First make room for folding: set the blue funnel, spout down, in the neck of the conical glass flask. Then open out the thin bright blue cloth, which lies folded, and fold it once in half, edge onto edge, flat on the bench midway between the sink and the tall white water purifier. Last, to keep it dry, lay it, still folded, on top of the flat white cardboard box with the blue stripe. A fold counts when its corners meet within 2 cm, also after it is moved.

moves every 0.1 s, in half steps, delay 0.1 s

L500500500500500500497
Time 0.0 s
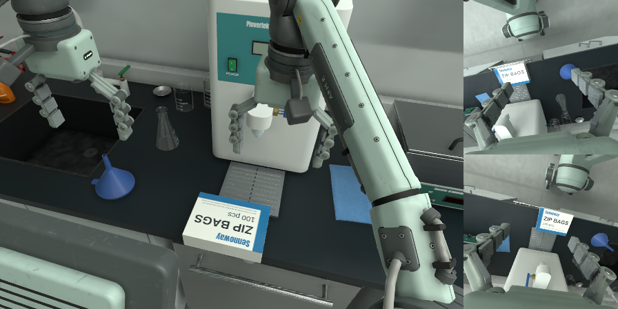C543 R521585335500600500403500524116e539563263 L444580345500600500403500524116e383559301

L495506505503494495500
L487514514508484490492e458510505
L477522523514470482500e427522512
L470532533518458474487e402536514
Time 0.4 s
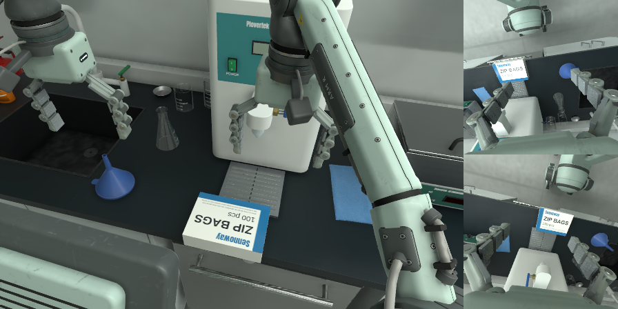C543 R521585335500600500403500524116e539564263 L440584349509599509401509507107e374561302

L464538537521450469500e390548516
L463540539522448467492e390560516
L462542542519448464500e394570521
L462544542514448459493e399584524
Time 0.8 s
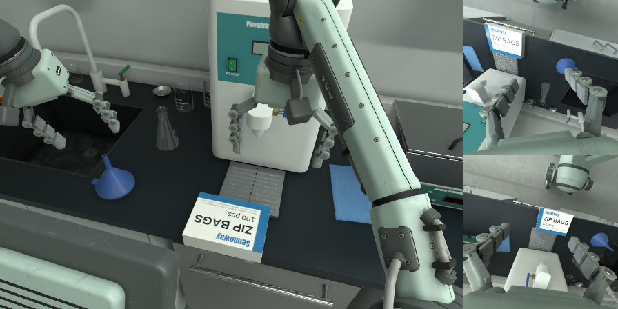C543 R521585335500600500403500524116e539563263 L432593358527591531411536472094e350574306

L462546542508450454500e406598528
L462548542503454451494e412612528
L463548539496460447500e419620522
L464550537492466442493e425632512
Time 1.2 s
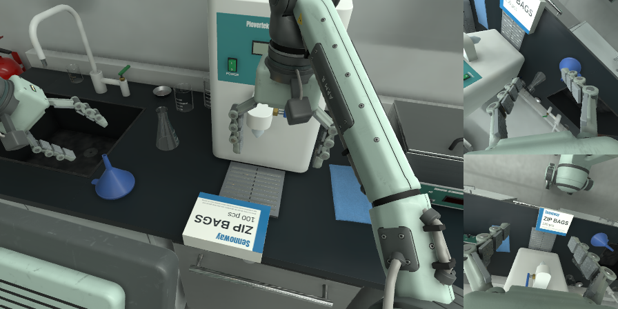C543 R521585335500600500403500524116e539564263 L424604367548576545446565447084e330599312

L464550537488468441500e434628493
L464550537486470442494
L466550534482474441500
L466552534476480442494
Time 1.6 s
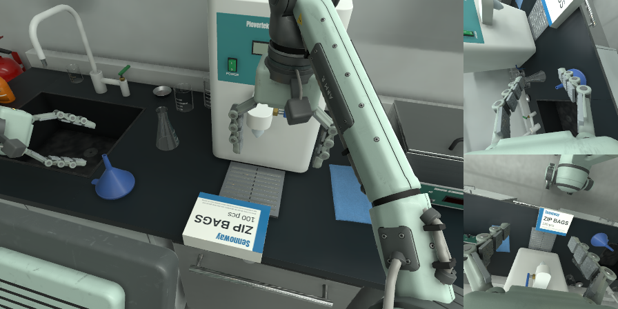C543 R521585335500600500403500524116e539564263 L416615374568554549492573432073e316626306

L466554534472486441500
L468554534468490442495
L469554531464494444500
L469554529462498444495
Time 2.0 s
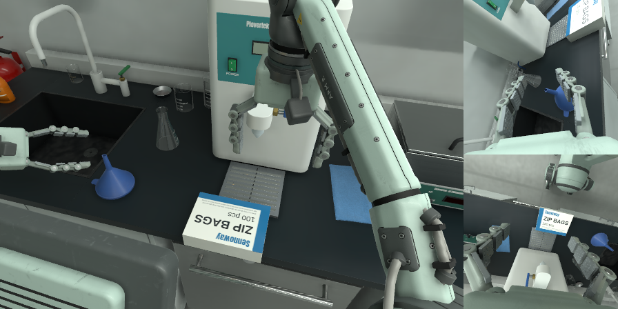C543 R521585335500600500403500524116e539564263 L409627382584532543525548416063e311643295

L469552529462502446500
L469552531462502446496e499532480
L473554530465500449500
L478554527469500455500
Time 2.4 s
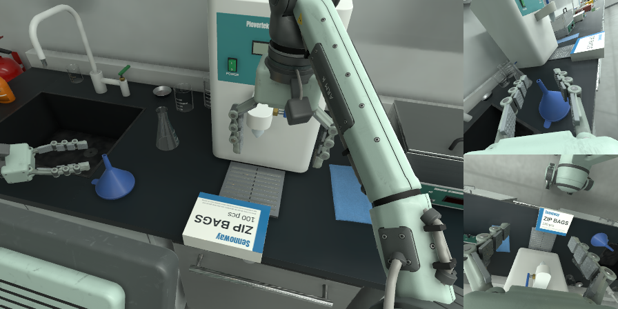C543 R521585335500600500403500524116e539564263 L403638388593510537535515408057e311650290

L491554521477500469500e498490501
L508552512490498486500e500482508
L512536505
L506514500
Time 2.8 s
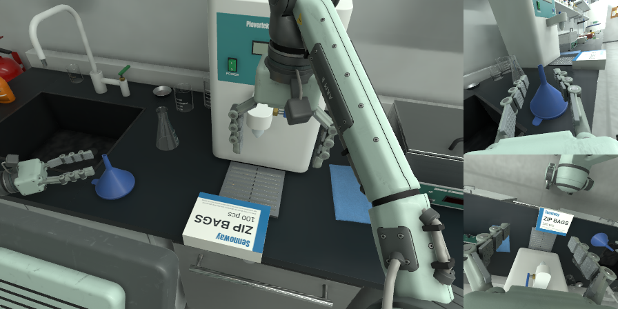C543 R521585335500600500403500524116e539564263 L403649391593500537537500407057e311648291

hold
hold
hold
hold
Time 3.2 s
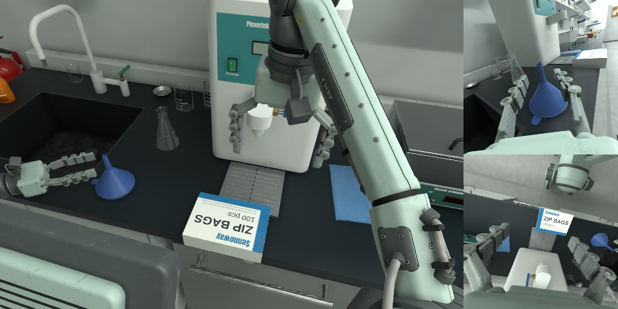C543 R521585335500600500403500524116e539564263 L404649391593500537537500407057e311648291

L517506508500500500495
L535514515500500500487
L547518518
L546516518500500500478
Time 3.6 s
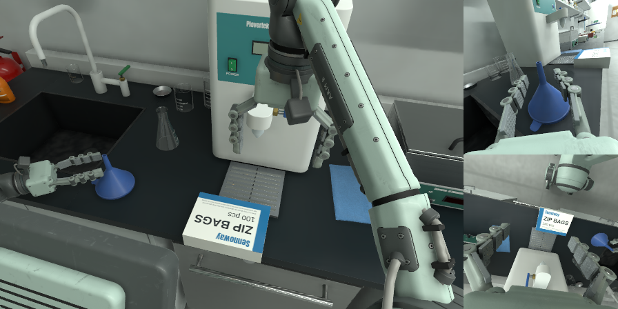C543 R521585335500600500403500524116e539564263 L410651393593500537537500407056e312644297

L544514517
L537510515
L521506509
hold
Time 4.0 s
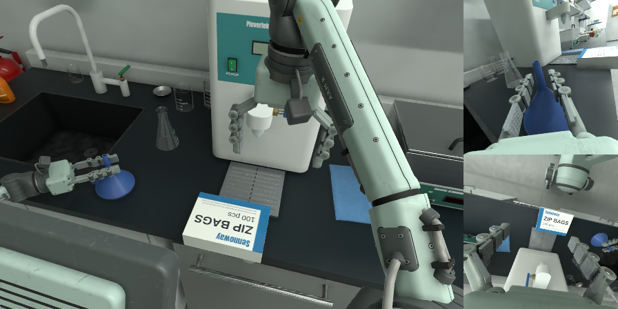C543 R521585335500600500403500524116e539564263 L418654397593500536536500407035e314640304

hold
L500498500500500500466
hold
hold
hold
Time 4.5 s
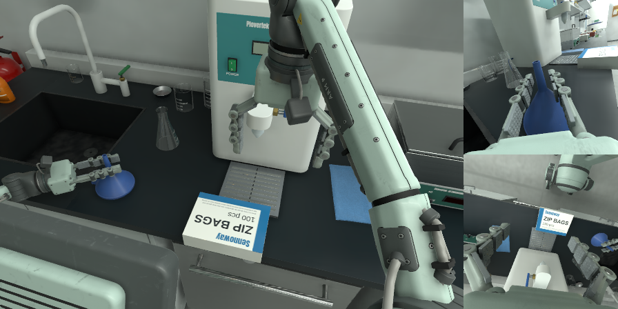C543 R521585335500600500403500524116e539564263 L418653397593500537537500407028e314640304

hold
hold
hold
hold
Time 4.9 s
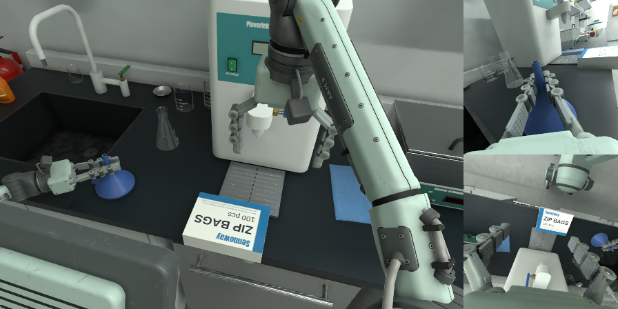C543 R521585335500600500403500524116e539564263 L418653397593500537537500407016e314640304

L500478500
L500456500496500499500
L503450503481500493500
L504456507465500485500
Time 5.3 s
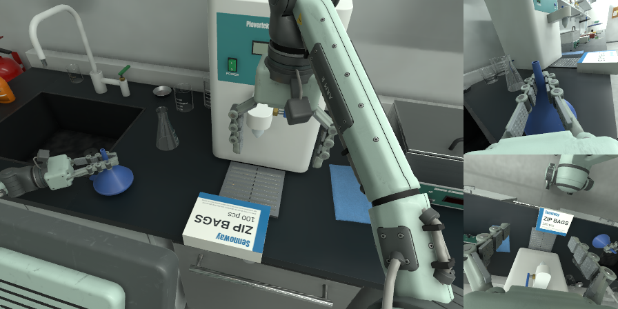C543 R521585335500600500403500524116e539564263 L418645397593500537536489407015e314639304

L507466511449500479500
L509472512439498473500
L508476514434498472500
L508478514434498472500
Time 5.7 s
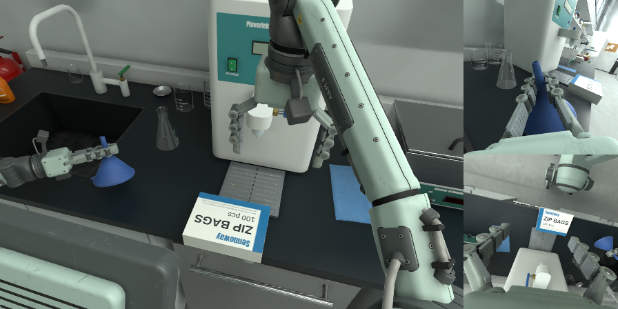C543 R521585335500600500403500524116e539564263 L420639400593499537532448421015e315637306

L510478514434498472500e504498514
L508476514434498472500
L508478514432498473500
L510476514434498470500
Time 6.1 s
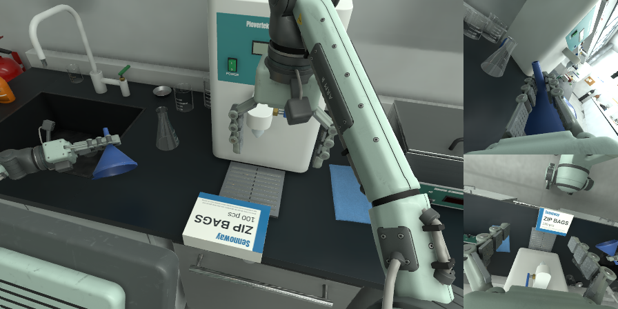C543 R521585335500600500403500524116e539564263 L422634403592500539515408464014e316635309

L511480518434498470500
L512482520434496470500
L514484521435496468500
L515484523437494467500
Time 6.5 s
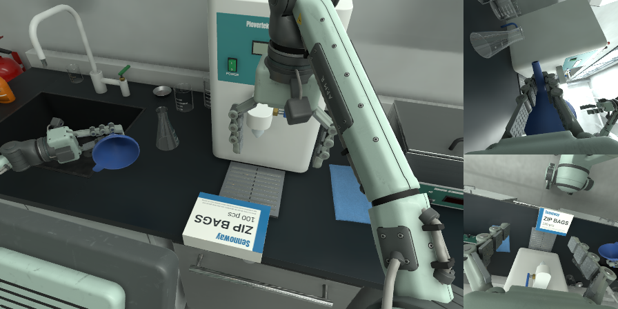C543 R521585335500600500403500524116e539564263 L425630408591498542492401513014e318631313

L515488525437494467500
L515486523437494467500
L515486525437494467500
L515486525437494467500
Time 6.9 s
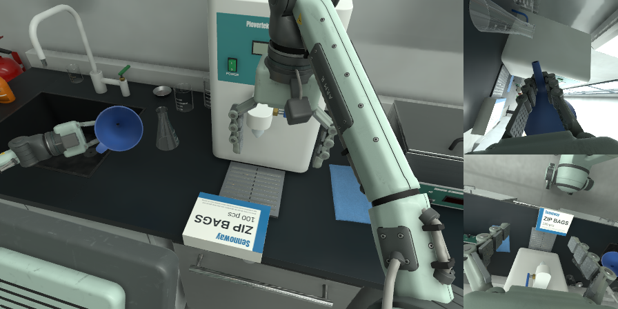C543 R521585335500600500403500524116e539564263 L429627413588498547468424556014e321627317

L515488525437494467500e515480519
L518486528439490467500e515482519
L526486541444480463500
L533488551451472464500
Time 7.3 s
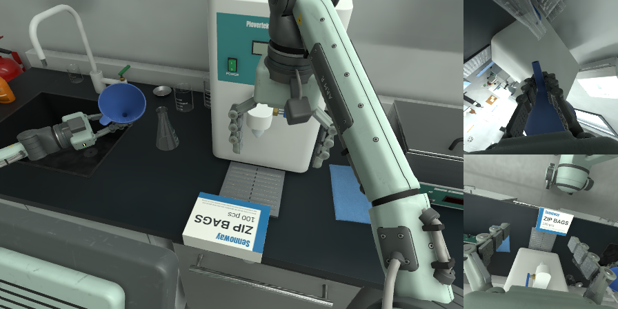C543 R521585335500600500403500524116e539564263 L433624420583498556448461576014e325623322

L532496549463470473500
L526498541479472483500e522554544
L519498538486472485500
L519494540486472485500
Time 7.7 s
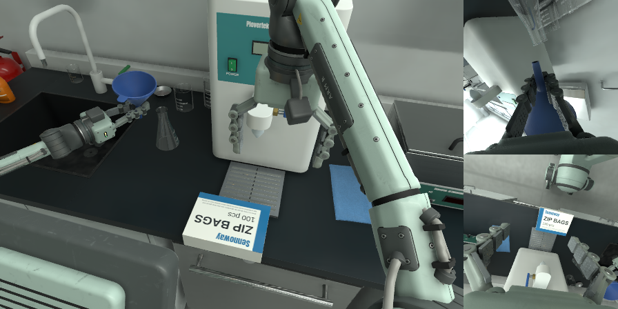C543 R521585335500600500403500524116e539563263 L440623431567499575426489566014e331633332

L527498555486470485500
L538500570488466487500
L539506568494472491500e573512561
L531506552499484496500
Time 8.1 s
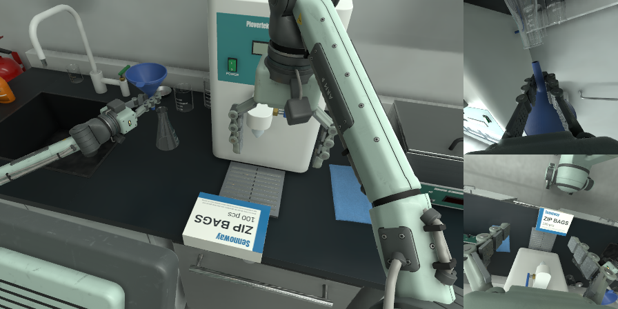C543 R521585336500600500403500524116e539564263 L447623445549500587413500549014e345637345

L514504529500494500500
hold
hold
L502498499
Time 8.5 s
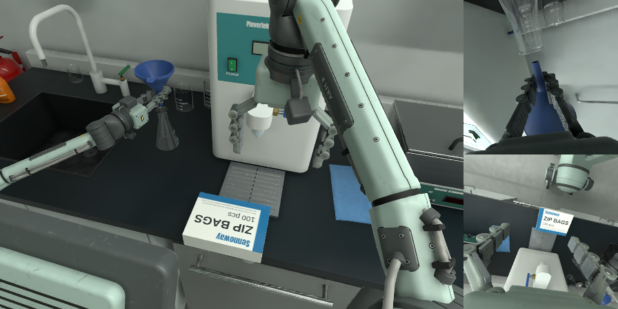C543 R521585335500600500403500524116e539564263 L448624447548500588412500548014e348638348

L502500499
L501512502
L501526502
L501532502
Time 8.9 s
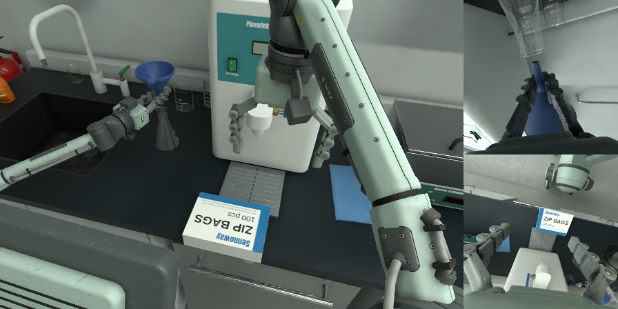C543 R521585335500600500403500524116e539564263 L448627448548500588412500548014e348639348

L500532500
L500530500
L500530500500500500510
L500522500500500500504
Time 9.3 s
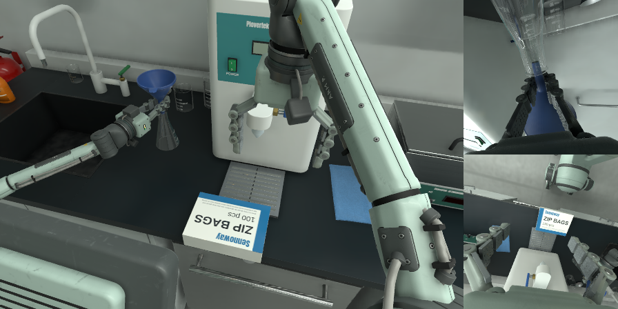C543 R521585335500600500403500524116e539564263 L448633448548500588412500548014e348644348

hold
hold
L500498500500500500504
hold
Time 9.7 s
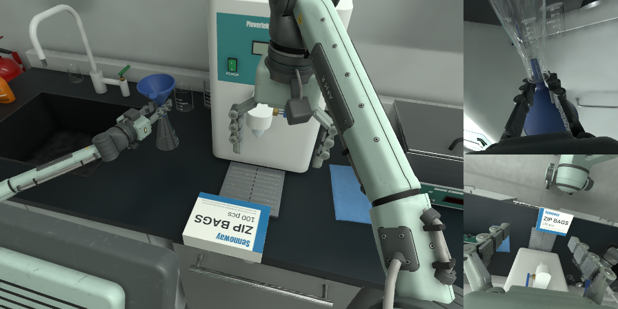C543 R521585335500600500403500524116e539564263 L448634448548500588412500548021e348645348

hold
hold
hold
hold
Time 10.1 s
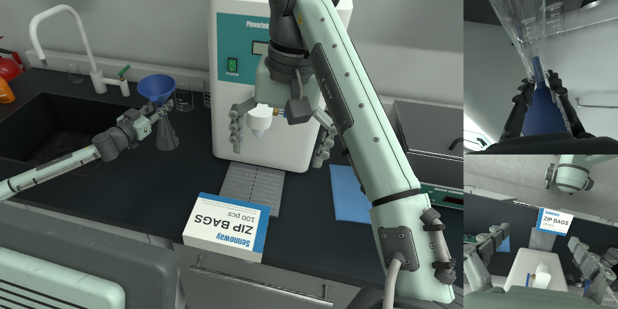C543 R521585335500600500403500524116e539564263 L448634448548500588412500548027e348645348

L500500500500500500508
hold
hold
hold
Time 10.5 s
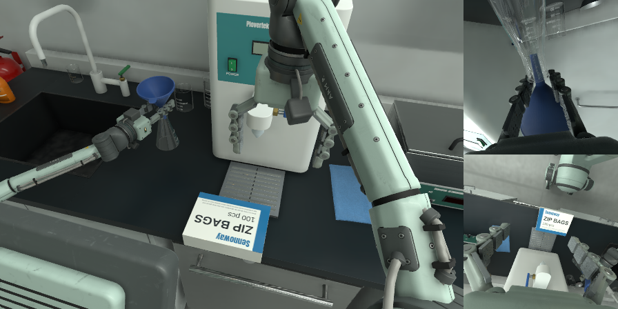C543 R521585335500600500403500524116e539564263 L448634448548500588412500548035e348645348

L500500500500500500509
hold
hold
hold
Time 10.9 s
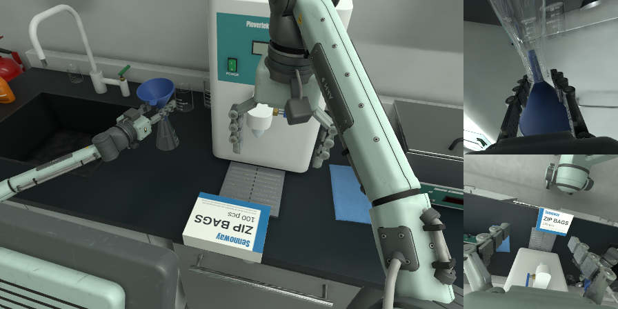C543 R521585335500600500403500524116e539564263 L448634448548500588412500548044e348645348

L500500500500500500509
L500504500
L500506500500500500513
L500508500
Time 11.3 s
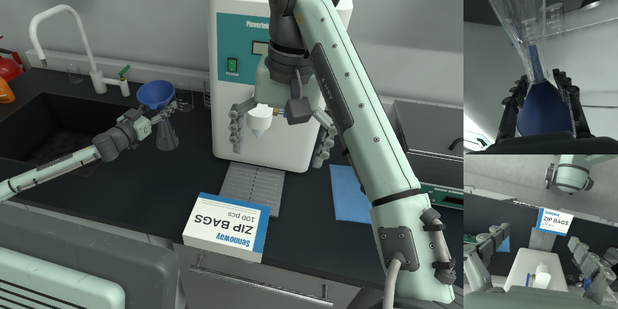C543 R521585335500600500403500524116e539564263 L448635448548500588412500548059e348645348

L500510500500500500510
L500508500
L500504500
hold
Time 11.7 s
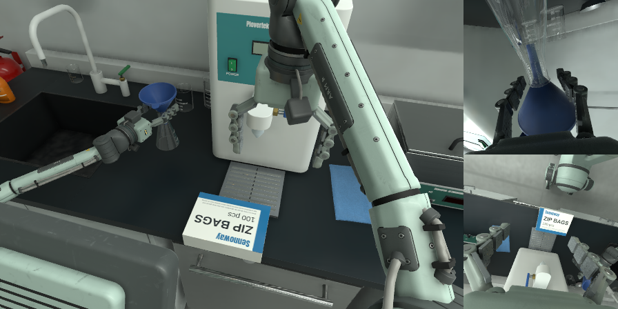C543 R521585335500600500403500524116e539564263 L448636448548500588412500548069e348646347

hold
L492500486
L483498467
L472496450e459496470
L467496439e453490463
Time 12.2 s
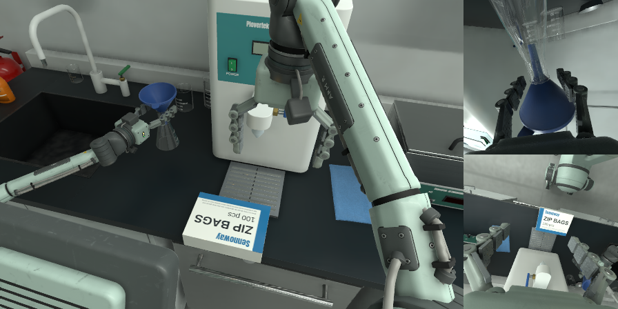C543 R521585335500600500403500524116e539564263 L446636443548500588412500548069e343646344

L463496433
L464498435
L471498448
L479498462
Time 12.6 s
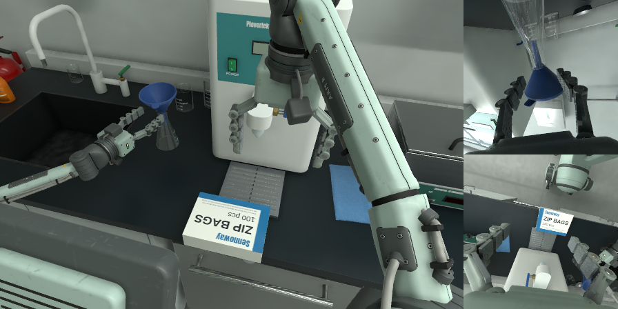C543 R521585335500600500403500524116e539564263 L438636428548500588412500548069e333645334

L490498480
hold
L500500500
hold
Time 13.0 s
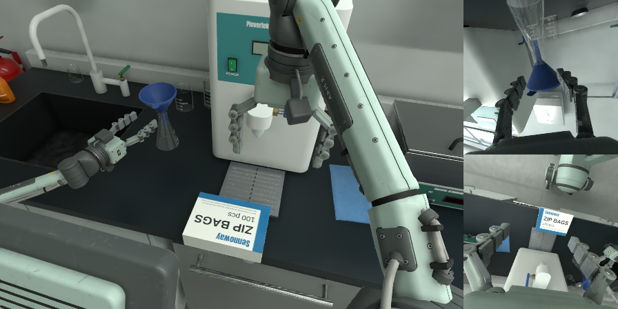C543 R521585335500600500403500524116e539564263 L436635425548500588412500548069e331645332

R502502501500500500495
R516514506500502500500
R535528513501504502485e540520510
R555542520501506504500e567540519
R569554527501508504481e578556526
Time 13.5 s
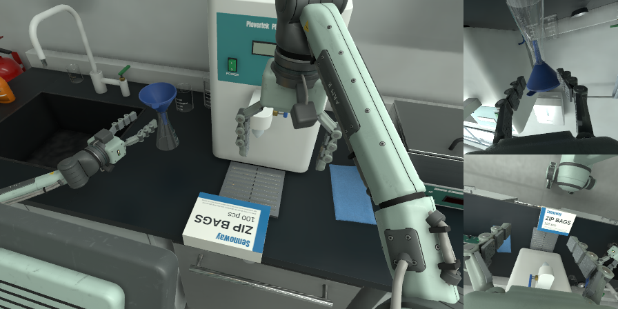C543 R528590338499600500404499526101e547569265 L436635425548500588412500548069e331645332

R574558529501508504500e573560526
R577558531501508504484e559552517
R577560531503508503500e543540507
R574562529503508503485
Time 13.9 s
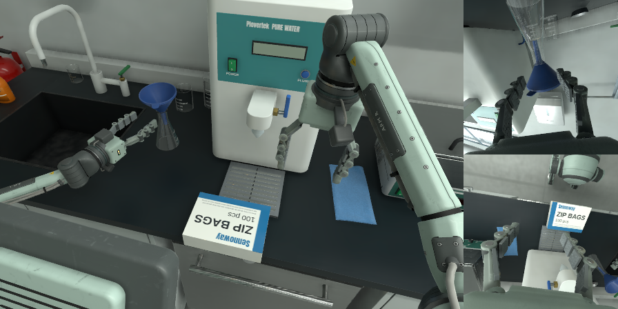C543 R545603345496600502405495532080e560580269 L436635425548500588412500548069e331645332

R572564530501508502500e536542511
R573564532501508502487e538548517
R573564532502508501500e531544514
R571564532503508503488e524536512
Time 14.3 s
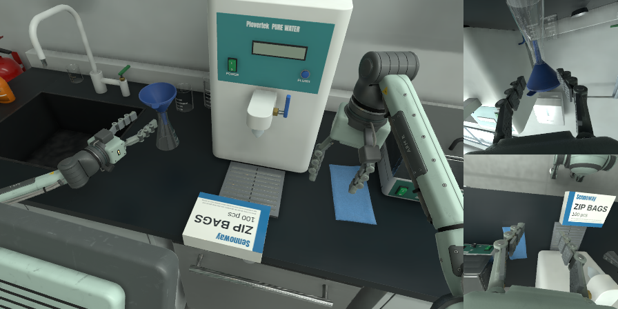C543 R559616351494600503407493537062e568590272 L436635425548500588412500548069e331645332

R569566531501508504500e518532514
R569566533502508501487e515530517
R569568533502508501500e514530519
R569566533502508501487e513536525
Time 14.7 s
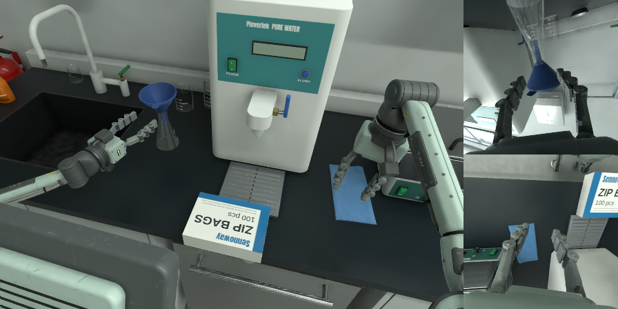C543 R575631358491600504410490543044e571597276 L436635425548500588412500548069e331645332

R567568532502508501500
R565572532502508501500
R557574532502506501500
R548574530502504501500
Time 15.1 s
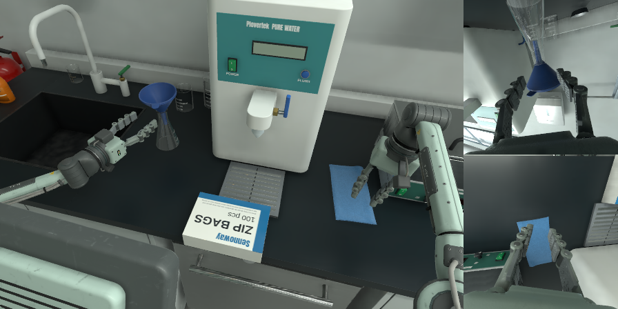C543 R590647365489599506413488548034e573606283 L436635425548500588412500548069e331645332

R534562524502504499500e507536525
R521546517e509536518
R511524509
R503508503500500500500
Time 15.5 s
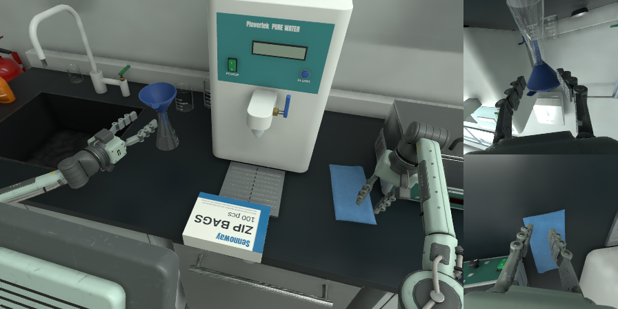C543 R597660370489599506414487550034e574613287 L436635425548500588412500548069e331645332

hold
hold
R501514502
R501528502500498500500
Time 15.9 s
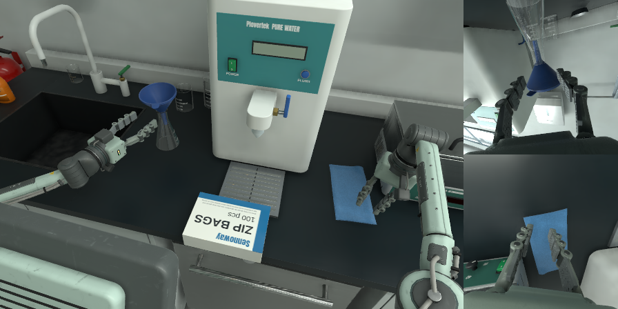C543 R597660370489599506414487550034e574613288 L436635425548500588412500548069e331645332

R499534502500496500500
R499532502
R501528502500498500500
R500522500
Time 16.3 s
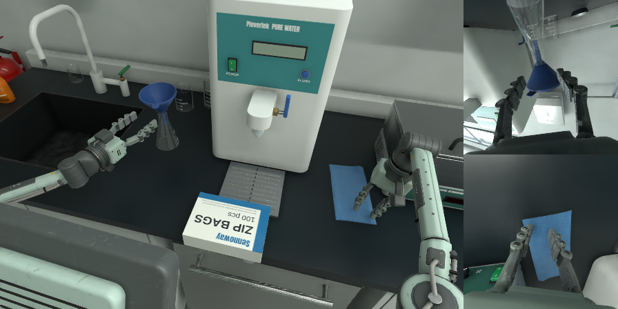C543 R597667371489599506413487548034e576616287 L436635425548500588412500548069e331645332

R500512500
R500510500
hold
hold
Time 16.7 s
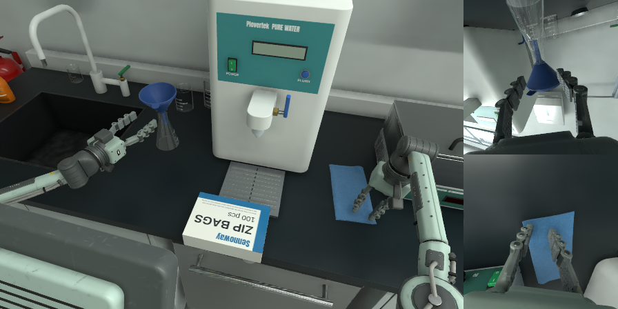C543 R597668371489599506413488548034e576616287 L436635424548500588412500548069e331645332

R500506500501500502500 L512500482497502503496
R498504499501502502500 L527498462491504506489
R485502492501508502500 L539494439489506511500
R471504483501516502500 L548496425485510514482e508464506
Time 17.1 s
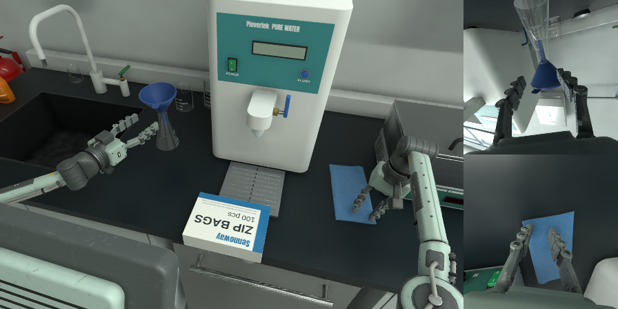C543 R596668370489599506414487549034e577616285 L439635419550505587413499550069e331642333

R458504474500522500500 L552494415483510515500e511458511
R450504470500526500500 L553494415484510517484
R448502471501526502500 L558496416484512517500
R450502470501526502500e513496455 L561496419481512515490
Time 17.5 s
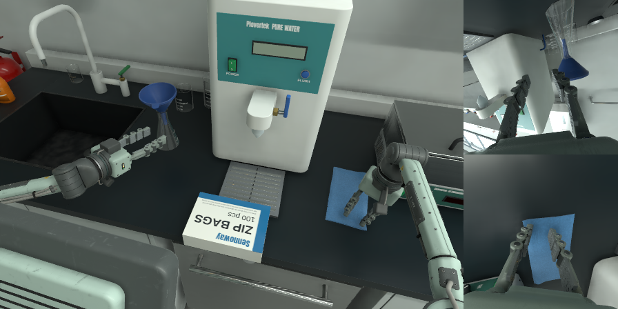C543 R587668365491599509423488563034e581615275 L451634400555521581418495557043e335634337

R450504470499528502500e510494460 L566498422481512515500
R448502471499528502500 L571498425484512517496
R450502470499526502500 L575502432484512517500
R450502470501526502500 L580504437483510515500e584450541
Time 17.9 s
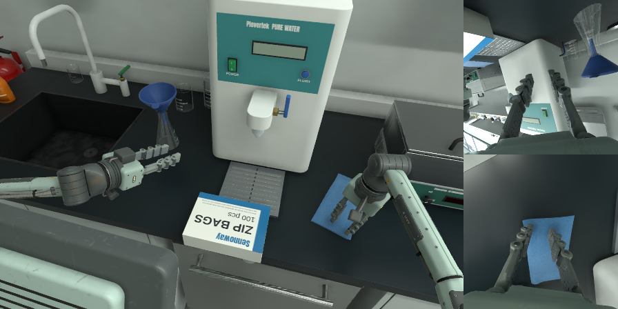C543 R575668359493599510438487577034e583615267 L466633383558539572424493565034e349624346

R448502471501528502500 L584506444483510515500e591450537
R450504470499526502500 L588508449483512515500e596456532
R456504475499522502500e508516483 L589508455483512515500e599462527
R466500480499518502500 L592510456483510515500e603466521
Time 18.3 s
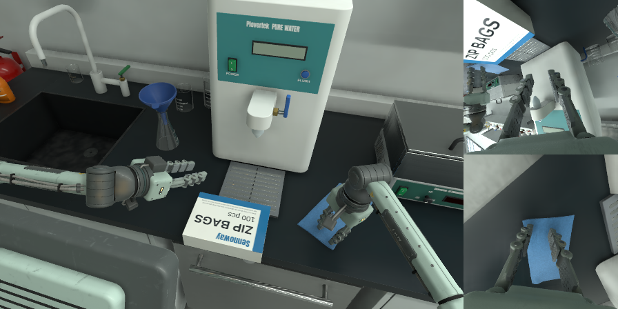C543 R563668351495599512456487589034e584616261 L487635369557556560431493572034e370613353

R481480491498512501500 L594512458485510514500e604472515
R497460503500502500500 L593512460485510512500e602478509
R515456533499492498500 L591514463485510512500
R531468562498486494500 L592518466485510514500
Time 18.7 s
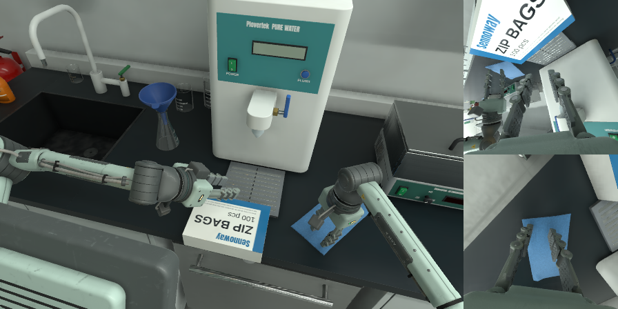C543 R562661353496599512458488590034e583614264 L508638360554569548437495578034e394608356

R541482582497482490500 L591528477485510512500
R546490591499480488500 L591536485486510510500
R546494593499480488500 L588546497488510509500e587518491
R549498595501480487500 L585554506490508509500
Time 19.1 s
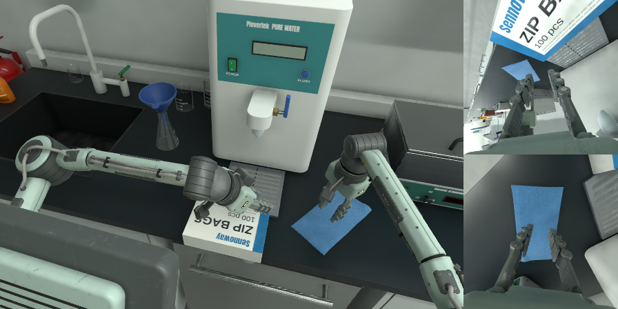C543 R572658372501600509445493583034e575609282 L528646356549579536443497582034e416610354

R548504593500478485500e450498590 L578556512491506506500
R547508589500480485500e444504590 L573556515491506506500
R539506574501484489500e447510579 L558548515493506506500
R529504554502488491500 L542534511497504503500
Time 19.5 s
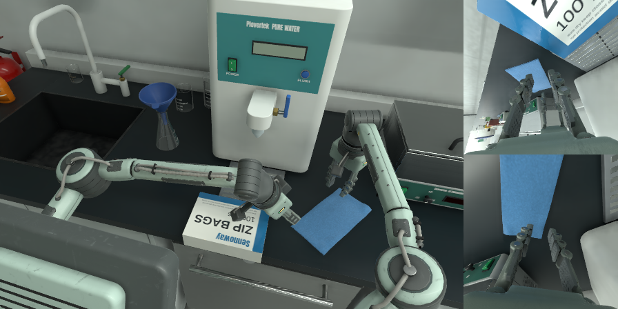C543 R581659389507599509434498576034e563610302 L543657358545584529447500585034e432617351

R516502529 L521516507
R505500509501498498500 L505504505
hold
hold
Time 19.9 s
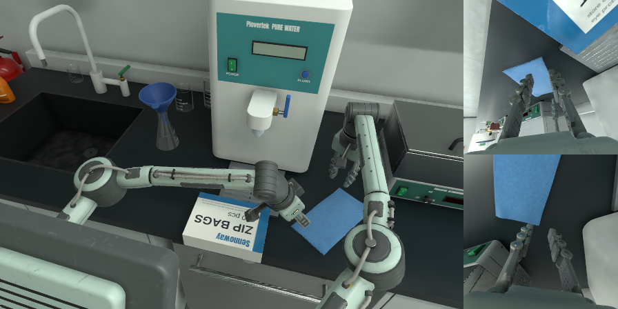C543 R583660394509599509431500573034e560612306 L547660359545585528448500585034e435619350

hold
hold
R509514495500504500500 L502514501500504500500
R516526491502506501500 L507526502502508501500
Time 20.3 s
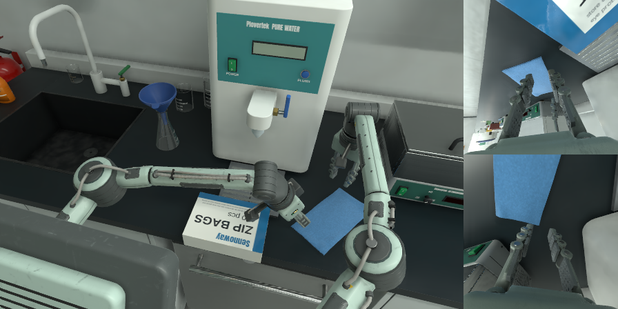C543 R584660394510599510432500574034e561612306 L547661359546585527449500586034e435620350

R518534491502508501500 L509532502502508501500
R514530492502508501500 L508530500502506501500
R507526496 L504524501
R504522499 L502520499
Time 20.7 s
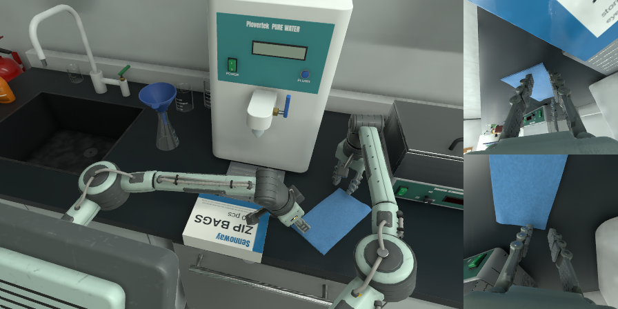C543 R587668392509599511436498577034e565614303 L549668360546585527453498588034e436623351

R502512499 L500512500
R500504500
hold
hold
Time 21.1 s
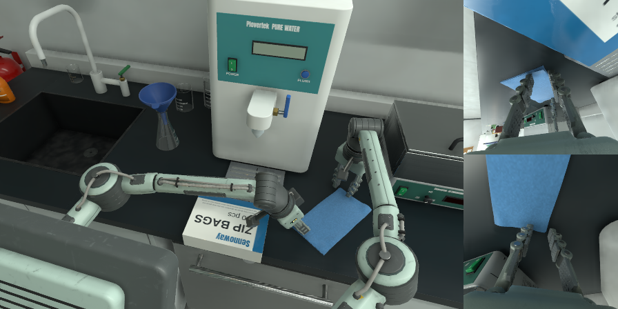C543 R587668392510599511436498577034e565615303 L549668360546585527453498588034e436624351

hold
R501504498500500500495 L499504498501500502495
R503502497500500500488 L501502498501500502489
R505502495501500502500 L503502495
R505502495501500502483 L504502493502500501484
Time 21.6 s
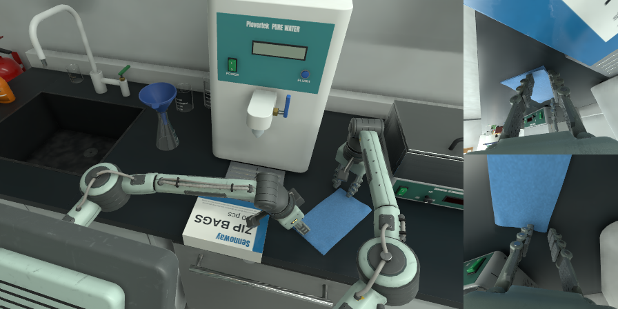C543 R588668392509599511436498577031e566615302 L549668359546585527453498588025e436624351

R505502495 L504502493
R505502496501500502490 L505502495502500501491
R507500494502500501491 L504500493
R508500492 L504500493
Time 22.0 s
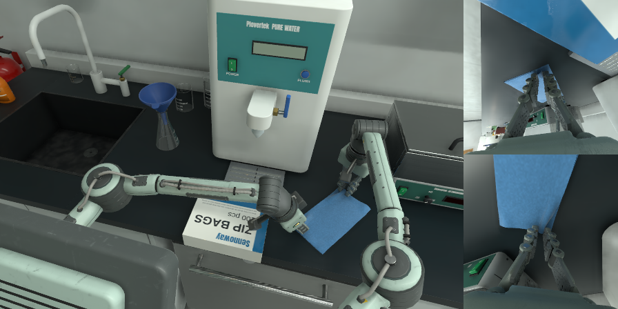C543 R589669390508599512436496577008e567615300 L550668358545585528453496588008e438623350

R505498495500500500500 L503500495
L501500498
hold
hold
hold
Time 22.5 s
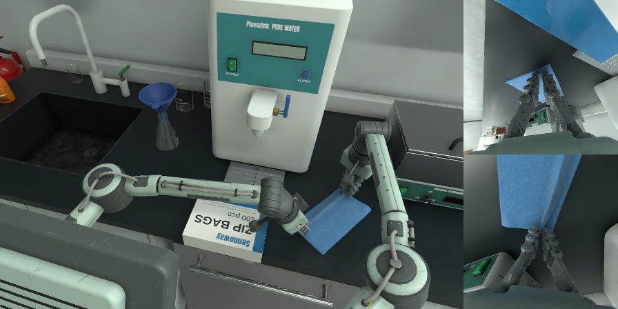C543 R590668390508599512436496577008e568615299 L550668357545585528453496588008e438623349

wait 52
L500498500
R501490498 L504490499498500501500
R503480495498500499500 L505480496e504484493
R506468492497500497500 L508468492498500499500
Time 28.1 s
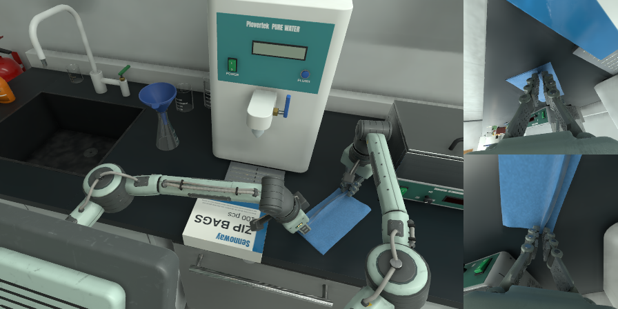C543 R590666389509599511436497577008e567614300 L551666357545585527453497588008e439622349

R508460492497500497500 L509460489495500497500
R508464492 L511464493
R504474493498500499500 L507476496498500499500
L503488497
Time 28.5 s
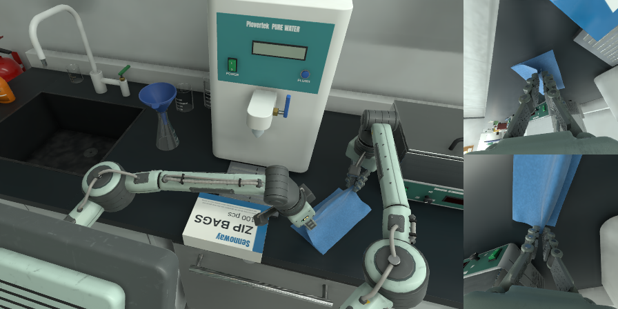C543 R592659387510599509436499577008e566611300 L553659355546585525453500588008e440619347

R500498500
hold
R500500500
R501498498 L500498500
R506486492500504500500 L503484497501504498500
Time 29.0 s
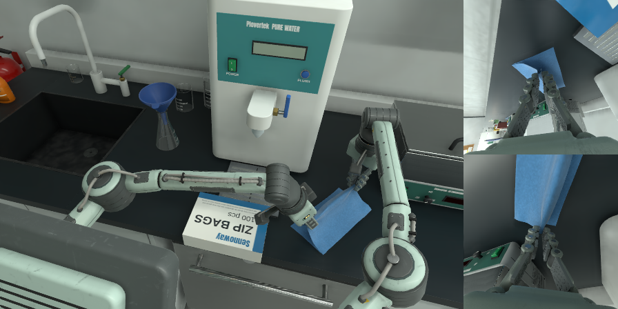C543 R592658387511599509436500577008e565611300 L553658355547585525453500588008e440619347

R514468484500508500500 L507468494504508493500
R522448473500510500500 L508450490506510490500
R526436466500514500500 L507438488508512490500
R523430463502516499500 L502430485508514490500e483468498
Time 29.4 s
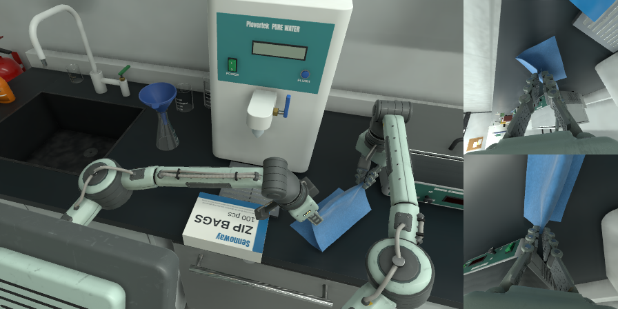C543 R596648382511599508442500582008e566607297 L554648352554581525460499591008e439616347

R516424458502518501500 L496424485509514494500e484466496
R504416453504522501500 L484416488508516500500e486466494
R493414450505526503500 L473414491507518504500e485462492
R483414447507526502500 L465412493506518509500e486458487
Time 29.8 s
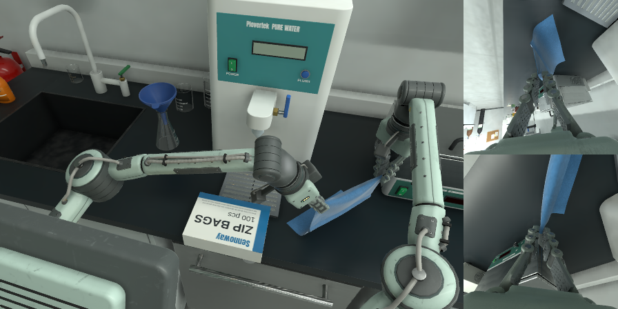C543 R597630372511599510457496590008e566600290 L551630350558578523471494596008e435608346

R479414446507526502500 L461414492508518512500e491458482
R471416446507528504500 L457416493508520514500e492456479
R460420451508528508500 L448422498509520518500
R443430458509528510500e497470457 L435430505512518522500
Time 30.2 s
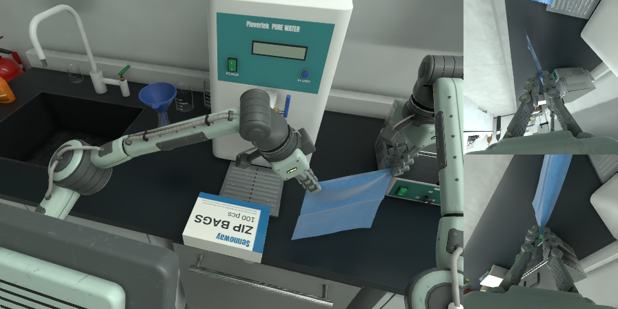C543 R589609359510598515479487597008e567593279 L539609349550584519489484598009e433598341

R430442463509526512500e495474460 L425442508515516525500
R420458472508524514500e499484465 L417458514516514529500
R414472482508520514500 L414474517515512531500
R409486492507518517500 L411488522515510531500
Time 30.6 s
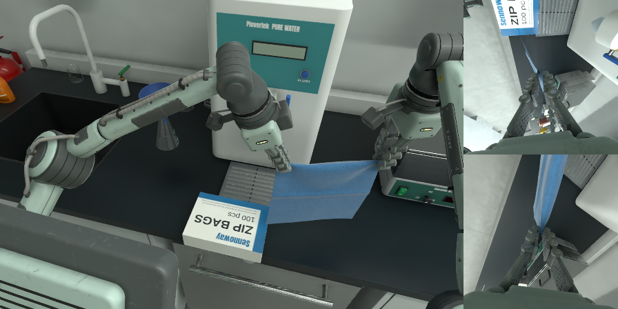C543 R574601353505598520496480598008e567589270 L523601351536590524503473596009e428590338

R403496495507516517500 L407498523517510531500e457478501
R398500499507514517500 L403502524517508531500e441466495
R394498500506514515500 L399502524514508529500e427454485
R393500502504512514500 L396500522511506524500e418454481
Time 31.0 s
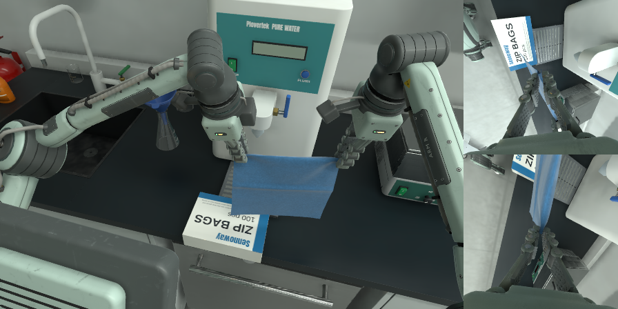C543 R549600352496597525512475596008e568588267 L499601357516593534518463591009e415583337

R391502503501510512500 L396500520510506520500e416464481
R391502505499508511500 L398502520506504515500e415476486
R392500507498506507500 L399502517501504512500e413482486
R392500509497504505500 L397500516e409488486
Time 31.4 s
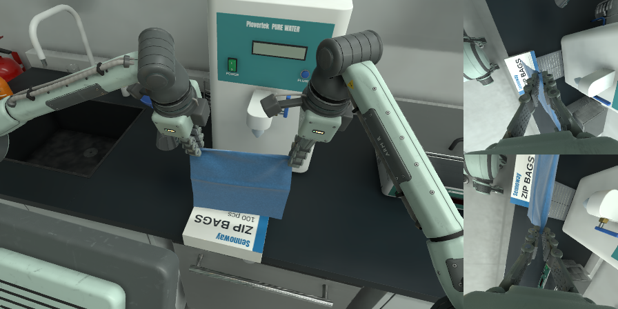C543 R525600353493597525520477595008e563583270 L476601361508592538525462589009e395577334

R392502507495504504500 L396500514499502504500e409504492
R392504509492504502500 L398502513497502503500e413518499
R393504511492502500500 L398502513e414514488
R392504509492502500500 L397502511496500501500e413510476
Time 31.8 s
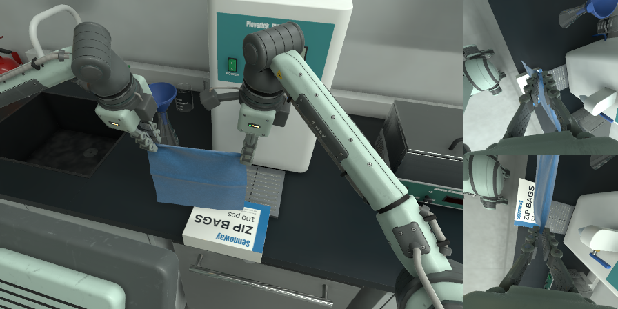C543 R502601354493598520523482596008e552576277 L453601364508593536527463589009e374579331

R393506504494502502500 L397504510494500502500e418518479
R397514503492502502500 L400512507494500502500
R401522500490502501500e441482533 L404518504494498502500
R406528497490500501500e444486530 L410524498
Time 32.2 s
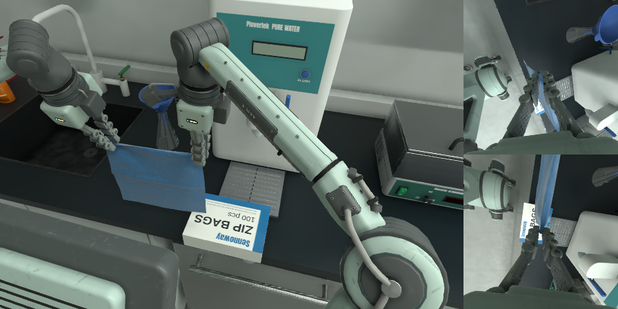C543 R479604354494599513525489596008e538571285 L431605365508594532526467591009e355586328

R411532491490498501500e452492530 L414530490495498504500
R416538488490498501500e456496529 L418536487494496502500
R420544489490500501500e456500529 L422540488494494502500
R426546495490500503500e459504532 L430544494492496502500
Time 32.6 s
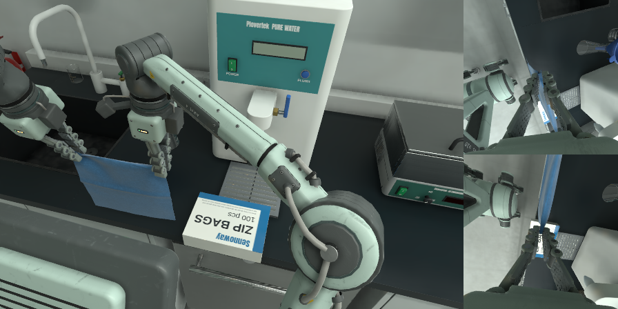C543 R461613352494600505524496597008e527569291 L413613363506595529524470592009e340596323

R442548508490498503500e464510537 L441546506492496502500
R471546531e477516537 L471546531492498502500
R499544550499500502500e491522536 L499544550
R514544560e499526535 L514544560495500504500
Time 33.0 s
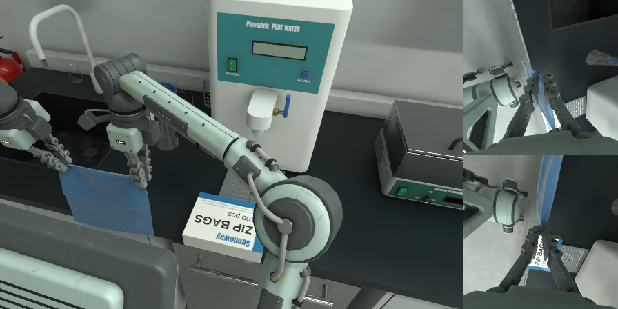C543 R456623359493600502524500597008e522573299 L408623370505597524524475594009e335603324

R517546562e499528535 L517546562492498502500
R515552562501500502500e499530535 L515552562492498502500
R515558564501500504500e502534537 L515558564492500502500
R518562566e500536537 L516562566492500502500
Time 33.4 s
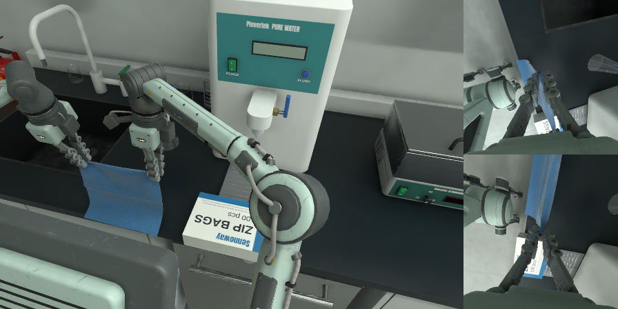C543 R460635374491600502524500597008e521580308 L411635384503598517523483596009e341604331

R515562564501500502500e498538538 L516562566492500502500
R515560564502500501500e495540536 L516560566492500500500
R517560564503500503500e495540535 L516560566492500500500
R516558560 L515558562492500502500
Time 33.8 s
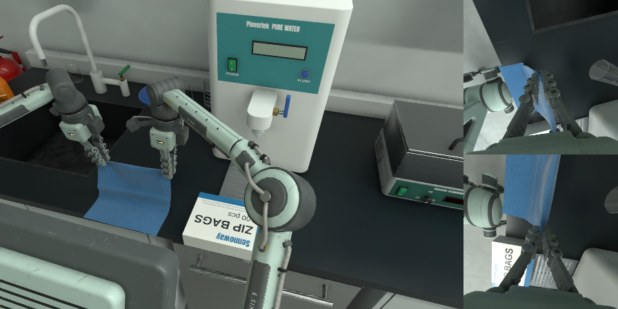C543 R463649388489599502524501597008e520589316 L415649399502600510524490597009e348608339

R514554558 L516556560492500502500
R513552556502500501500 L515552556492500500500
R515552554503500503500 L513552556492500500500
R514550552 L513550555494500502500e548514530
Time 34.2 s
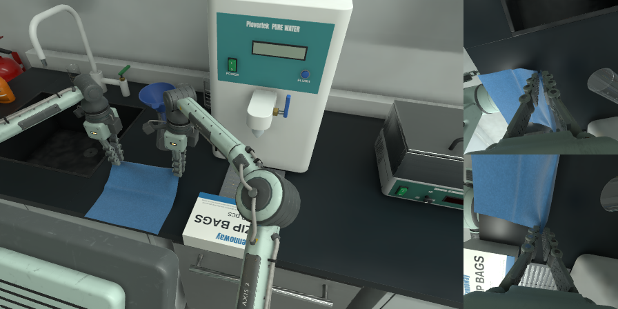C543 R466659399487599503524500597008e517599324 L417659410501600503524497597009e359612348

R511548549501500502500 L514548550494500502500
R508540537 L510540537
R507532525502500501506 L507530525500500500506
R504516515 L503514518
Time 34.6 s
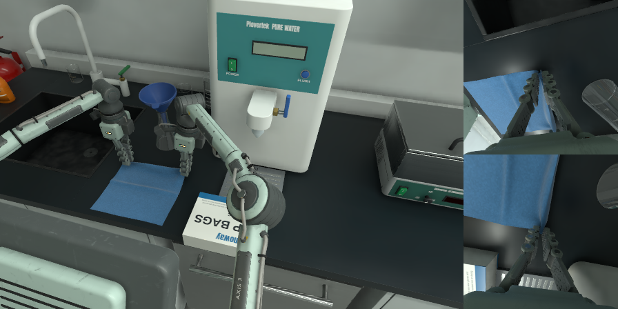C543 R468668407486599503523501597008e514608329 L419669419500600499524501597009e367616353

R504504514502500499524 L504504514502500499524
R504498515 L504498515
R504498515 L505496517
R503496512 L503496512
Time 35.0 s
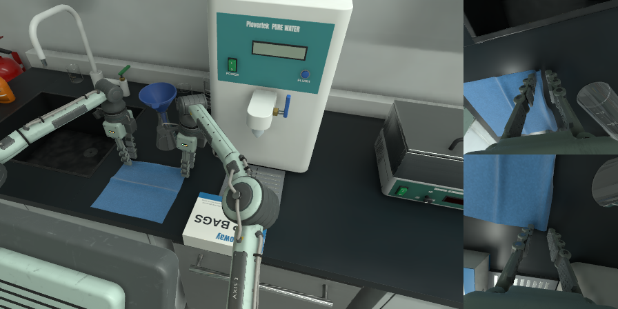C543 R469669411486599503523500597032e511610330 L421669422500600500524500597033e370616354

hold
hold
L500498500
hold
hold
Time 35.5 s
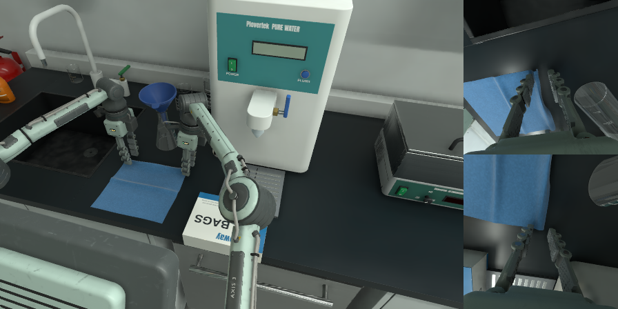C543 R469668411486599503523500597032e510610331 L420668423500600500524500597033e370616354

R500482500 L499476498
R499464496500500500497 L498454492500500500496
R493454483499500498500 L491448465e476470482
R487456466499500496495 L481458437500500500495
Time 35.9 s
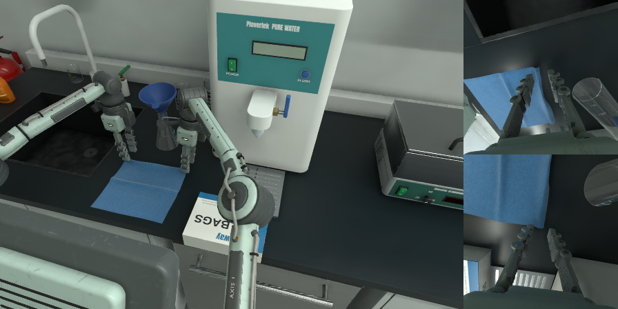C543 R469662410487599503523500597032e510607329 L420661419500600500524500597033e368612352

R476466444499500496500 L473476416
R470482427499500496500e530444467 L472492406498500501500
R471496423496500495500e524448466 L475502418
R474502426496500495500 L482506441
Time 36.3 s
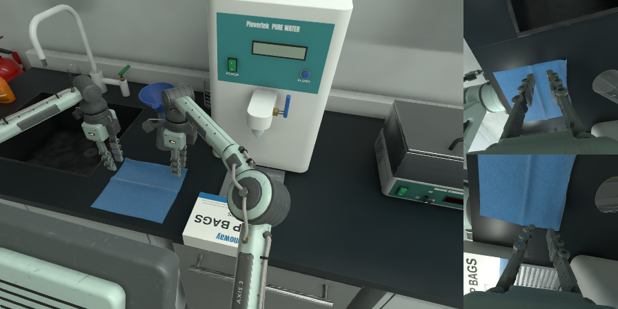C543 R462657393492600503523499597027e515596322 L413658399500600501524499597028e352611344

R478506444497500497500 L492506469
R485506461498500499500
R492504479
L500500500
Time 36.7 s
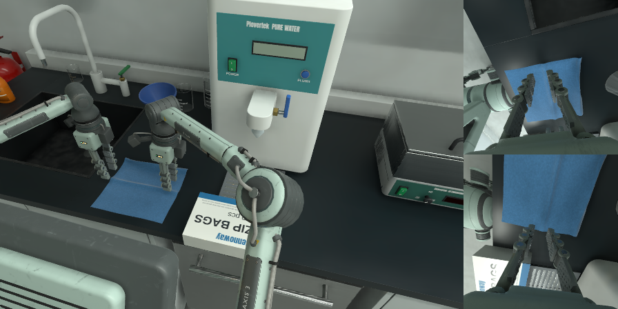C543 R459658386493600502523500597027e518591319 L413658397500600500524500597028e349612342

R498500501
hold
R500500500
hold
R501508502 L498510501
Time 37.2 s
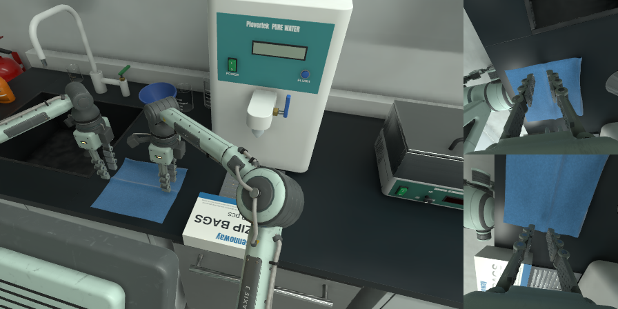C543 R459658386493600502523500597027e518592319 L413658397500600500524500597028e349612342

R499526504 L499526502
R498538507 L500540506e496508501
R498540507 L500542506
R499536504 L499536502
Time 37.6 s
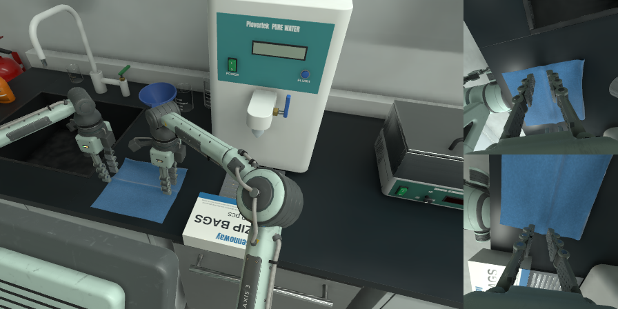C543 R459665387493600502524500597027e518594321 L413665398500600500524500597028e349614343

R500530500 L498530501
R500520500 L500520500
hold
hold
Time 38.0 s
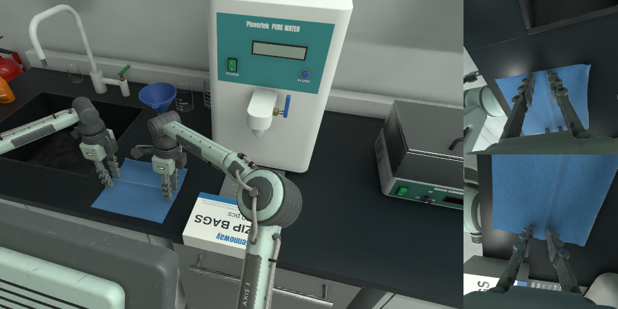C543 R459669387493600502524500597027e518596322 L413669398500600500524500597028e348616343

R500506500499500498494 L499506502500498500494
hold
R501506502500500500494 L498506501498500501494
hold
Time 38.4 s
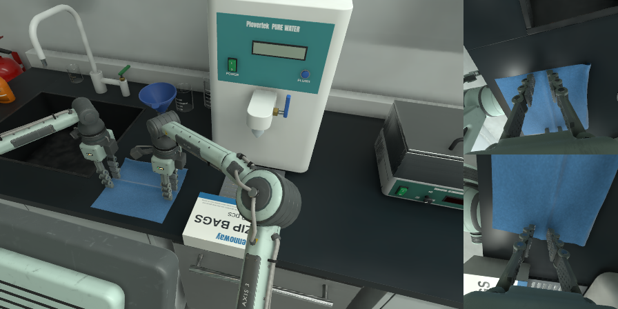C543 R459669387494600502524500597027e518596322 L412669398500600500523500597028e348616343

L501506502500500500500
hold
hold
R500504500500500500495 L500506500500500500495
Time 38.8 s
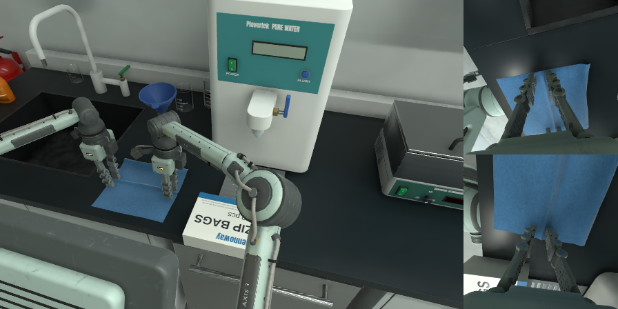C543 R459669387493600502524500597021e518596322 L412669398500600500524500597022e348616343

hold
R501504502
hold
hold
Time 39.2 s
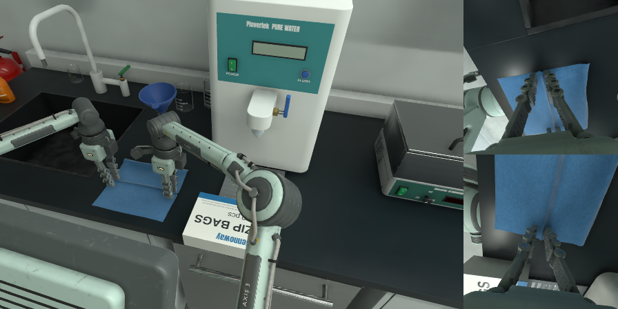C543 R459669387493600502524500597016e518596322 L413669398500600501524499597017e348616343

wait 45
R501506502500500500492 L498506501498500501492
hold
hold
L498508501
hold
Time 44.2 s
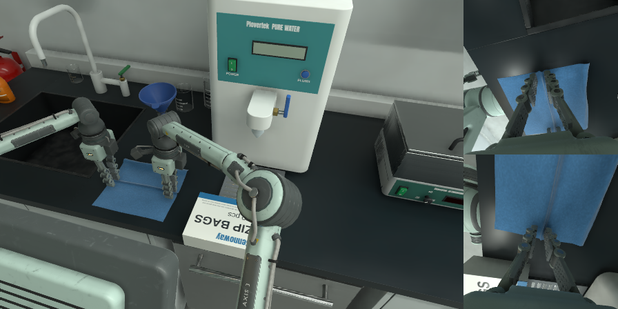C543 R459669387493600502524500597016e518596322 L412669398500600500524500597014e348616343

L499508502500500500493
L501506502
R500506500
R500506500498500501495
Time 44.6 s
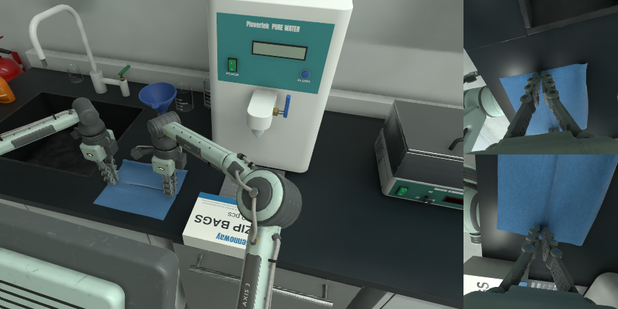C543 R459669387493600502524499597007e518596322 L413670398500600501524499597005e348616343

hold
L498506501
hold
hold
hold
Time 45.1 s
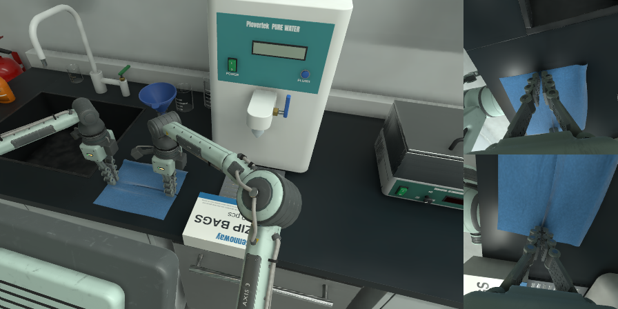C543 R459669387493600502524500597002e518596322 L413670398500600501524499597005e348616343

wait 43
R500502500 L498504501
R500494500 L498496501
R498484501 L500484500
R496468501 L500470500
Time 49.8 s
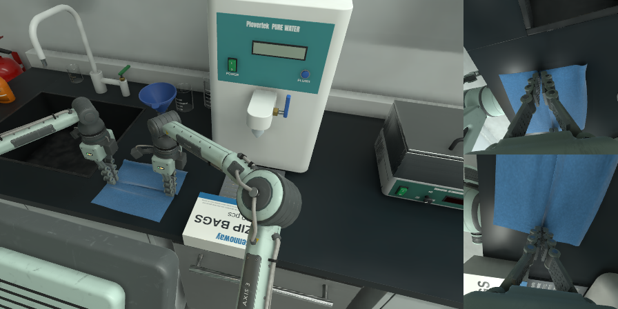C543 R458667387493600501524500597002e518596322 L412667398500600500524500597003e348615343

R496460501e489484491 L500460500500500500495
R498464501 L500464500
R498476501 L500474500
R498488501 L500486500
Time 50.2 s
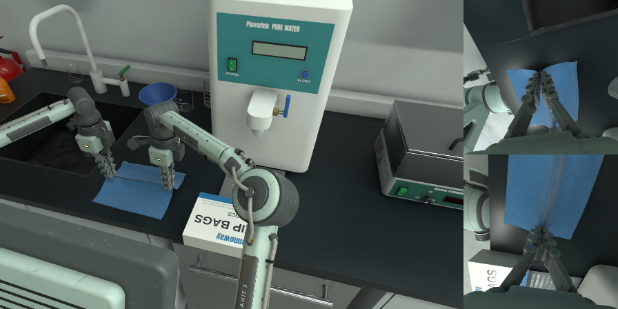C543 R458660387493600501524500597002e516593321 L412660398500600500524500597002e349613343

Le501490498
hold
hold
hold
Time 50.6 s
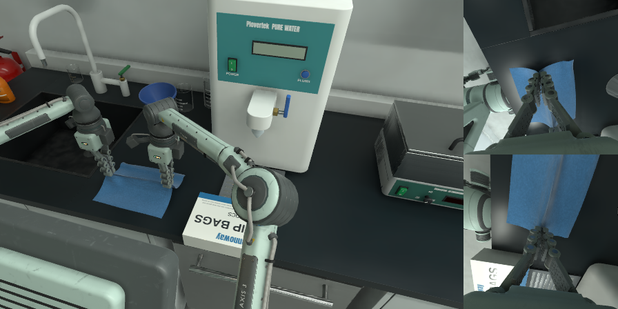C543 R458660387493600501524500597002e516593321 L412660398500600500524500597002e349612342

hold
hold
R504484505 L502484506
R506466513 L506466513
R510450520502500501500 L508450521
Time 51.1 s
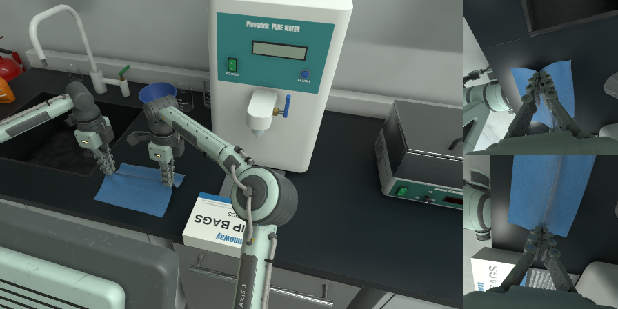C543 R459655389493600501524500597002e515593321 L413655400500600500524500597002e351611343

R512440530505500503500 L511442532
R518444549511502509500 L516446552
R520456565516502514500 L518456568e571478526
R521468571517502518500 L518468574e580482526
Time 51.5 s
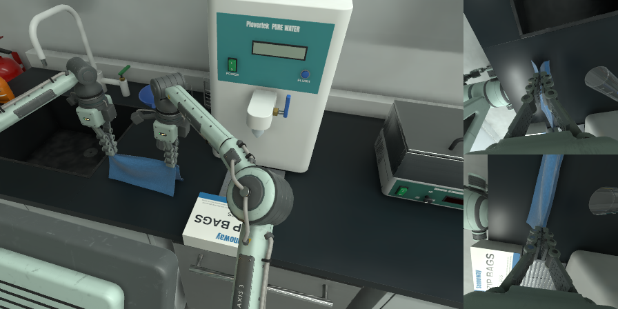C543 R463643401485598510525494597002e514593321 L416644412500600499524501597002e363606348

R517476564519502518500 L515478564e573490524
R507496525513502511500 L507500525
R495516483507502504500 L495520483
R488530456502500499500e535478476 L486532456
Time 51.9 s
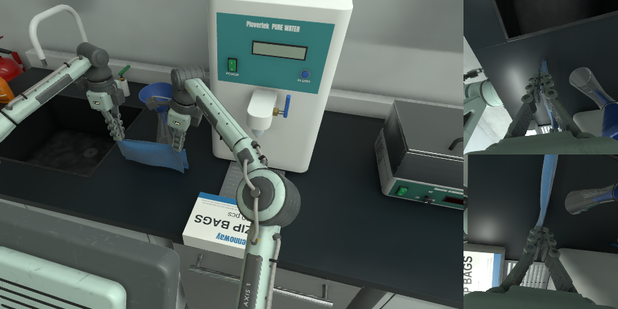C543 R463644403478596519527488596002e520594320 L417645415500600501524500597002e369606350

R487538445497500497500 L485538446
R486548442492500494500 L487546444
R484554442489498491500 L486552442e442518477
R484556442486496487500 L484554440e446518477
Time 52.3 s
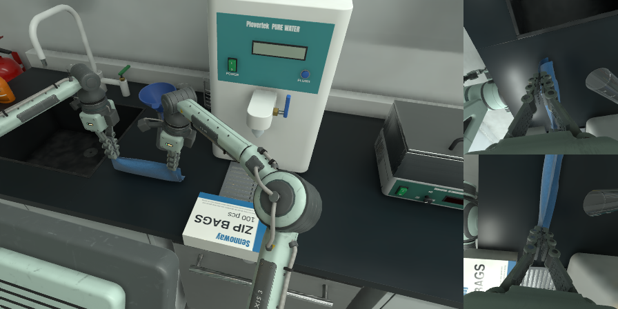C543 R460655391483598513525492596002e524591317 L414656402500600501524499597002e355610345

R484554442484498486500 L484552442e448522477
R486548448484500486500 L488548447e457520479
R487544454487498489500 L489544453
R490538465492498494500 L490536465
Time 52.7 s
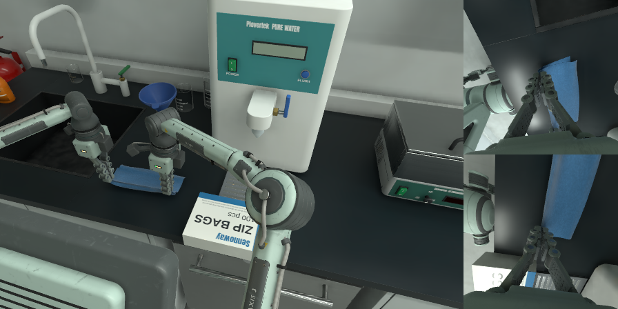C543 R457665380492600503524499597002e520591318 L412665392500600501524499597002e345614340

R494530479497500497512 L494530477498500501512
R497518490 L497518488
hold
hold
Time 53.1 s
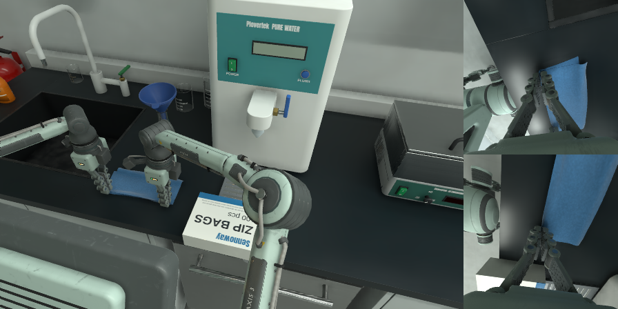C543 R457669377494600502524500597008e520591318 L411669389500600500524500597014e342616338

hold
hold
R500500500500500500515 L500500500500500500515
R500498500
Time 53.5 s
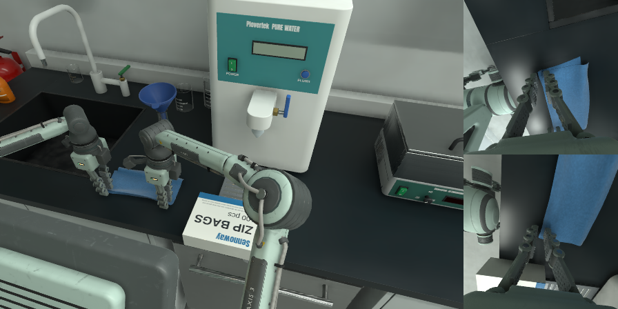C543 R457669377494600502524500597019e520591318 L411669389500600500524500597019e342616338

R500494500 L501494502
R500480500 L501480502
R502464499 L500464500
R504456499 L501456498
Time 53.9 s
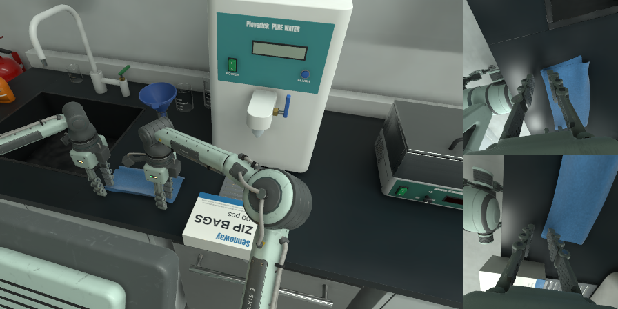C543 R457664377493600502524500597029e520590317 L411665389500600500524500597029e343615338

R502460499 L502458499
R500476500 L501476502
hold
L500500500
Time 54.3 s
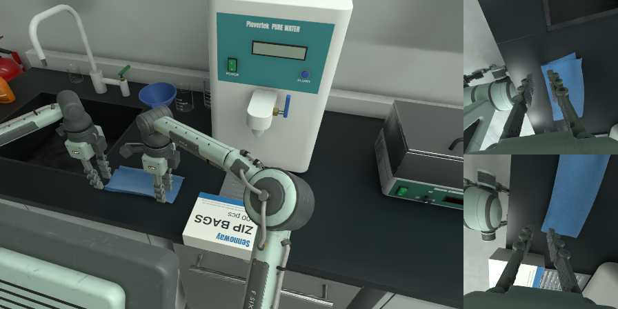C543 R457659377494600502524500597029e520588316 L411659389500600500524500597029e344613338

hold
R496502501501500502500 L501500502499500498496
R479500506502500506500 L499502513497500488500
R456500514503500510500e478506510 L499506525494500479488e488512495
R429500521502500514500e463510516 L497508536494500471500
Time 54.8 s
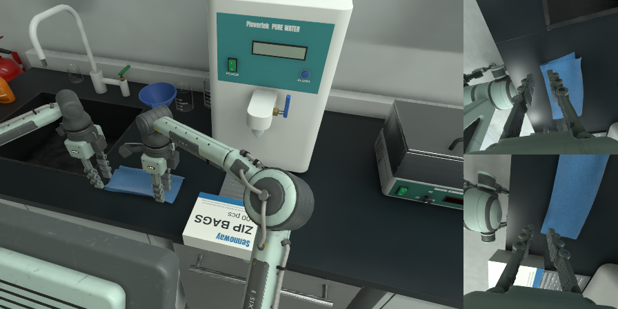C543 R454659378490600503524500597029e518589317 L411659391506600498524500597024e343615338

R411500524505500517500 L500506544492500465492
R402500527506500521500 L500508546491500461500
R400500529506500523497 L498508546491500461495
R400500529506500523500 L498510544492500463500
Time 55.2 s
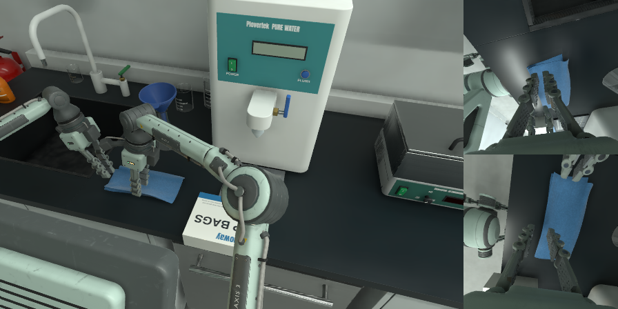C543 R434659384477597505524500597029e508594323 L411661400532594492524500597009e340621339

R404502526506500521500 L501514541492498465500
R431518519504500515500 L501524527496498478500
R462536512503500510500 L501532510500500492500
R487538506 L500530500
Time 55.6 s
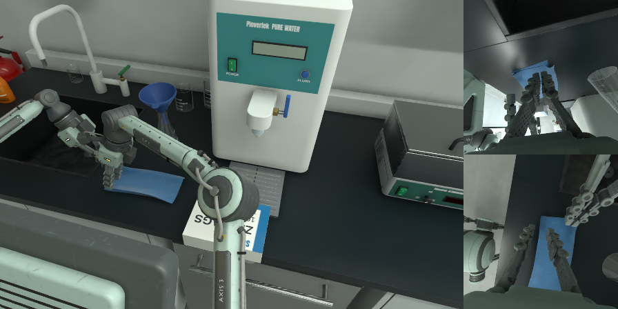C543 R416661389465593508523501597026e501601327 L410665407551585487524500597004e340627340

R496530501502500501491e501504502 L500526500500500500500
R500518500 L498514501
hold
hold
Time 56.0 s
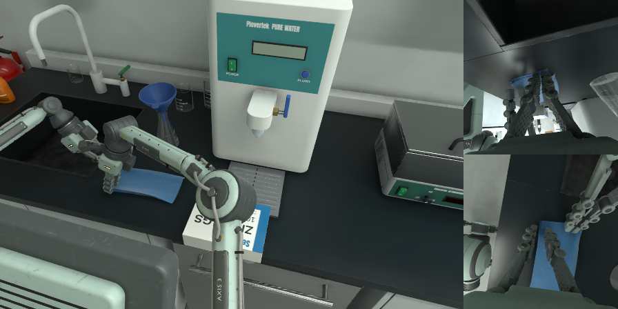C543 R415667389463593509523500597017e501602327 L410669407552585487524500597004e340629340

R500500500500500500492
R500502500
hold
R500502500500500500497
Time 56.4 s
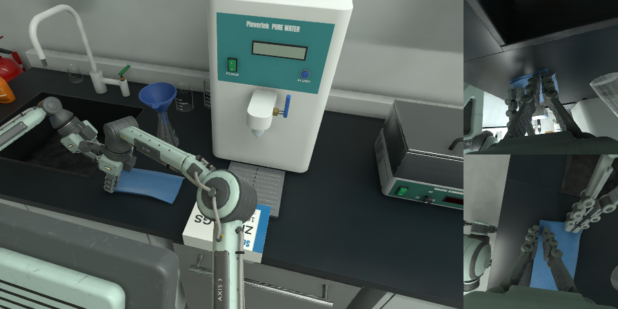C543 R416667389463593509523500597008e501602327 L410669407552585487524500597004e340629340

hold
R500500500500500500506
R500500500500500500495
hold
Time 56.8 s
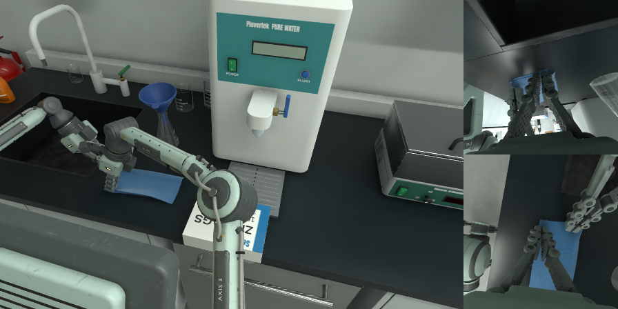C543 R416667389463593509523500597002e501602327 L410669407552585487524500597004e340629340

hold
hold
hold
hold
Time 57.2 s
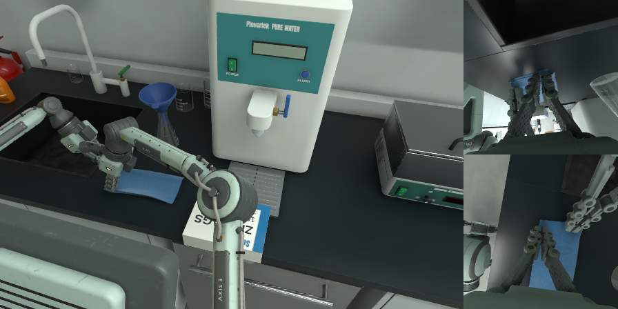C543 R416667389463593509523500597001e501602327 L410669407552585487524500597004e340629340

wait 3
R498500499
R498500492
R497500488
R497500488
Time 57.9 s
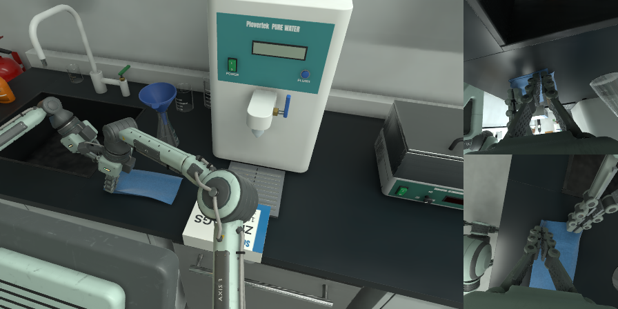C543 R415667388463593509523499597001e502601327 L410669407552585487524500597004e340629340

R497502488
R497502490
R498502492
R498502494
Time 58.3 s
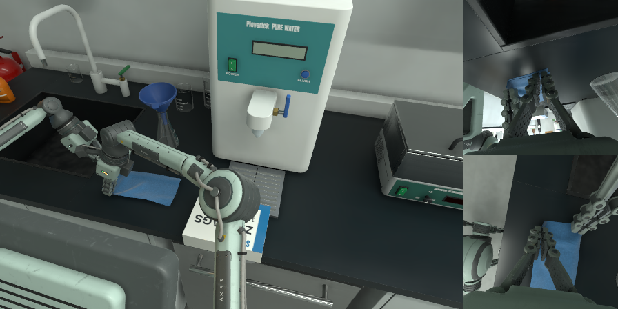C543 R414668385463593509523500597001e502600326 L410669407552585487524500597004e340629340

hold
hold
hold
R500500500498500501512
R500498500498500501525
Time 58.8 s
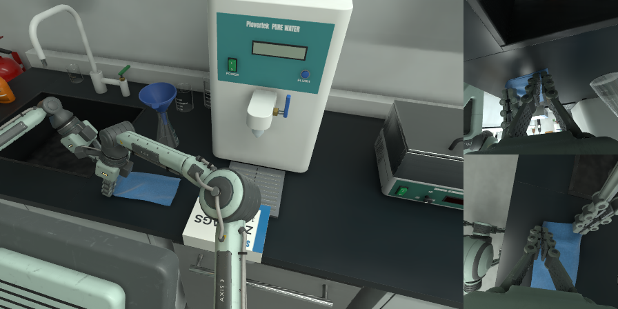C543 R414668385463593509523500597001e502600326 L410669407552585487524500597004e340629340

hold
R500494500500500500526 L498500501500500500506e499492498
R506474498 L492482500
R518456497501500498500 L485462500501500504512
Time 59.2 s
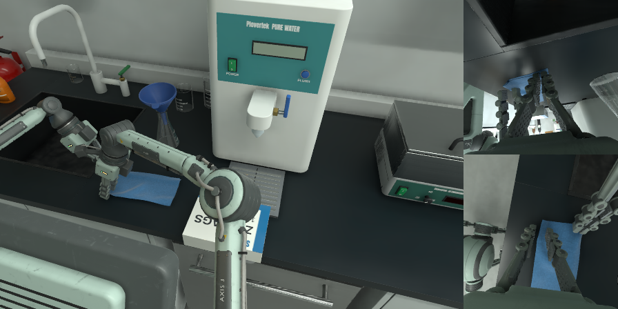C543 R415664385463593509523500597029e503599326 L409666407552585487524500597008e340627340

R545458492499500490500 L488456487504500514500
R575474486496500485500 L494464471505500526508
R597488482495500481500 L500480456507500533500
R606498479494500477500e539472475 L505490449509500539506
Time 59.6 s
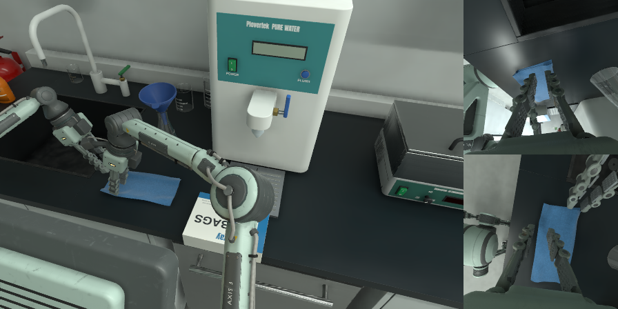C543 R430658382473596507524500597029e510593322 L408660402537593491524500597020e339622338

R606502479493500475500e534474474 L506496446509500541500e506464492
R602502480493500475500e533478478 L508496446509500539504e511462495
R585502485494500479500e526484482 L508496452508500535500
R561502489496500485500e517490487 L506498461506500529500
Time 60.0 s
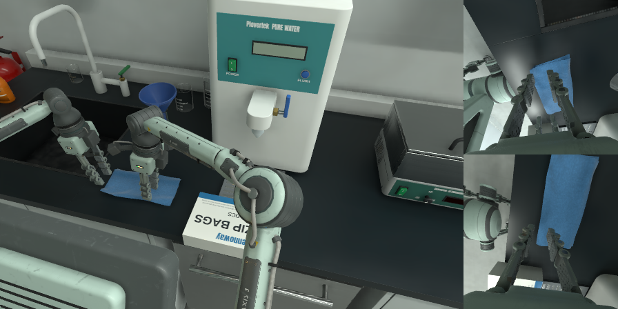C543 R452659378489599503524500597029e518588317 L410659390508600499523499597029e341615337

R534502495 L502500477503500518500
hold
hold
hold
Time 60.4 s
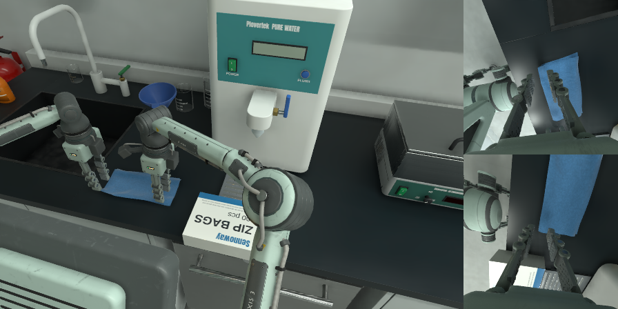C543 R456659377493600502524500597029e520588316 L410659387500600500523500597029e342613337

R494514502501498502500 L502514501498498494500
R489530505504496507500 L504528501497496490500
R486536508506496509500 L502534501498496492500
R489534505506496507500 L504532499498496494500
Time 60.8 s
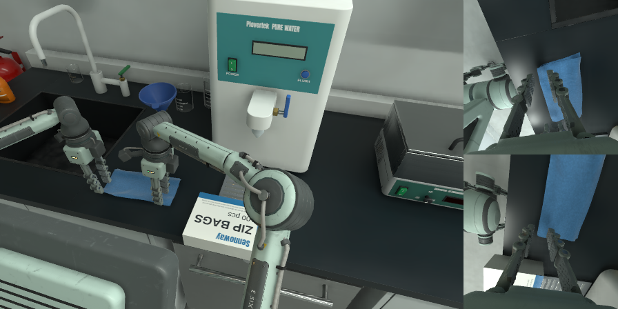C543 R454665378488599505521498598029e521590317 L411665387505600499521500598029e341616337

R492530502 L502526499499498496500
R496522501502498501495 L500522500499500498495
R500512500 L500512500
R500504500502500499488 L500502500500500500488
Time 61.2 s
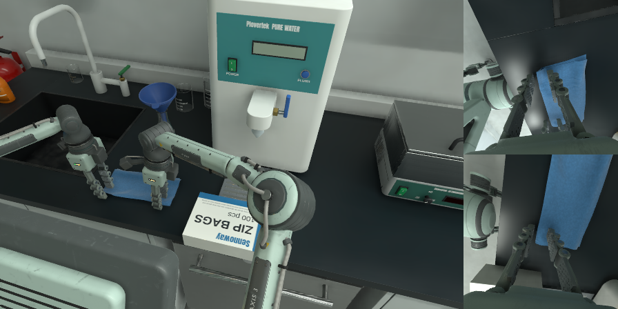C543 R453669379487599507520496598029e522592318 L411669387506600499520500598028e340618337

L500500500
R500502500502500499480 L500502500500500500484
hold
R499502498
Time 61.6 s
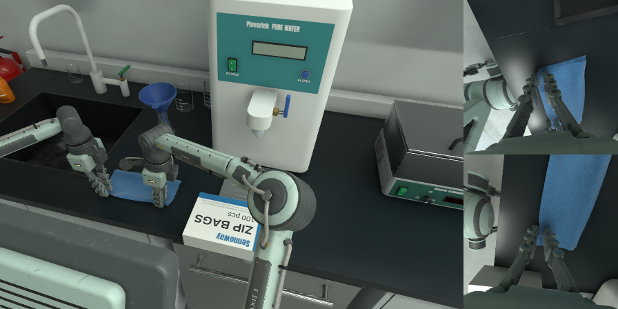C543 R453669378488599508520495598008e522591318 L411669387506600499520500598009e340618337

R500502500 L500502500500500500497
R500502500500500500495
hold
hold
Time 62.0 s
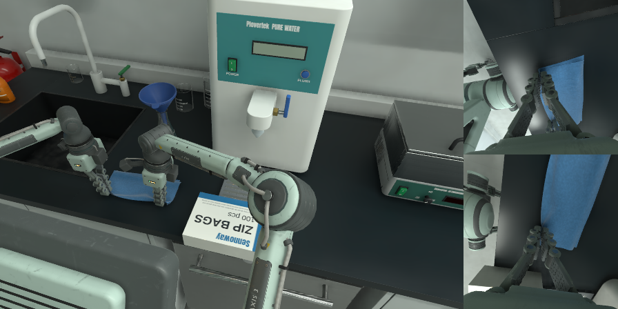C543 R453669378488599508520495598002e522591318 L411669387506600499520500598003e339618337

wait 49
R501494504 L501494504
R501484510498500501500 L502484508
R502470514496500501500 L504472514e511482503
R501460520494500502500 L503462520
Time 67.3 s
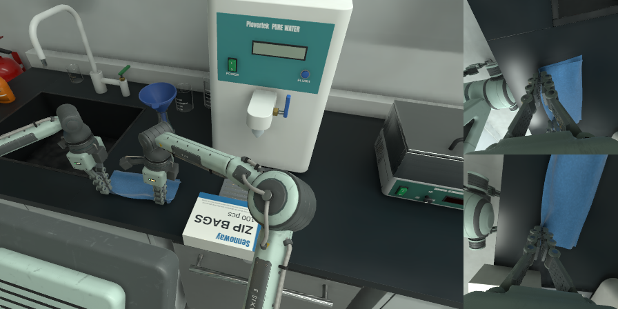C543 R453667380487599507520496598002e521592318 L411667388506600498520500598003e341616337

R502458522494500502500 L503460520
R501468518496500501500 L505468517
R501478512498500501500 L503480512
L501490504
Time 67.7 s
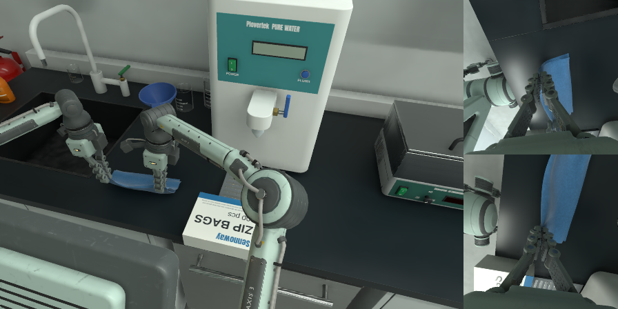C543 R453658384486599503520500598002e519592319 L412659393506600498520500598003e344613339

hold
hold
hold
hold
R501518498e500498500 L499516498
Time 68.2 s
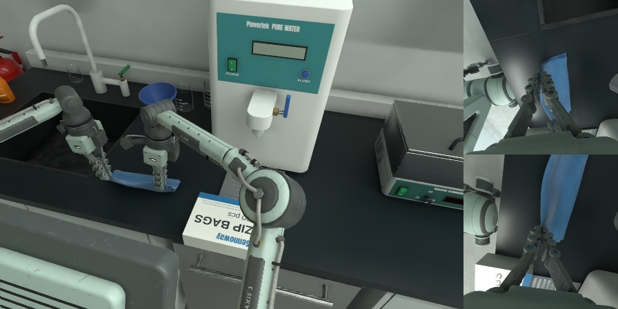C543 R453658384486599503520500598002e519592319 L412658393506600498520500598003e344613339

R501536496 L499530496
R499538490 L498532492
R500530485 L497524488
R498522484 L496516485
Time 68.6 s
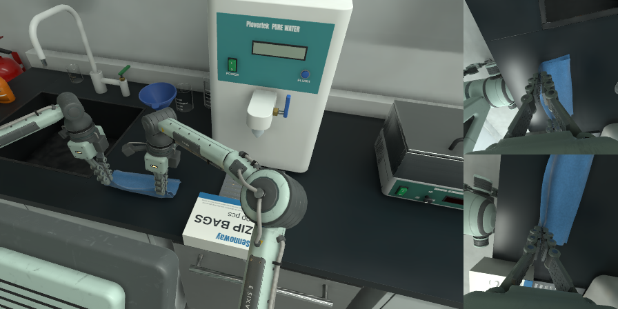C543 R453665383486599503520500598002e520593320 L411664391506600498520500598003e342616338

R498518486 L496514485
R499516490 L497510488
R498514492 L498506492
R499508496 L498502494
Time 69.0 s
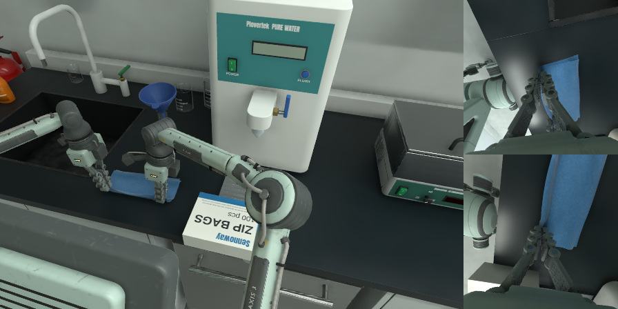C543 R453669380486599503520500598002e521593319 L411666388506600499520500598003e340617337

R500504500500500500510
R501502504
R502500508500500500514
R500500508
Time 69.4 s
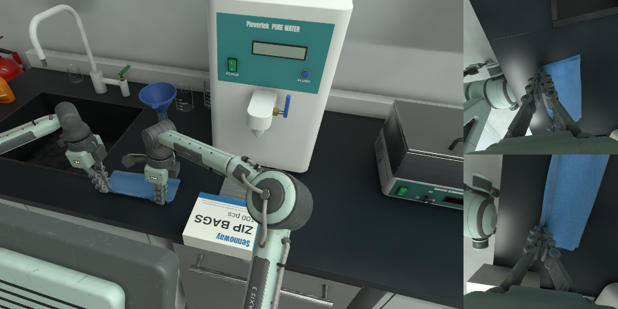C543 R453669380486599503520500598003e521594320 L411666388506600499520500598003e340617337

R500500506500500500517
R502500506
R502502506498500501505
R502502506
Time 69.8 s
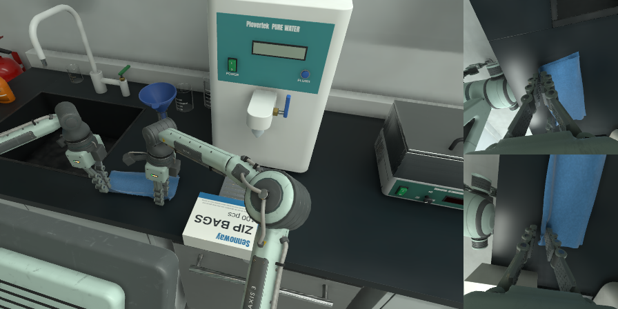C543 R453669382486599503520500598021e521594320 L411666388506600499520500598003e340617337

R501502504
hold
hold
hold
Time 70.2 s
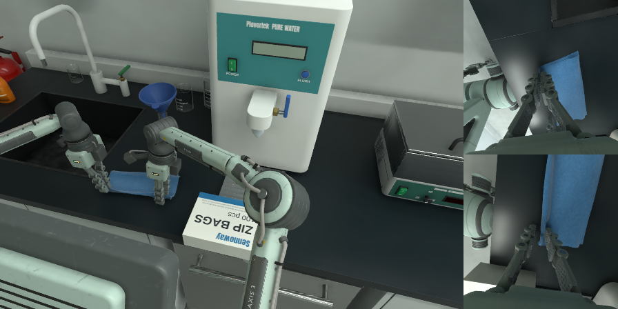C543 R454669382486599503520500598023e521595321 L411666388506600499520500598003e340617337

R500498500500500500503
R499484498
R499466496500500500510
R497456490
R498460486
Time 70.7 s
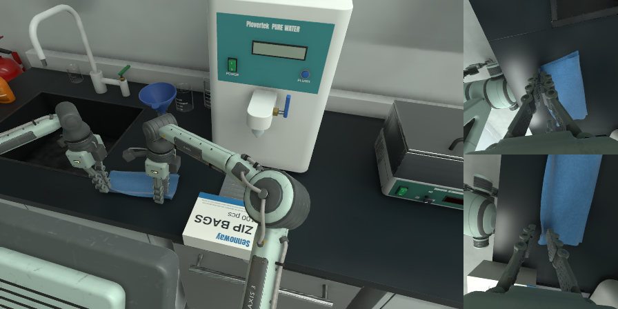C543 R453664381486599503520500598033e521592319 L411666388506600498520500598003e340617337

R497476490
R499492496
hold
hold
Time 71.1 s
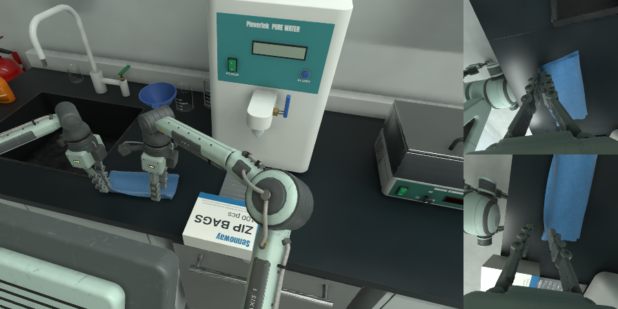C543 R453659380486599503520500598033e521591318 L411666388506600498520500598003e340617337

R503512510504492499497e496502501
R505526519508482498496e500508506
R505532517506484498500e505514509
R503534510504492501500e506514509
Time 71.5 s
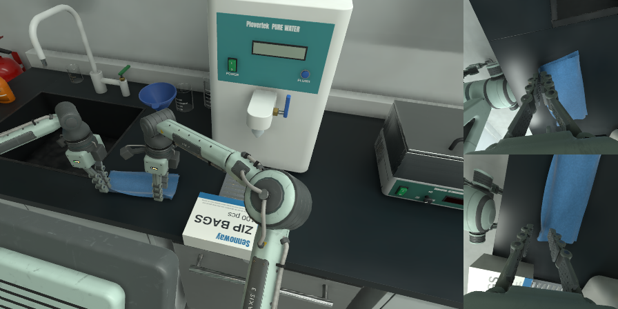C543 R454665383487599505510496599031e521593319 L411666388506600499520500598003e340617337

R501530504502496501500
R502524499
R500514500
R500504500500500500495
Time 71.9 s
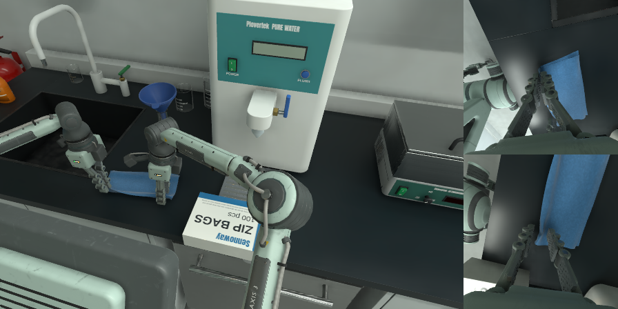C543 R454669383486599506509496599028e522595320 L411666388506600499520500598003e340617337

R499502502502500499500
R500502506502500499492
R500502506504500499500
R502502508504500499490
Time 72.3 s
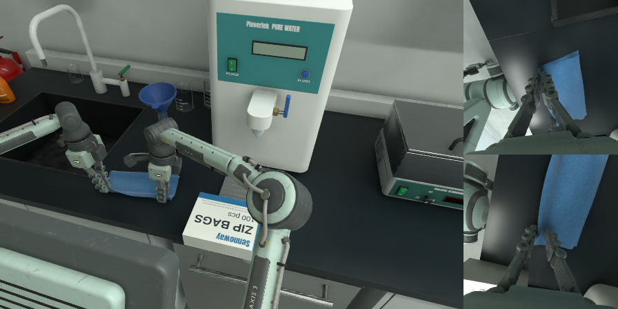C543 R454669384487599508509493599016e522594320 L411666388506600499520500598003e340617337

R503504510
R501504510
R500502506500500500497
hold
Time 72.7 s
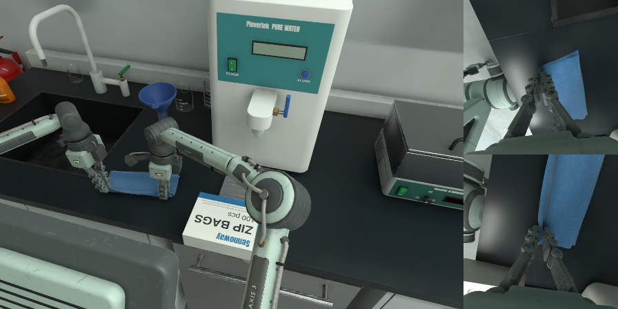C543 R454669386487599508509493599003e521595321 L411666388506600499520500598003e340617337

R500502500500500500505
R500502500500500500495
hold
hold
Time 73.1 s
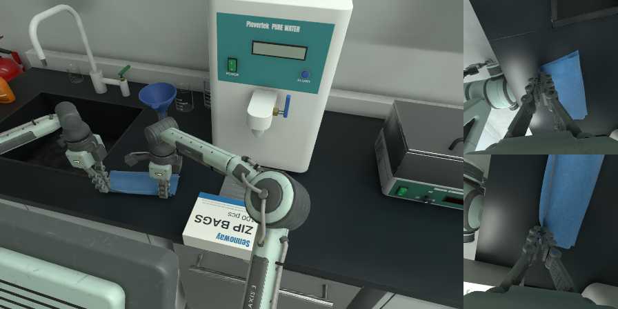C543 R454669386487599508509493599002e521595321 L411666388506600499520500598003e340617337

hold
hold
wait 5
R500500500 L501500502
R499490504498500501500 L502490506500496500500
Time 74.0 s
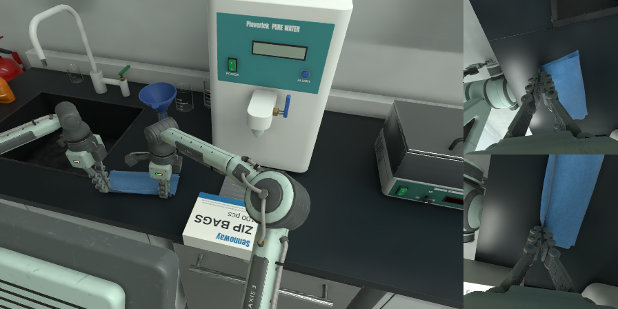C543 R454669386487599508509493599002e521595321 L411666388506600499520500598003e340617337

R499478511496498501500 L503480510500492500500
R500466515494498502500 L502468514500486500500e511482501
R500462516492498500500 L501462518500484500500e513478503
R498466517494498500500 L503466518500486500500e514482505
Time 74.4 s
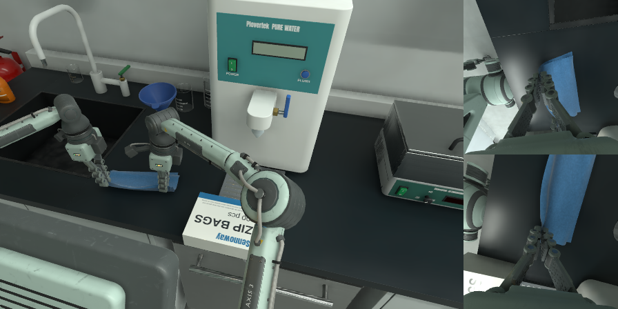C543 R454663388486599503508498600002e518596322 L411660391507600499511500599003e343614338

R497474513496498499500 L504476514500490500500
R500486506 L502490506
L501496502
hold
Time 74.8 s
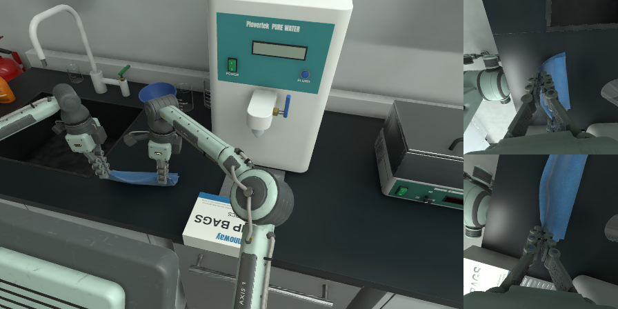C543 R454659390486599501507500600002e515597323 L411657393507600499507500600003e344612339

hold
R500486494498502501500 L499488498500502500500
R498470486498506501500 L496472495500504500500
R496456478500508500500 L495456489500508500500
R493450469500510500500 L496448485500510500500
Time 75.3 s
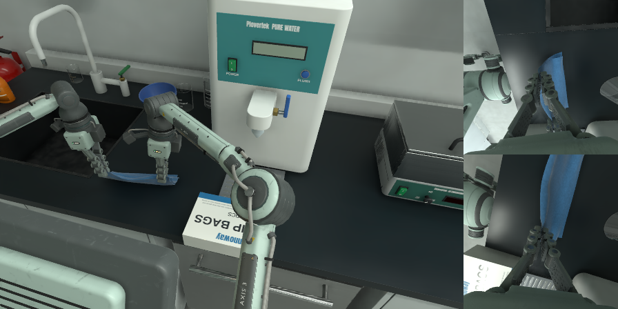C543 R454655388486599501510500600002e516593321 L411652392507600499509500600003e344611338

R493452458500510500500e508462469 L493452475500510500500
R491460451500510500500e509460466 L491460465500510500500
R488468447498508501500e512466470 L489468461500510500500
R488474447498508501500 L491474461500510500500
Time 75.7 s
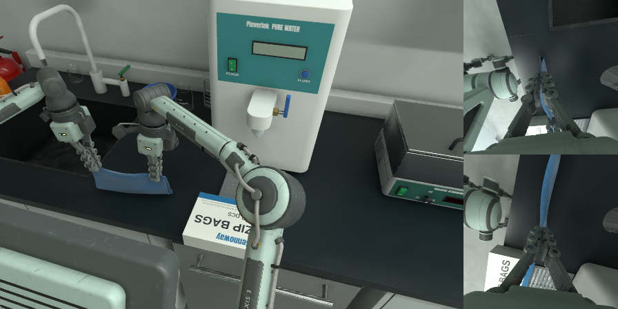C543 R452644377486599503518500598002e518585314 L409642385507600499518500598003e342609335

R490480455498508501500 L491480465500508500500
R491484467500506500500 L493484475
R495492483 L498492486498502501500e498492492
hold
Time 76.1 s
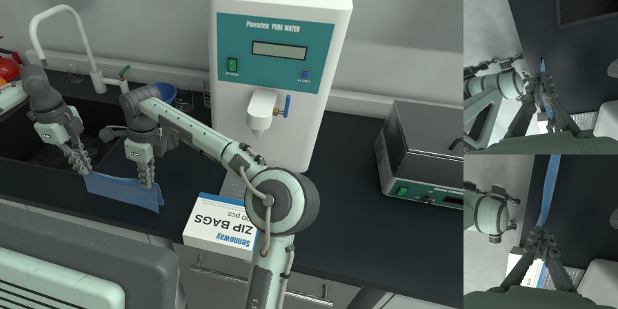C543 R450641370487599504522499598002e520581310 L408638379507600499522500598003e340608332

hold
hold
hold
hold
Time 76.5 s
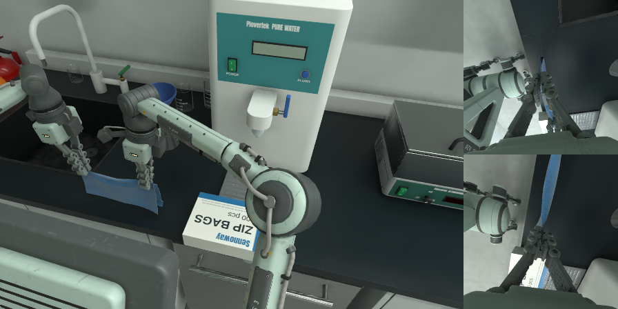C543 R450641370487599503522500598002e520581310 L408638379507600498522500598003e340608332

hold
hold
hold
hold
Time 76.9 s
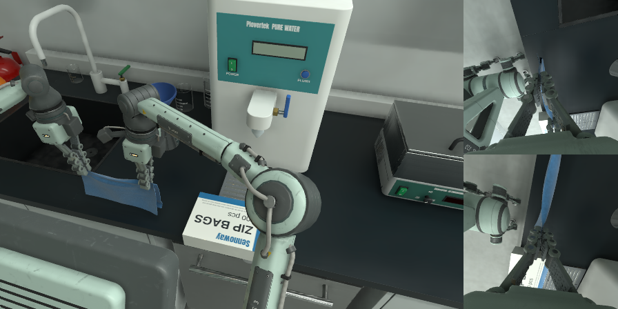C543 R450641370487599503522500598002e520581310 L408638379506600498522500598003e340608332

hold
hold
hold
hold
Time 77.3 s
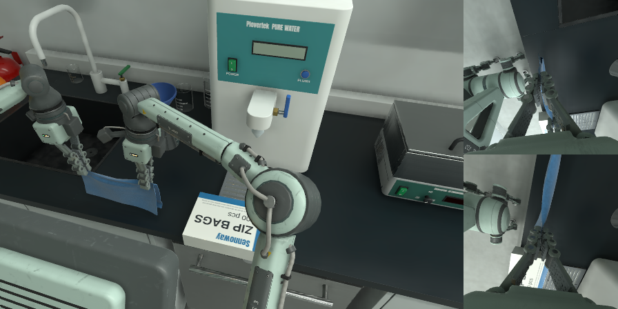C543 R450641370487599503522500598002e520581310 L408638379506600498522500598003e340608332

hold
hold
hold
hold
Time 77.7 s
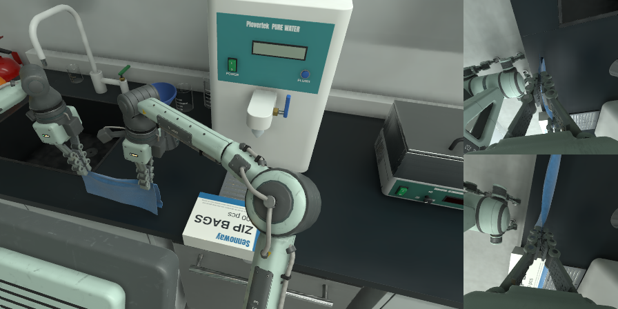C543 R450641370487599503522500598002e520581310 L408638379506600498522500598003e340608332

hold
R501510512 L501512512
R505524526 L505524528
R510536537 L511536541
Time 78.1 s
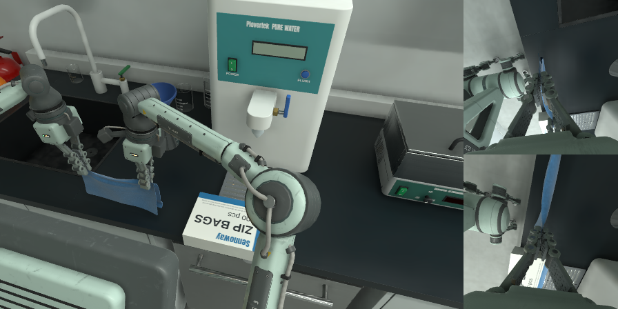C543 R450643372487599503522500598002e520583311 L408641382507600498522500598003e341608334

R512542544 L513544546
R512546553 L513546555
R514548558e486532531 L514548560e526508526
R514546558e483532529 L515548564e530506527
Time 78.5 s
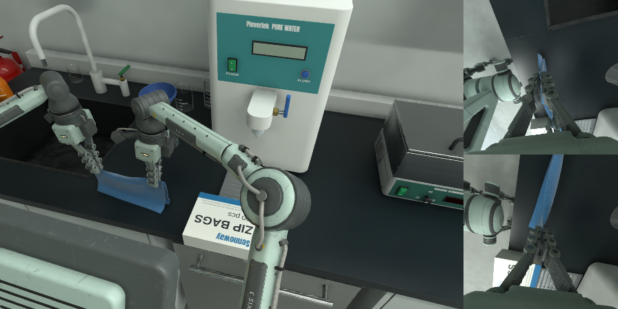C543 R453652382487599503522500598002e518590318 L411649392506600498522501598003e346611339

R513542555e483536528 L514546560e532510526
R513538548e486534525 L513546555
R511534539 L513542546
R508528529 L509534535
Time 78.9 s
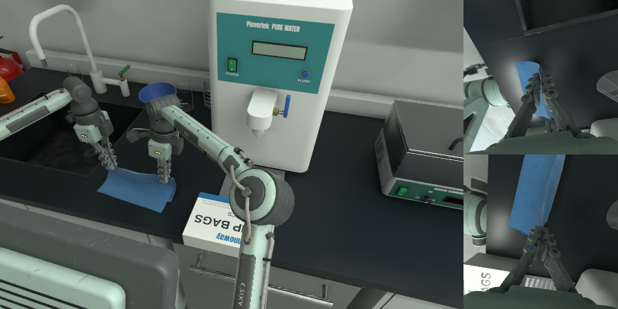C543 R456662394486599503522500598002e514598324 L414661406506600497522501598003e353613345

R504522522500500500512 L504528524
R502510516 L503514512
R504502514502500499527 L501504504
R503498512
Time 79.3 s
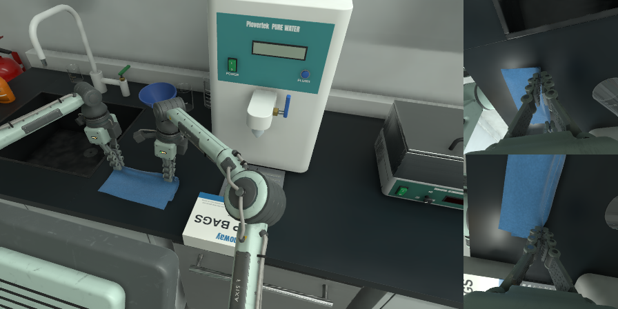C543 R457665398486599503522501598006e512601326 L415665409506600498522501598003e355615347

R504496514
hold
R501496502
R500488500
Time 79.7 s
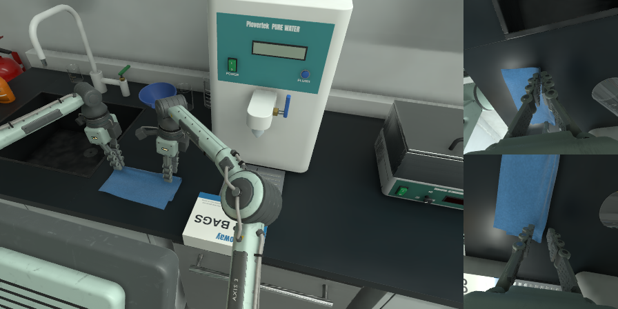C543 R457664400487599503522500598029e511602327 L415665409506600498522500598003e355615347

R500482500
R500480500
R500482500
R500490500
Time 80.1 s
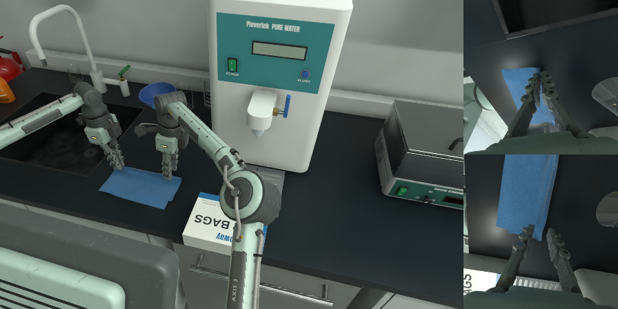C543 R457660400487599503522500598029e511601326 L415665409507600498522500598003e355615347

hold
hold
R501514489500502500488
R501526479502504499500
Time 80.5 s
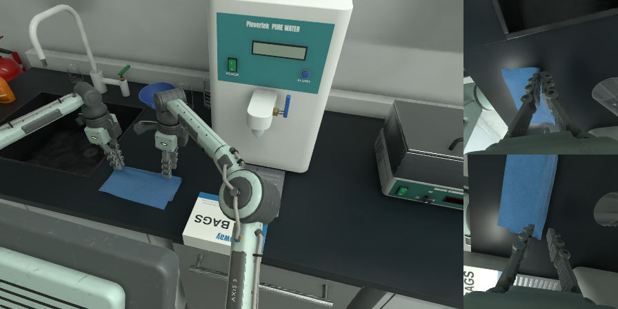C543 R457660400487599503522500598029e512600326 L415665409507600498522500598003e355615347

R502526485
R501520496502500499500
R501516504
R503512510
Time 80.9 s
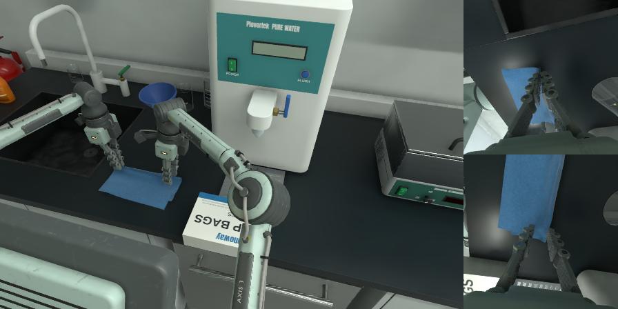C543 R458665397487599505523498597019e515600325 L415665409507600498522500598003e355615347

R503510512
R503512510
R502512508
R502510506
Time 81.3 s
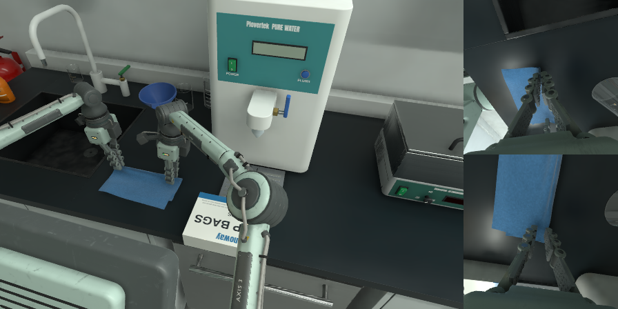C543 R458668400487599505523498597017e514602327 L415665409507600498522500598003e355615347

R501510502
R501504502500500500504
R501502502
R501502504500500500508
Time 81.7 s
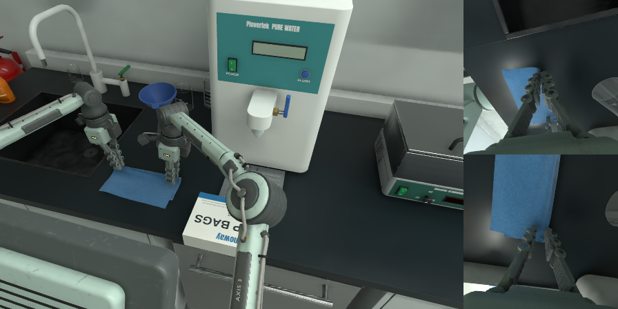C543 R458669400487599505523498597017e513603327 L415665409507600498522500598003e355615347

R501502504
R502502506500500500511
R502502506498500501500
R501502504496500501500
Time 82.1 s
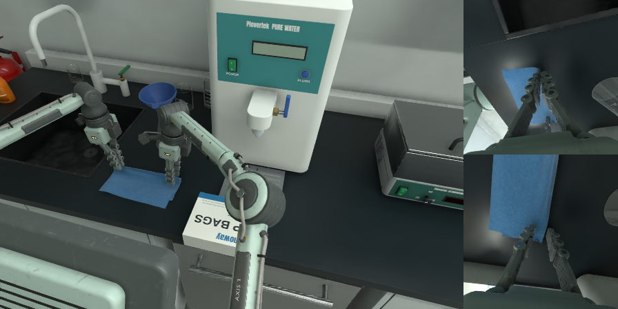C543 R459669401487599505523499597029e513604327 L415665409507600498522500598003e355615347

R501504502494500502500
R501504502494500502500
R500502500496500501500
hold
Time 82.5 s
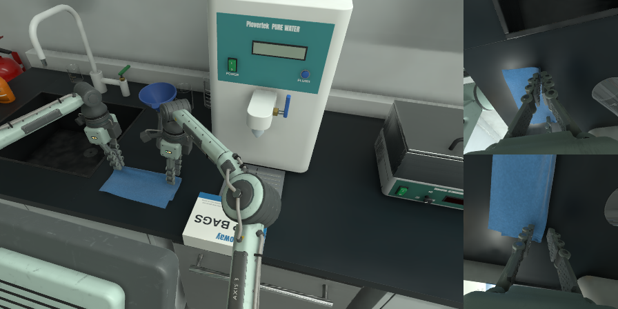C543 R459669402486599501523503597029e511606329 L415665409507600498522500598003e355615347

R498502501
hold
R500502500500500500504
R501498502508500498500
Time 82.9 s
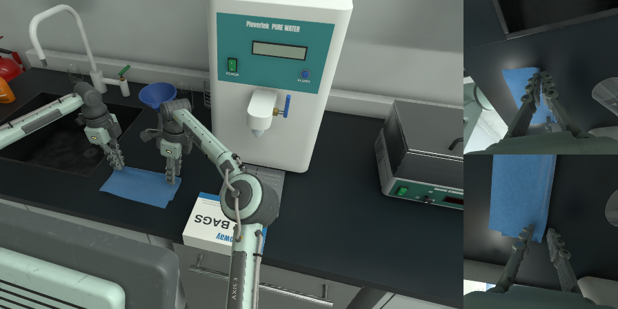C543 R459669402486599500523503597029e511606329 L415665409507600498522500598003e355615347

R500492500514500496508e512470484
R498492494512500497500
R497496490508500500500
R498504494504500501500
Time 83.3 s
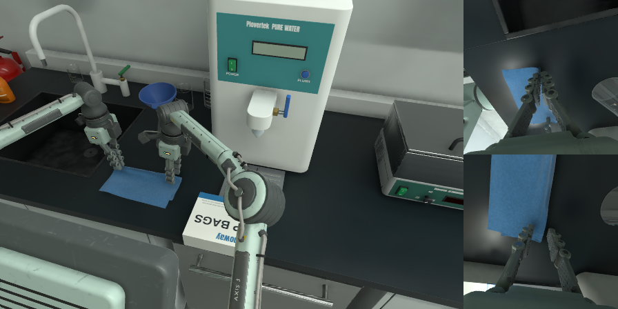C543 R458668401488599508523495597037e514601326 L415665409507600498522500598003e355615347

R502506499502500499495
R499504498
R499504496502500499490
R498504494
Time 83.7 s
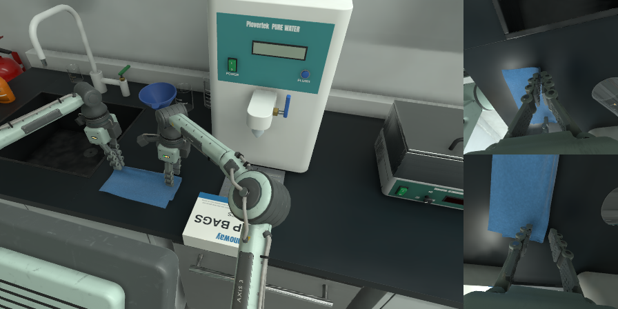C543 R458668400488599510523493597036e515600325 L415665409507600498522500598003e355615347

R498504494502500499490
R499504496504500499500
R498502494504500499493
R498504494504500499500
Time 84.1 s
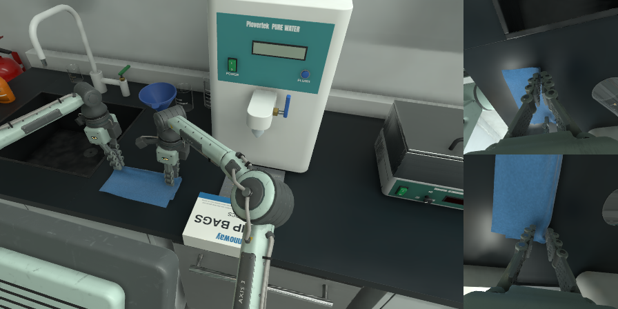C543 R458668399488599512523491597018e516598324 L415665409507600498522500598003e355615347

R498504494506500498497
hold
R499504496502500499500
hold
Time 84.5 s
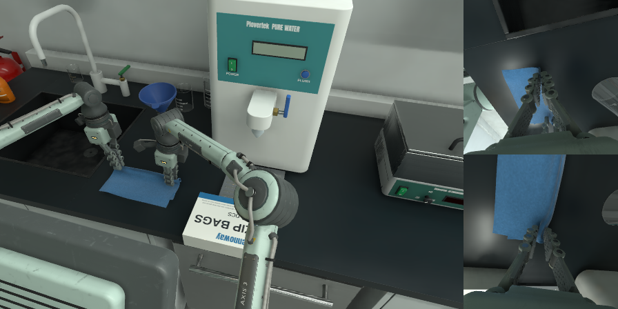C543 R458669398489598515523488596015e517597323 L415665409507600498522500598003e355615347

hold
hold
R499504498500500500494
R498504494500500500493
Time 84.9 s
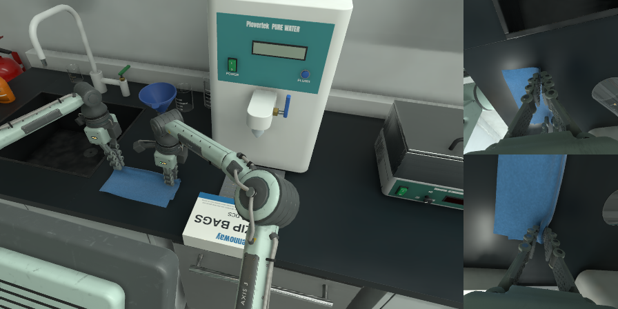C543 R458669398489598516523487596014e517596323 L415665409507600498522500598003e355615347

R498504494500500500493
R498504494500500500493
hold
hold
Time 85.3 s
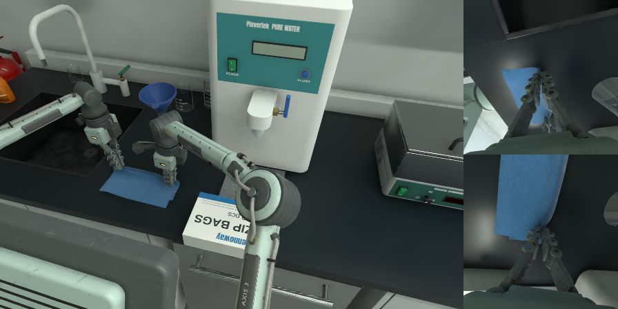C543 R457669396489598516523487596006e518596322 L415665409507600498522500598003e355615347

hold
R499502498 L500498500
R498490494496500499500 L498490492
R497476488492500500500 L496480485
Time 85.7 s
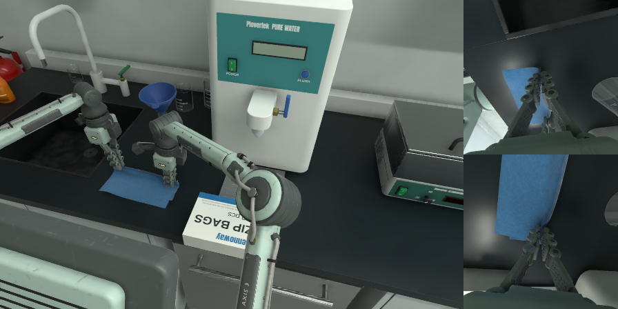C543 R457669396489598515523488596004e517596322 L415664409506600498522500598003e354615347

R495460483490500503500 L494472477501502502500
R494452479490500501500 L495466472
R494448479490500501500 L495458472501502502500
R495446481490500501500 L495454474
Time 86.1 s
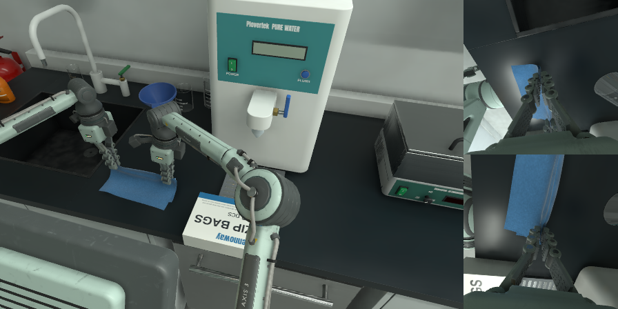C543 R456658391489599507523496597004e516593321 L413656403505600499523500597003e352612344

R497440480492500500500e486480487 L498446476e496476486
R499436482496500501500e487474483 L498440478e503470487
R500434484498500501500e491476484 L499436480
R501438487498500501495 L500438484
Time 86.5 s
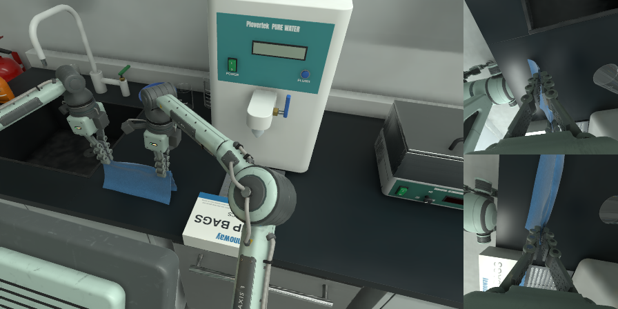C543 R456644387488599503523500597004e514589318 L413643398505600499523500597003e352607341

R499452490 L501452489
R500466492 L502466491
R501482498 L501480496
hold
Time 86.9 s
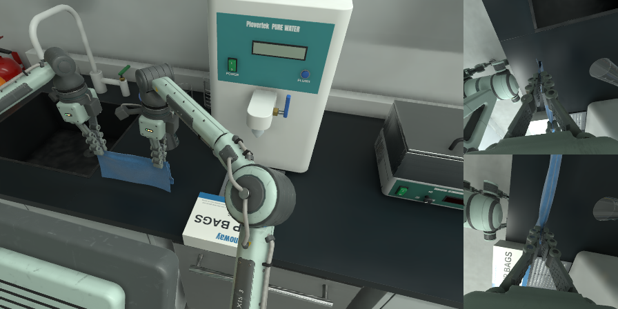C543 R456636386488599503523500597003e513586316 L413635396505600499523500597003e353604340

R500502500
hold
hold
hold
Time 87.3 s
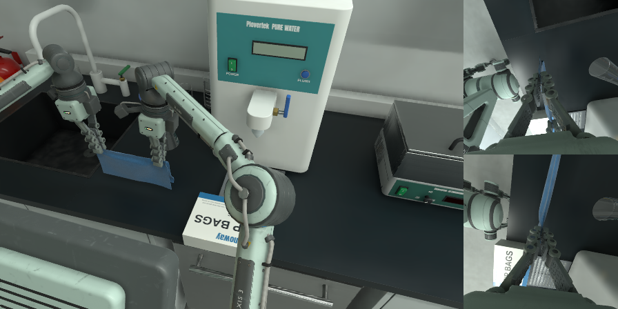C543 R456636386488599503523500597003e513586316 L413635396505600499523500597003e353604340

hold
hold
hold
hold
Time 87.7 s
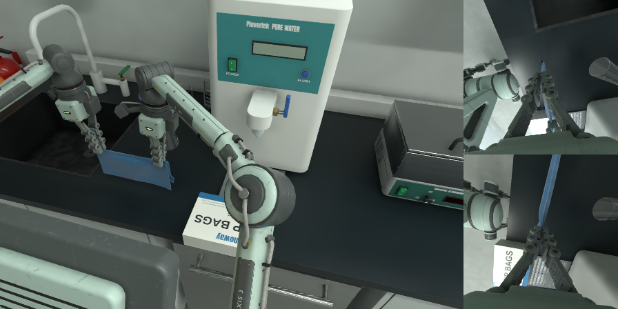C543 R456636386488599503523500597003e513586316 L413635396505600499523500597003e353604340

hold
hold
hold
hold
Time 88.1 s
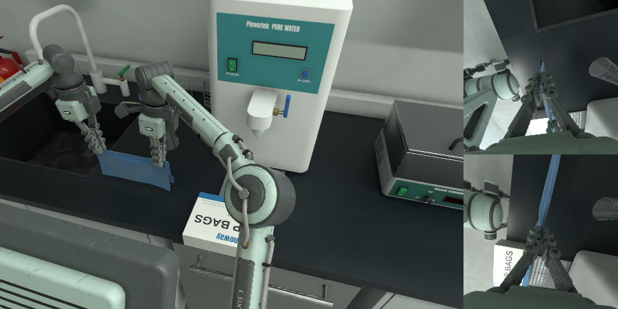C543 R456636386488599503523500597003e513586316 L413635396505600499523500597003e353604340

hold
hold
hold
hold
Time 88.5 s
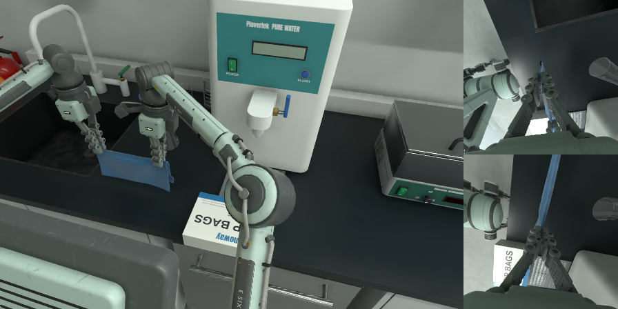C543 R456636386488599503523500597003e513586316 L413635396505600499523500597003e353604340

hold
R503510512499500498500 L503512512501500502500
R504524524499500496500 L506524523502500506500
R505540526499502496500 L507538525502500508500
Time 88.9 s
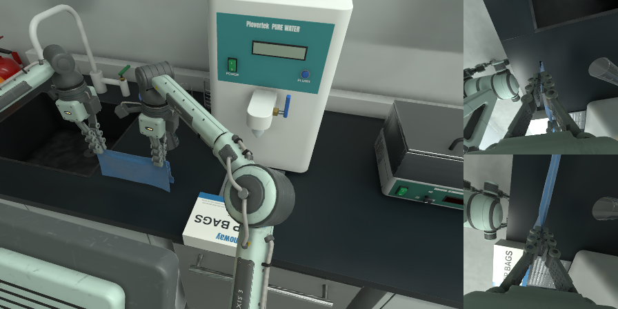C543 R456639388489599502523500597003e512588318 L414638398503600499523500597003e355604342

R503546518501502496500 L505544517502500506500
R497544490 L499544490501500504500
R490542463499500498500 L489542461e462512483
R488538449 L488542447e454514475
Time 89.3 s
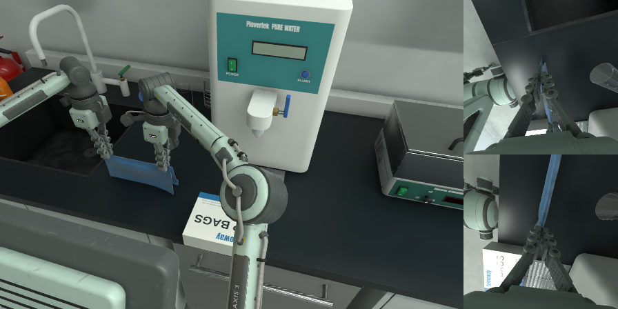C543 R456648388491600502524500597003e514590319 L414646398500600500523500597003e352607342

R488540447e526484482 L487542445e456520475
R488548449e522486483 L488548447e456524477
R488548447 L486552448
R489546453 L486548450
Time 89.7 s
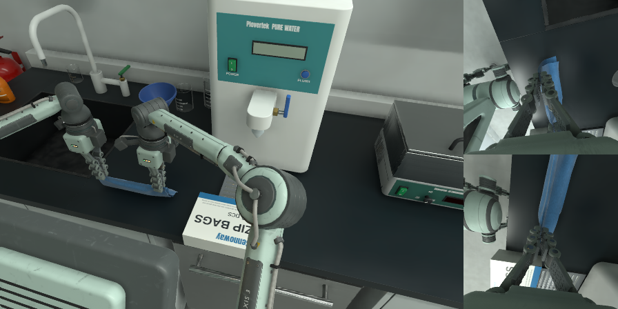C543 R453658376492600502524500597003e519587315 L411657386500600501523500597003e342612336

R489538461 L488542458
R492528471 L491534467
R494520477500500500511 L493526475498500501511
R497512482 L497514482
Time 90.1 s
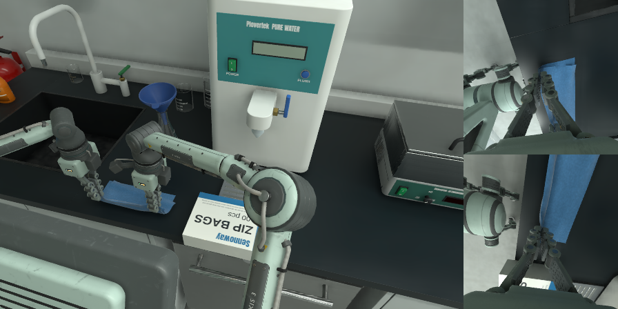C543 R451665368492600502524500597003e521586314 L409665377500600500523500597003e336617333

R498504486500500500526 L496504486500500500526
R496498486 L496498486
R496492486 L496492486
R498476492 L500478492
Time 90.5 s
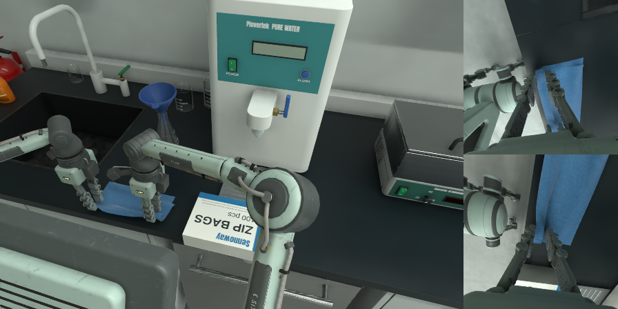C543 R450666365492600502524500597029e521585313 L408666374500600500523500597029e334617332

R504462505498500501504 L501468504500500500503
R520466536e498502501 L505468528e520478511
R533478561499500498500 L514474552e533476522
R533492561 L519486569e542482532
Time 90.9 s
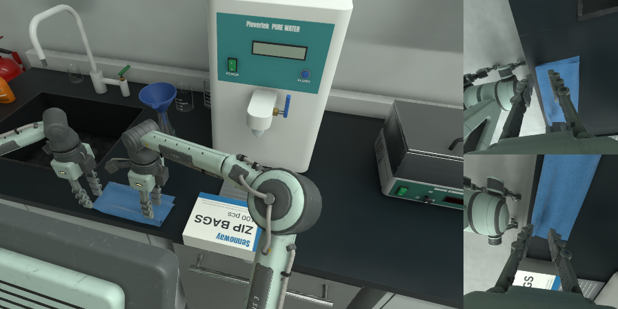C543 R453659370492600502524500597033e521585313 L409660377500600500523500597032e339613334

R525502547 L518496574e544486533
R513502525 L515500562
R504500507501500498500 L510502545
L504502524
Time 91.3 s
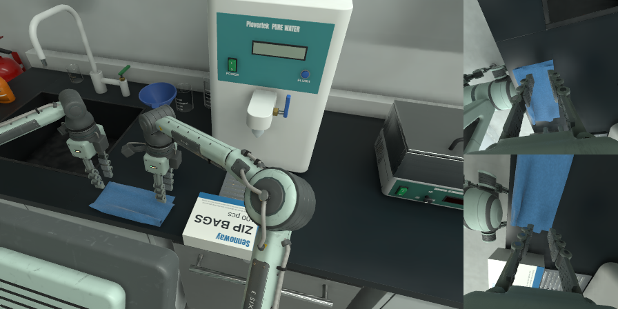C543 R458659378492600501524501597033e520588316 L412659392500600499523501597032e347612340

hold
hold
hold
R499516496500508500500 L502516499500510500500
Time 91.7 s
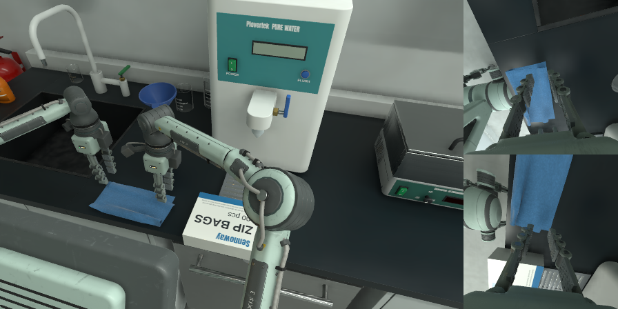C543 R458659378493600502524500597033e520588315 L413659393500600500523500597032e347612341

R498530492502516499500 L506530500502518499500
R500536492502518499500 L508536500502518499500
R500534492502518499500 L506534498504516499500
R498530494 L504530499502510499500
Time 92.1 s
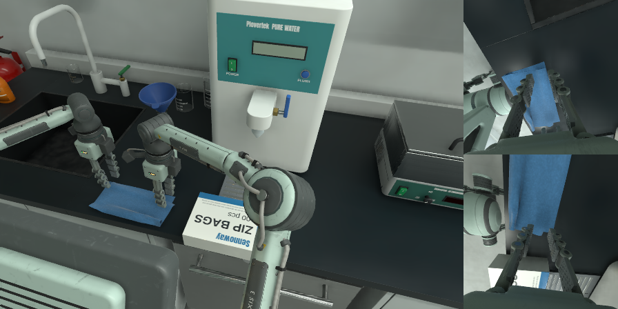C543 R458666376494600504536498593033e520587315 L414666393500600502536498593032e346615341

R499522496500504500500 L502524499
R500512500 L500514500500502500500
hold
R500504500
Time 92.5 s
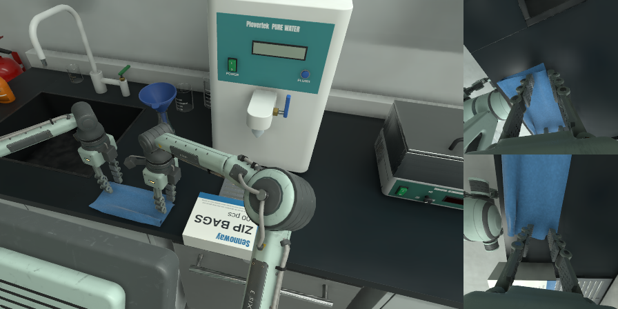C543 R457669376494600504538498592033e520588316 L414669393500600502538498592032e346616341

hold
R500504500502500499496 L500502500500500500497
R499502498 L499502498
R499502496502498499490 L497502497499500498491
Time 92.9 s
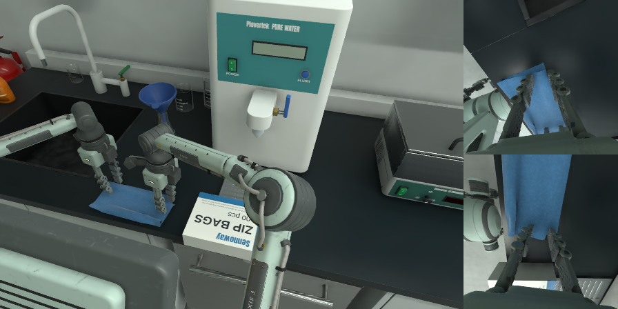C543 R457669375494600505538498592027e520588315 L414669393500600502538498592032e346616341

R496502495 L496502495501498498500
R496502495502500499492 L496502495502498499490
R496502493504500499500 L498502494502500499493
R496502495504500499491 L498502494502500499490
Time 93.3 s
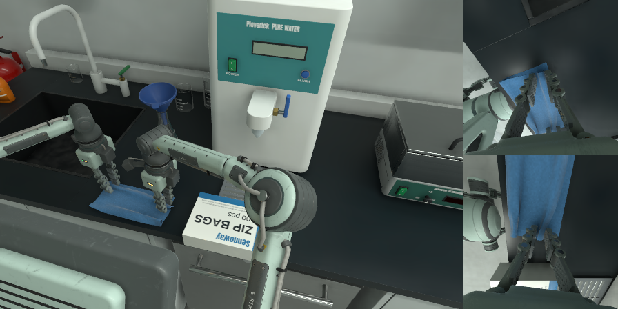C543 R457669374495600507538495592014e521587314 L413669392501600503538496593015e344617340

R496500493 L496500493
R497500490 L495500491500500500497
hold
hold
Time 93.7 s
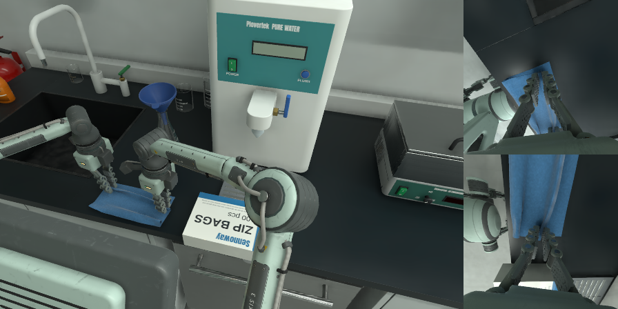C543 R456669373495600507538495592008e521586314 L413669390501600504538496593009e343617339

L500500500
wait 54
R498494499 L499494498
R495484497498500501500 L497484497e501488496
R494472493496500501500 L496472493498500501500
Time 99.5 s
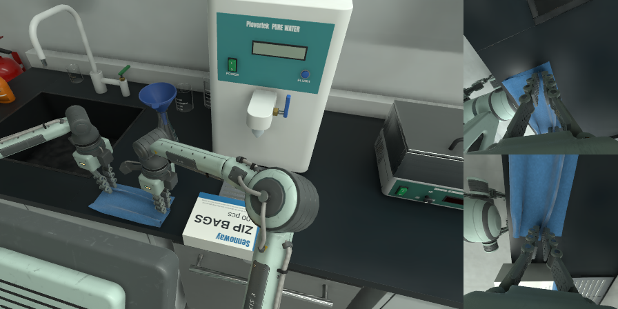C543 R456668372495600507538495592008e520585313 L413668390501600503538496593009e343616339

R493464489494500502500 L495462489496500501500
R494462491494500502500 L495462489494500502500
R492468492496500501500 L495470491
R495480495498500501500 L496482495
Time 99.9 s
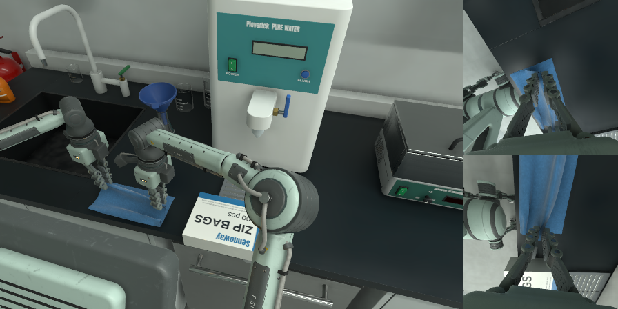C543 R454660370494600503538499593008e520584312 L412660388501600501538499593009e343613338

Re495494497 L498492499498500501500
hold
hold
hold
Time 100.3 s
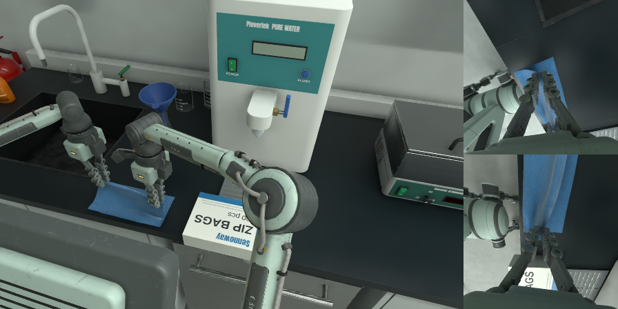C543 R454658370494600503538500593008e520583312 L411659387500600500538500593009e343613338

R497486490 L497486490504500499500
R493470481 L492468479508500498500
R487450468 L487448466512500497500
R485436461 L484436457514500496500e469486463
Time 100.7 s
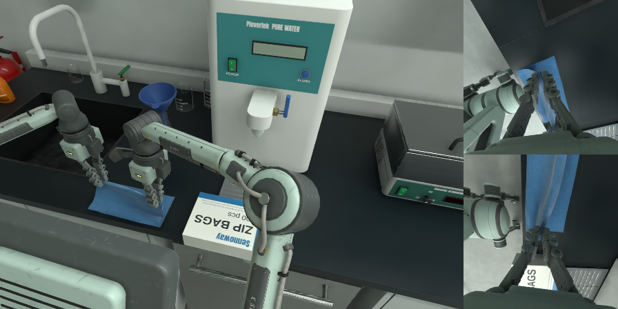C543 R453654367494600503538500593008e520580309 L410654384501600504538496593009e340612334

R485428461500498500500 L483428453515498496500e468484459
R489424461500494500500 L483424453515494496500e475484463
R493424467498492501500 L487424454512492497500e481484470
R496426472498490501500 L490424455510490497500e489480474
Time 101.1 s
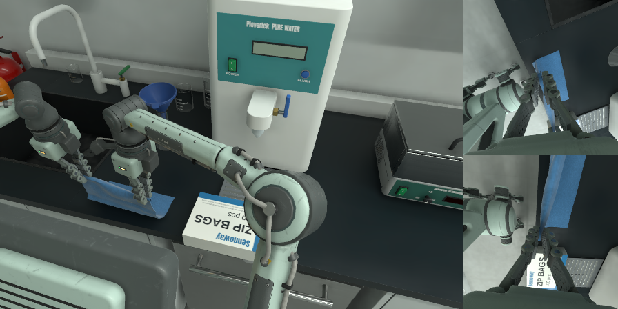C543 R450636358493600503534500594008e520574302 L406636373505598517534482592009e334609326

R497426474500488500500 L492424455510488497500e494476477
R496428478500488500500 L493428458510488497500e499476480
R500446494500488500500 L496446476508490498500
R506472513498490501500 L502470499504492499500
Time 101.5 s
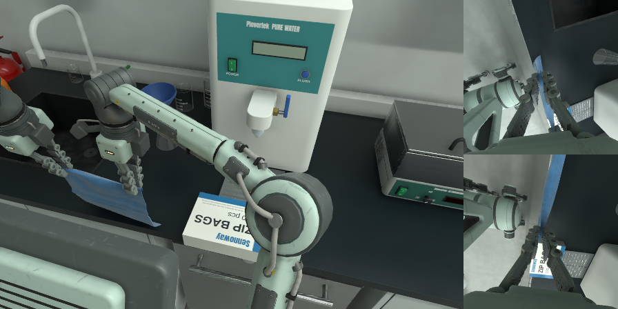C543 R449620353493600503526499597008e519572299 L404620364505597525525474593009e333604322

R511504539498496501500 L508504531498494501500
R513530555e493518527 L514530552496498501500
R514544560501500502500e495522528 L514544560494500502500
R514550560e498526532 L514548560494500502500
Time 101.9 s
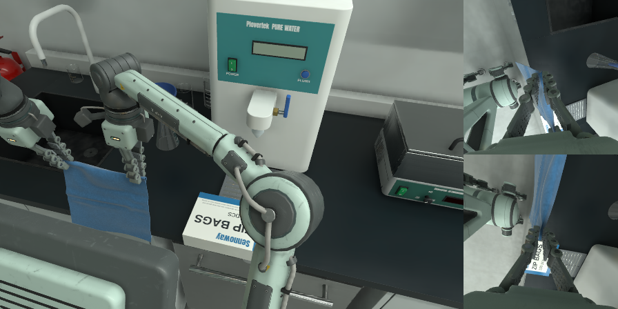C543 R452625364492600501524501597008e517575304 L407625374504597523523477594009e336604326

R517554562 L515554562492500500500
R515558562502500501500 L515560564492500500500
R515560564 L516562566492500502500e525510531
R515560562501500504500 L515560564492500502500e529508531
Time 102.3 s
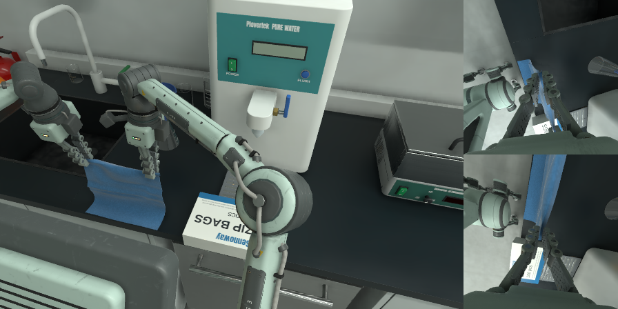C543 R455638378491600502523500597008e517583313 L410638388503599516523484596009e342606333

R515560562 L515560564492500502500e532512535
R515560562 L515560564492500500500e535514536
R514556558502500501500 L514558560492500500500
R515552556503500503500 L513554556492500502500
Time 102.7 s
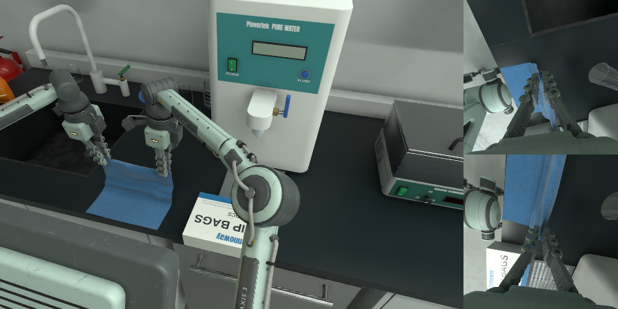C543 R459651391489599502523501597008e515593321 L414651402502600509523491597009e350609342

R515550554 L513552556492500502500
R512550553502500501500 L513550556492500502500
R512548551502500501500 L512550553494500502500
R513546546 L513546546494500502500
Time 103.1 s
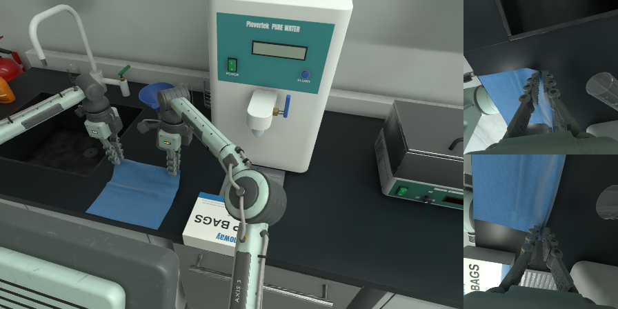C543 R462662403487599503523500597008e511603327 L417662414500600502523499597009e361614350

R508540535501500502500 L509540535e532512518
R505530526501500502506 L505532526500500500505e519508509
R504516515 L503516518
R503504512502500499524 L504504514502500499523
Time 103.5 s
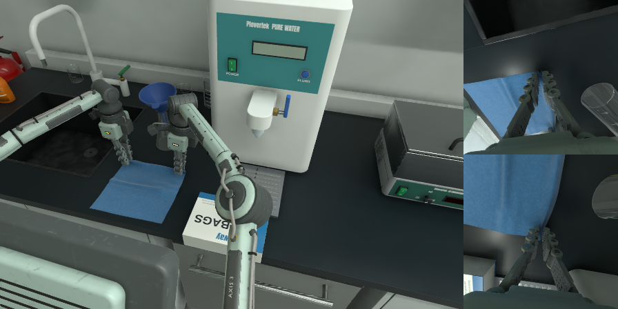C543 R463669409486599502523501597008e508610331 L418669420500600499523501597010e367616353

R504498515 L504496514
R505496517 L504496515
L503498512
R501498502 L501496504
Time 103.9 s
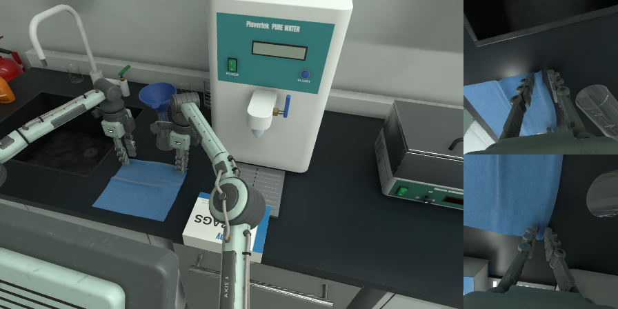C543 R464668412486599503523500597032e505613332 L419669423500600500523500597032e370616354

R498496501
hold
R500500500
hold
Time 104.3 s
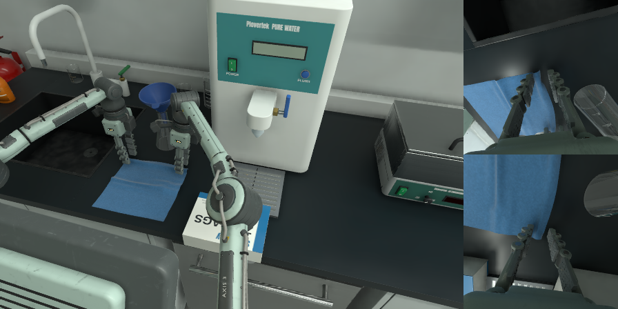C543 R464668412486599503523500597032e504613332 L419668423500600500523500597032e370616354

R500496500 L500496500
R500476500 L499476498
R498456492500500500496 L500456492500500500497
R494450464499500498500 L492450465
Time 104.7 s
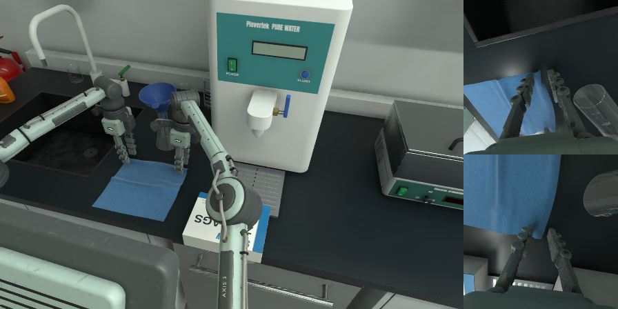C543 R464664412486599503523500597032e504611331 L419665423500600500523500597032e370614353

R490460434498500494495e545430467 L485458436500500500495e446476469
R484476411498500492500e552424457 L478474413e427482460
R482492403496500493500 L476492403e422496459
R486502419496500495500 L479504417e439504467
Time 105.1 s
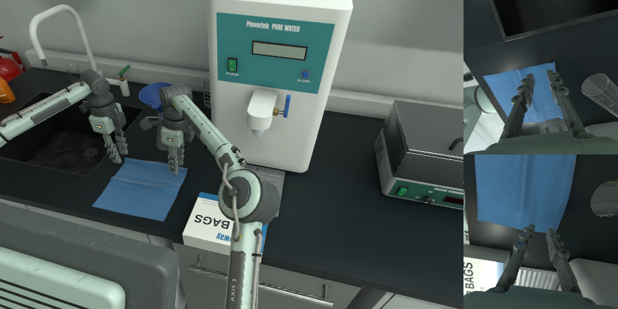C543 R461657397491600503523499597027e514595323 L415657408500600502523498597027e355611345

R489506439 L486508440e458504474
R495504466498500499500 L493506467
R497502490
hold
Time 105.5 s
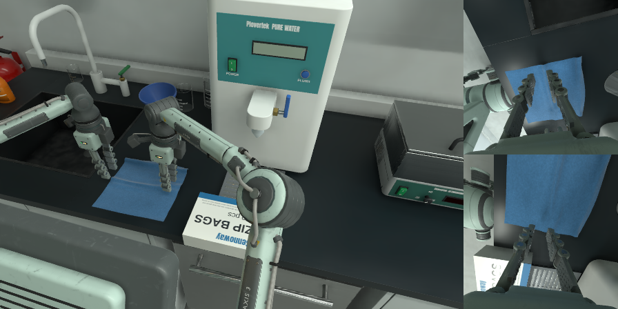C543 R459658385493600502523500597027e518591319 L413658397500600501523499597027e349612342

hold
R502516506 L501518502
R501534510 L500534506
R501544512500498500500 L501542510498498501500
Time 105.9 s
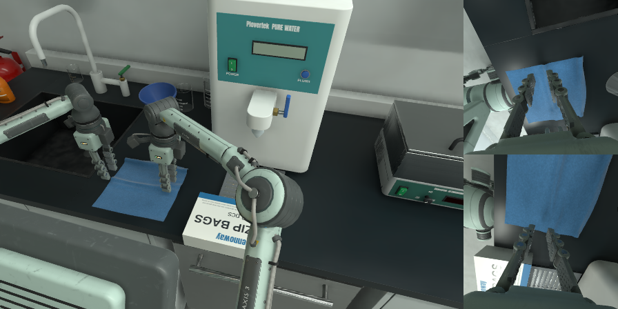C543 R459660386493600501523500597027e517593320 L413661397500600500523500597027e349613342

R501540510 L502540508
R502532506 L501532504
R501524502 L498526501
R500514500 L500514500
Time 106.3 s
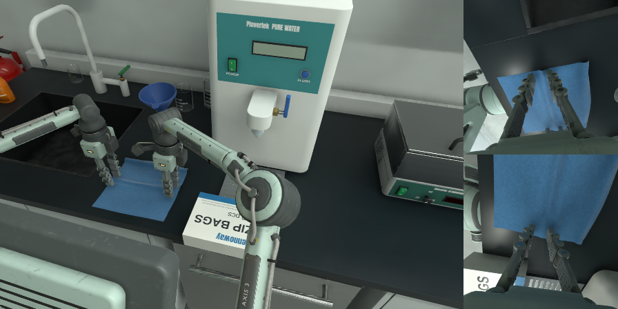C543 R459669388493600502523500597027e518597322 L413669399500600500523500597027e349616343

hold
hold
R500506500500498500494 L500506500500500500495
hold
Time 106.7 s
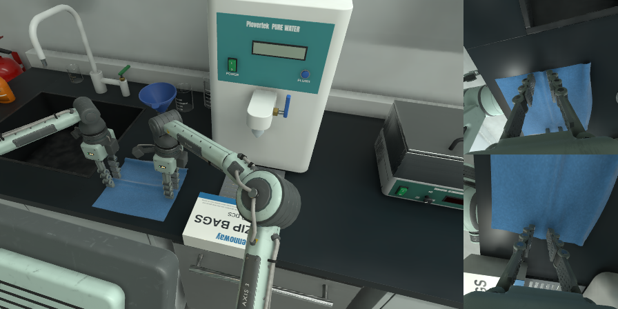C543 R459669388493600502522500598027e518597323 L413669398500600500522500597027e349616343

hold
hold
hold
hold
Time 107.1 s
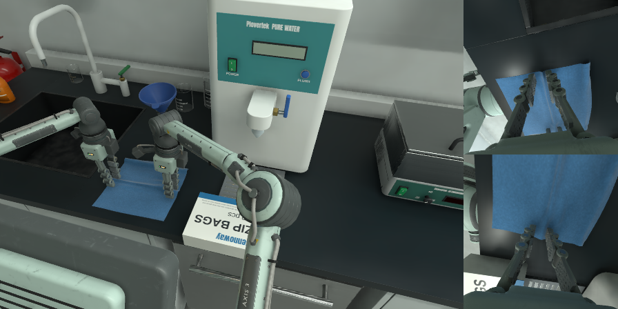C543 R459669388493600502522500598021e518597323 L413669398500600500522500597022e348616343

R501506502500500500495 L500506500498500501495
hold
hold
hold
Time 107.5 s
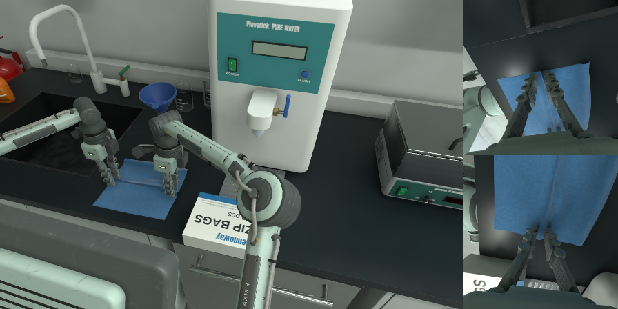C543 R459669388493600502522500598016e518597323 L413669398500600500522500597017e349616343

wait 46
R500506500500500500492 L500506500500500500492
hold
hold
R501508502
L501506502498500499494
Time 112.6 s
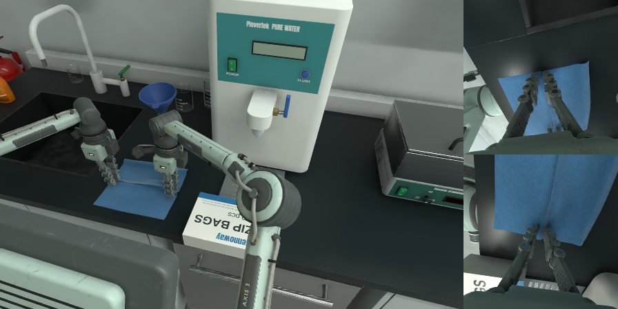C543 R459669388493600502522500598008e518597323 L413670398500600500522500597008e349616343

R500506500
L500506500500500500500
hold
hold
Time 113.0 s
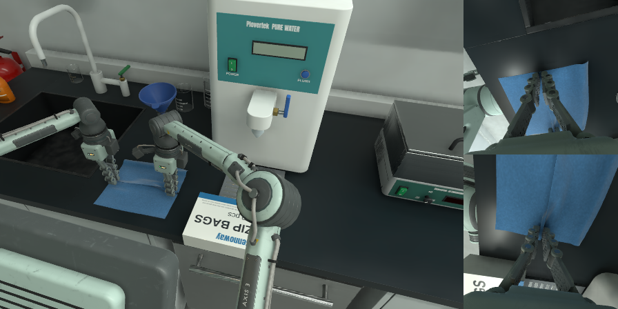C543 R459669388493600502522500598008e518597323 L413670398500600500522500598005e348617343

L498506501498500501490
hold
L500506500
hold
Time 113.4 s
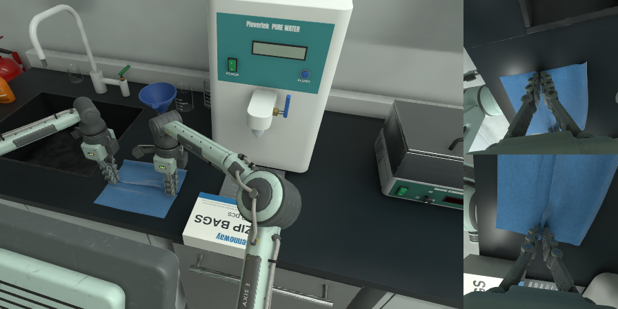C543 R459669388493600502522500598008e518597323 L413669399500600500522500598003e349616343

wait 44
R500504500 L498506501
R500496500 L498498501
R498486501 L499486498e501488496
R498470501 L499470498e503482495
R498460501 L500460500e505482496
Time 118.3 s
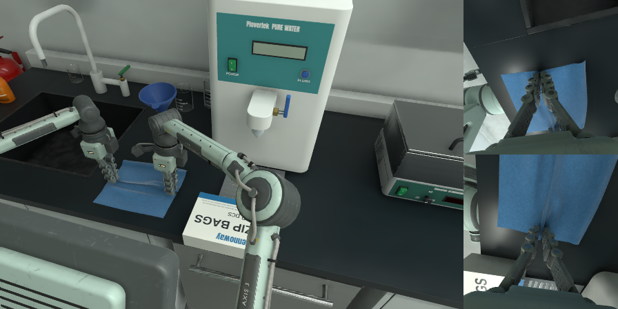C543 R459665388493600502522500598008e517596322 L413665398500600500522500598002e349614343

R496464501 L500466500
R496474501 L498476501
R498486501 L500486500
hold
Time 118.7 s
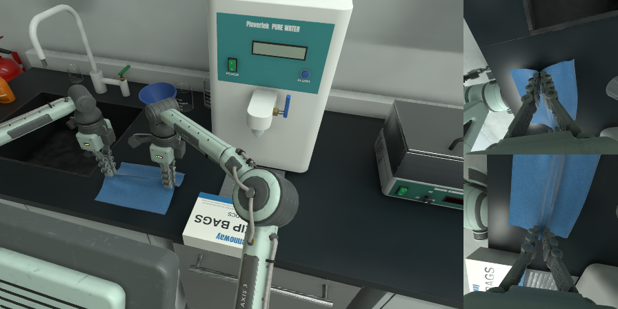C543 R459660388493600502522500598008e516594321 L413660398500600500522500598002e350612343

hold
hold
R501486504 L502484506
R505466509500502500500 L503466512
R507448517501502502500 L506450521502502499500
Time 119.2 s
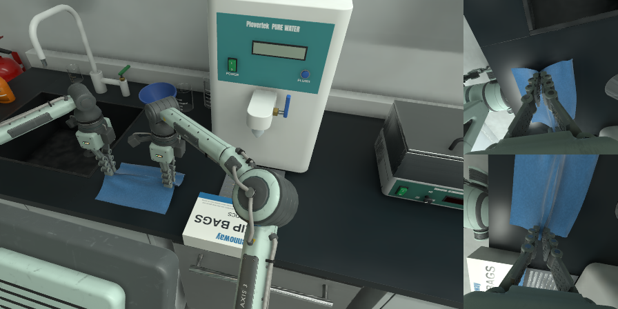C543 R459658389493600502522500598008e515594321 L413658399500600499522501598002e352611343

R509440526503502503500e484490496 L508442531
R515446546511504509500e493494498 L514446550500502500500
R519456563516504514500e505506503 L516456566
R523466570517502518500e510514508 L518470572
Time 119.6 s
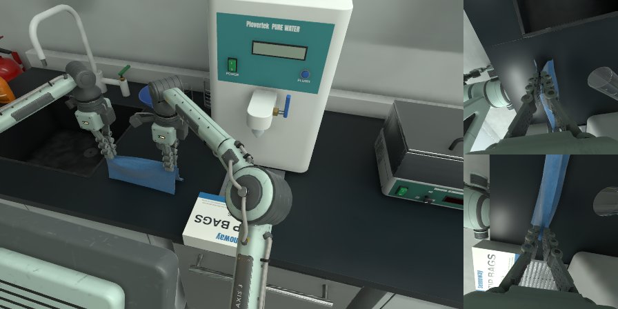C543 R462644399486599509525495597008e514593321 L416645410500600499524501597002e363606348

R517476562517502518500 L515480564
R506496523513502511500 L507500525
R497518482507502504500 L496520485
R488530456502500501500 L486532456e436508480
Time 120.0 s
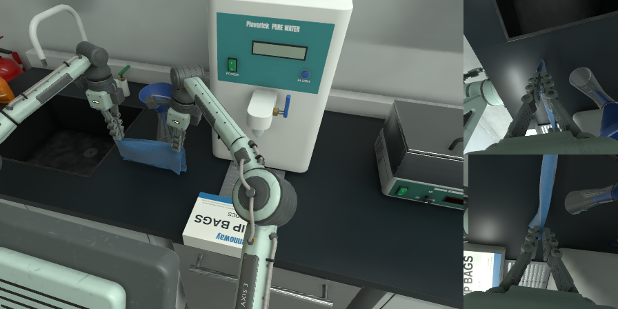C543 R464643406478596518527489596008e520594320 L418643417500600499524501597002e369606350

R487538445498498499500 L485536446499500496500e431510475
R487546444493498496500 L485546444
R484552442490498494500 L484554442496500495500
R484556442488498493500 L486554440496500495500
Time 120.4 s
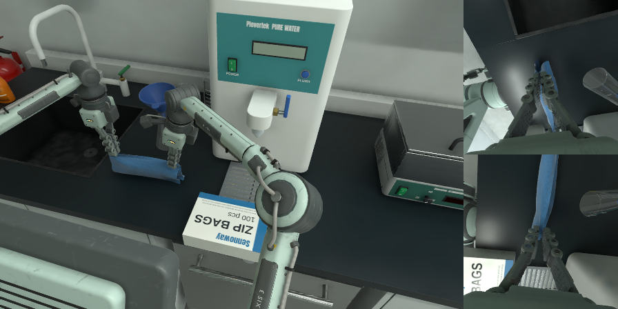C543 R461652394479597515526490596008e526591317 L415652405501600500524499597002e354610345

R487554444485498492500 L486552440496500495500
R488550447485498492500 L485548446496500495500
R487544454488498493500 L487544454496500495500e458520474
R490538465 L490538465
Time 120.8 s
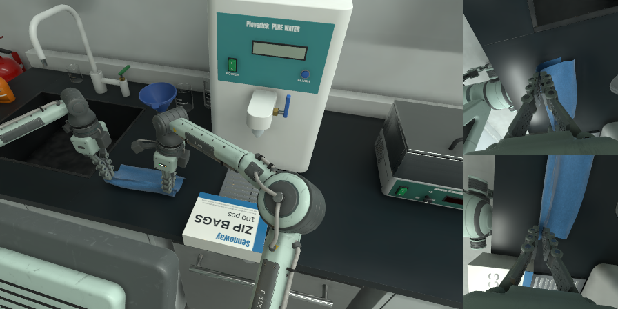C543 R458663382485599505524498597008e525592317 L411664393506600499524500597002e342616339

R494530477498500499500 L494530477
R497516488 L497518488
L499506498
hold
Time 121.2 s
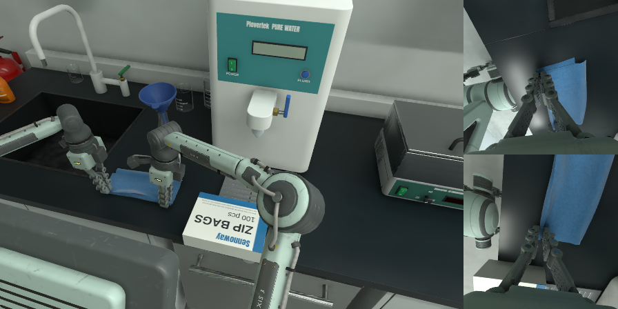C543 R457669377486599504524500597008e525592317 L410669388506600498524500597002e340618337

hold
R498494494e496490495 L498494492
R496488485 L496488485
R494490479 L494490479
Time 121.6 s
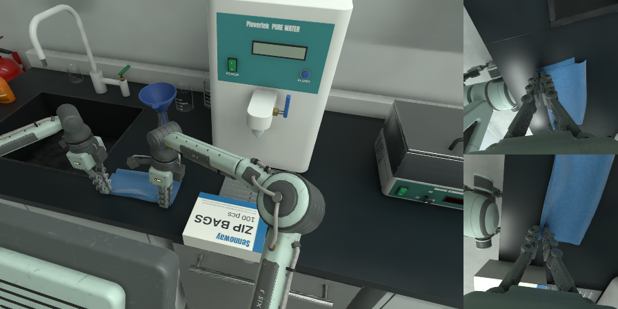C543 R457668376486599503524500597008e525591316 L410668387506600498524500597002e339618336

R496498478 L496498476
R497506480 L495508481
R496512485 L496512485
R496510493 L498510492
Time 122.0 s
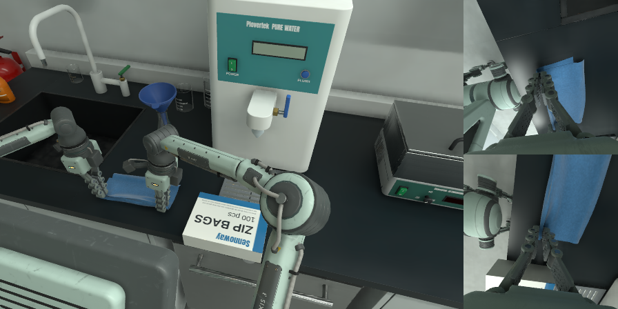C543 R455668372486599504524500597008e526589315 L409668382506600498524500597002e336619334

R499504496
hold
L500502500
L500502500500500500516
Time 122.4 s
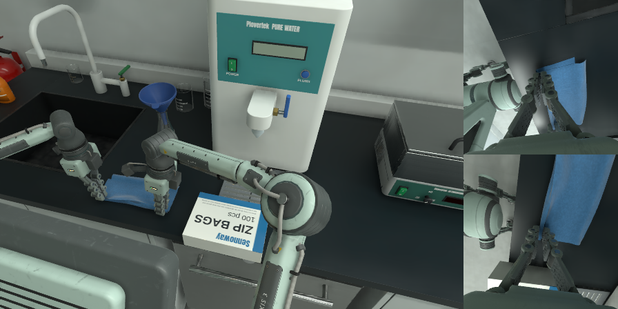C543 R455669371486599504524500597008e527589315 L409669382506600498524500597002e336619334

hold
L501500504
L501500510
L502500514
L502498508
hold
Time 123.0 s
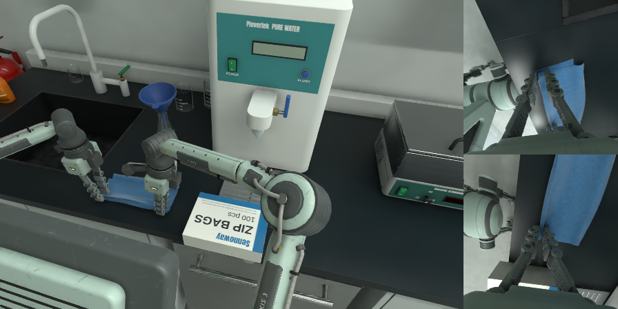C543 R455669371486599504524500597008e527589315 L409669384506600498524500597018e337619335

hold
hold
L502500501504500499507
L505500503508500498500
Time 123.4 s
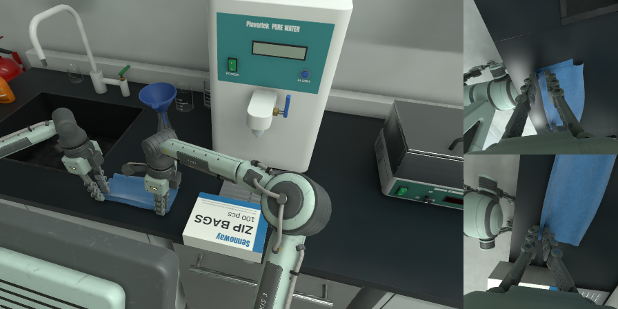C543 R455669371486599504524500597008e527589315 L409668384507600499524499597018e337619335

hold
hold
L500504500
L500508500
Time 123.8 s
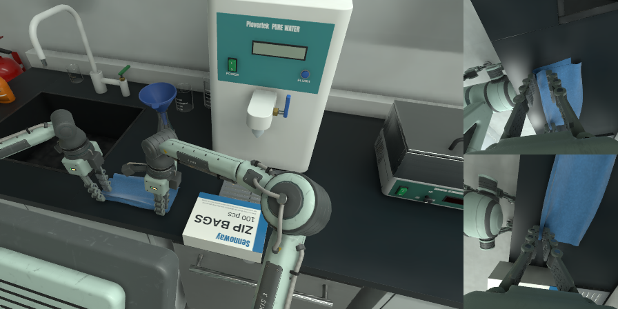C543 R455669371486599504524500597008e527589315 L410669384507600502524497597025e337619335

hold
L499504498500500500494
L499504496
L499504496502500499490
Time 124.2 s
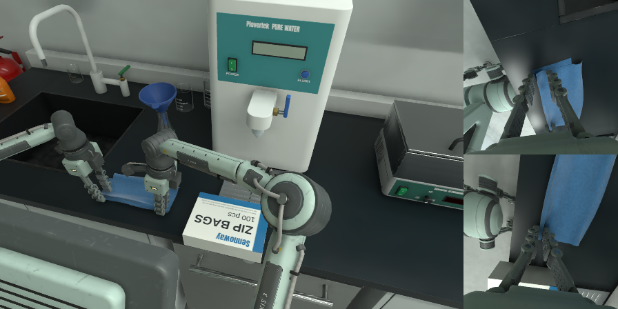C543 R455669371486599504524500597008e527589315 L410669384507600502524496597025e336620334

L499504496502500499490
L498504494500500500490
L498504492500500500492
L497504490
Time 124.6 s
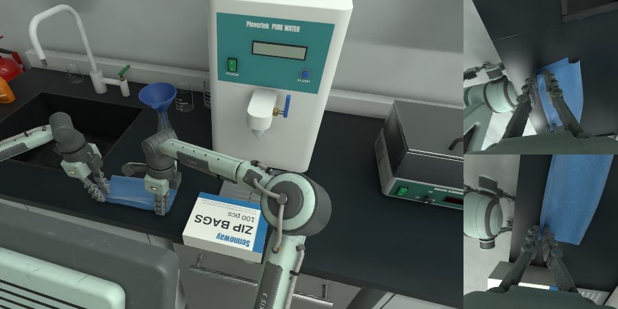C543 R455669371486599504524500597008e527589315 L410669383508600503524495597015e335620333

hold
L498504499500500500496
L498502501500500500495
L500502500
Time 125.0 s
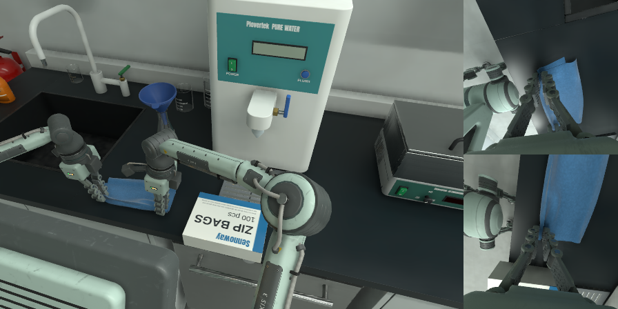C543 R455669371486599504524500597008e527589315 L409669382508600503524495597007e335620333

hold
hold
hold
hold
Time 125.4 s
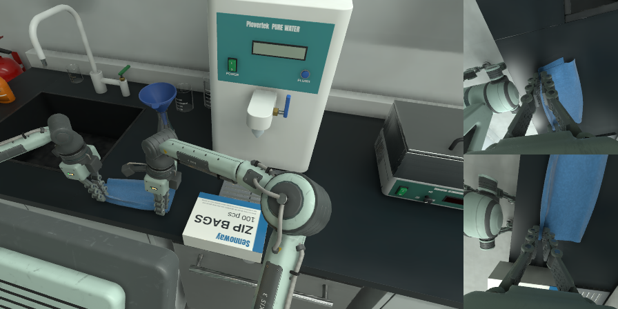C543 R455669371486599504524500597008e527589315 L409669382508600503524495597003e335620333

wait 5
L500498500
L500492500
Le501490498
hold
hold
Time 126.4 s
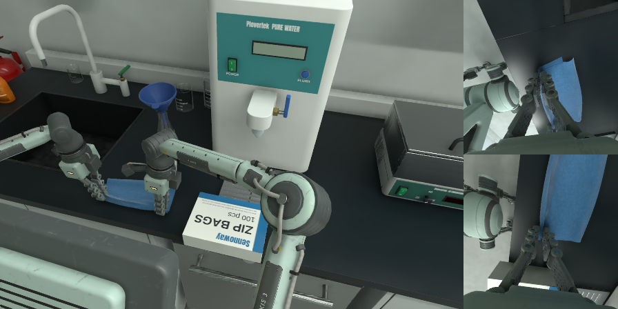C543 R455669371486599504524500597008e527589315 L409668382508600503524495597003e335619333

hold
L500500500500500500520
hold
L499500498
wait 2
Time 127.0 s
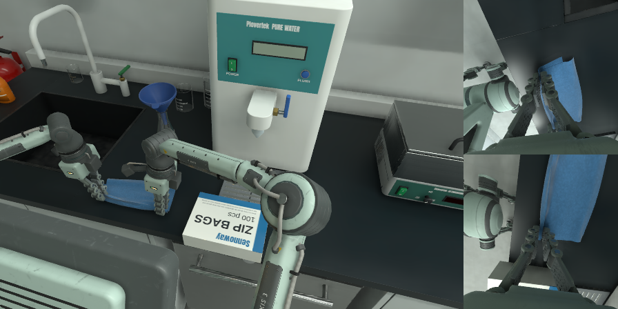C543 R455669371486599504524500597008e527589315 L409668382508600503524495597015e335619333

hold
hold
hold
L499498498496500499500
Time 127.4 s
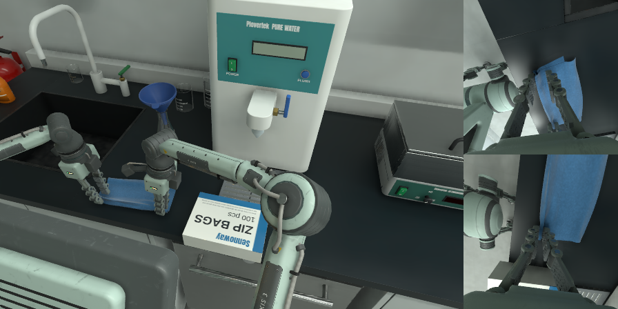C543 R455669371486599504524500597008e527589315 L409668382508600503524495597024e335619333

L498492492492500500500
L497492490492500502500
hold
hold
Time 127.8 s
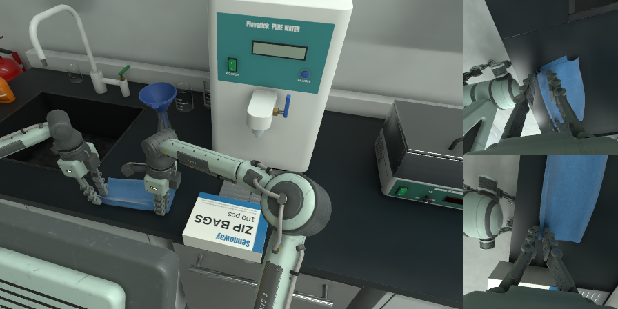C543 R455669371486599504524500597008e527589315 L409667381507600499524500597024e335619333

hold
L499498498500500500494
L498496494500500500486
L498496492
L498498494500500500477
L499502496
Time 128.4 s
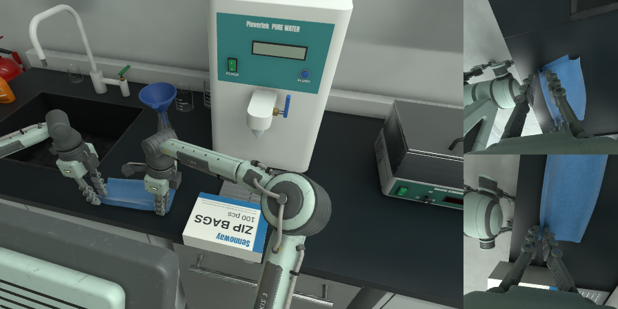C543 R455669371486599504524500597008e527589315 L409666379507600499524500597014e335619332

hold
hold
hold
hold
R501496502 L498498501
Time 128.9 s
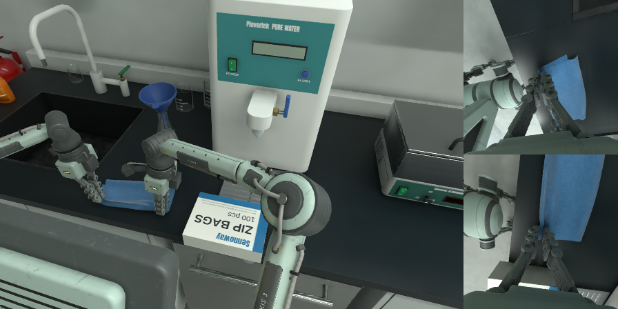C543 R455669371486599504524500597008e527589315 L408667379507600499524500597003e335619332

R501482504 L500486508
R500466506 L502470516
R501448512 L507454525
R504436522 L508446535501500502500
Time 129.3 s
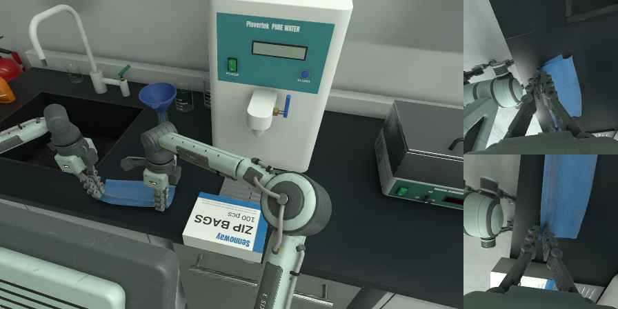C543 R455661373486599504524500597008e526588314 L409660382507600498524500597003e337616334

R508434537503500503500e489490497 L511444547
R512438553507500504500 L514442558501500502500
R518444566510502506500 L517444568501500504500e562462531
R518452574510502506500 L519452576504500505500e569464531
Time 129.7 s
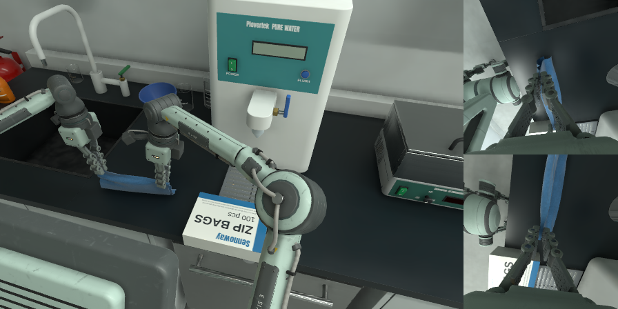C543 R459646386483598509525496597008e524587314 L412646397505600498524501597003e349609340

R519464578510502506500 L520464580504500505500e574474534
R520476580510502506500 L520478582504500505500e578482535
R522488579510502506500 L520492582504500505500e577492533
R521496575510502506500 L519500578e579498530
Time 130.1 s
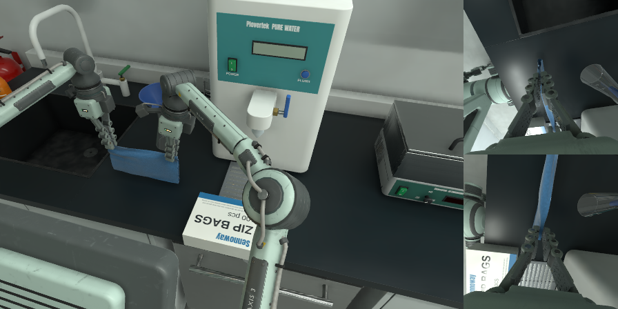C543 R463641401479597514526491596008e519593320 L416642412502600498524501597003e366605348

R514500560509502504500 L515502562503500503500
R510502543507502502500 L510502545
R504498524 L504502524
R502500508502500501500
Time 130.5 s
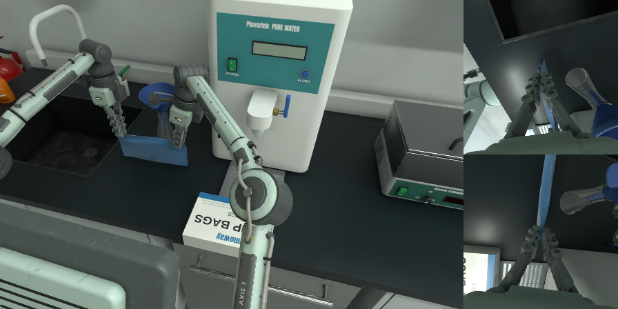C543 R465641411477596519527488595008e514597324 L419642422500600499524501597003e378606352

hold
L500500500
hold
hold
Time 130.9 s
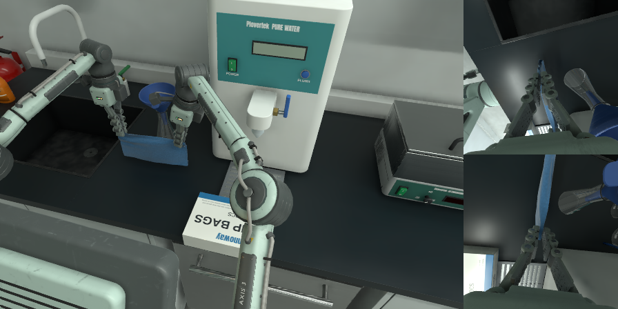C543 R465641411476595519527487595008e515597323 L419642423500600499524500597003e378606352

hold
hold
hold
hold
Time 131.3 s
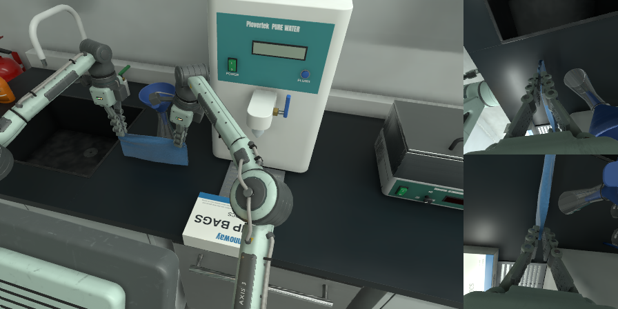C543 R465641411476595519527487595008e515597323 L419642423500600499524500597003e378606352

hold
R495500483498500499500 L495500483
R489502461497500497500 L491500461
R483500438495498495500 L483498438501500498500
R481502422493498496500 L481500422499500496500e416498467
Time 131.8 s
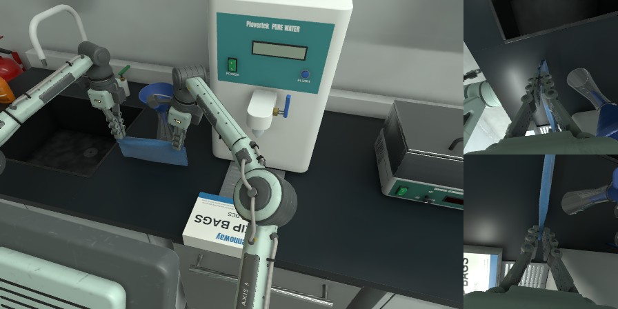C543 R463642403478596517526489596008e519593320 L417642415501600501524499597003e368606349

R478502413491498496500 L476502413496500495500e417502463
R477502409490498494500e518462466 L477502407496500495500e421508460
R477504407490498492500e511464466 L476502405496500495500e426512458
R477504407488498495500e510470470 L476502405e433512458
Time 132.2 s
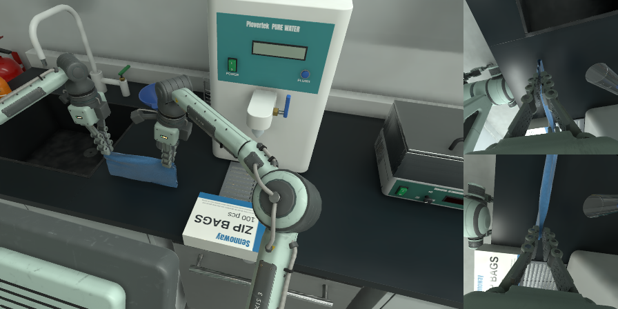C543 R458642383483598511525494597008e524585312 L412643395504600500524499597003e349607340

R477504409488498495500 L477502407495500497500e439514459
R478506421490498494500 L480506418495500497500e448516462
R489518466493500496500 L491518465497500497500
R505528517 L505528517
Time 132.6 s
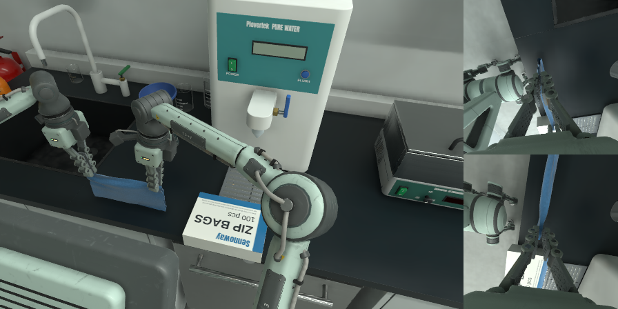C543 R454644368486599505524498597008e525581308 L408644379506600500524499597003e338611332

R515536556496500499500 L515534554
R517534570 L517532568
R516532572 L516532572
R517536570 L518536572e537502529
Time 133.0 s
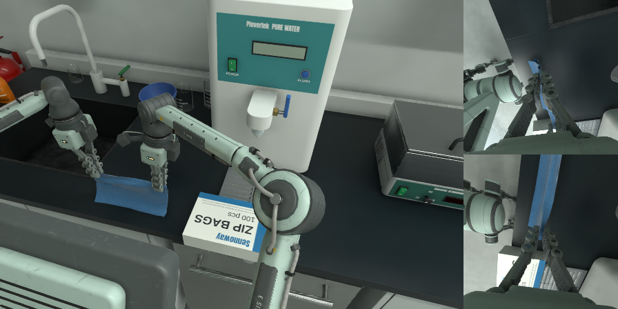C543 R457652382487599503524501597008e521589316 L411652393507600498524501597003e346612339

R515542564 L515540564
R513544555 L513544555
R510546543 L510546545
R510546535 L508546537
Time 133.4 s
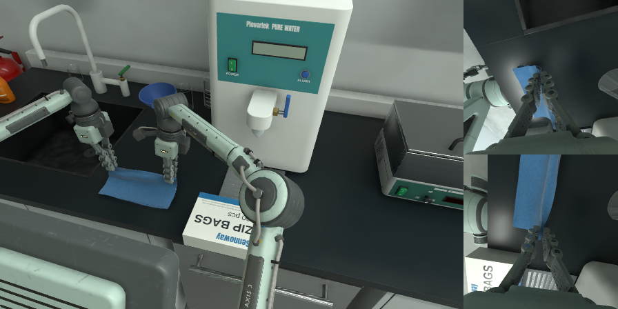C543 R460660393487599502524501597008e518598323 L414660404506600498524501597003e353614345

R507540527 L505540528
R503532520e492516510 L505532519
R503518510e495506504 L503518510
L501506504
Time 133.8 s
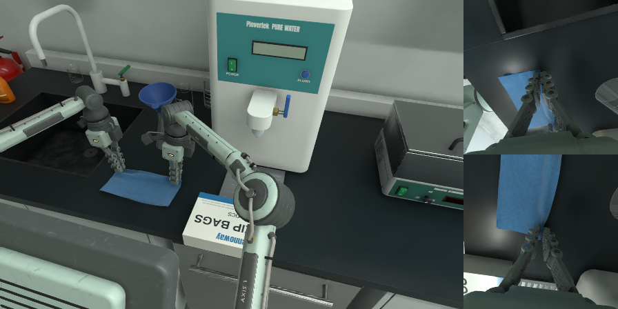C543 R461669399487599503524500597008e516602326 L415669410506600498524500597003e355617348

hold
hold
R501500502500500500514 L500500500500500500517
hold
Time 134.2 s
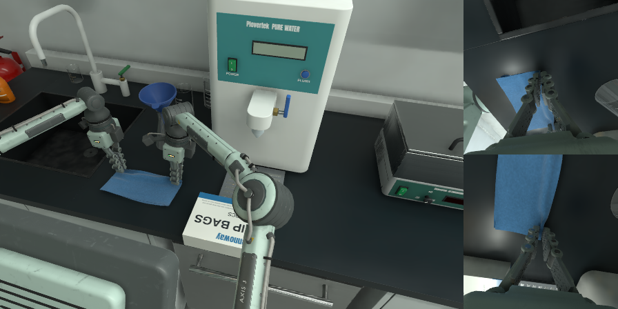C543 R462668399487599503524500597008e516602326 L415669410507600498524500597003e355617348

hold
hold
hold
hold
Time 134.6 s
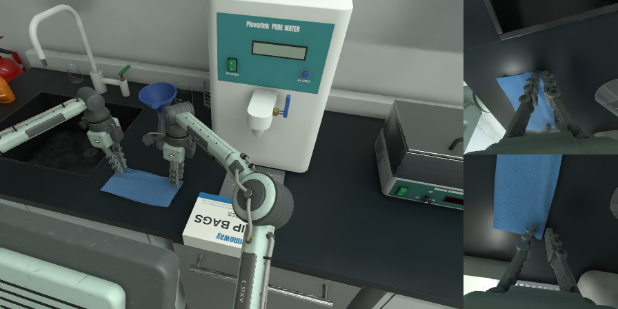C543 R462668399487599503524500597023e516602326 L415669410507600498524500597020e355617348

hold
R499500498 L499498498
R499500496
hold
hold
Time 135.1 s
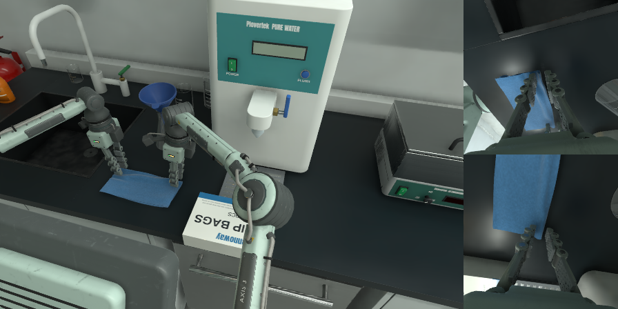C543 R461668398487599503524500597023e517602326 L415668409507600498524500597020e355617348

hold
R500500500500500500492 L500502500500500500496
R499502498500500500486 L500502500500500500490
L500502500
R499500498500500500477 L500502500500500500481
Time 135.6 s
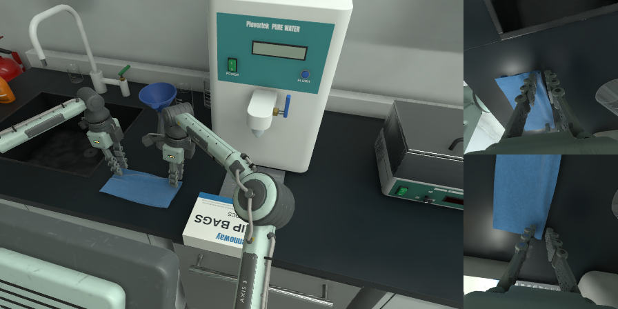C543 R461669398487599503524500597020e517602325 L415669409507600499524500597020e355617348

R499502498
L500502500
hold
hold
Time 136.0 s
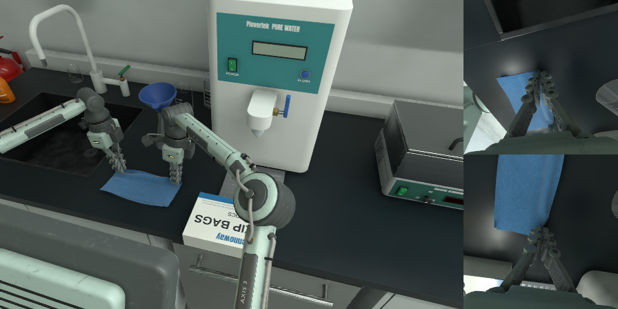C543 R461668398487599503524500597002e517601325 L415669409507600499524500597002e355618348

hold
R499504498 L500500500
R498494494 L498490494e496488495
R497480490 L497476488
R496462485 L495460483
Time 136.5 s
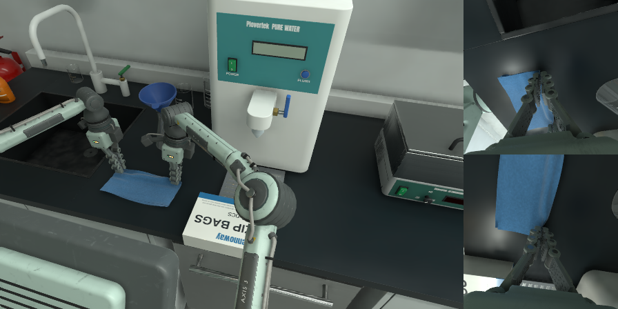C543 R461666397487599503524500597002e517600325 L415666408507600499524500597002e354616347

R495452481 L494452479
R495456483 L495456481
R497468488 L498470486
R498486494 L500486494
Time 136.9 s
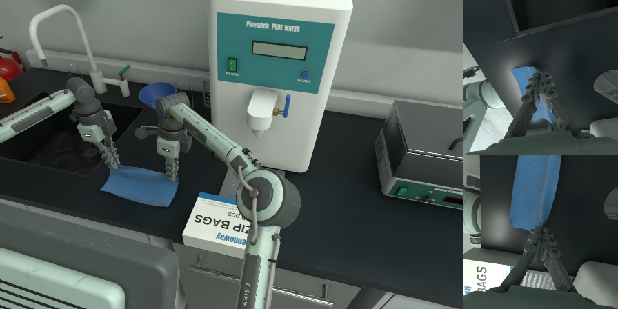C543 R460657393487599503524500597002e518595322 L414657404507600499524499597002e352613345

R499496498 L499496498
hold
hold
R501486489 L499486490
R502470477 L500470477
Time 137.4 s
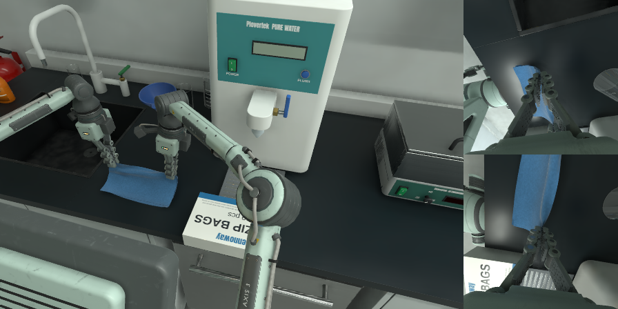C543 R460656392487599503524500597002e518594321 L414657404507600498524500597002e352612344

R502450462 L502450460e489478482
R501438452 L503436449e490470478
R507428442e523454456 L509430442498500501500e492470479
R515428434e528452451 L516428436e495470483
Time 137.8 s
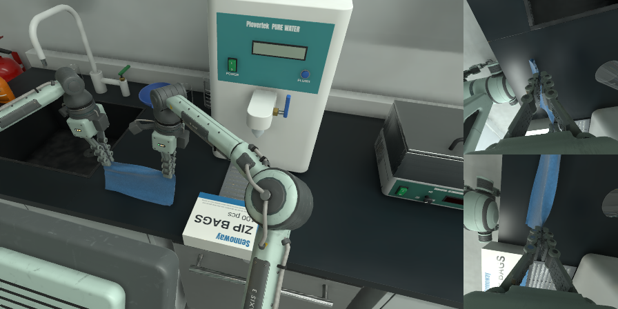C543 R461645383487599504524499597002e523586313 L414645394507600499524499597002e350607340

R528434428e539460446 L528434428e502470485
R540446427e549470443 L540446427e509470489
R555462427498500499500e556476441 L555460427499500502500e519468495
R565474426497500497500 L565472426499500504500e529468498
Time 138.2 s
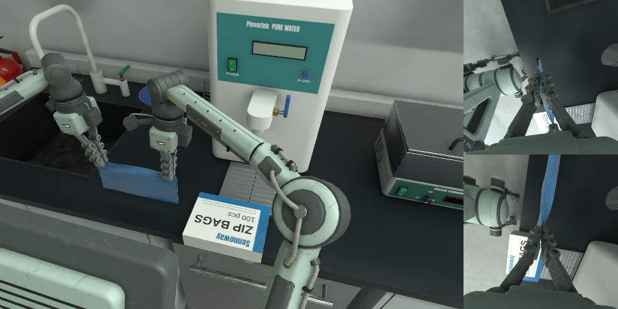C543 R468631368487599504524499597002e534578300 L422631379506600499524500597002e351600337

R572482429497500497500 L572482429e536468503
R575486432 L575486432e538468502
R576490436497500497500 L576492436498500501500
R579496441 L577496442
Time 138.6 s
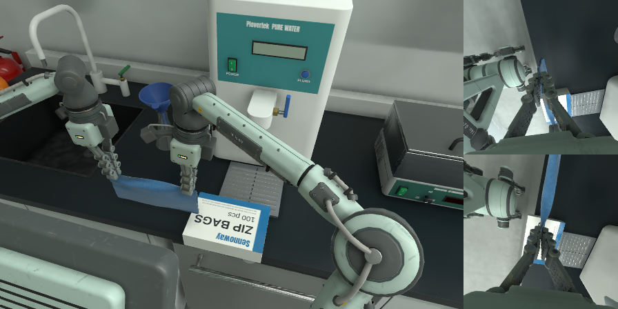C543 R483627352488599504524499597002e549578286 L437627363504600499524500597002e360593338

R580502445 L578500445500500500500
R581504449e558524440 L579502449e557472503
R582506451e554528440 L582504451e563472502
R580508453498500499500e553534444 L580506453e565476503
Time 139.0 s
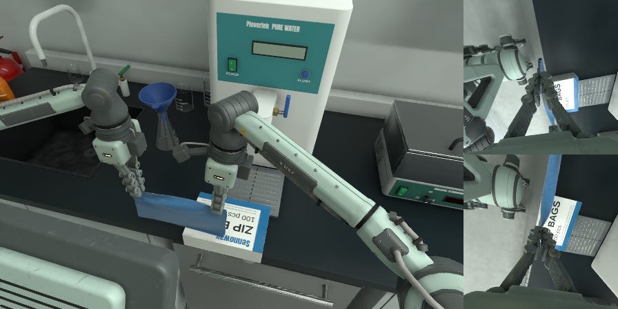C543 R501627339489599503524499597002e563584272 L455627351503600499524500597002e374587339

R582510457e550540447 L580510457499502498500e565480503
R578512466e543540453 L576512467e565486503
R558522499 L556522499e550500509
R537532536 L535532536e531514516
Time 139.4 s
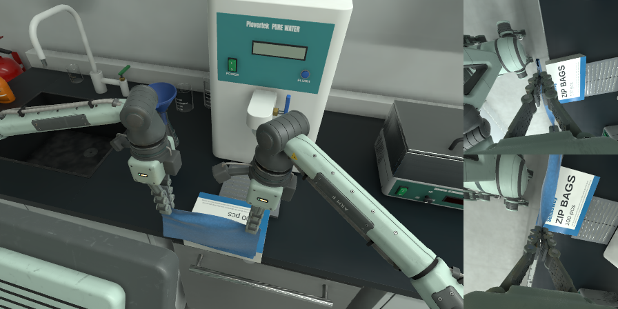C543 R518630331489599503524500597002e572592263 L472630342503600500525500597002e387584340

R523538560 L521538563e521524523
R518540568 L517538568e519526524
R518542568 L516540566e518526522
R516542566 L515542564e520526521
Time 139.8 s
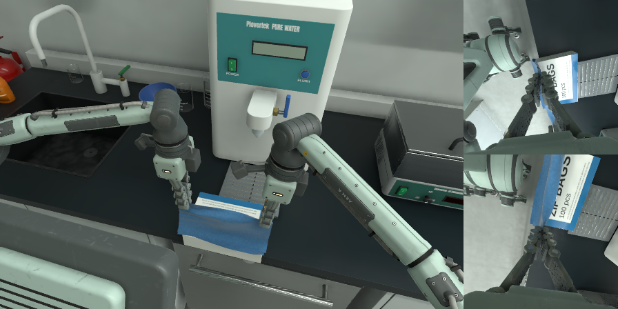C543 R523638344489599501524501597002e570593272 L477638355503600498525501597002e392589345

R514544560 L514544560e518526520
R514546552 L512544553
R512546542 L509544541
R508544535 L507544533
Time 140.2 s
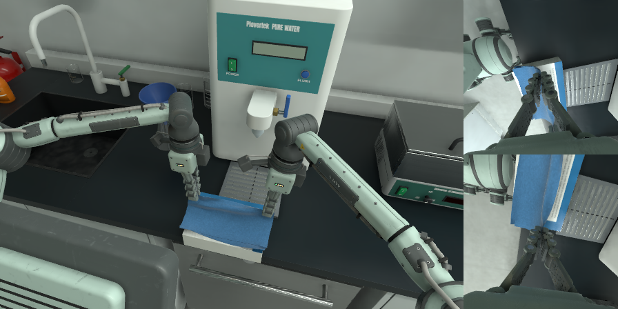C543 R526649357489599502524501597002e569596280 L480649369503600499525501597002e396595349

R505538526 L507538527
R505530519 L505530519
R505516509 L503518510
R501504504
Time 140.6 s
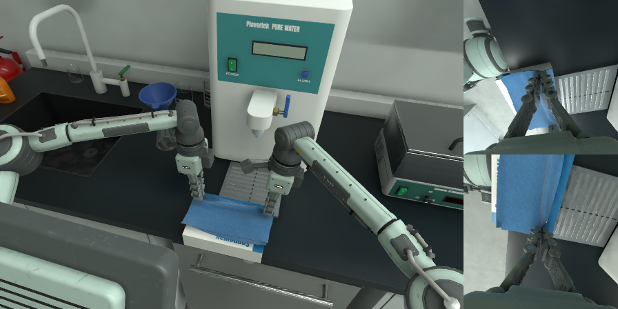C543 R527656362490599502524501597002e569598283 L482656373504600499525500597002e397599351

hold
hold
R500500500500502500512 L500498500500500500512
R501500502500502500526 L501498502500500500526
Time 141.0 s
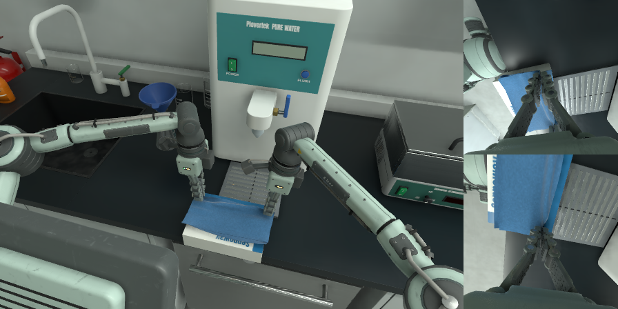C543 R527656362490599502524500597002e569598283 L482656373504600499525500597002e397599351

R501498504500500500500 L502498506
R502496508 L503498510
R503496512 L503496512e507494496
R501494512 L503494510
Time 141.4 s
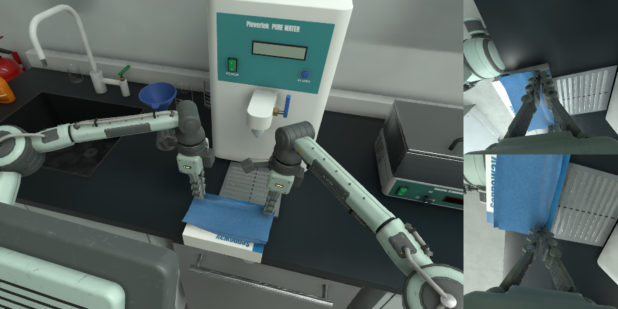C543 R528655364490599502525500597020e568598284 L482655375504600499525500597009e398599351

R500482506 L502480506
R500464500500500500508 L498464501500500500516
R504446491e491478488 L492448492
R507436481500500500518 L486436485500500500518
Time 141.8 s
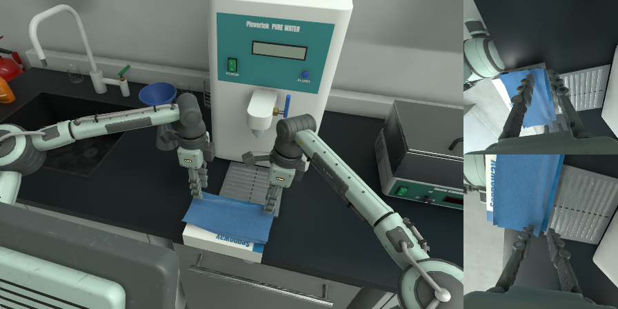C543 R528649364489599502525500597036e567595284 L482650375504600499525500597036e399596350

R508434469 L477434477
R510440462500500500518 L474440472500500500518e478468479
R509452466 L477452475
R508466475 L482466480
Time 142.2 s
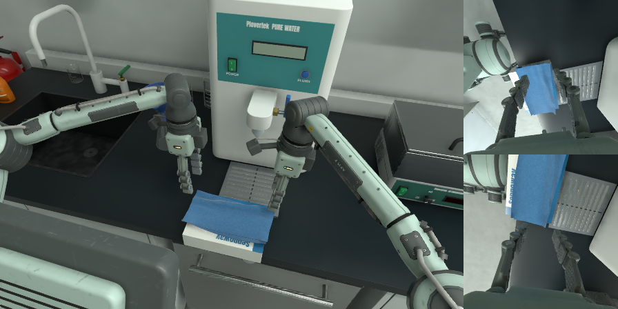C543 R530634356489599503525500597059e568592278 L476634370504600500525499597060e394590346

R505484488 L492484492
hold
L500500500
R498500501
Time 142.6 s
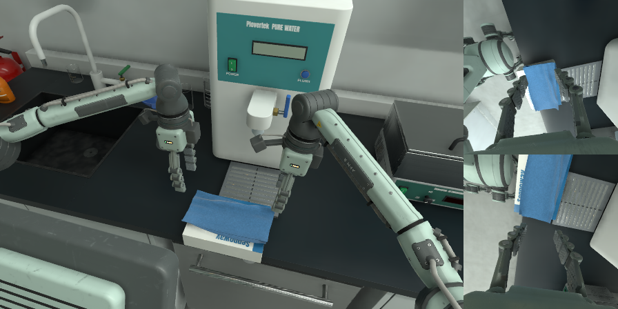C543 R531632355489599502525500597059e568592277 L475632369504600499525500597060e393590345

hold
hold
hold
hold
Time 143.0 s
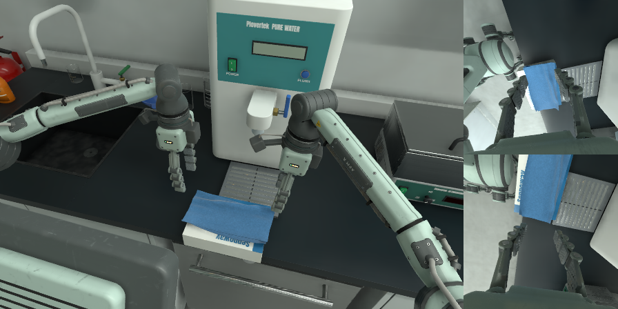C543 R531632355490599502525500597059e568592277 L475632369504600499525500597060e393590345

hold
hold
hold
hold
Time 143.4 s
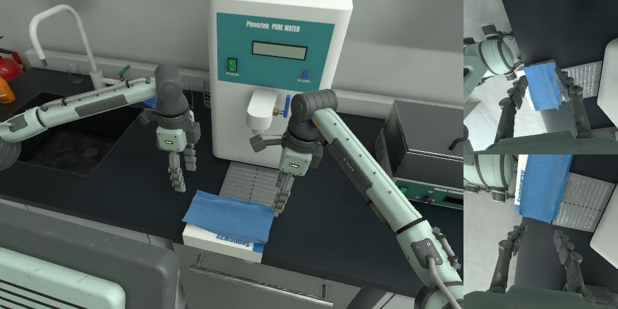C543 R531632355490599502525500597059e568592277 L475632369504600499525500597060e393590345

hold
hold
hold
hold
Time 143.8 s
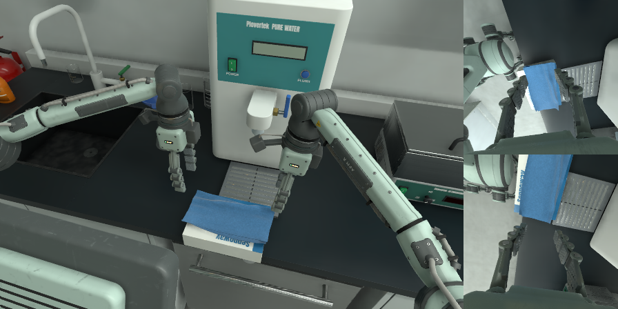C543 R531632355490599502525500597059e568592277 L475632369504600499525500597060e393590345

done
